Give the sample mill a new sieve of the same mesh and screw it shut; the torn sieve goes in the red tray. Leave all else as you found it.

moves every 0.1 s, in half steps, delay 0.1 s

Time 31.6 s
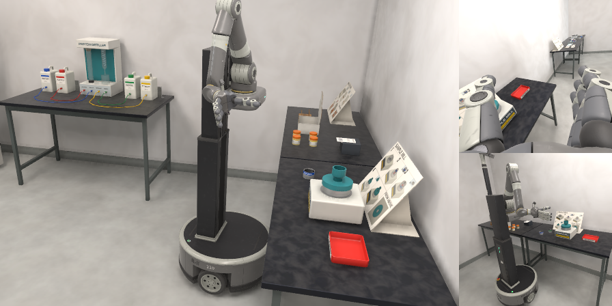C521 R512608653540507409411527463153t500408676i530590678m500590678r470590678e498507734

hold
Ri500503499r500503499
Ri500513494r500513494
Ri500520490r500520490
Ri500528483r500528483
Ri500522485r500522485
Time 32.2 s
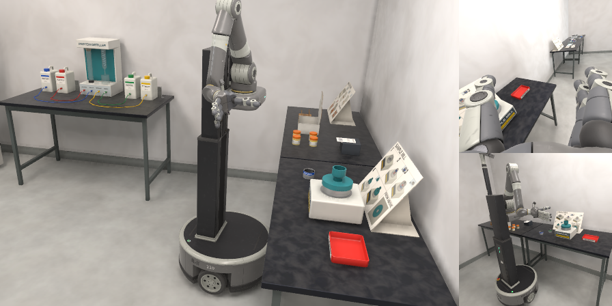C521 R512608653540507409411527463153t500408676i530610669m500590678r470610669e498507734

Ri500512490r500512490
Ri500506494r500506494
Ri500504496r500504496
Ri500503497r500503497
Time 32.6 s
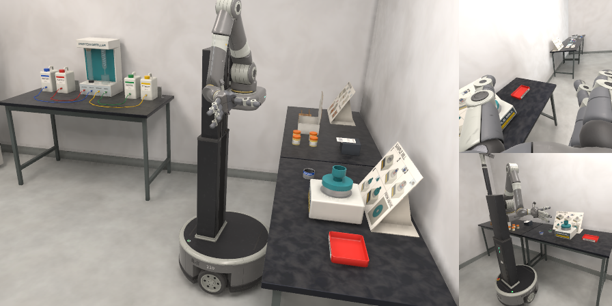C521 R512608653540507409411527463153t500407676i530620661m500590678r470620661e498507734

Ri500503497r500503497 B500500497
B500500489
Ri500506494r500506494 B500500478
R498500501 B500500467
B500500457
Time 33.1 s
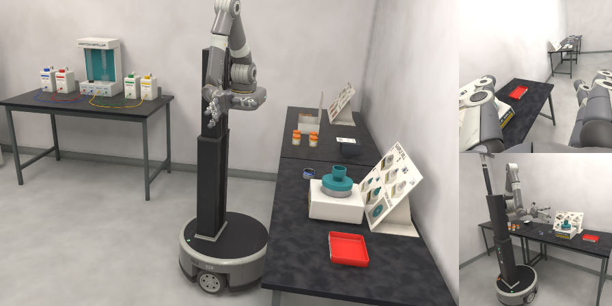C521 R506608653536507407410527467153t500407676i530618663m500590678r470618663e495507735

B500500448
B500500441
R497500499 B500500434
B500500429
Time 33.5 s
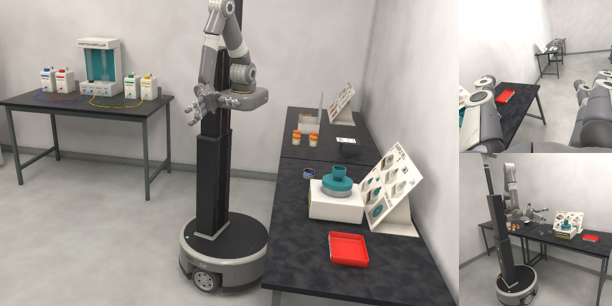C521 R484608655520507402405527482153t500407676i530619662m500590678r470619662e486507738

B500500425
B500500423
B500500422
B500500424
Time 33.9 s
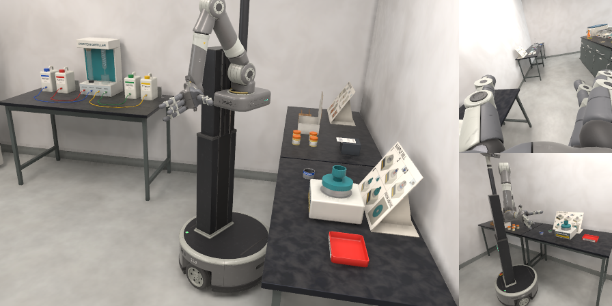C521 R454608664497507400404527505153t500407676i530619662m500590678r470619662e476507744

B500500427
B500500430
B500500435
B500500442
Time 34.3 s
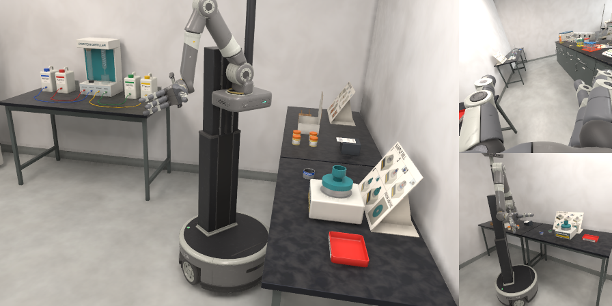C521 R428608679475507403407527526153t500407676i530619662m500590678r470619662e467507752

B500500451
R502500499 B500500460
B500500470
B500500481
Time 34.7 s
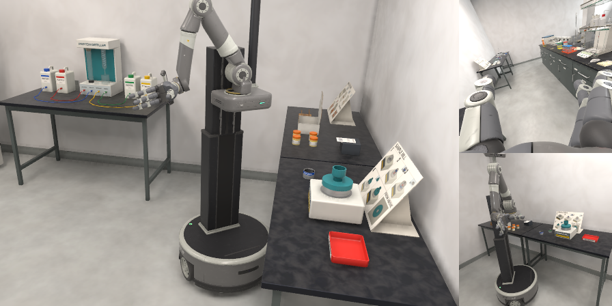C521 R414608691462507408412527539153t500407676i530619662m500590678r470619662e463507757

R502500499 B500500491
hold
R502498499 B500500499
B500500497
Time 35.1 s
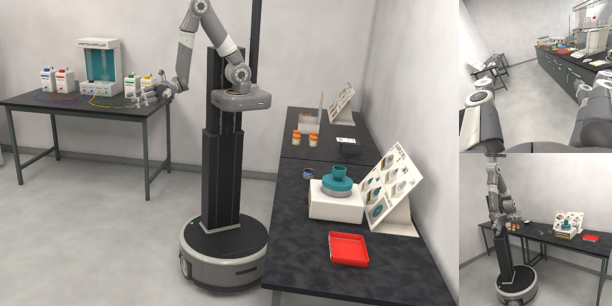C521 R412608693459507409413527541153t500407676i530619662m500590678r470619662e463507758

R500500500 B500500495
B500500494
B500500492
B500500491
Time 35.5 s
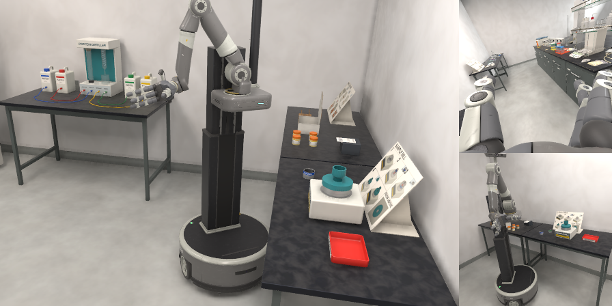C521 R410608695458507410414527542153t500407676i530619662m500590678r470619662e463507758

B500500489
B500500488
B500500487
B500500487
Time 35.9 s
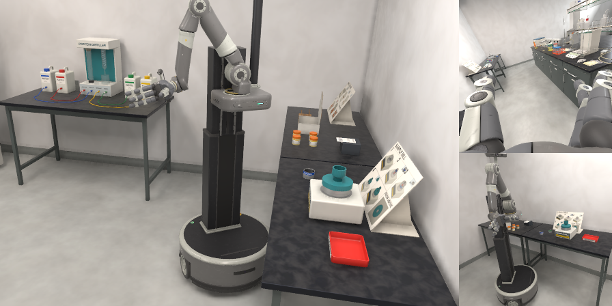C521 R407608698455507411415527545153t500407676i530619662m500590678r470619662e462507760

B500500486
B500500485
B500500484
B500500483
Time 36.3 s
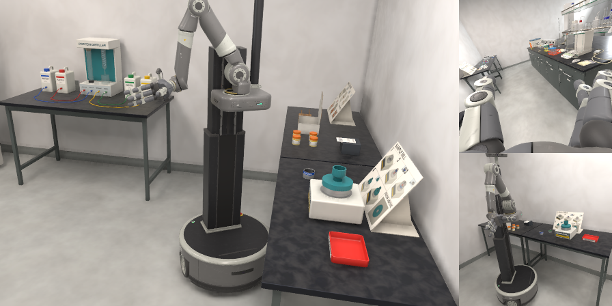C521 R403608703451507413417527549153t500407676i530619662m500590678r470619662e461507762

B500500483
B500500483
B500500483
B500500482
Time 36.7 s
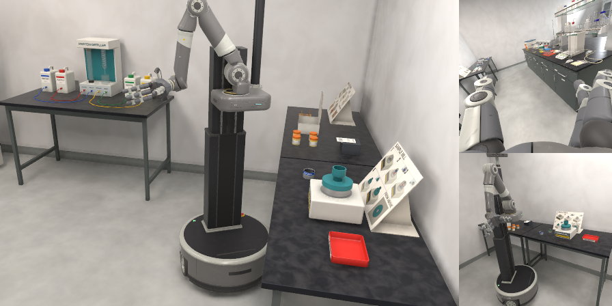C521 R399608708446507416420527553153t500407676i530619662m500590678r470619662e459507765

B500500482
B500500483
B500500484
B500500484
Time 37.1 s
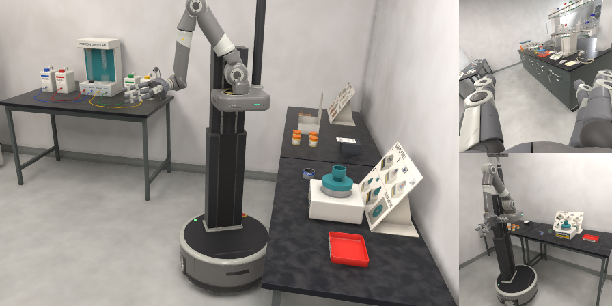C521 R395608714442507419423527558153t500407676i530619662m500590678r470619662e458507767

B500500484
B500500485
B500500487
B500500488
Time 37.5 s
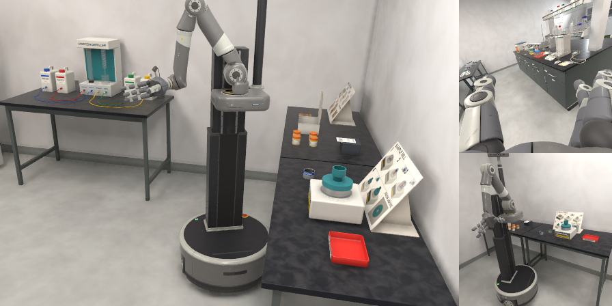C521 R392608720438507422426527561153t500407676i530619662m500590678r470619662e458507769

B500500488
B500500489
B500500491
B500500492
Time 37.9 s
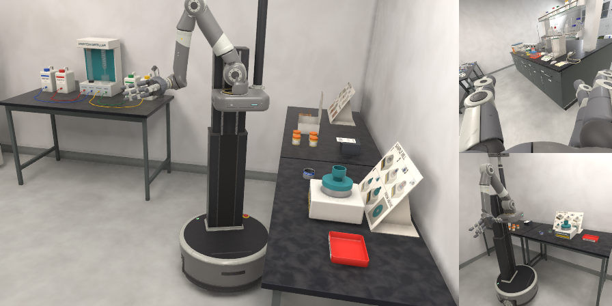C521 R390608724435507424428527564153t500407676i530619662m500590678r470619662e457507771

B500500493
B500500495
B500500497
B500500498
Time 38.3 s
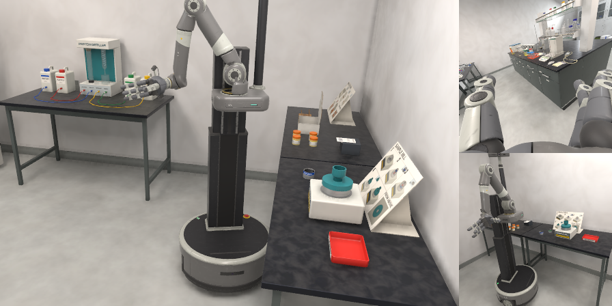C521 R389608726434507425429527565153t500407676i530619662m500590678r470619662e457507772

hold
hold
hold
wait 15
B495500500
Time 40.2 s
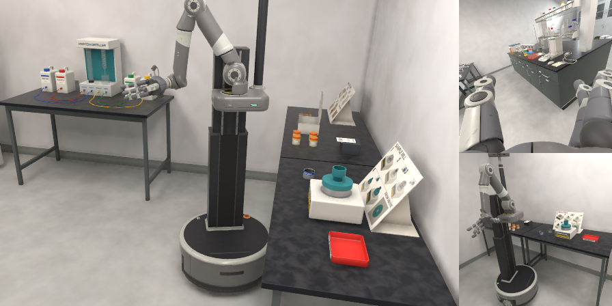C521 R388608726434507425429527565153t500407676i530619662m500590678r470619662e457507772

B484500500
B470500500
B457500499
B448500499
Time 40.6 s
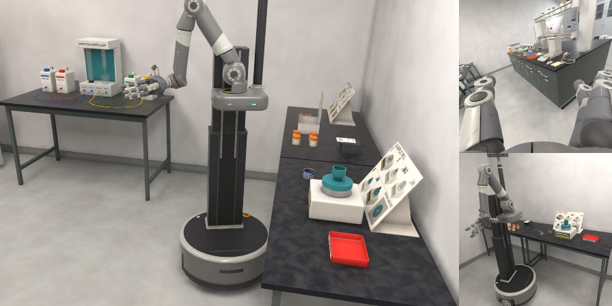C521 R387608735434507425429527565153t500407676i530619662m500590678r470619662e455507784

B442500499
B442500499
B445500499
B451500499
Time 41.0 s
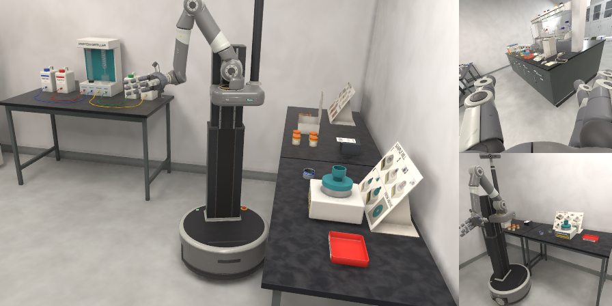C521 R384608761434507426429527566153t500407676i530619662m500590678r470619662e452507809

B460500500
B473500500
B488500499
B501500493
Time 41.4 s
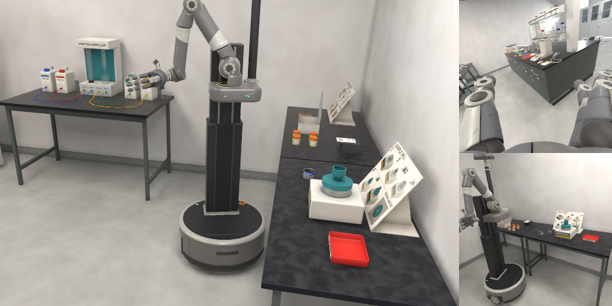C521 R381608777434507426429527565153t500407676i530619662m500590678r470619662e450507822

B509500481
B515500465
R499500503 B519499451
R499500503 B523499440
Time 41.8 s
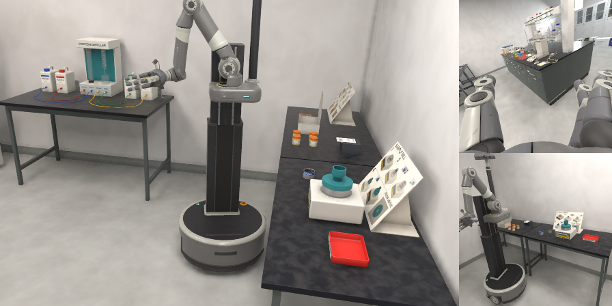C521 R378608780428507431435527571153t500407676i530619662m500590678r470619662e450507821

B526498434
B528498431
B527498433
B525499439
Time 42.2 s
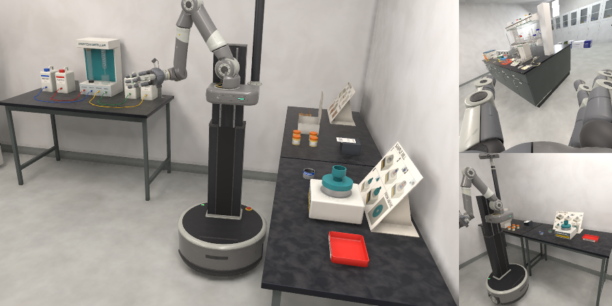C521 R370608795415507447451527583153t500407676i530619662m500590678r470619662e448507820

B521499448
B516499459
R500500500 B510500473
B505500490
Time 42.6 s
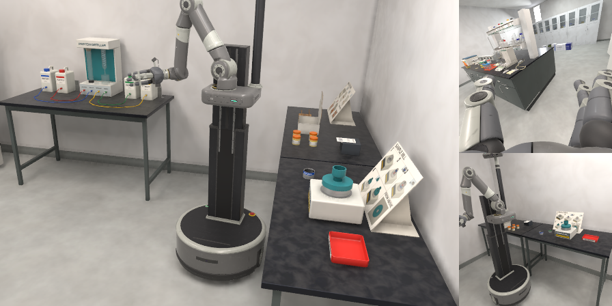C521 R366608807409507460463527589153t500407676i530619662m500590678r470619662e447507819

R501500497 B505500504
B511500516
B519500526
B527501536
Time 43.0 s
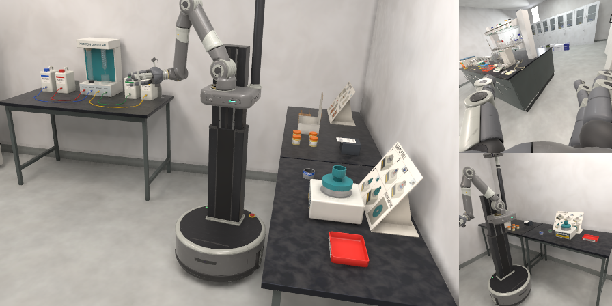C521 R365608800409507458461527588153t500407676i530619662m500590678r470619662e445507813

B535501545
B541502553
R500500496 B547502560
Ri500503497r500503497 B552503566
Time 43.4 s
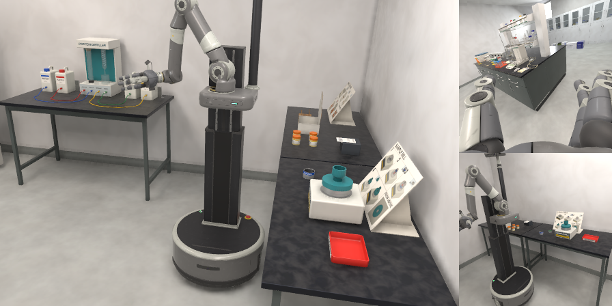C521 R364608765417507445449527581153t500407676i530619662m500590678r470619662e442507787

Ri500506495 B555503571
Rr500506495 B558504576
R502498499 B560504577
B561505577
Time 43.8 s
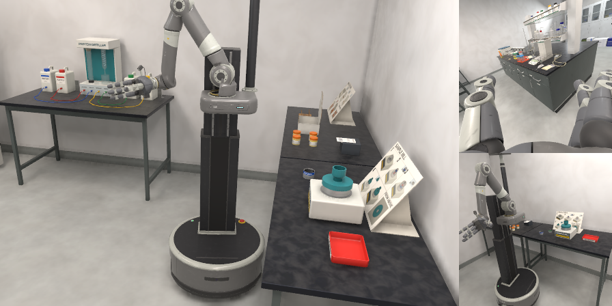C521 R372608711431507428432527568153t500407676i530623659m500590678r470620662e444507749

B561505577
B559504574
B556504570
B553504567
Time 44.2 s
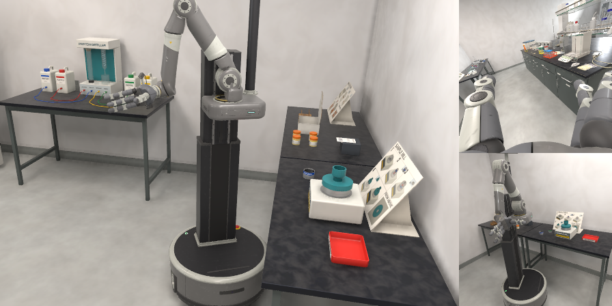C521 R394608658449507414418527551153t500407676i530625657m500590678r470624657e454507712

B549503561
R501500502 B543503553
B536502546
B529502536
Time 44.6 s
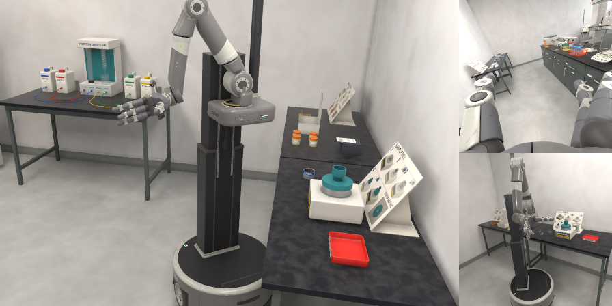C521 R420608621466507406410527534153t500407676i530625657m500590678r470624657e467507687

B522501526
R497500504 B514501516
B505501507
R496498505
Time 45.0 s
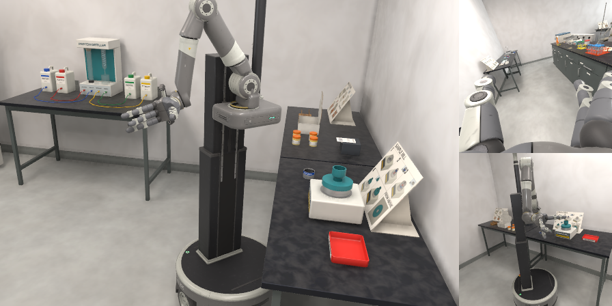C521 R431609608473507404408527528153t500407676i530625657m500590678r470624657e473507679

hold
hold
hold
hold
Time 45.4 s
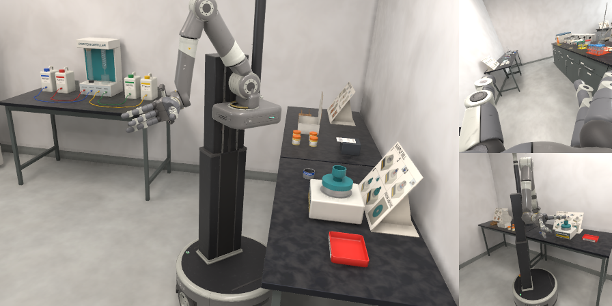C521 R431608608473507404408527528153t500407676i530625657m500590678r470624657e473507680

hold
R516504496502492495500t500503500m500497500e504500491
R537508489502484487500t500512500m500489500e508500482
R560512481503472480500m500488500e509500486
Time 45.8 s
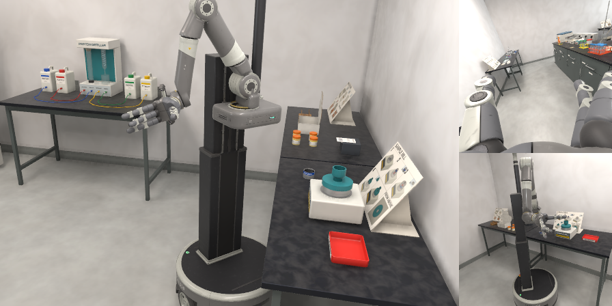C521 R433609608477509403408530524153t500409676i530625657m500588678r470624657e473507678

R581516477505462472500t500510499m500489499e505500493
R592520480511458469500t500508499m500490499
R597522482515458469500t500507500m500489500
R599520485516458471500t500507500m500488500
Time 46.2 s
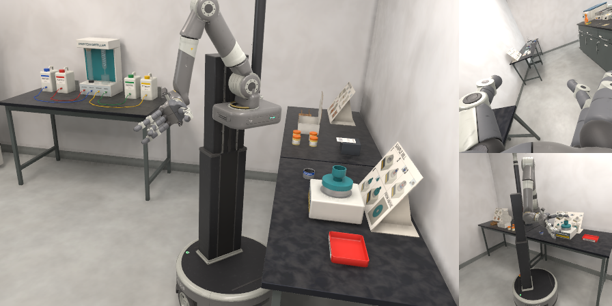C521 R452613603507516402412548501127t500422676i530625657m500573678r470625657e475507676

R596520489520460473500t500507500m500487500
R596522492523462476500t500507500m500488500
R595522495524462478500t500508500m500488500
R590520499525464482500t500508499m500488500
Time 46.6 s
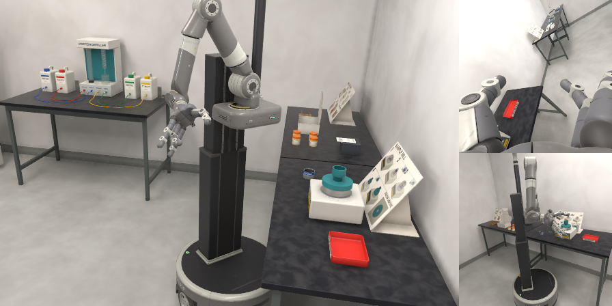C521 R474618601539526412426566487105t500430676i530625657m500558678r470625657e478507672

R585518502525468484500t500509499m500495500
R580518505526472489500t500509500m500495500
R575518505525474491500t500510500m500496500
R569516506525476491500t500510500
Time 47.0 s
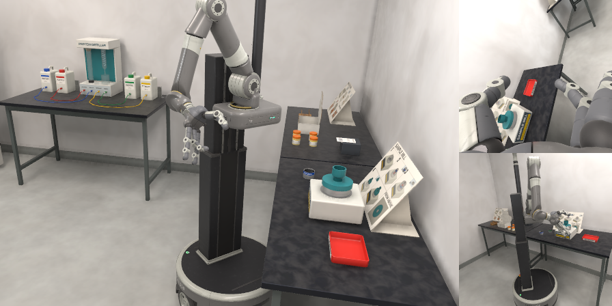C521 R493622602561535429438577485087t500439676i530625657m500549678r470625657e484506667

R566516508524478494500t500510500m500498500
R562514510523478497500t500501500m500494500
R560514511521480498500t500511499i500497503m500479496r500497502
R557514508521482500500t500502500i500499500m500497500r500500499
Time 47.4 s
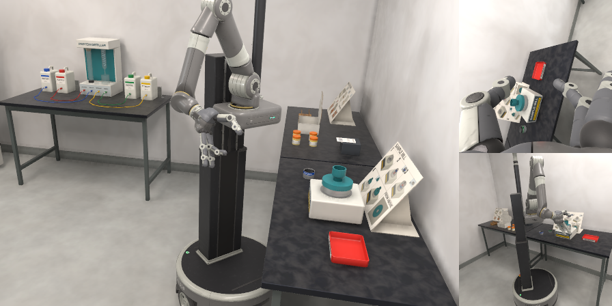C521 R508626604573543448444582489074t500448676i530625657m500544678r470624657e489505664

R555514509521482500500t500503500i500500499m500506501r500501499
R554512512522484502500i500502498
R551512511520484503500
R552512513520484503500
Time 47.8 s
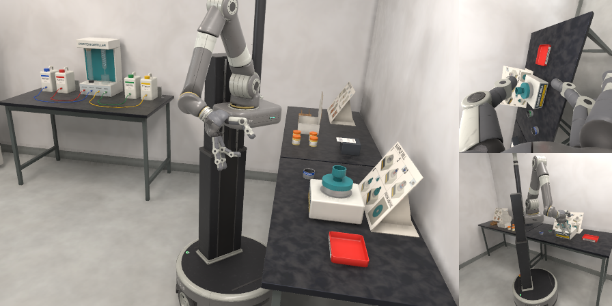C521 R520629607579551465444583496071t500451676i530624657m500545678r470625657e495504661

R554514512521484505500
R555514514520484507500
R558514514521486509500
R560516518522486511500e532494496
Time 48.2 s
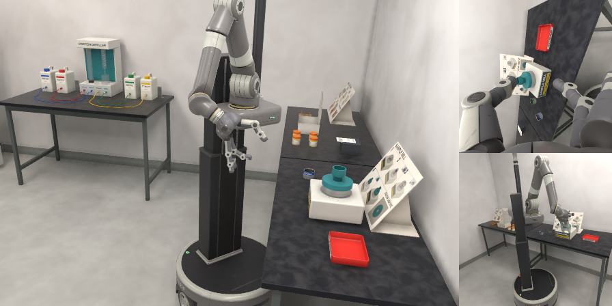C521 R532633610579558483441581502072t500451676i530625657m500546678r470625657e502504659

R562516519521484514500e534496495
R567518519522482515500e540496494
R571518518522484520500
R576520523521484523500
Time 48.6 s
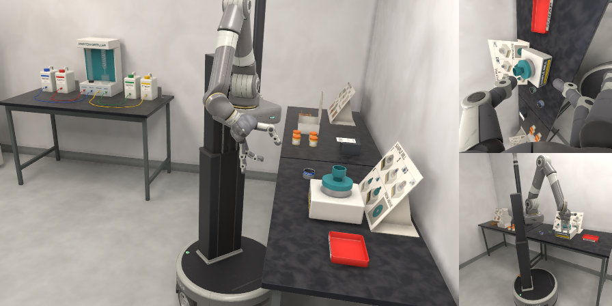C521 R547637615573568504432573507072t500451676i530625657m500546678r470625657e511503658

R579520525520484525500
R584522525518484529500
R588522525514484534500
R592522528510486535500
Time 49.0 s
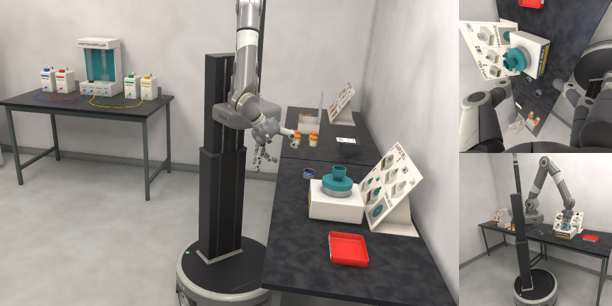C521 R564642621556579523418556508072t500451676i530625657m500546678r470625657e525503657

R595520529506488536500
R594520527500488534500
R591520526496490534500e570508512
R597518528488492533500e562510510
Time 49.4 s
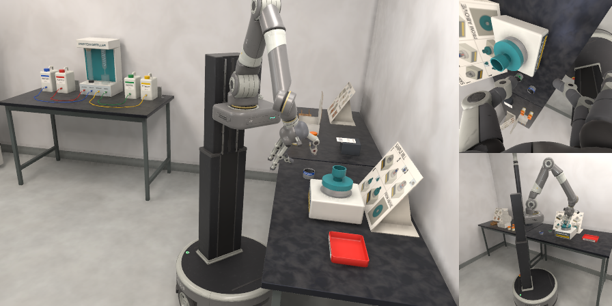C521 R584647627530591530405532500072t500451676i530625657m500546678r470625657e541504659

R604518528484492529500e559512509
R607516531479492525500e562516510
R607514531476494522500e563518516
R603512531473496517500e567516528
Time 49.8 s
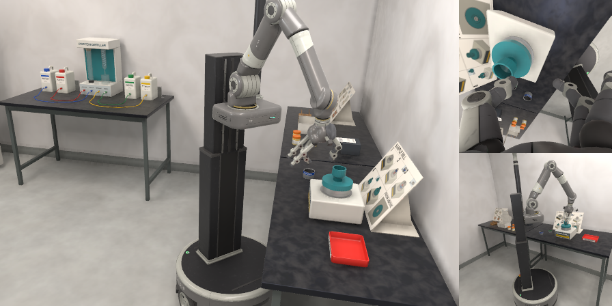C521 R607651633508598519401509491072t500451676i530625657m500546678r470625657e555508661

R596510530473496510500
R574506524480496504500
R547504516485498501500
R520502507
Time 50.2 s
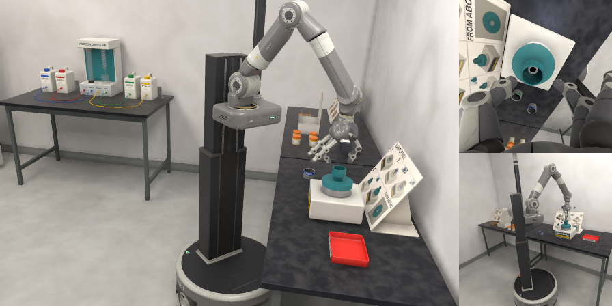C521 R625653638500600502401500487072t500451676i530625657m500546678r470625657e567511668

R505500502497500499500
hold
hold
hold
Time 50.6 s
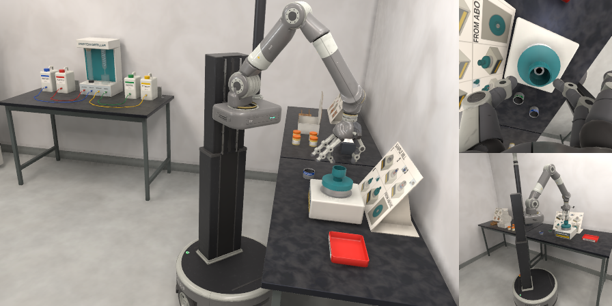C521 R627653638500600500401500487072t500451676i530625657m500546678r470625657e568511669

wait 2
R497498499
hold
R499500498
hold
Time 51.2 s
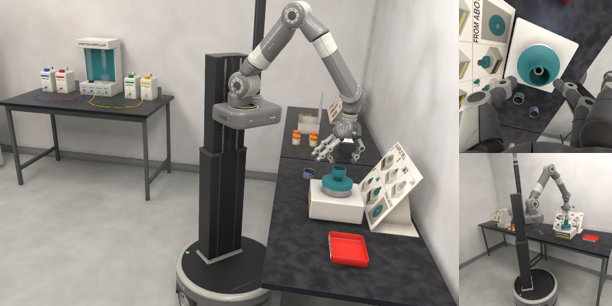C521 R627653638500600500401500487072t500451676i530625657m500546678r470625657e568511669

hold
R491514500t500501500m500498500
R483532502t500507499i500497503m500489498r500497502
R487546500t500503500i500501500m500498500r500500499
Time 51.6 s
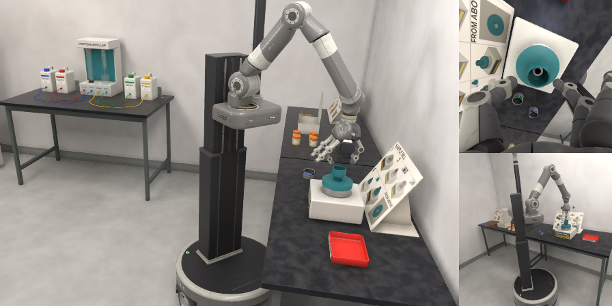C521 R625657638500600500401500487068t500452676i530624657m500543678r470624658e569512668

R493550499t500508499i500497502m500489498r500498502
R498538501t500503501i500501499m500498501r500502498
R500522500t500505500m500496500
R500508500t500504501m500501501r500501499
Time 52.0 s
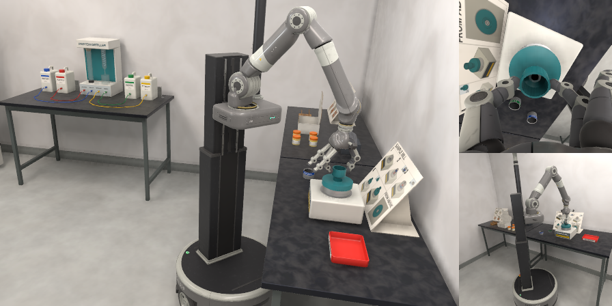C521 R624665638500600500401500487057t500458676i530621660m500538678r470624658e573516666

Rt500505500
Rt500511498i500500499m500483496r500498502
Rt500522494i500497503m500464488r500494505
Rt500532489i500493506m500451479r500493506
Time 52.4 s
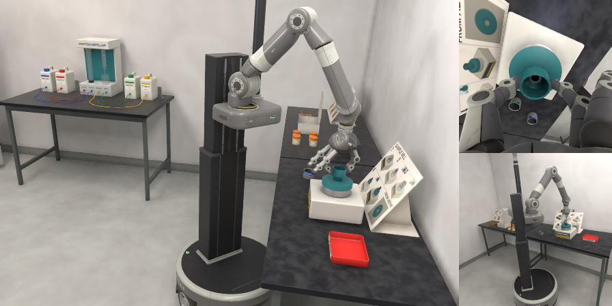C521 R624665638500600500401500487052t500461676i530620661m500535678r470623659e573516666

Ri500492506m500453479r500492506
Rt500533489i500492506m500452479r500492506
Ri500493505r500492506
R498500501500496500500i500493505r500492505
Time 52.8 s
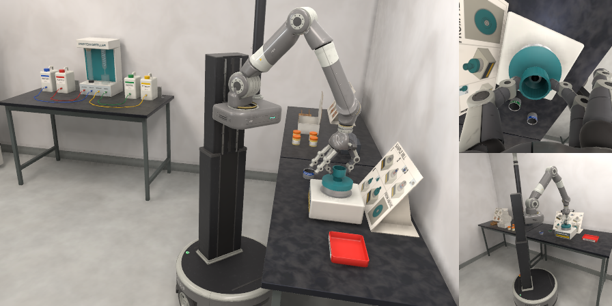C521 R624665638500600500401500487050t500461675i530612668m500535677r470613666e573516666

R500500500500478500500i500494504r500492505
R500500500500454500500i500496502r500492505
R500500500500424500500i500499500r500492505
R500500500500404500500i500498501r500492505e478504464
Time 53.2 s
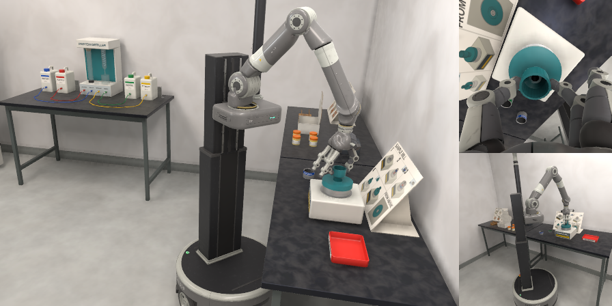C521 R624665638500600500411500454050t500462675i530605671m500535677r470604672e571516663

R500500500500396500500i500495503r500492504
R500500500500394500500
R500500500500394500500
R500500500500394500500
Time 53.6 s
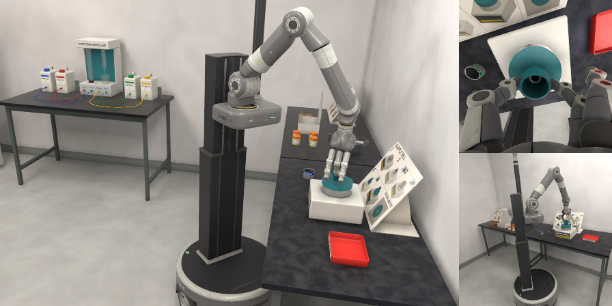C521 R624665638500600499473499404050t500462675i530601674m500535677r470596676e567517655

R501500502500394500500
R501500502501394502500r500498501e477512462
R501500502501394502500
R501500502500394500500
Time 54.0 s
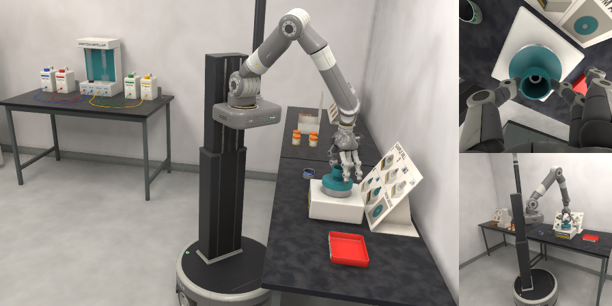C521 R624665638500600500552500415050t500462675i530601674m500535678r470595676e562520648

R501500502500392500500
R501500502501392502500
R501500502501394502500
R499500503500396500500e480516467
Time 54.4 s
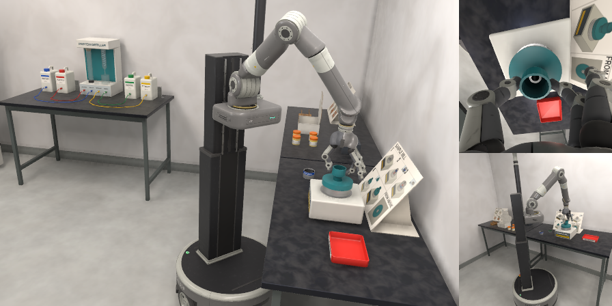C521 R625665638500600499598500481050t500462675i530601674m500535678r470594677e558522642

R499500503500396500500
R499500503501398502500
R499500503501398502500
R497500504501398502500
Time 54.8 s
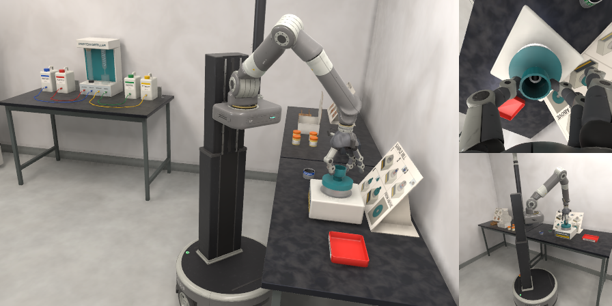C521 R625665638500600500582500557050t500462675i530601674m500535678r470594677e554526636

R497500504501400502500
R497500504501400502500e485518476
R497500504500400500500e479524470
R496500502498402501500
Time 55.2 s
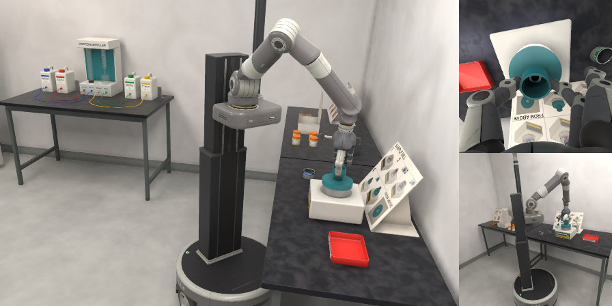C521 R625665638500600500519500598050t500462675i530601674m500535678r470594677e551530630

R496498502498404501500e488516482
R496500502498404501500
R496500502500404500500
R496500502501404502500e488520482
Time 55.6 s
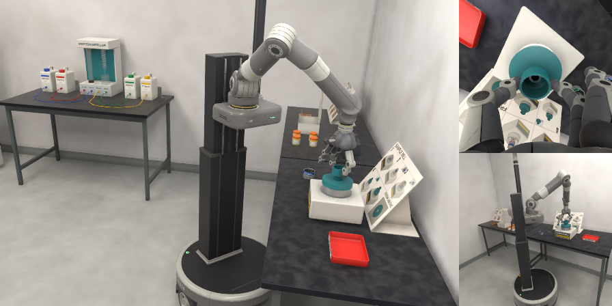C521 R625664638500600500447500585050t500462675i530601674m500535677r470594677e548533627

R497500499498408501500t500524493m500464487e480530472
R497500499498424501500t500507499m500489498
R497500499500444500500t500499500m500501500
R498500501500472500500t500498500m500502500
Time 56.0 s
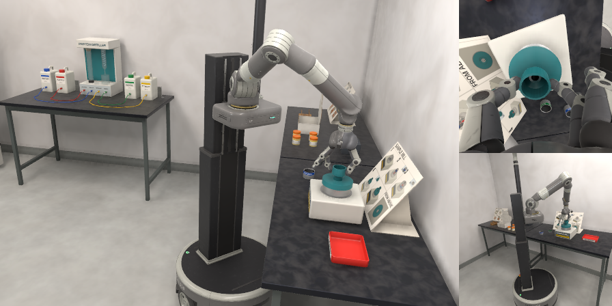C521 R624664638500600500409500541053t500460676i530601674m500536678r470594677e546538623

R498500501500498500500t500497500m500503500
R498500501500524500500t500496500i500502499m500504500r500502499
R500500500500550500500t500495500i500512492m500506500r500516492
R501502502500578500500t500495500i500518488r500523487e524462537
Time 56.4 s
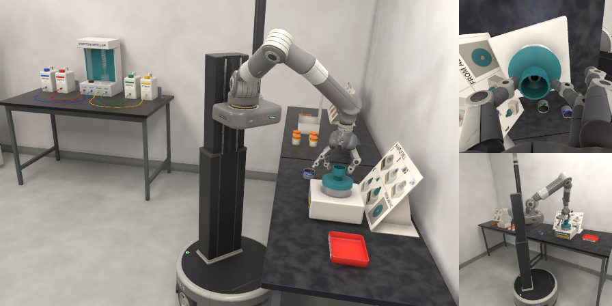C521 R624664639500600500417500555061t500456676i530604673m500540678r470598675e546537623

R501502502500598500500t500498500i500517488r500522486e547434570
R503496501498602501500i500512491r500514489e546438573
R502496499499602498500i500506494r500509493
R499498498499602498500i500505496
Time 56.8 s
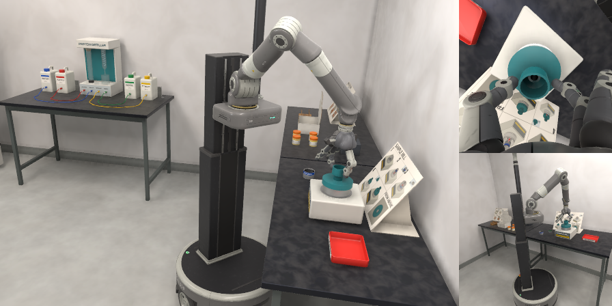C521 R625664639500600500478500598066t500454676i530621661m500543678r470619662e554525637

R499500498500600500500i500504496r500505496
R501500502500602500500r500503497
R501500502500604500500i500505496
R500500500502606499500i500503497r500501499
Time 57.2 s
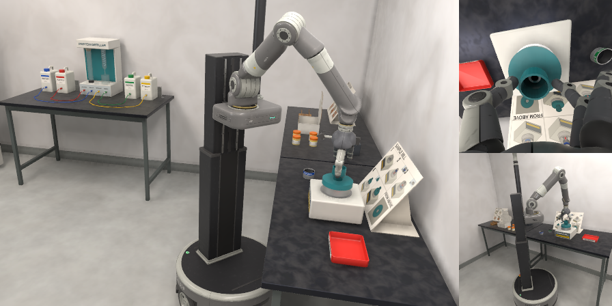C521 R625664639500600500555501584066t500454676i530621660m500543678r470622659e558522643

R501498497500606500500i500504496r500504496
R499498498500606500500i500502498
R500500500500604500500
R500500500500604500500
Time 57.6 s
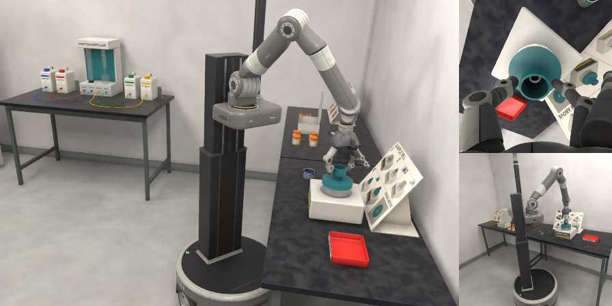C521 R625664638500600500599500517066t500454676i530625657m500543678r470622659e563519649

R500500500500606500500
R500500500500606500500
R499498498499604498500
R499500498499604498500
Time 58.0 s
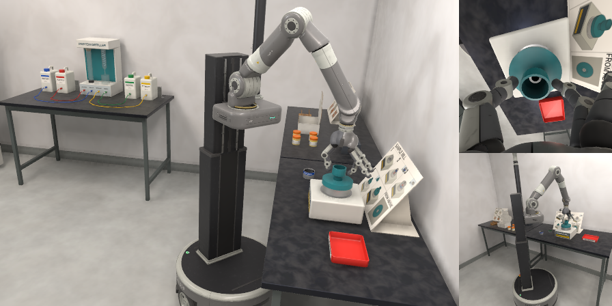C521 R625664638500600500580500440066t500454676i530625656m500543678r470622659e567517656

R498500501500604500500
R500500500500606500500
R500500500500604500500t500503500m500497500r500502498
R498500501500584500500t500505500m500495500
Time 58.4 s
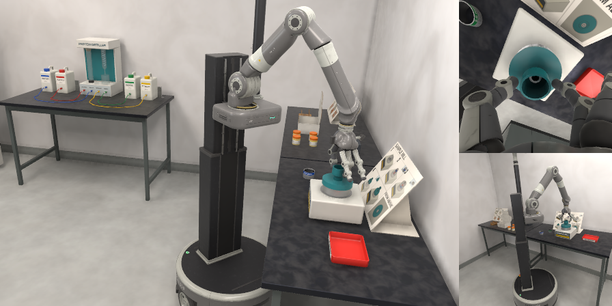C521 R625664638500600500511500401066t500454676i530625656m500543678r470622659e571516664

R498498501500560500500
R498500501500534500500t500505500m500495500r500503497
R500500500t500505500m500495500
Rt500505500m500500501
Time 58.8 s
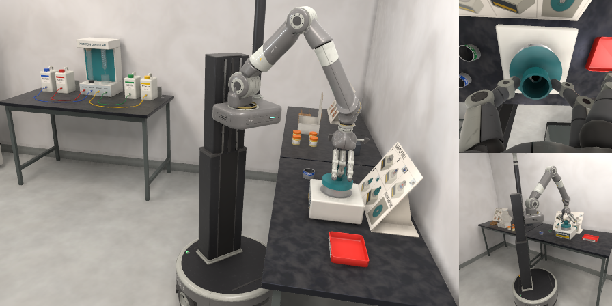C521 R624664638500600500481500402056t500459676i530625656m500538678r470621661e573515666

Rt500505500m500501500
Rt500510498i500497503m500484496r500503498
Rt500521494i500493506m500464488r500499500
R499500498500498500500t500531489i500493506m500450479r500495504
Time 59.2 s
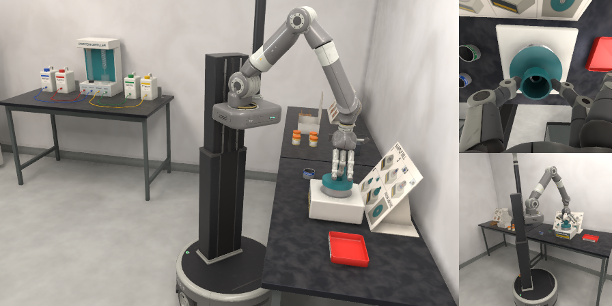C521 R625664638500600500482500402051t500462676i530623659m500537678r470621660e573516666

R500500500500480500500t500531489i500493506r500492506
R498498501500456500500t500533489i500492506m500451479r500492506e487500480
R498498501500430500500i500492506r500492506
R498498501500410500500i500492506r500492505
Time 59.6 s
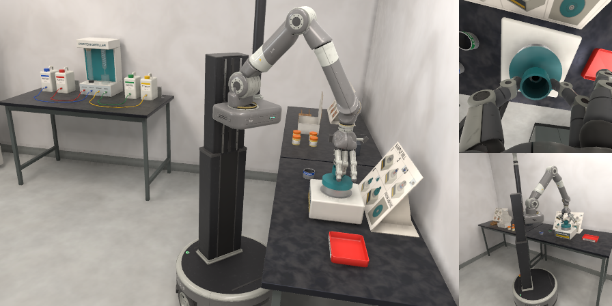C521 R624664638500600500514500401050t500463675i530613666m500536678r470612667e571516663

R498498501500400500500i500492505r500492505
R499498503500396500500r500492505
R499496503500396500500i500497502r500492504
R499496503500398500500t500532489i500496502r500494503
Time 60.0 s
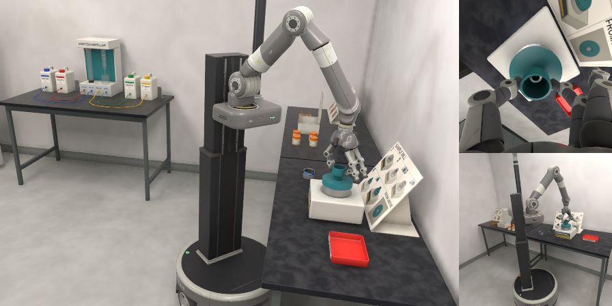C521 R624664638500600499580500440050t500463675i530606671m500536678r470603673e567516657

R501496502501398502500
R498496501501398502500i500497501r500495502
R498496501500398500500i500497502
R499496503500398500500i500496502
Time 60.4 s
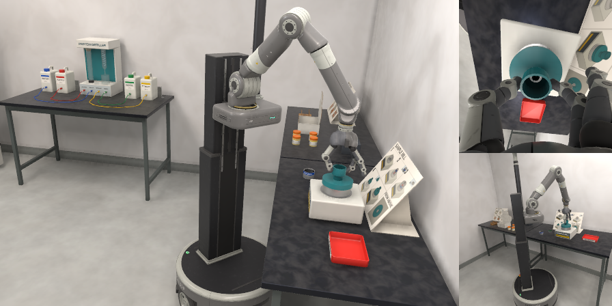C521 R624664638500600499599500515050t500463675i530602673m500536678r470596675e562518650

R499496503501398502500
R499496503501398502500e478514464
R499496503501398502500
R498496501500398500500i500498501
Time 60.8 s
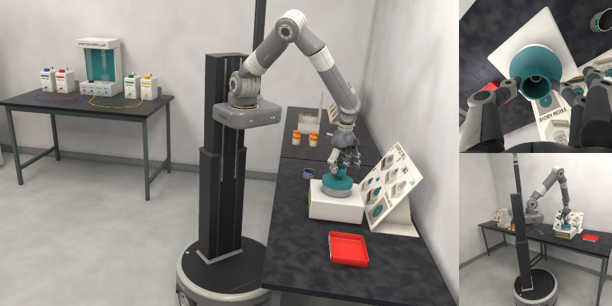C521 R624664638500600500559500581050t500463675i530598675m500536678r470595676e558521643

R499496503500398500500
R499496503498398501500
R498494501498396501500
R498494501500398500500
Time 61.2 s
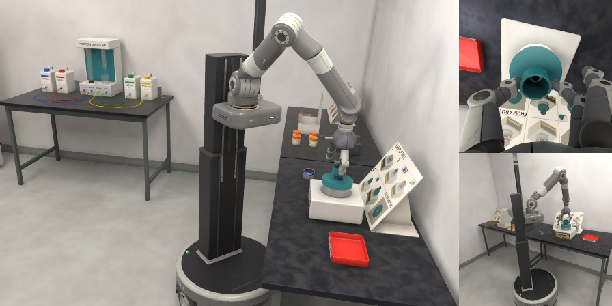C521 R625664638500600500483500599050t500463676i530597676m500536678r470595676e554524637

R498494501500400500500
R498494501498402501500
R498496501498418501500
R500500500500440500500
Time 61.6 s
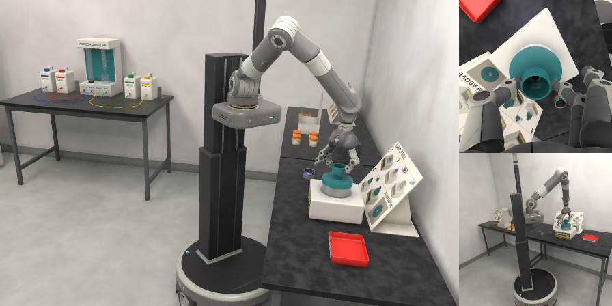C521 R624663638500600500422500563050t500463675i530596676m500536678r470595676e551527633

R500500500500466500500
hold
hold
hold
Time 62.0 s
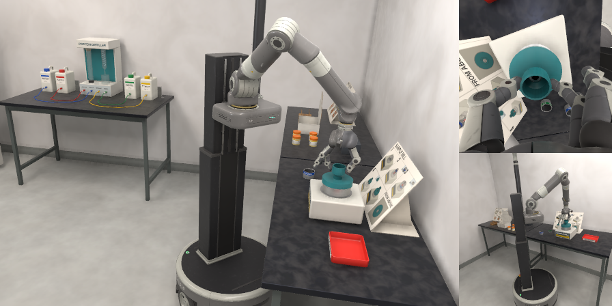C521 R624663638500600500414500551050t500463675i530596676m500536678r470595676e551528632

R500494500500500500500
R500486500
R500468500e484488504
R496450497500506500500e473478510
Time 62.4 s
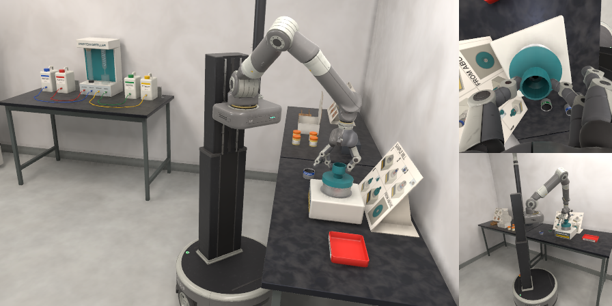C521 R624660638500600500414500551050t500463675i530596676m500536678r470595676e549526633

R483434482500530500500
R466430462500558500500
R446450445500574500500
R432476432502580499500
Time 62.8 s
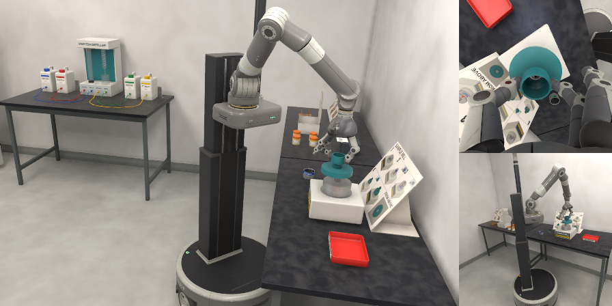C521 R617646631500600499439501579050t500463675i530596676m500536678r470595676e539517639

R426496426502582499500
R424510427501582502500
R425522432501580502500
R428532434500580500500
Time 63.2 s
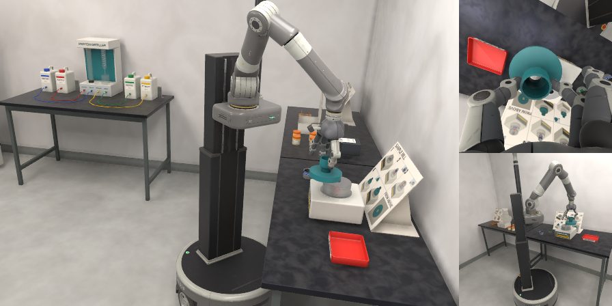C521 R601648615500600500498500600050t500463675i530596676m500536678r470595676e531514640

R430544438498580501500
R433556443498580501500
R441566450500580500500
R447574456500582500500
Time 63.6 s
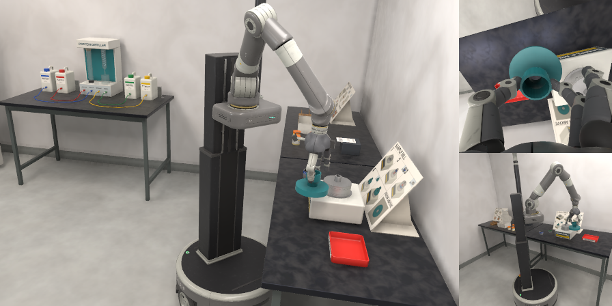C521 R586661602500600500557500582050t500463675i530596676m500536678r470595676e530518636

R454582466498582501500
R462590472498580501500
R473596483498580501500
R479596491497578499500
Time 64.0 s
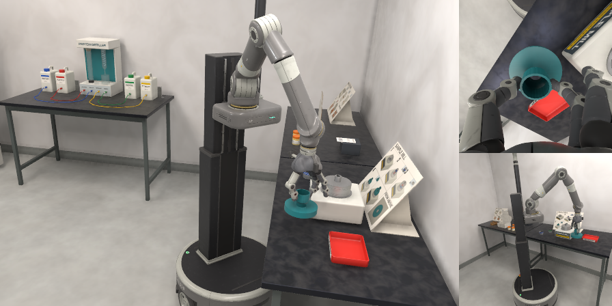C521 R577681596499600501595500532050t500463675i530596676m500536678r470595676e536528628

R487584498497564499500
R495568503500546500500
R499546503500524500500
R500526500497508499500t500525492m500462486
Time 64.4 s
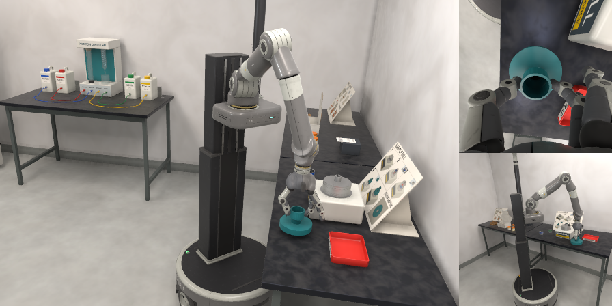C521 R575696596500600501600500496050t500463675i530596676m500536678r470595676e545537623

R501512502t500509498m500486497
R502506504t500499500m500501500
Rt500498500m500502500
Rt500497500m500502500
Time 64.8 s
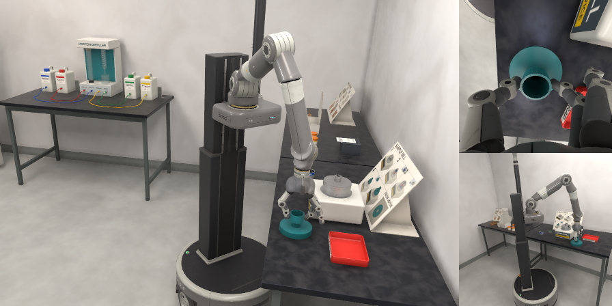C521 R575698596500600499600500496055t500461676i530596676m500539678r470595676e546538623

Rt500496500m500503500
Rt500492500i500514492m500506500r500514493
Rt500494500i500517490r500520489
Ri500516490r500522486
Ri500515489m500501500r500515489
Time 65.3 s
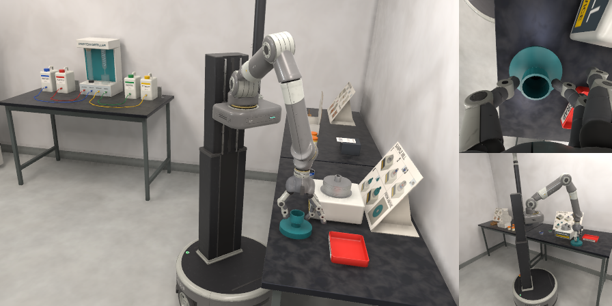C521 R575698596500600499600500496066t500455676i530609669m500544678r470610668e546538623

R500490500i500512490r500511491
R500472500i500510492
R503450505506508499500
R507430517514522497500r500502498
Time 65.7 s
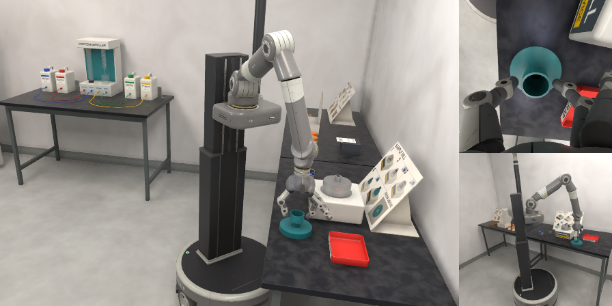C521 R575694596500600500600500495068t500454676i530623658m500544678r470623658e543534624

R517426532520536496500t500505500m500492500
R532432546526546493500m500490500
R545442558528550489500m500495500
R551450561528552485500t500505500m500495500
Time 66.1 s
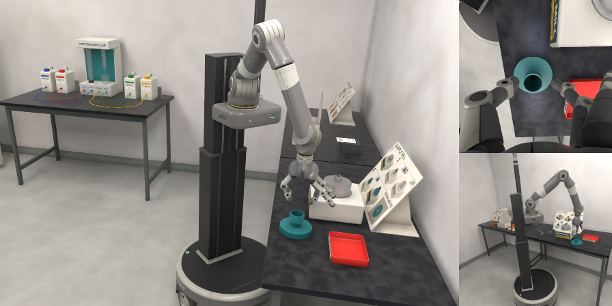C521 R581679604507599514594499466057t500457676i530625657m500538678r470624657e533527628

R555454559527552483500t500505500
R559458559525550480500e444496498
R561464558523550476500i500499501m500495499r500499501e439502496
R560466556523552474500t500509499i500496504m500486497r500496504e441504495
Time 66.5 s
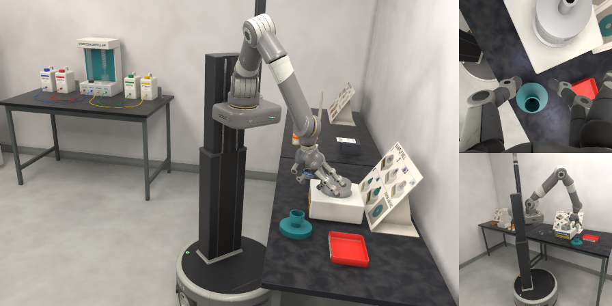C521 R594669618527593526574497433050t500461676i530625657m500534678r470624657e523524629

R563468555520552473500t500502500i500500499m500501500r500501500e435512489
R565472554516550471500i500501499r500501499
R563478550513550470500i500504497
R559484546509548470500i500503497r500501499
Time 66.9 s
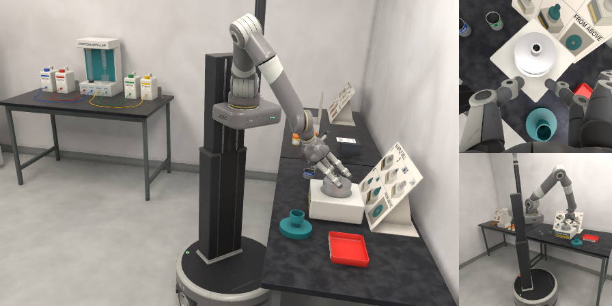C521 R608662629553582521543495410045t500465676i530621660m500533678r470623659e510529626

R554492541505544472500i500502498
R548504535504542473500t500499500i500501499r500503497e432624441
R542512527503538476500r500504497e454634443
R526516515501528481500e464620458
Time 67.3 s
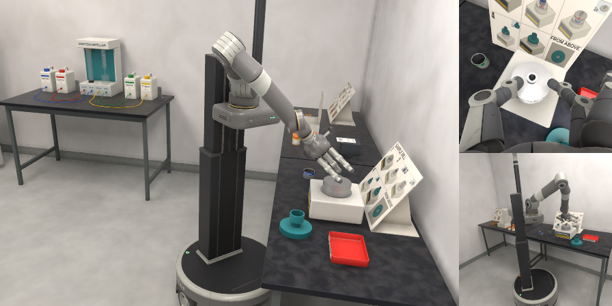C521 R620662637572569503511494401047t500464676i530624657m500535678r470622660e498552615

R511520508500520487500r500503497e474594473
R504514503r500501499e483556486
Re493520495
R500500500
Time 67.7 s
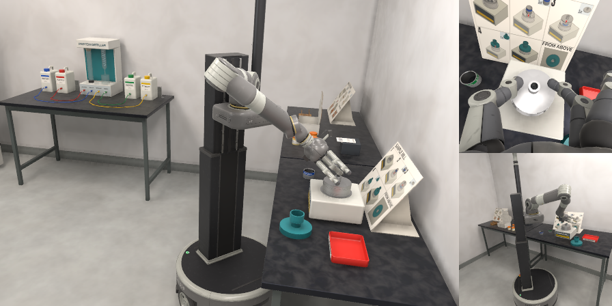C521 R622664638577563494498493400048t500464676i530624657m500535678r470625657e494564611

hold
R500500500
hold
R502500499
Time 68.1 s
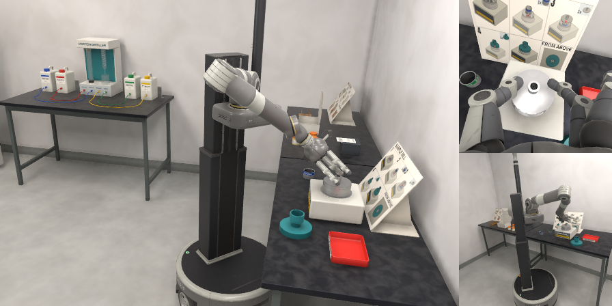C521 R622664638577563494498493400048t500464676i530624657m500535678r470625657e494564611

hold
hold
R500504500m500499500
R503514501t500504500m500495500
R503524501
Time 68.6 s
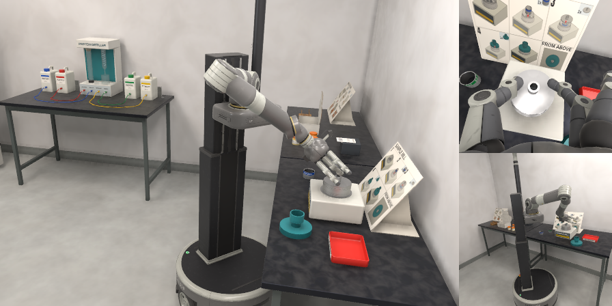C521 R623665638577563494498493400048t500464676i530624657m500534678r470625657e494566610

R501532502t500504500
R499532503i500499500m500496499r500499501
R501524502t500508498i500495504m500487497r500495505
R500516500t500504500i500501499m500496500r500500499
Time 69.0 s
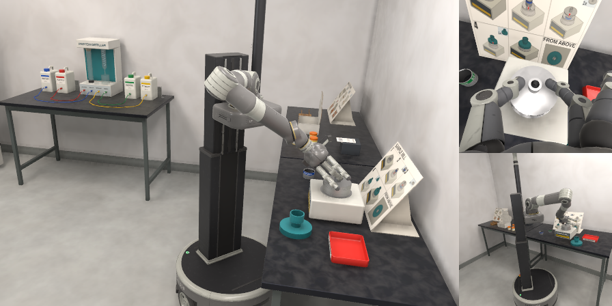C521 R623672638577563495498493400038t500468676i530623658m500529677r470624657e495573609

Rt500504500m500498501r500501499
Rt500503501i500503498m500504502
Rt500503501
Rt500504500
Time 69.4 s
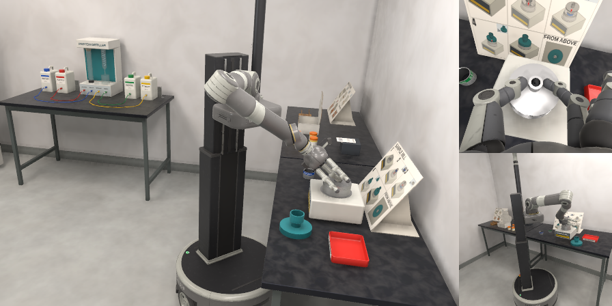C521 R623673638577563494498493400030t500473675i530625656m500526678r470625657e495574609

Rt500504500
Rt500505500
Rt500505498i500499501m500491497r500498502
Rt500511496i500495504m500480493r500493506
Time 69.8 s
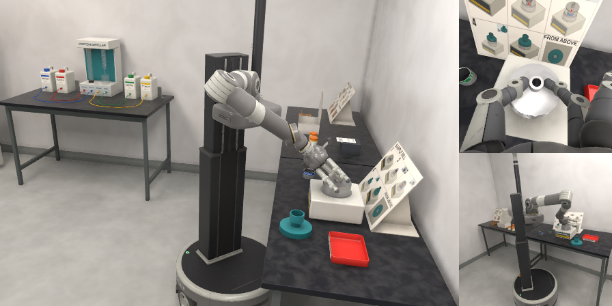C521 R623673639577563494498493400025t500477676i530625657m500526678r470624657e495574609

Rt500516493i500491507m500471488r500493506
Rt500516493i500492507r500492506
R500494500t500517493i500492506m500473489r500492506
R500486500i500492506r500492506
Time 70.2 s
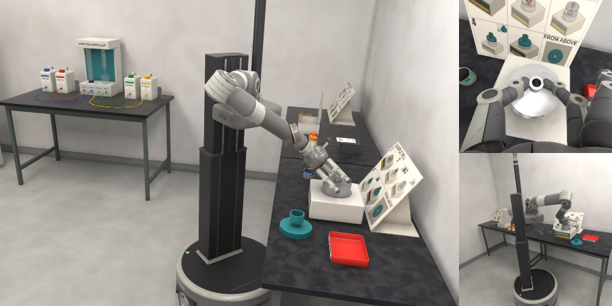C521 R623673638577564494498493400021t500478675i530616664m500522677r470615665e495573609

R503472496500502500500i500492506r500492505
R509462486i500492505r500492505
R523460458500504500500i500493504r500492505
R540466431500508500500i500497502r500492505
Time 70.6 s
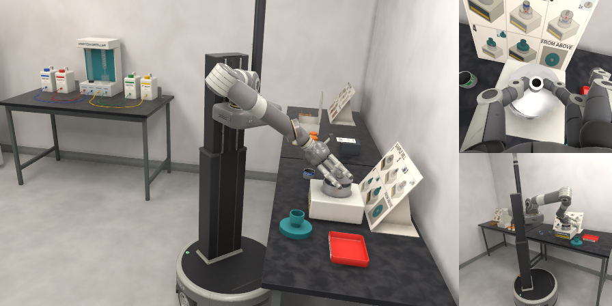C521 R626666634577564493496493400021t500478675i530605672m500522677r470606671e497565610

R550480416502508499500i500496502r500492504
R554494414499508498500
R551504413499508498500i500498501
R551512413500508500500i500497501r500496502
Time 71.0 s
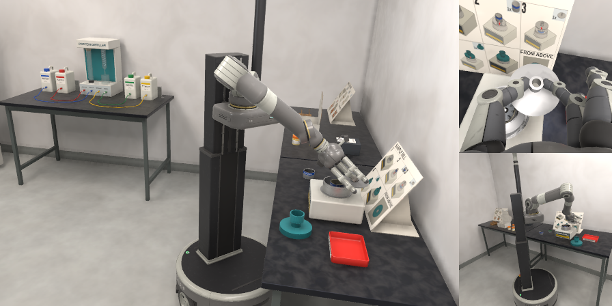C521 R637664615577563489490494401021t500478675i530602673m500522677r470598675e506561609

R551520413500510500500
R549526417497510499500
R547532418497510499500i500496502r500499500
R547536418500508500500
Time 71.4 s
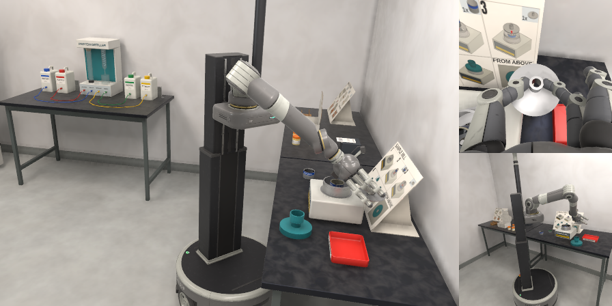C521 R648670596576563483484494402021t500478675i530599675m500522677r470594677e517566607

R545546424500508500500t500517493i500496502
R543554427498508501500
R537564434500506500500
R535572438
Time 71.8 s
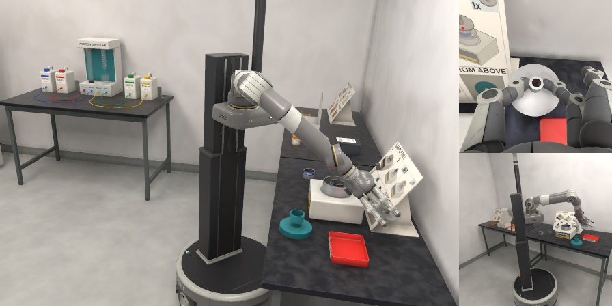C521 R658682579575563481479495402021t500478675i530595676m500522677r470595676e529577605

R527584449
R520588465
R510584481
R502570492
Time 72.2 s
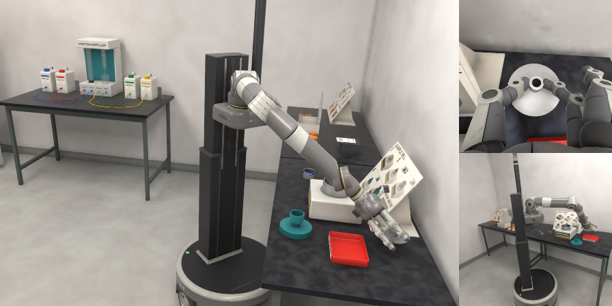C521 R663700571575563481479495402021t500478675i530595676m500522677r470595676e537595606

R499548498
R498530501t500513495m500480493
R498514501t500504499m500493498
R498506501t500499500m500501500
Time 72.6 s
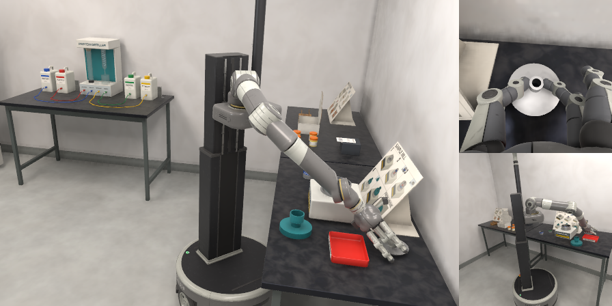C521 R664708570575563480479494402022t500478675i530595676m500523677r470595676e537603607

Rt500498500m500502500
Rt500497500m500503500
Rt500496500m500503500
Rt500492500i500514492m500505500r500512494
Ri500519489r500519490
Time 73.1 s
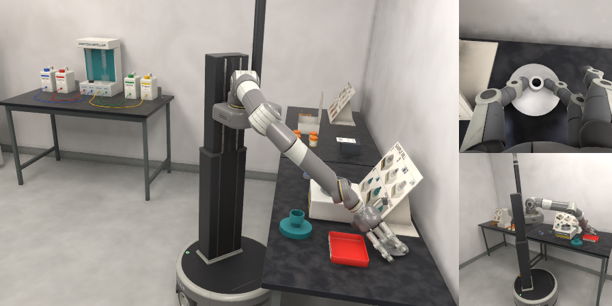C521 R663708570575563480479494402030t500474675i530595676m500527678r470595676e537603607

Ri500519488r500520488
Ri500517488r500517488
R498500501i500512491r500513490
Ri500508493
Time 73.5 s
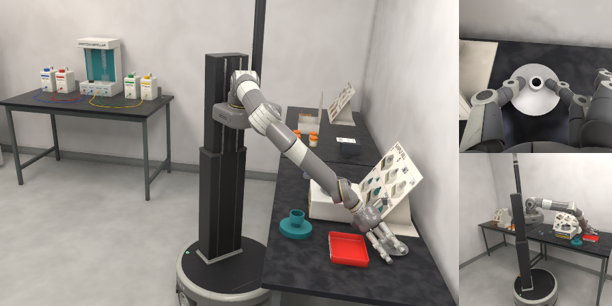C521 R663708570575563480479494402039t500468675i530618662m500530678r470618663e537603607

Ri500504497
R501500502r500501499
hold
R500490500r500501499
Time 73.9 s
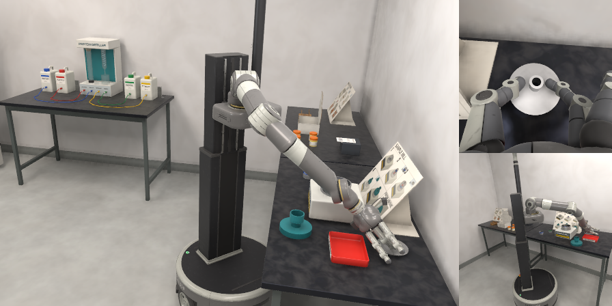C521 R663708571575563480479494402039t500468675i530625657m500530678r470624658e537603607

R500474500
R496456509500500504500t500491500m500509500
R489442522502502512500t500489500m500512500
R485436531505502518500
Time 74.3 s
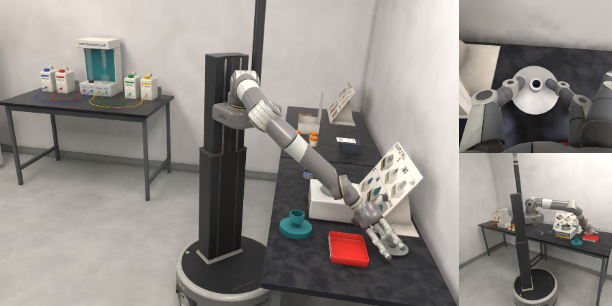C521 R662701572573565480478494403047t500464675i530625657m500534678r470625657e539590606

R478440544507502521500m500505500
R470446555508502523500
R467448561507502526500
R463452566508502528500
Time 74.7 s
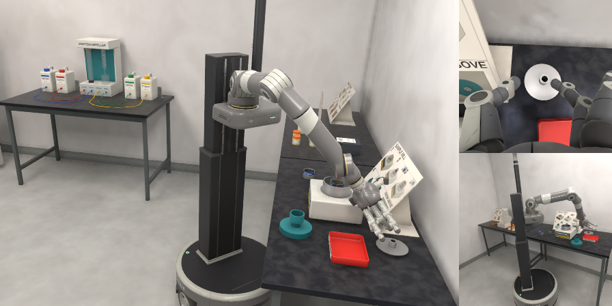C521 R657689582562576482477495403061t500457675i530624657m500541678r470625657e550560614

R462454568508504528500
R462456568507504526500
R462456568507502526500
R461460571510502527500
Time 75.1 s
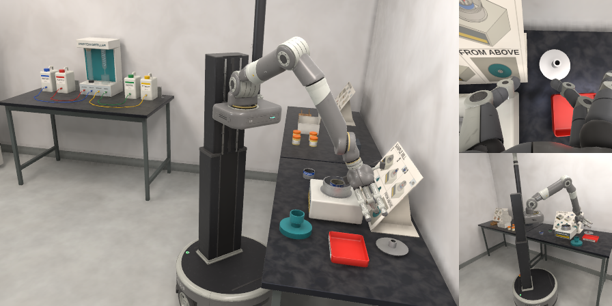C521 R648680597547587485476496403061t500457675i530624657m500541678r470625657e566536634

R462462573510502527500e568432627
R459464576508502528500e551444616
R452466580509502529500e543452613
R452470585510502531500e536462610
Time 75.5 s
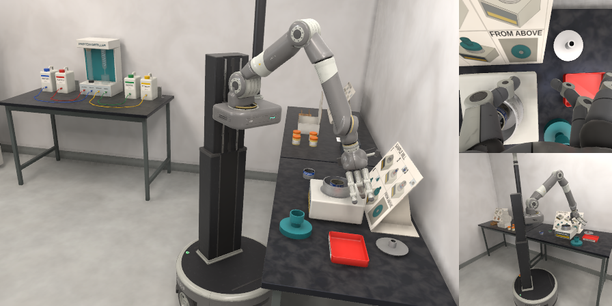C521 R638672614530595490474498403061t500457675i530624657m500541678r470625657e576522658

R453476586510502531500
R454486584509502529500
R456498578508502528500
R469512557508502523500
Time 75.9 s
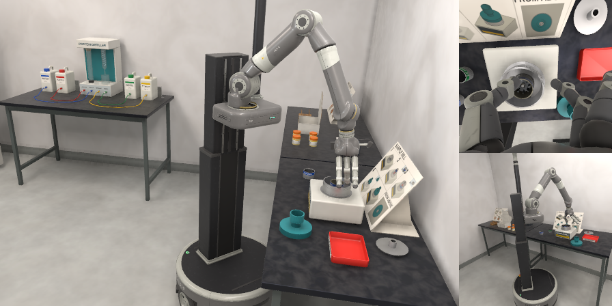C521 R628667632510599497473499404061t500457675i530624657m500541678r470625657e581518676

R485522531507500517500
R492520511
R496508502
hold
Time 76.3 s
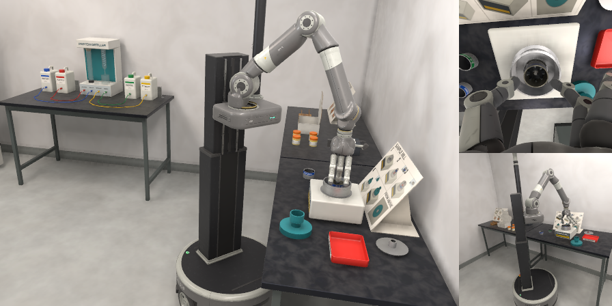C521 R624671638501600500472500404061t500457675i530624657m500541678r470625657e585520678

hold
hold
hold
R499514498
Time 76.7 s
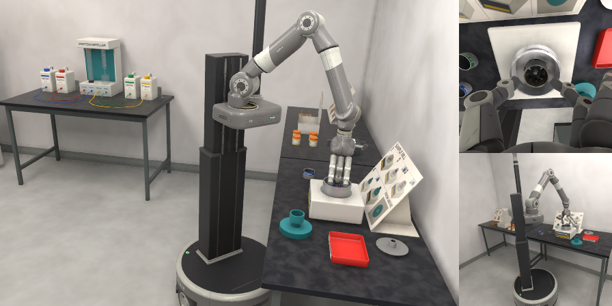C521 R624671638500600500473500404061t500457675i530624657m500541678r470625657e585520678

R501530497
R503534496
R502528499
R498520501
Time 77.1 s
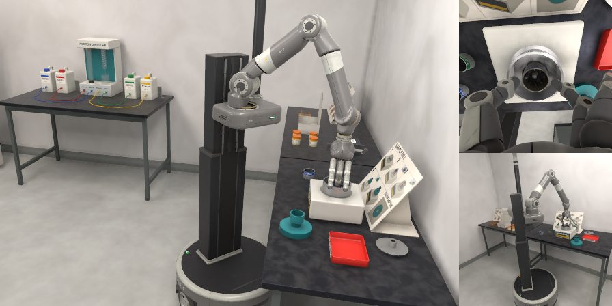C521 R625677638500600500473500404061t500457675i530624657m500541678r470625657e588524676

R498512501t500504500m500496500
R500508500m500496501
Rt500504501m500496501
Rt500502500m500497500r500499501
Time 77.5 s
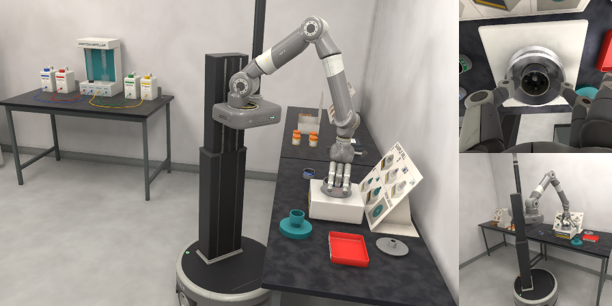C521 R625679638500600500473500404055t500459676i530624657m500537678r470625657e589525676

Rt500508499i500496503m500488497r500495504
Rt500514497i500493506m500480494r500493506
Ri500493506m500479494r500493506
Rt500516497i500492506m500478495r500492506
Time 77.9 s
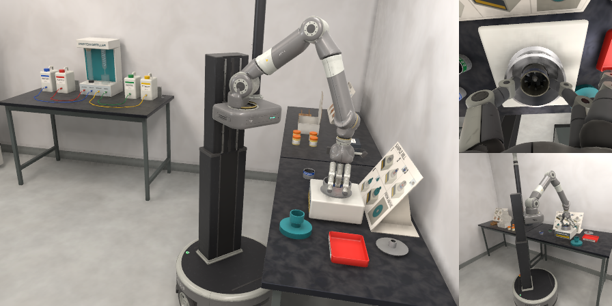C521 R625679638500600500473500404053t500460676i530619662m500535677r470619662e589525675

Ri500492506r500492506
R497500499i500492506r500492506
R497494499i500492505r500492505
R499484498i500492505m500478494r500492505
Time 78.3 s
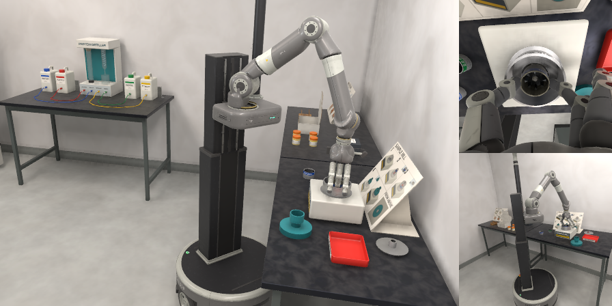C521 R624678638500600500473500404053t500460676i530610669m500536678r470610669e588525675

R500456500
R500430500i500493504r500494504
R499412494
R497410477
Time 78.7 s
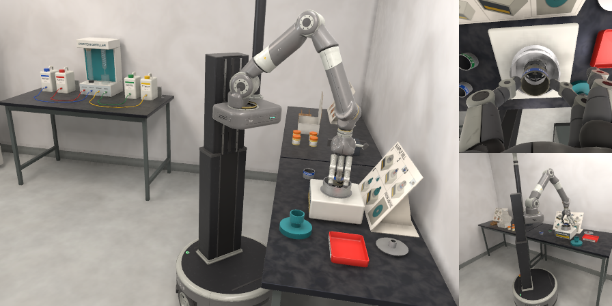C521 R624665637501600500472500404053t500460676i530601674m500536678r470602674e582517680

R496442441501498502500i500497501m500477494r500500499
R494484408501496502500
R494516392501496502500i500497501r500501499
R494528392i500496501r500496502
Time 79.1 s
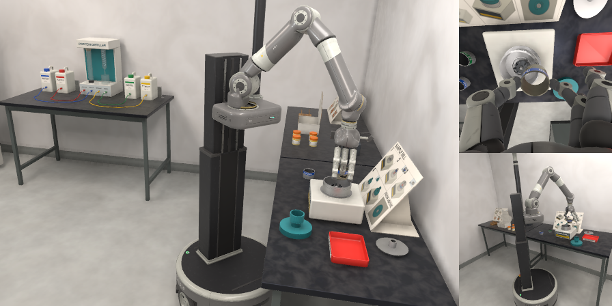C521 R623659620500600500475500403053t500460676i530598675m500536678r470601673e580518673

R492532397500496500500
R492536397
R491540398497498499500
R492544400497496499500r500498501
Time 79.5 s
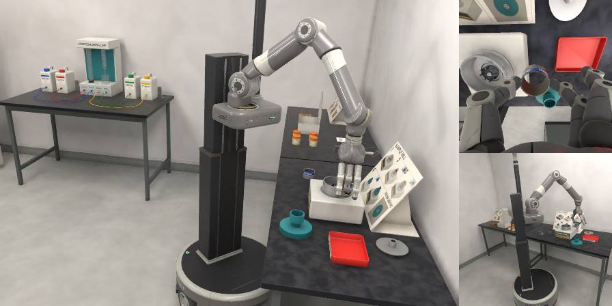C521 R621667597499600501477500403053t500460676i530594676m500536678r470597675e583530657

R494546404499496498500
R495548405499496498500
R493554406497496499500
R493558411
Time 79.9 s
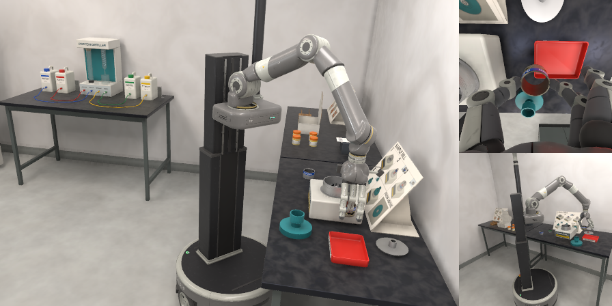C521 R620678576499600501480501402053t500460676i530594676m500536678r470596676e584546642

R494564417499498498500
R496564429499496498500
R498554454
R500536479
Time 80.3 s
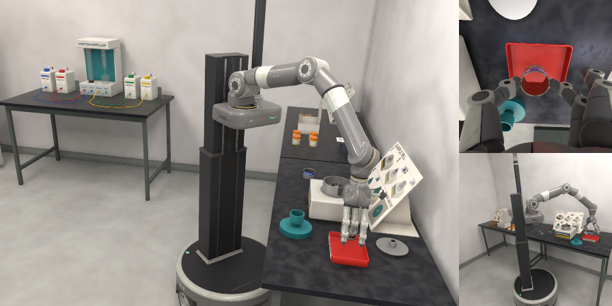C521 R618692561499600501482501402053t500460676i530594676m500536678r470596676e583564631

R502516495
R502504499
R501500502497500499500
hold
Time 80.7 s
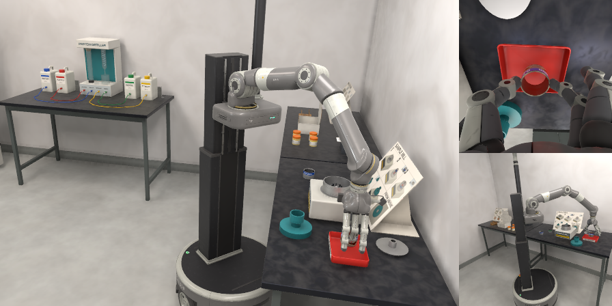C521 R619694560500600500482500402053t500460676i530594676m500536678r470596676e583566631

R500498500
hold
hold
hold
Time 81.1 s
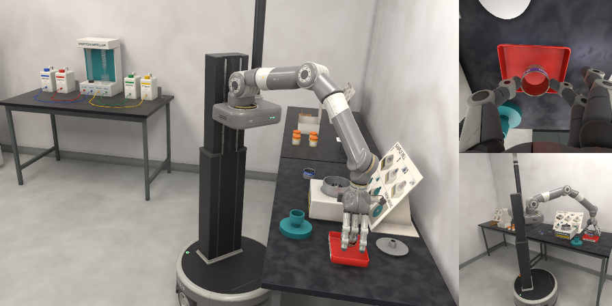C521 R619694560500600500482500402053t500460676i530594676m500536678r470596676e583565631

R500498500
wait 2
R500514500
R500530500
R500538500
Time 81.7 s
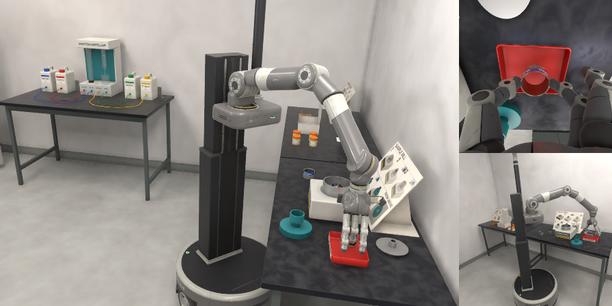C521 R619697560500600500482500402053t500460676i530594676m500536678r470596676e583568630

R500538500
R500528500
R498518501t500511498m500482496
R500508500t500504499m500494499
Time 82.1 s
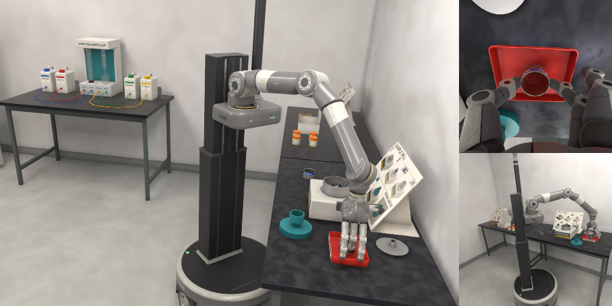C521 R619703560500600500482500402053t500460676i530594676m500536678r470596676e583573629

R500506500t500499500m500501500
Rt500498500m500502500
Rt500497500m500503500
Rt500496500m500504500
Rt500495500i500514493m500505500r500514492
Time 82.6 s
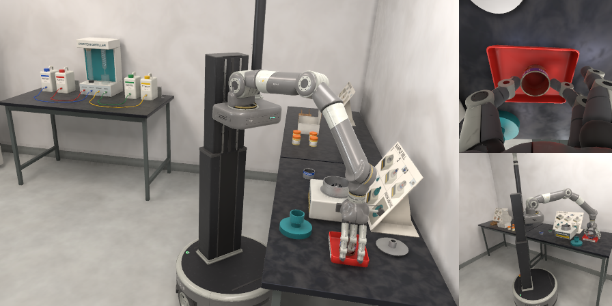C521 R619704560500600500482500402058t500458676i530594676m500539678r470596676e583573629

Rt500497500i500520489r500517490
Rm500502500r500516490
Ri500517488r500516489
R501500502r500513490
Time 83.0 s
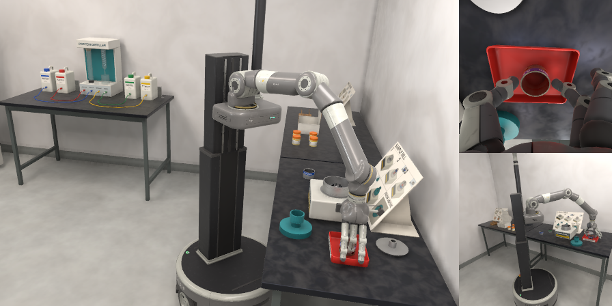C521 R619704560500600500482500402065t500455676i530613666m500543678r470612667e583573629

Ri500509493
Ri500505496r500504497
Rr500504496
Rr500503497
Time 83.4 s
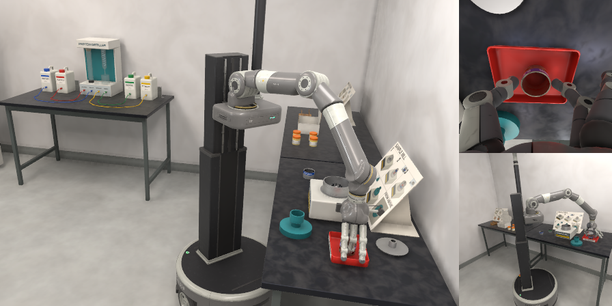C521 R619704560500600500482500402065t500455676i530623658m500543678r470622659e583573629

R500490500
R500472500
R498446505t500496500m500504500
R499418514
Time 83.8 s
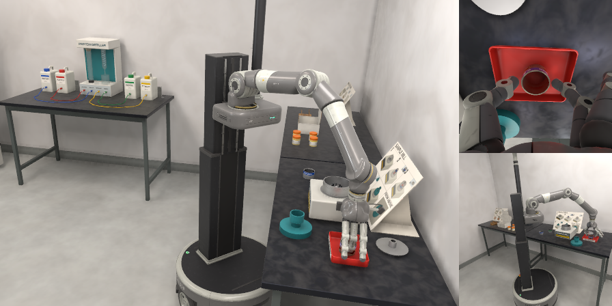C521 R619700560500600500482500402066t500455676i530624657m500543678r470624657e583568630

R499406532t500496500m500504500
R497410554501502502500
R496422573
R495436584503502501500
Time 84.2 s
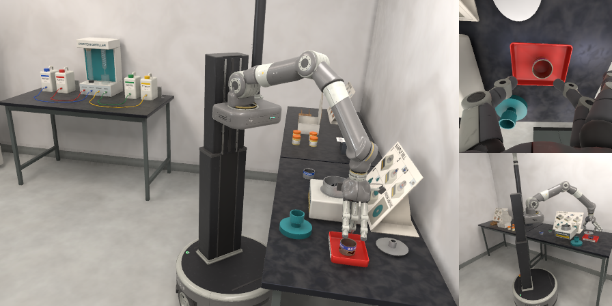C521 R618681569500600499481499402073t500451676i530624657m500547678r470624657e583547640

R496448593503502501500
R497458599503502501500
R496466602501502502500
R497472604501502502500
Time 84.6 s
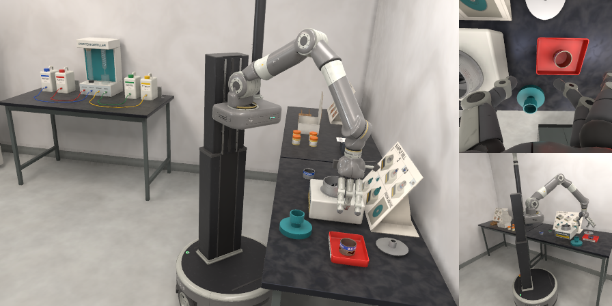C521 R618670590501600499480500402074t500451676i530624657m500547678r470624657e581530654

R495476605
R496482607503502501500
R496486607
R496490607501502502500
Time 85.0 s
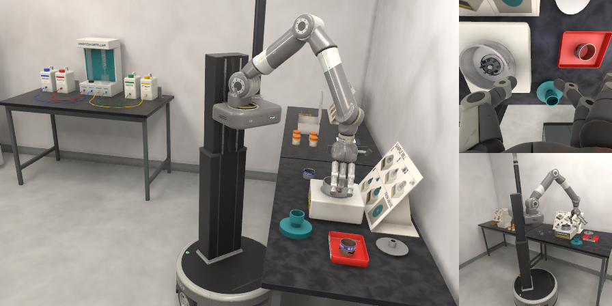C521 R617665613501600499478500402074t500451676i530624657m500547678r470624657e579519668

R496494607501504502500
R496498607
R496500607
R494502608503502501500
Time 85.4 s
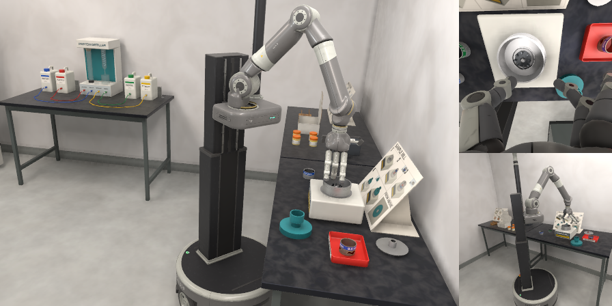C521 R616664637500600499476499403074t500451676i530624657m500547678r470624657e577513681

R494506608
R496508607500502500500
R496512607500502500500
R496514607
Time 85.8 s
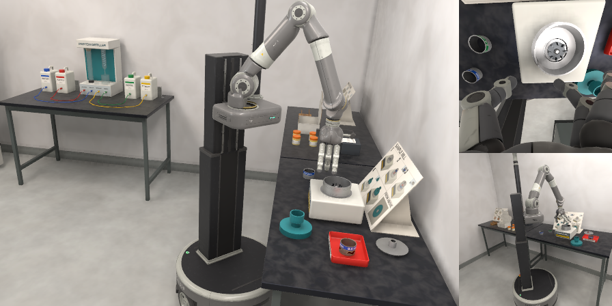C521 R615665660500600499474499403074t500451676i530624657m500547678r470624657e576510693

R495516605503502501500
R494520603
R495524605
R496526602
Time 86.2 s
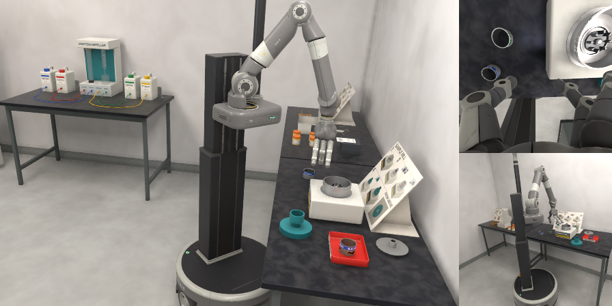C521 R614669684500600500473500404074t500451676i530624657m500547678r470624657e577511704

R496530602
R495536600
R495544596
R497552592
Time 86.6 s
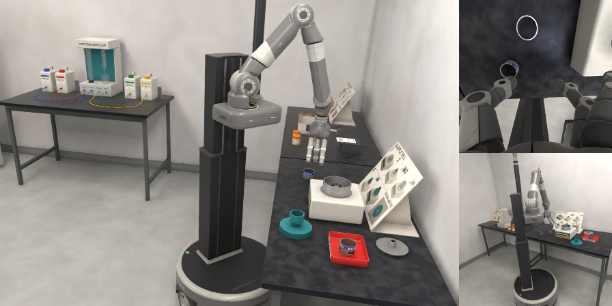C521 R613677706500600500473500404074t500451676i530624657m500547678r470624657e582516717

R497560583
R498570569
R498566547
R499550523
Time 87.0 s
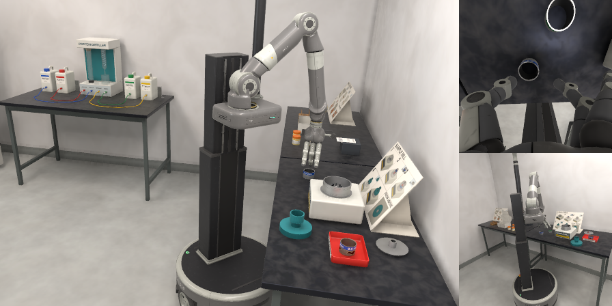C521 R612691723499600500473500404074t500451676i530624657m500547678r470624657e591527726

R499528507
R500510500
hold
hold
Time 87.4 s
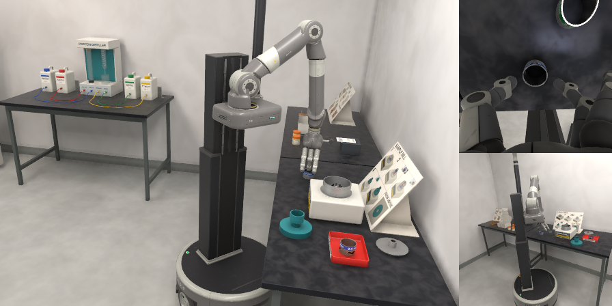C521 R613697725500600500473500404074t500451676i530624657m500547678r470624657e594530725

R500512500t500503500m500497500
R502526499t500504500i500499501m500494500r500499501
R502532499t500503500i500501499m500497500r500501500
R502530499t500505500i500499501m500494499r500499501
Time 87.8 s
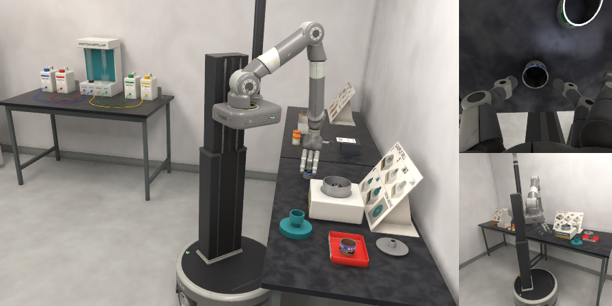C521 R613700725500600500473500404068t500453676i530624658m500544678r470624657e597534724

R498522501t500503500i500501499m500497500r500500499
R500514500t500505500m500495500
Rt500505500m500496500
Rt500505500m500495500
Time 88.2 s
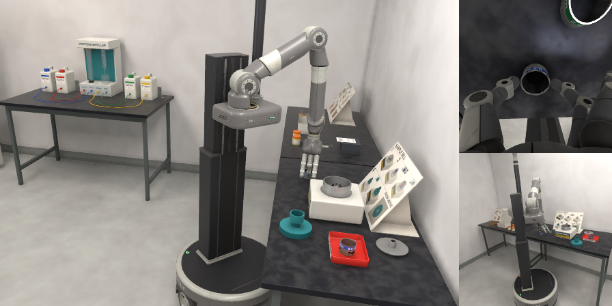C521 R613705725500600500473500404060t500457676i530624657m500540678r470620661e599538724

Rt500505500m500495500
Rt500502500
Rt500507499i500495505m500488498r500502498
Rt500513497i500493506m500479495r500498501
Rt500515497i500493506m500478494r500495504
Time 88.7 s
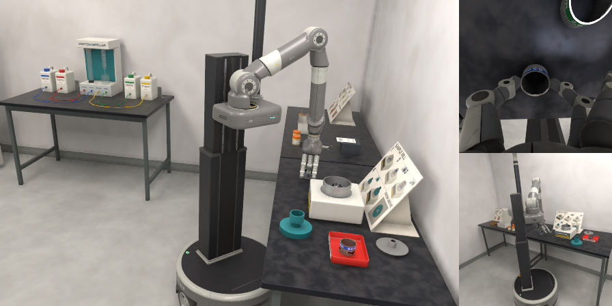C521 R613705725500600500473500404055t500459676i530623658m500537678r470618663e599537724

Rt500517496i500490508m500477493r500494504
R500498500i500493505r500496503
R499482498i500495503m500477494r500498501
R499464494i500498502
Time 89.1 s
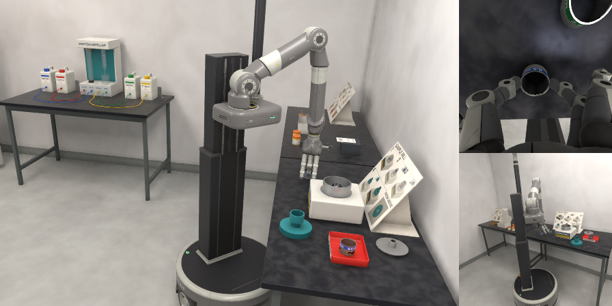C521 R613704725500600500473500404053t500460676i530609669m500536678r470608670e598536724

R501442477r500501499
R507424458
R509424441i500499500
R510432429i500497502r500504497
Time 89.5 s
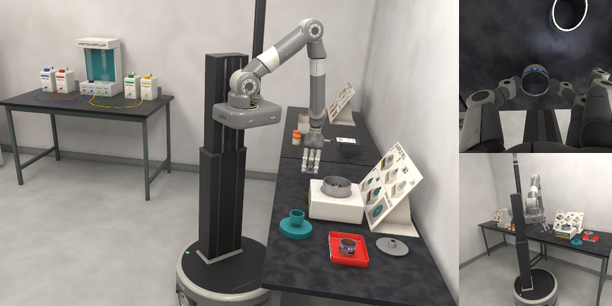C521 R614690719500600501474501404053t500460676i530608670m500536678r470604673e589523720

R509442420498502501500i500495503
R512446416
R511452415
R511456410
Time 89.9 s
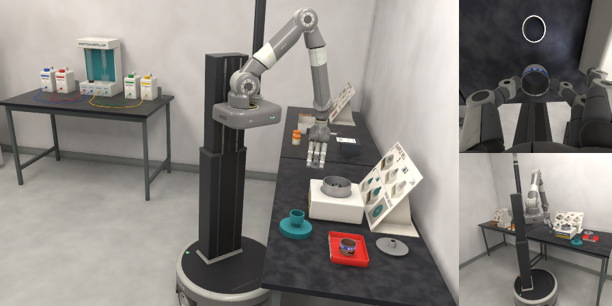C521 R616677701500600500473500404053t500460676i530603673m500536678r470602674e582515711

R512458407
R513460409
R514464408
R512468405
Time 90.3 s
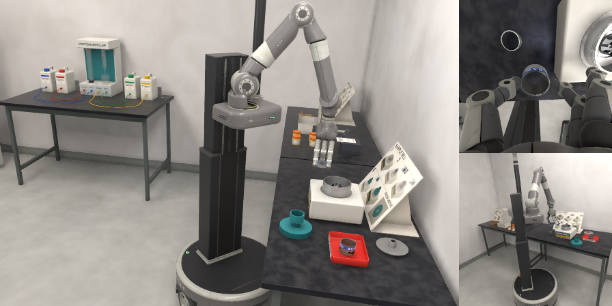C521 R619668681500600500473500404053t500460676i530603673m500536678r470602674e578511701

R512470405
R512474405
R514478404
R514484404
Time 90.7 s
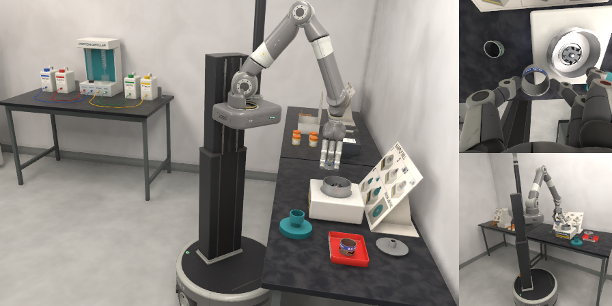C521 R621662660500600500473500404053t500460676i530603673m500536678r470602674e577511692

R512496405
R511508415
R507516442
R504520470i500498501
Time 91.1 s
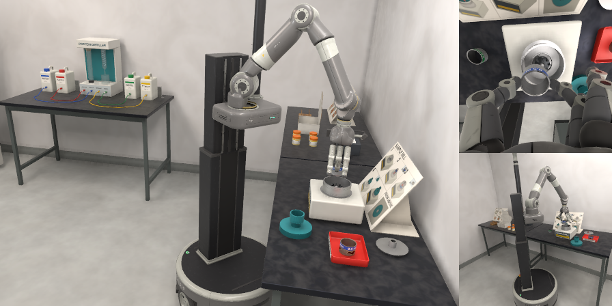C521 R624662640500600500473500404053t500460676i530603673m500536678r470602674e581516682

R502514492
hold
hold
hold
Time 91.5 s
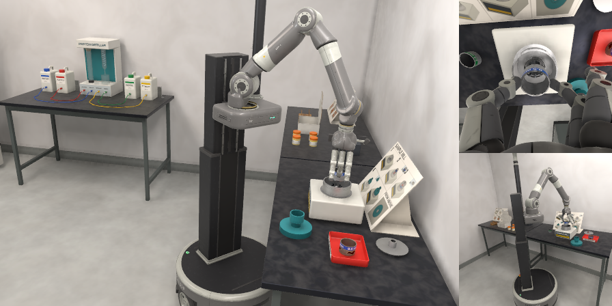C521 R624665638500600500473500404053t500460676i530601674m500536678r470602674e582517681

R498516501
R498534501
R500546500
R500548500
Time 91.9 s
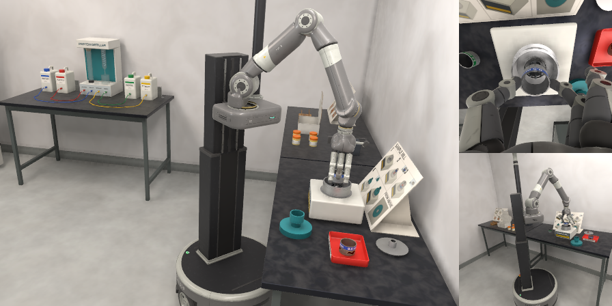C521 R624670638500600500473500404053t500460676i530601674m500536678r470602674e585521679

R498540501
R498528501
R500518500
R500512500
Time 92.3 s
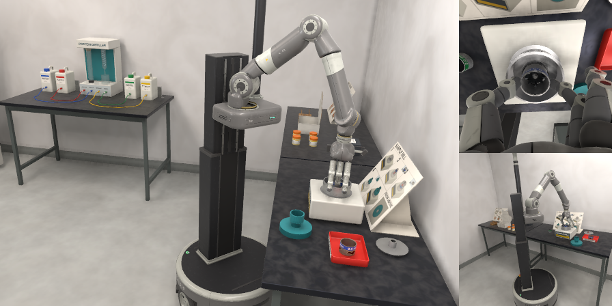C521 R624678638500600500473500404053t500460676i530601674m500536678r470602674e589525676

R500506500
hold
hold
Rt500508499m500488498r500503498
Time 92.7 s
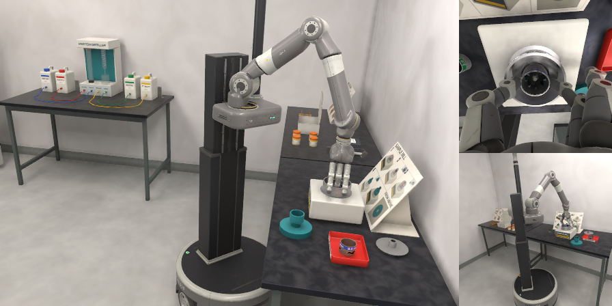C521 R624679638500600500473500404053t500460676i530601674m500536678r470602674e589525676

Rt500501500m500499500r500501500
Rt500498500m500501500
Rt500497500m500503500
Rt500497500m500503500
Ri500502499m500505500
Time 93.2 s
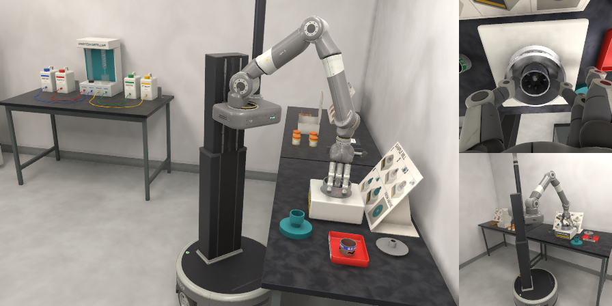C521 R624679638500600500473500404056t500458676i530601674m500537678r470602674e589525676

R500502500502498499500t500497500i500504498m500506500r500504498
Rm500507500
R500498500t500496500m500507500
R500484500500500500500t500495500i500501499m500508501
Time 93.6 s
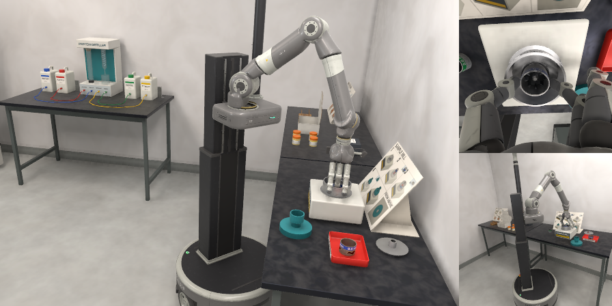C521 R624679638500600500473500404057t500458676i530605672m500538678r470605672e589525676

R503468496499500498500t500501500i500519485m500499500r500518487
R518458474497500490500t500509499i500515489m500486498
R537456451495498482500t500516498i500504497m500476495r500511492
R550474432493498479500t500502500i500507494m500499500r500509492
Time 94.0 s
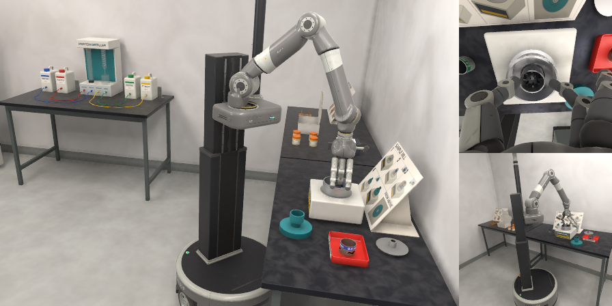C521 R629670633507600497474499403044t500463675i530619662m500530676r470620662e584521675

R554496423492498477500t500502500m500501501r500505496
R555510421491498475500t500498501m500509503
R554516419492498472500r500503497
R551520418492498472500
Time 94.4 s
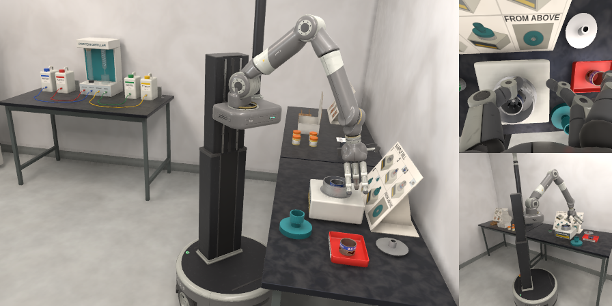C521 R641671615525597492475498403046t500464675i530624657m500533678r470624658e581525661

R550524416492498472500
R550530419491498471500
R547534418491498471500
R542536418491498471500
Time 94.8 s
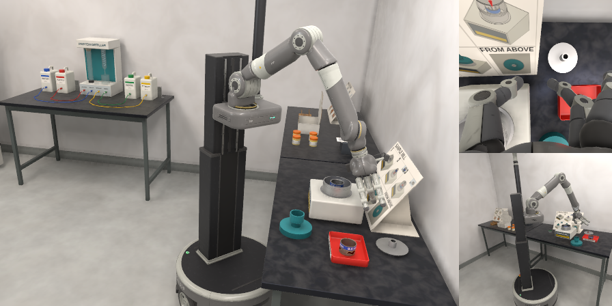C521 R652678597543589487477497403047t500464676i530624657m500534678r470625657e573537638

R540538422490498469500
R534542427490498469500
R528542430491498471500
R522546436492498472500
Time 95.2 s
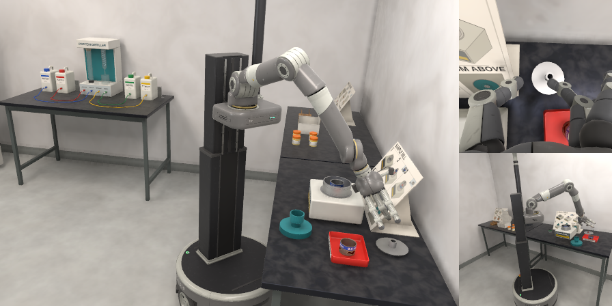C521 R660686581560578482478495403047t500464676i530624657m500534678r470625657e556559616

R516550446493498474500
R511552453493498474500e421642454
R504546469495498478500
R499540485496498484500
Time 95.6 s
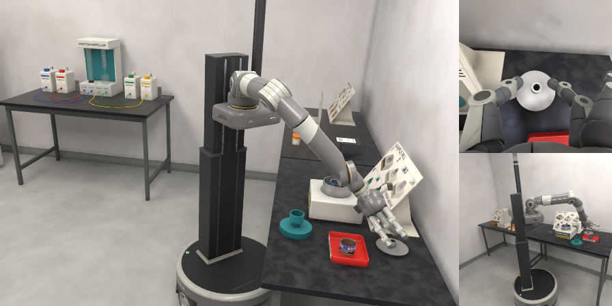C521 R663696571572566480479494402047t500464676i530624657m500534678r470625657e542586606

R497524495
hold
hold
hold
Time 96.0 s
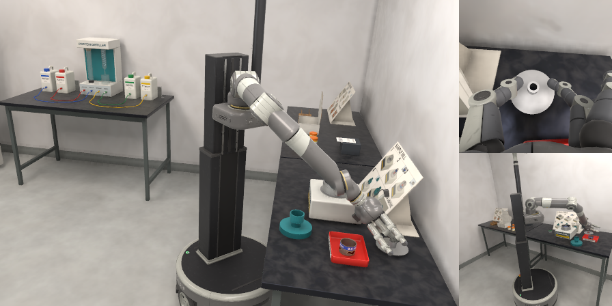C521 R663699570575563480479493402047t500464676i530624657m500534678r470625657e538593606

R500514504t500503500m500496500
R500528504t500504500m500495500
R502534504t500504500
R501532502t500502500m500496499r500499501
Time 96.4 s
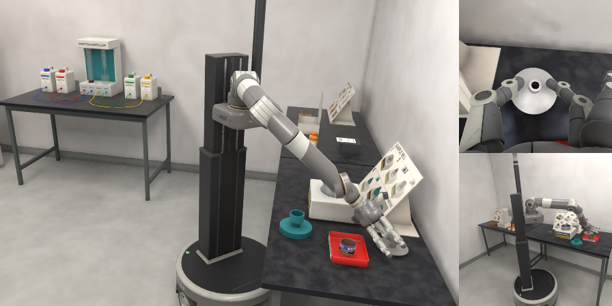C521 R663704570575563480479494402040t500467676i530624657m500530678r470625657e538597606

R500524500t500508498i500496504m500487496r500495504
R500514500t500504500i500501500m500495500r500500501
R500506500t500504501m500497501r500501499
Rt500502501m500505502
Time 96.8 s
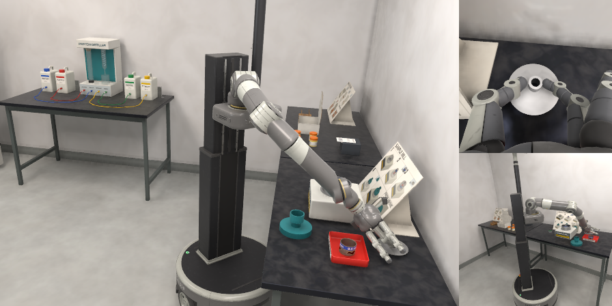C521 R663708570575563480479494402030t500471675i530624658m500524677r470623658e538601606

Rt500503501
Rt500505500
Rt500505500
Rt500505500
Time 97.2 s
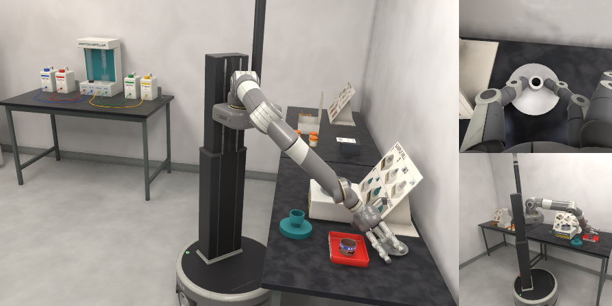C521 R663708571575563480479494402029t500476676i530623658m500528678r470624657e538601606

Rt500501499m500497499
Rt500507497i500499501m500486496r500496503
Rt500514494i500495504m500476491r500493506
Rt500518493i500492507m500473489r500492506
R500488500i500491507m500475490r500492506
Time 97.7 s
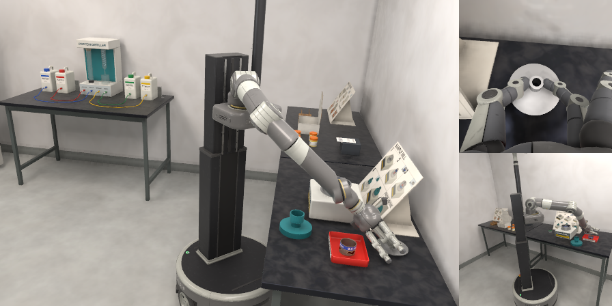C521 R663708570575563480479494402022t500478675i530620661m500523677r470620661e538601606

R498470501t500518493i500492506m500475490r500492506
R495444507499498498500i500492506r500492505
R487416518500496500500i500492505r500492505
R477404533500494500500m500474490r500492505
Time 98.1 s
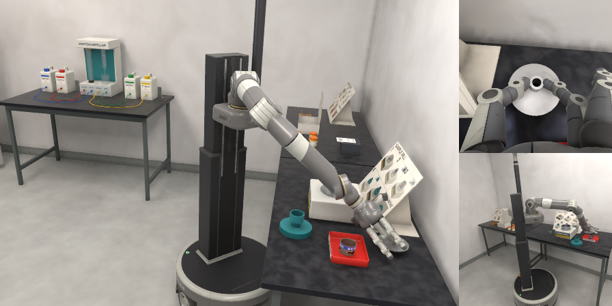C521 R662700572575563480480494402021t500479675i530611668m500523677r470610668e536590605

R471408547500494500500i500497502r500492505
R464418560502494499500i500495502r500492504
R460424569500492500500i500495503r500492504
R455434576500492500500i500497502r500493504
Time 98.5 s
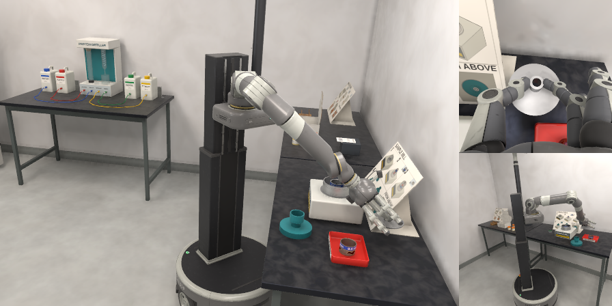C521 R655680583576563483484494402021t500479675i530604672m500523677r470600673e527571606

R452442580500494500500i500496502
R450450584502494499500i500498501
R449456587502492499500
R448462589500492500500i500499500
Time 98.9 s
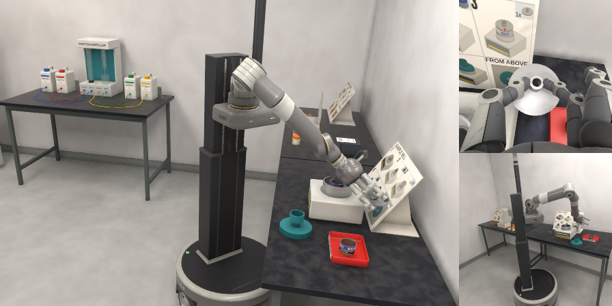C521 R645668601577563487488493401021t500479675i530600675m500523677r470595676e516558609

R448468589500492500500
R447476592502492499500
R445482593502494499500i500497501
R446492590500494500500
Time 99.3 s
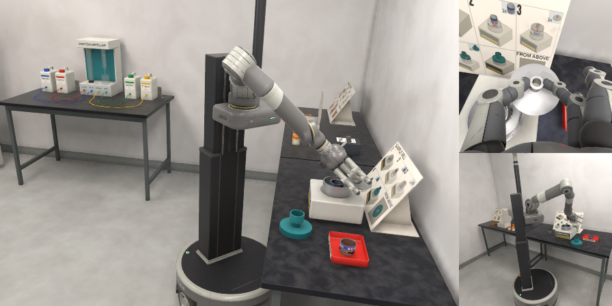C521 R633662621577563490493493400021t500479675i530598675m500523677r470595677e507551613

R450508588501492502500i500496501
R460520569
R478526539502496499500
R491522516
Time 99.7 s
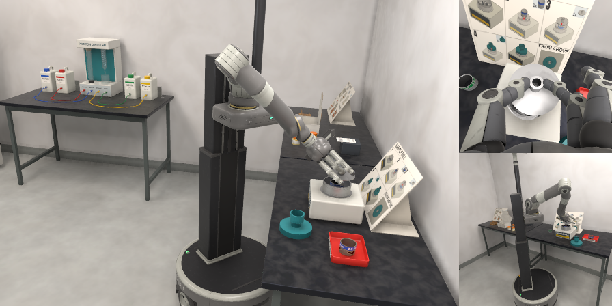C521 R623664638577563493497493400021t500479675i530594676m500523677r470595677e503555612

hold
hold
R500498500
hold
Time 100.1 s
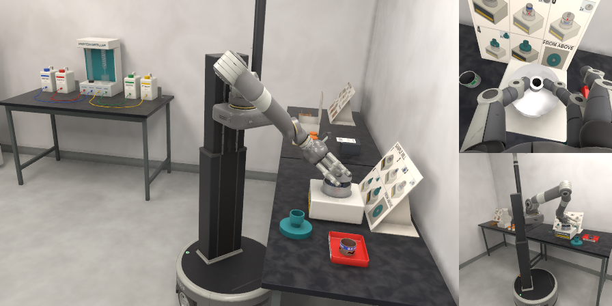C521 R622667639577563494498494400021t500479675i530594676m500523677r470595677e503557611

R502506499
R502516499
R501522497
R500522500
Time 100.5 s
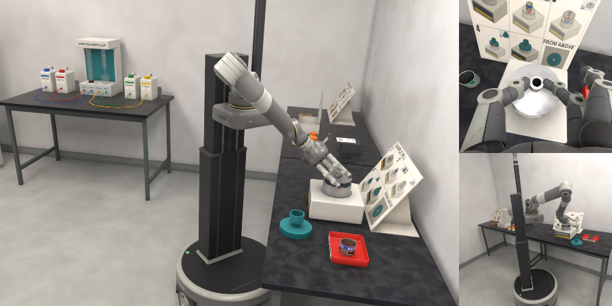C521 R623669639577563494498494400021t500479675i530594676m500523677r470595677e503560610

R498518501
R498512501
R500508500
hold
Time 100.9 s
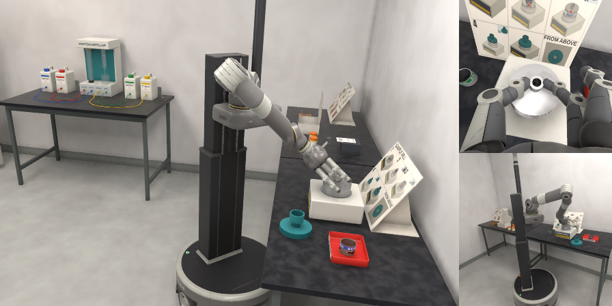C521 R623673639578563494498494400021t500479675i530594676m500523677r470595677e504564609

hold
R500502500500498500500t500513496m500480493
Rt500504499m500493498
Rt500499500m500501500
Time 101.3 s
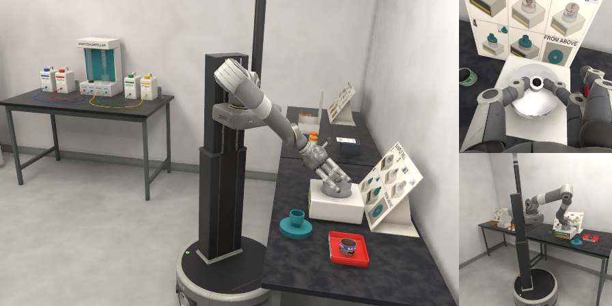C521 R623673639578563495499494400021t500479675i530594676m500523677r470595677e503564609

Rt500498500m500502500
Rt500497500m500503500
R500502500t500496500m500503500
Rt500491500i500514493m500506500r500515492
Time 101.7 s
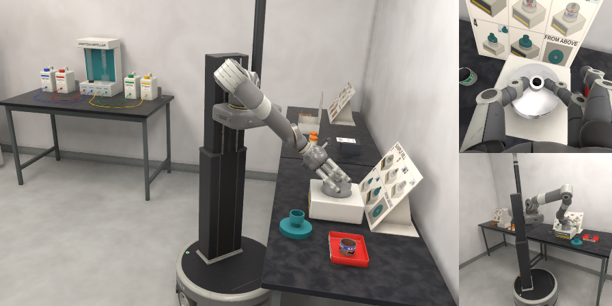C521 R623673639578563495499494400028t500476675i530594676m500527677r470595677e503564609

Rt500491500i500517491m500504500r500522487
Rt500491501i500521488r500522486
R500492500t500492501i500515490m500500501r500514490
R500474500i500512491r500510492
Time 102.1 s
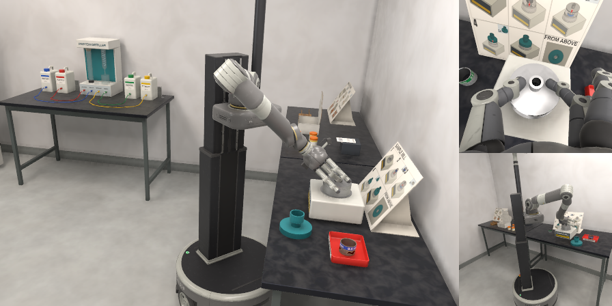C521 R623673639578563495499494400041t500467676i530615665m500531678r470618663e503563609

R491460491499492507500t500490500i500509493m500509500e491436521
R475452475501482518500t500486500m500516500r500504496e489396542
R459458458500474525500r500502498e497376558
R448476446499468528500t500492500i500501499
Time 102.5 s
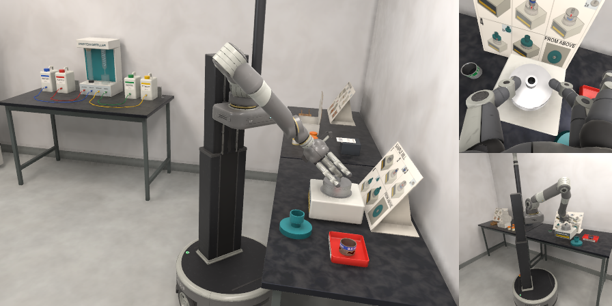C521 R617664634570571503511494401065t500455676i530624657m500543678r470623658e502543617

R441494436496466531500
R434508433495464532500
R435514435492464532500
R435520435490464533500
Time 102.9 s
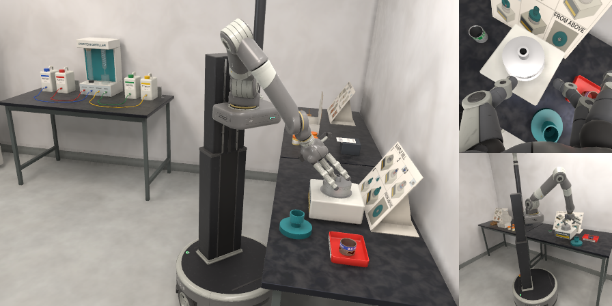C521 R603665621550585516538496407071t500452676i530624657m500546678r470624657e510528626

R435524435486464533500
R436530437483464532500
R437536438482464530500
R439542442479462529500
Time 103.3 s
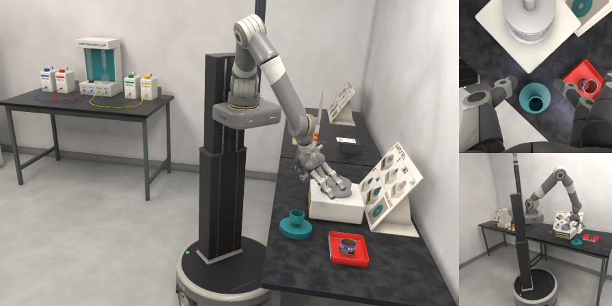C521 R589672607525595517562497422072t500451676i530624657m500546678r470624657e522526628

R441548445477462528500
R449552452477466526500
R459554461478468523500
R475546475482476517500
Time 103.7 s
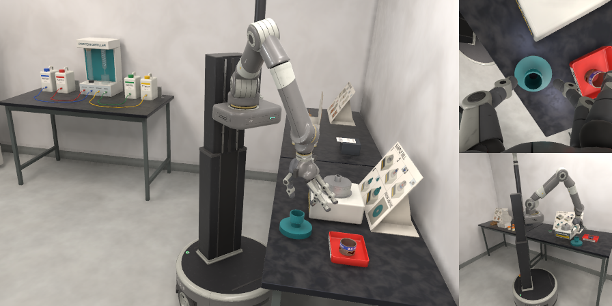C521 R577683597505600505581499441072t500451676i530624657m500546678r470624657e535529626

R490532490487486509500
R496514497
hold
hold
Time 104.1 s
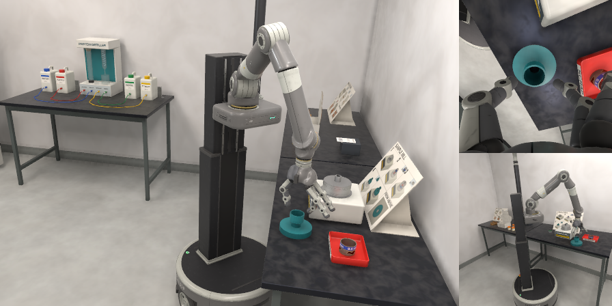C521 R576687595501600500584499446072t500451676i530624657m500546678r470624657e541530627

hold
R498518501t500501500m500499500
R495534503500498500500t500507500i500497502m500490499r500498502
R496544502t500503500i500501500m500497500r500501500
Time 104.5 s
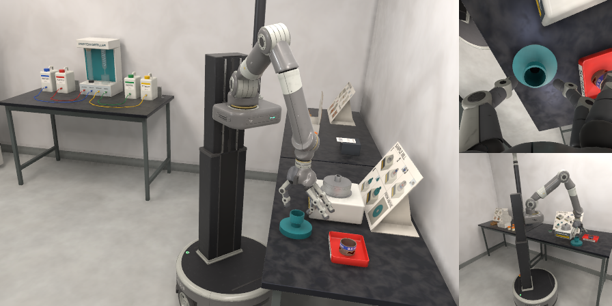C521 R575691596500600500584500446069t500453676i530624658m500544678r470624657e543533625

R500542500t500509499i500498502m500488498r500497502
R500534500t500503500i500502499m500498500r500501499
R500520500t500505500m500496500
R498508501t500504500i500501499m500502501
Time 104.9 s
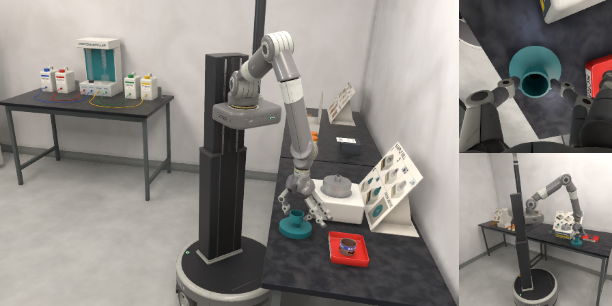C521 R575698595500600500585500447057t500458676i530624657m500538677r470621660e545538622

Rt500501500m500499500
R500500500t500513497i500498502m500480495r500500499
Rt500524493i500493506m500461487r500496503
Rt500532489m500452480r500493506
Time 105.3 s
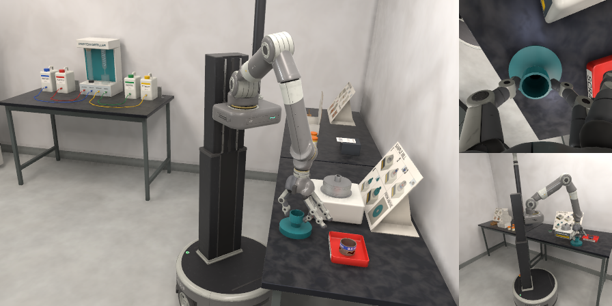C521 R575698595500600500585500447052t500461675i530623659m500536677r470619662e545538622

Ri500492506m500454481r500493505
Rt500533489i500492506m500453480r500495504
Ri500492506r500496503
R500496500i500492505r500494504
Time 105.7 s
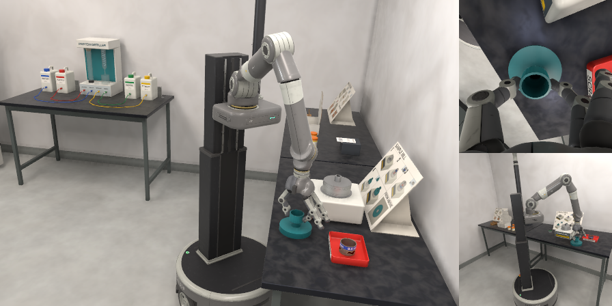C521 R575698595501600500585500447050t500461675i530613667m500535677r470611668e545538622

R500482500500492500500i500492505r500497502
R501462502500480500500i500493504
R505432504500456500500i500492504r500498501
R509408509501434502500
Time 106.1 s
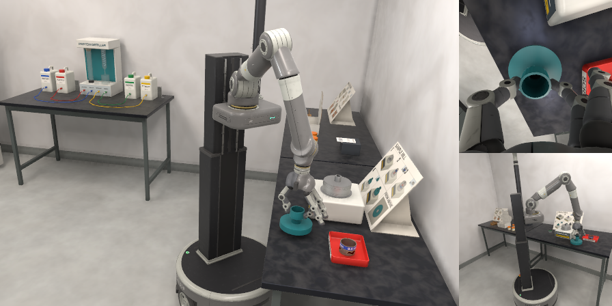C521 R576690596501600500593499462050t500462675i530603672m500535677r470607671e541532625

R518400517501422502500i500494503
R527402524500418500500i500494503r500497502
R538408532500418500500
R545414537501418502500
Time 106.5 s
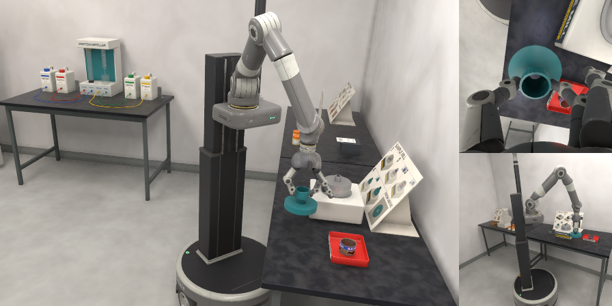C521 R581668601500600499597500523050t500462675i530596676m500535677r470604673e532520634

R552424547501420502500
R560432552503420501500r500501499
R565442558503420501500
R569450561500420500500
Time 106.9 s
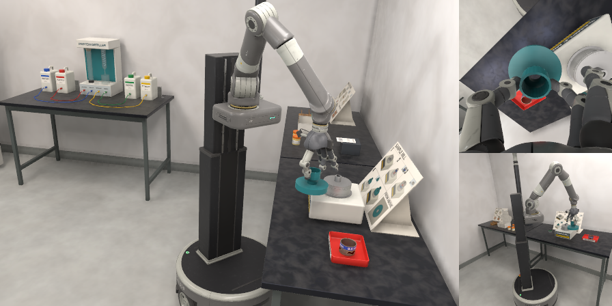C521 R594653612500600500566500575050t500462675i530595676m500535677r470604673e531514641

R572460566500418500500r500498501
R574470567503420501500
R576482566503420501500e528516485
R577494568502420499500r500497501e535522481
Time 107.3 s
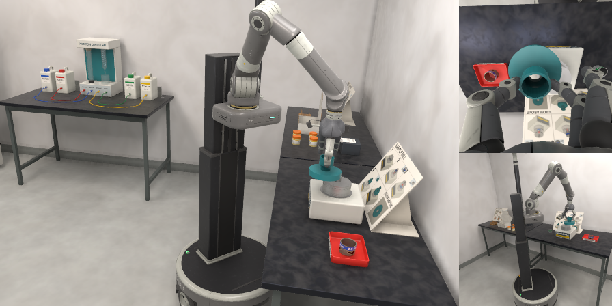C521 R610646627499600500509500600050t500462675i530595676m500535677r470602673e536514641

R572510566500424500500e546528480
R563524559500430500500
R542532536501446497500r500496502
R517530516501466497500
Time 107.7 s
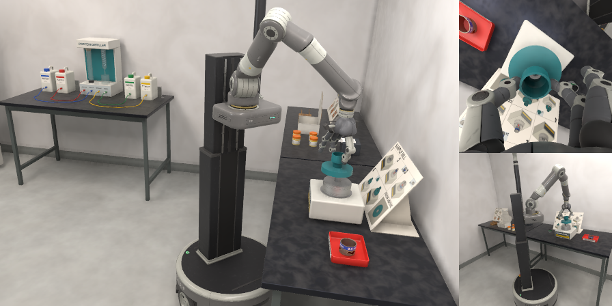C521 R624651639499600500458500591050t500462675i530595676m500535677r470599674e546521637

R505516504
R501504502500498500500
R500498500500500500500
hold
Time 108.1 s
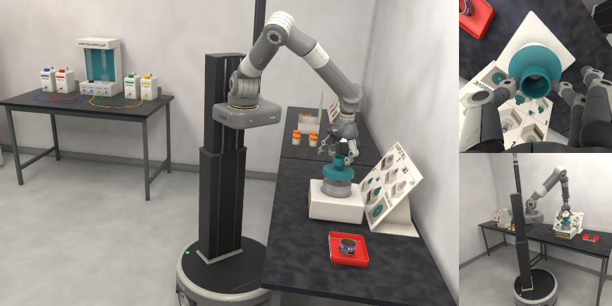C521 R625653639500600500452500588050t500462675i530595676m500535677r470596676e547523636

R499500498
R499510498
R499522498
R499532498
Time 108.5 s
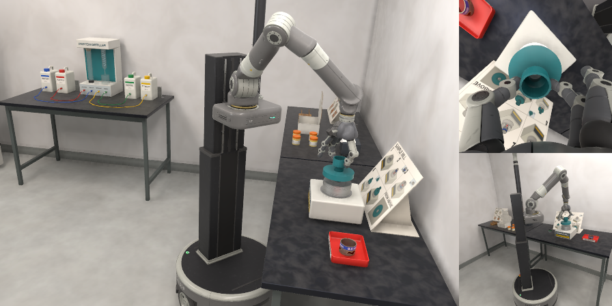C521 R624656639500600500452500588050t500462675i530595676m500535677r470596676e548524635

R499536498
R502530499
R500522500
R500516500
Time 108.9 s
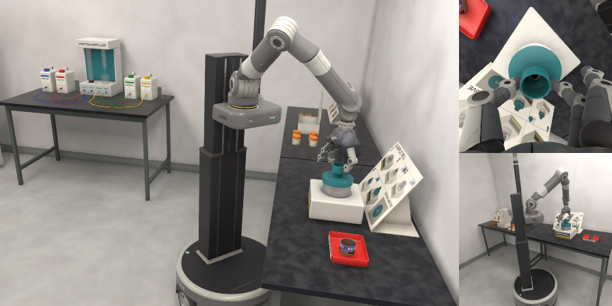C521 R625662639500600500452500588050t500462675i530595676m500535677r470596676e551528633

R499512498
hold
R496502500
hold
hold
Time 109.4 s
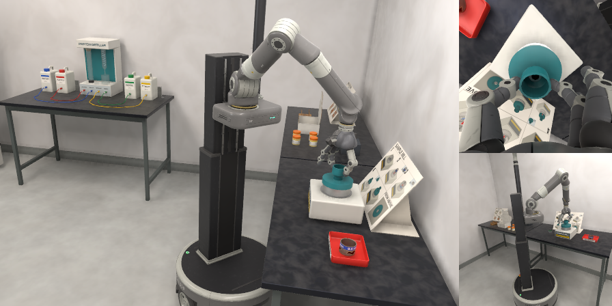C521 R625664639500600500452500588050t500461675i530595676m500535677r470596676e552528632

R496502500500522500500
R497504499500546500500
R497504499500574500500
R496502497498594501500
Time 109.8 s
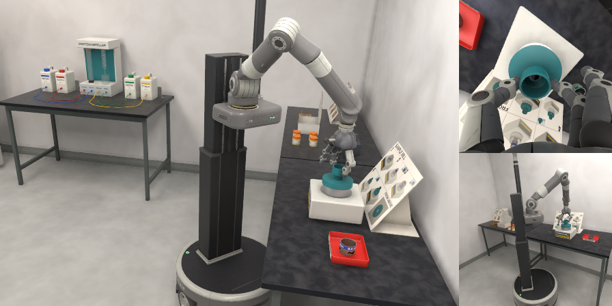C521 R625664638500600500482500598050t500461675i530595676m500535677r470596676e553527634

R496504497498602501500e515488519
R496504497500604500500
R496502497500604500500
R496502497500604500500
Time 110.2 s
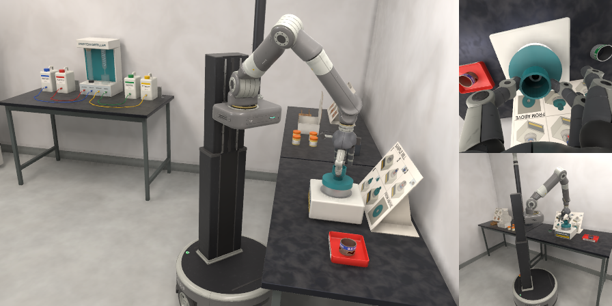C521 R625664638500600500557500582050t500462675i530595676m500535677r470596676e556524639

R496502500500606500500
R496502500500604500500
R496502500500602500500
R496502500501604502500
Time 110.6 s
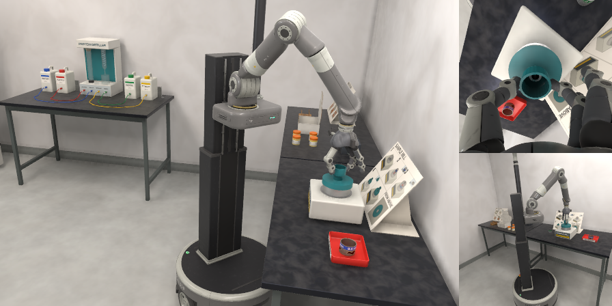C521 R625664638501600500599499517050t500462675i530595676m500535677r470596676e560520645

R496502500501604502500
R496502502500602500500e517490527
R495502503500602500500
R496502502500604500500
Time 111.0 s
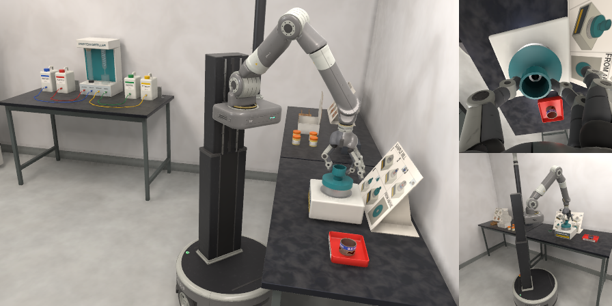C521 R624664638501600500581499441050t500462675i530595676m500535677r470596676e563518651

R497502504501602502500
R497502504501602502500
R497502504500602500500
R497502504500602500500
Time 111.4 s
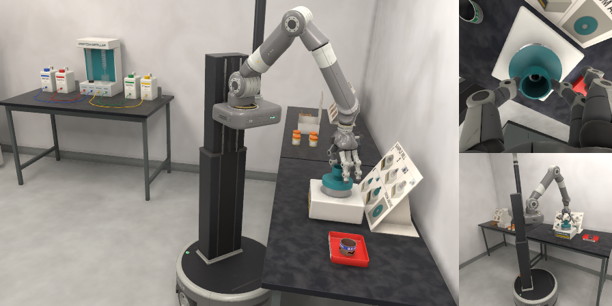C521 R624664638501600500515500401050t500462675i530595676m500535677r470596676e568516659

R499502503500602500500
R499502503502602499500e519498526
R500502504502602499500
R501502502501602502500
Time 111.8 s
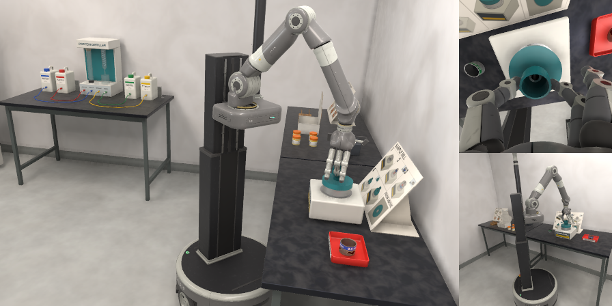C521 R624665638501600500440500420050t500462675i530595676m500535677r470596676e572515666

R501502502501602502500
R501502502502602499500
R501502502501602497500e517502527
R501502502500602500500
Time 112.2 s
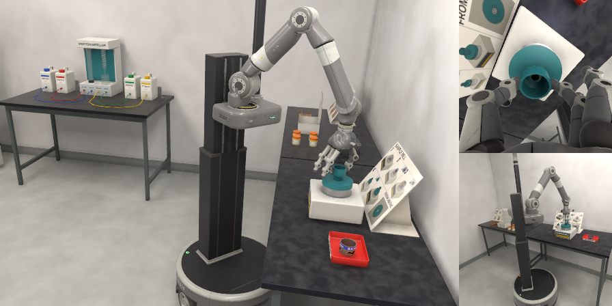C521 R624665639500600500401500486050t500462675i530595676m500535677r470596676e577515673

R501502502500602500500
R500502500500598500500t500525493m500463486r500499500
R500502500500580500500t500508498m500486497
R500502500499558498500t500499500m500501500r500501500e521510534
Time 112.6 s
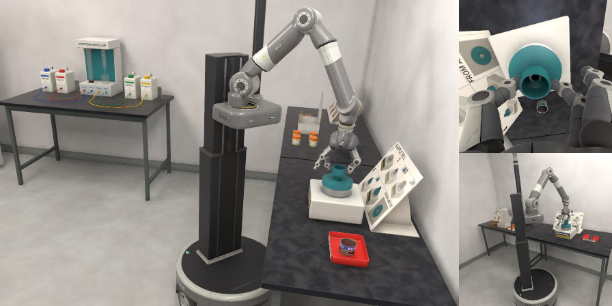C521 R625665639499600500416499555051t500461675i530595676m500535677r470595676e582517681

R500502500499530498500t500498500m500502500r500501500
R500502500500508500500t500497500m500503500
Rt500497500m500503500
Rt500495500i500514492m500506500r500514492
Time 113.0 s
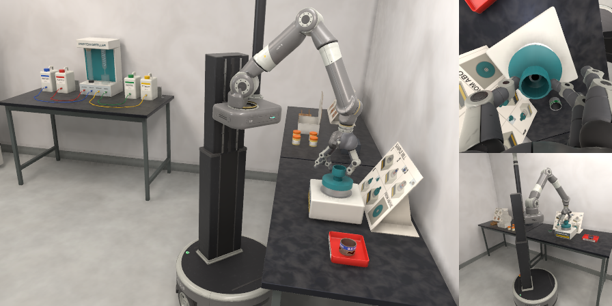C521 R625665639500600500425500566058t500458675i530595676m500539677r470596676e584518684

Ri500519489m500505501r500520487
R500500500500496500500t500497501i500523485r500520487
R499500498500478500500t500499501i500517488r500515489
R499500498500456500500i500511492r500510492
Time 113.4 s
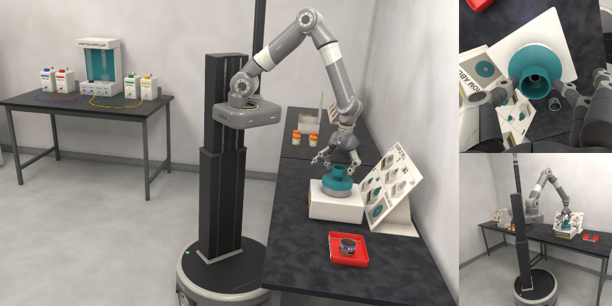C521 R625665639500600500420500560067t500454676i530618663m500544678r470618663e584518683

R497498499500430500500i500507495r500507495
R497498499500412500500
R497500499500404500500i500501499
R499500498500400500500r500501499
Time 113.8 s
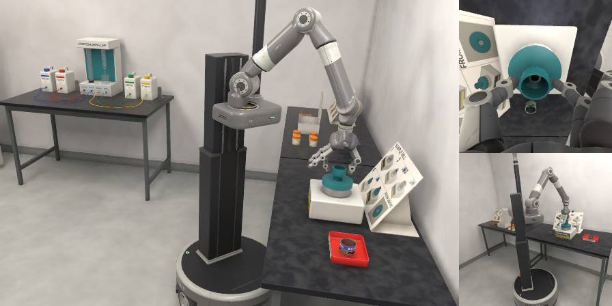C521 R624665638500600500400500501066t500454676i530623658m500544678r470624657e580516677

R499500498500402500500
R499498498500402500500i500502498
R500500500502402499500
R500500500502402499500
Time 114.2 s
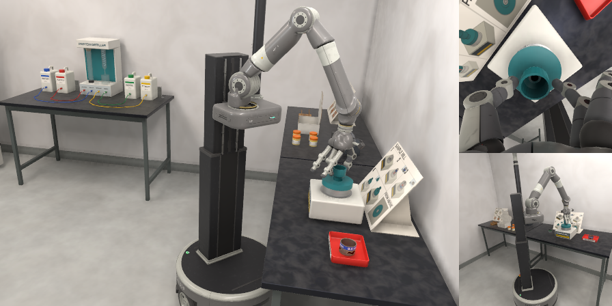C521 R624665638500600500427500432066t500454676i530623659m500544678r470624657e576516670

R499500498500402500500i500503497
R500500500500402500500e478502464
R500500500500404500500
R501500497500404500500
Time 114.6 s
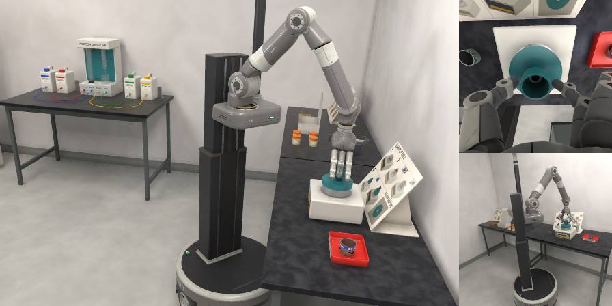C521 R624665638500600500494500400066t500454676i530622659m500544678r470625657e571516663

R500500500500402500500
R501498502500402500500
R501498502500402500500
R500500500500402500500
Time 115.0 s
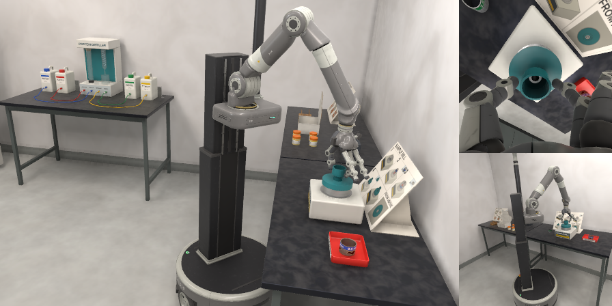C521 R625665638500600500565500424066t500454676i530622659m500544678r470625657e567517656

R500500500501402502500
R500500500501404502500
R500500500500404500500e479512466
R498500501500402500500
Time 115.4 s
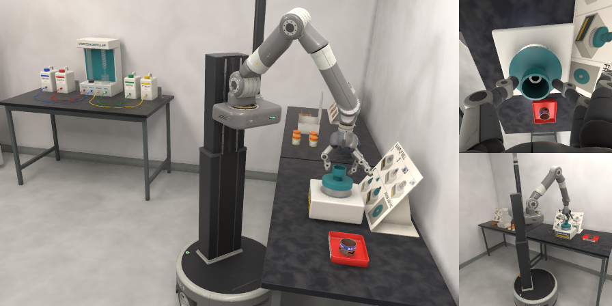C521 R625665638500600500599500489066t500454676i530622659m500544678r470625657e563519649

R498500501500402500500
R501500502500406500500t500504500i500502498m500496500
R500500500500422500500t500505500m500495500
R500500500500446500500t500505500m500495500
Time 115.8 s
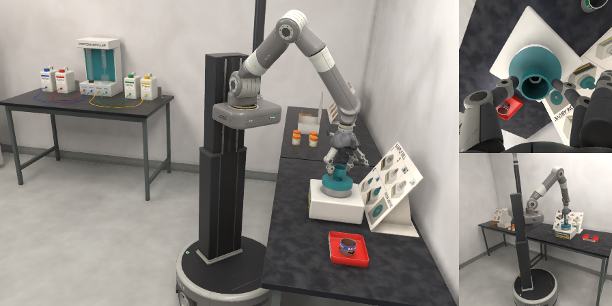C521 R625665638500600500583500556062t500456676i530622660m500541678r470625657e559521644

R500500500500472500500t500505500i500503497m500495500
Rt500505500m500495500
Rt500505500m500495500
Rt500506499i500503497m500491498r500499501
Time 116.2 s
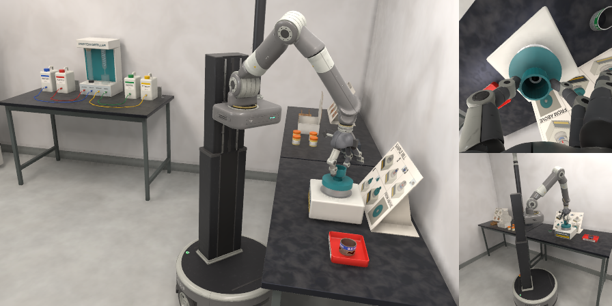C521 R624665638500600500575500566054t500460676i530621660m500537679r470625657e559522643

Rt500518495i500500499m500473492r500494505
Rt500530490i500497503m500457482r500493506
R500500500500504500500t500533488i500494505m500452479r500492506
R500498500500522500500t500534488i500494505m500452478r500492506
R500498500500546500500i500493505m500452479r500492506
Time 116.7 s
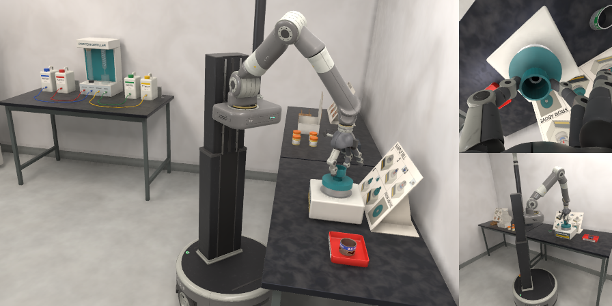C521 R624665638500600500578500563050t500462675i530616665m500535678r470617663e559522643

R500498500500574500500i500494504r500492505
R500498500500594500500i500496503r500492505
R500498500500602500500i500495503r500492505
R500498500500604500500r500492505
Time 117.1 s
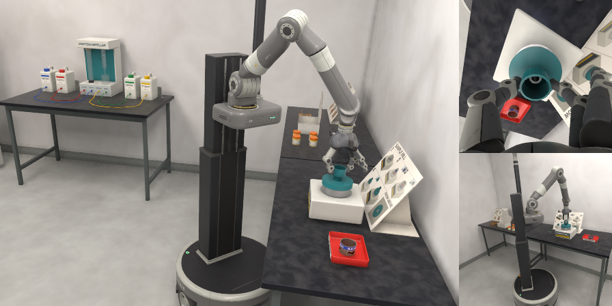C521 R625665638500600500600500508050t500462675i530609669m500535678r470607669e563519649

R500498500500606500500i500498501r500492505e516490525
R500498500500606500500i500497501r500492504
R499498498500604500500i500496502
R497498499500604500500
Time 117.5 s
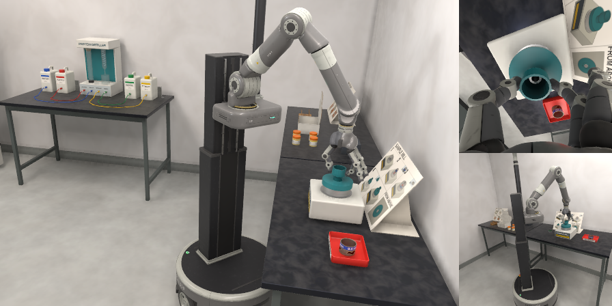C521 R625665638500600500574500433050t500462675i530604672m500535678r470598675e567517655

R497500499500604500500i500495503r500497501
R497498499500604500500
R497498499500604500500
R498500501500604500500
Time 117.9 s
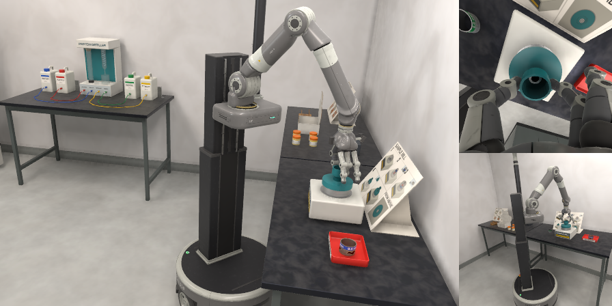C521 R625665638500600500503500400050t500462675i530599675m500535678r470594676e572516663

R498500501500604500500
R498498501500604500500
R498498501500604500500e515500528
R498500501500602500500
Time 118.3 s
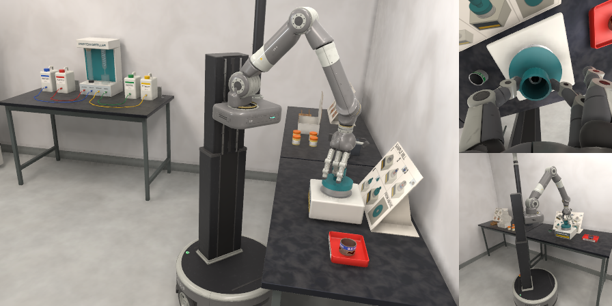C521 R625665638500600499430500429050t500462675i530598675m500535678r470594676e576516670

R496500502502596499500
R498498501500588500500
R498498501500574500500
R498498501500558500500
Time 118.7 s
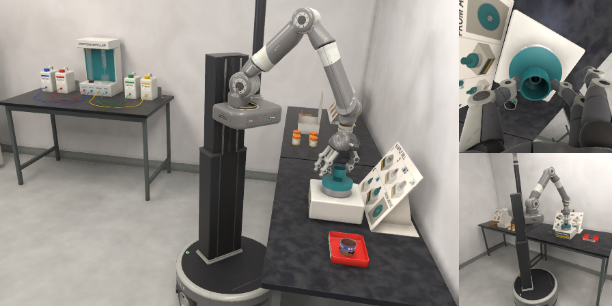C521 R624666638500600500400500492050t500462675i530598675m500535678r470594676e580517676

R498498501500544500500
R498498501500534500500
hold
R497500499502510499500
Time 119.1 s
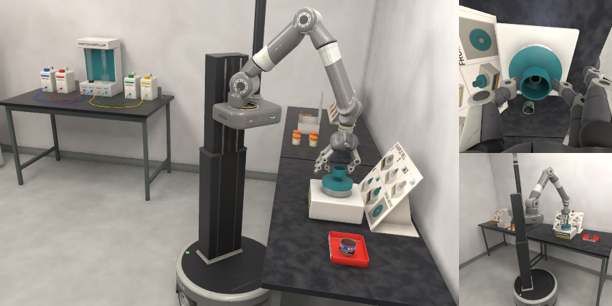C521 R624666638499600500402499519050t500462675i530598675m500535678r470594676e581517679

hold
hold
R498498501499520498500
R498498501499534498500
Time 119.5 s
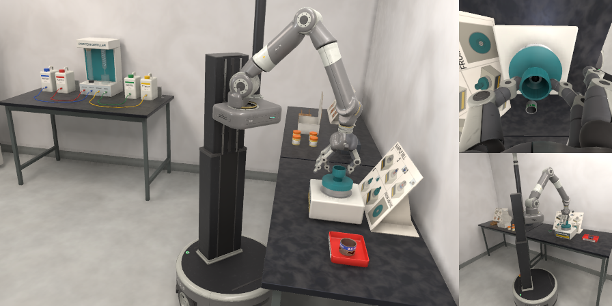C521 R624666638500600500403500523050t500462675i530598675m500535678r470594676e581517679

R497500499500526500500
hold
hold
R498498501500498500500t500525492m500462486
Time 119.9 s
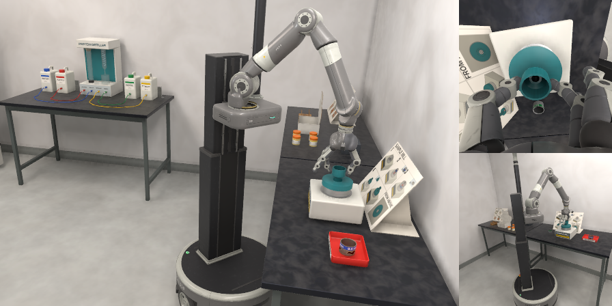C521 R624666638500600500407500536050t500462675i530598675m500535678r470594676e582517680

R498498501500492500500t500509498m500486497
Rt500499500m500501500
R497496499499496498500t500498500m500502500
R500482500t500497500m500503500
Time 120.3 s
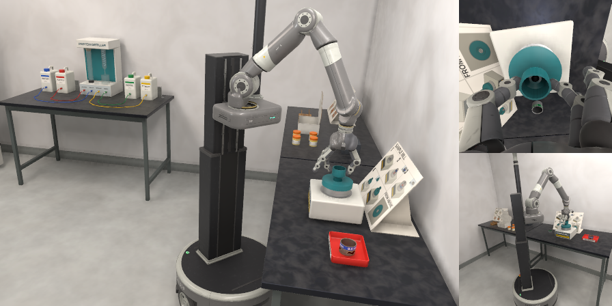C521 R624665638500600500406500533054t500460676i530598675m500537678r470594676e582517680

R498460501t500497500m500504500
R489428506t500489500i500513492m500513500r500514493
R479410511t500481500i500519488m500520500r500517491
R460412524t500481500i500519487m500519500r500517490
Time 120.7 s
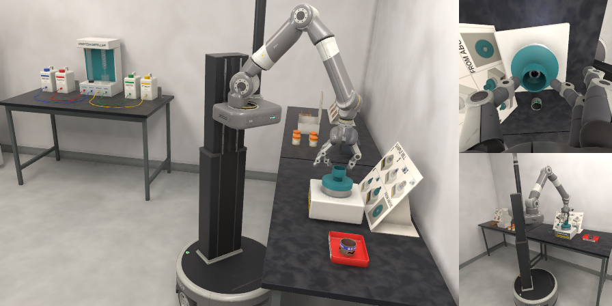C521 R623654639501600500405501532068t500454676i530604672m500545678r470601673e573509685

R448426530i500513490r500516489
R459446524i500509492r500514490
R478464514i500506495r500511492
R491484505i500504497
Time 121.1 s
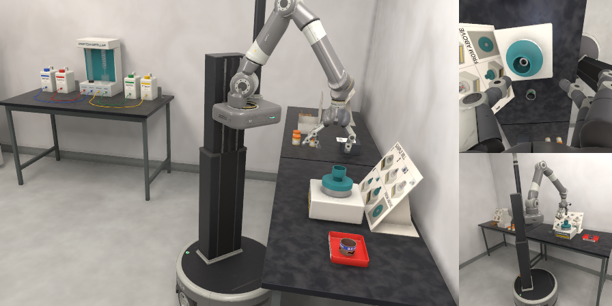C521 R614639644501600500405501532099t500438676i530621659m500560678r470621660e559501691

Ri500502498r500502498
hold
Rr500502498
Ri500505496
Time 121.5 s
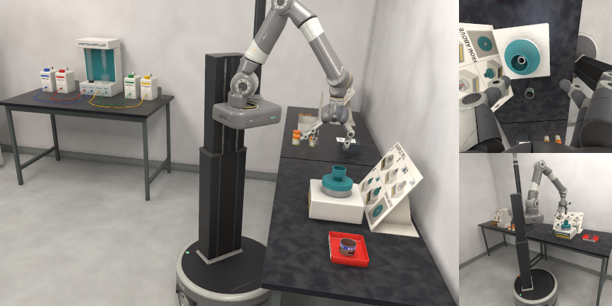C521 R613638645500600500405500532099t500438676i530621660m500560678r470622659e559500691

Ri500505496
hold
hold
hold
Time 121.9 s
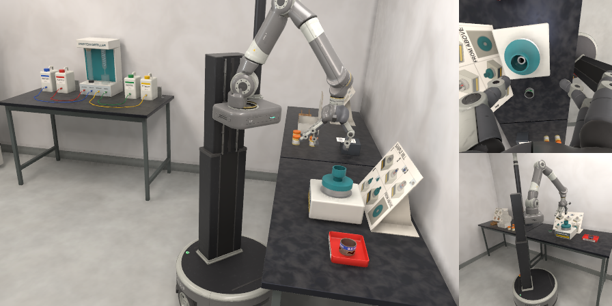C521 R613638645500600500405500532099t500438676i530624657m500560678r470622659e559500691

hold
hold
hold
hold
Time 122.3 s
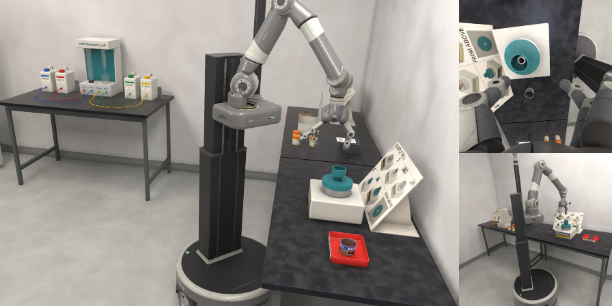C521 R613638645500600500405500532099t500438676i530625657m500560678r470622659e559500691

hold
hold
hold
hold
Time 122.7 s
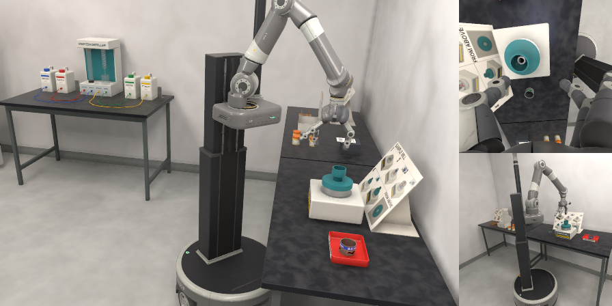C521 R613638645500600500405500532099t500438676i530625657m500560678r470622659e559500691

done
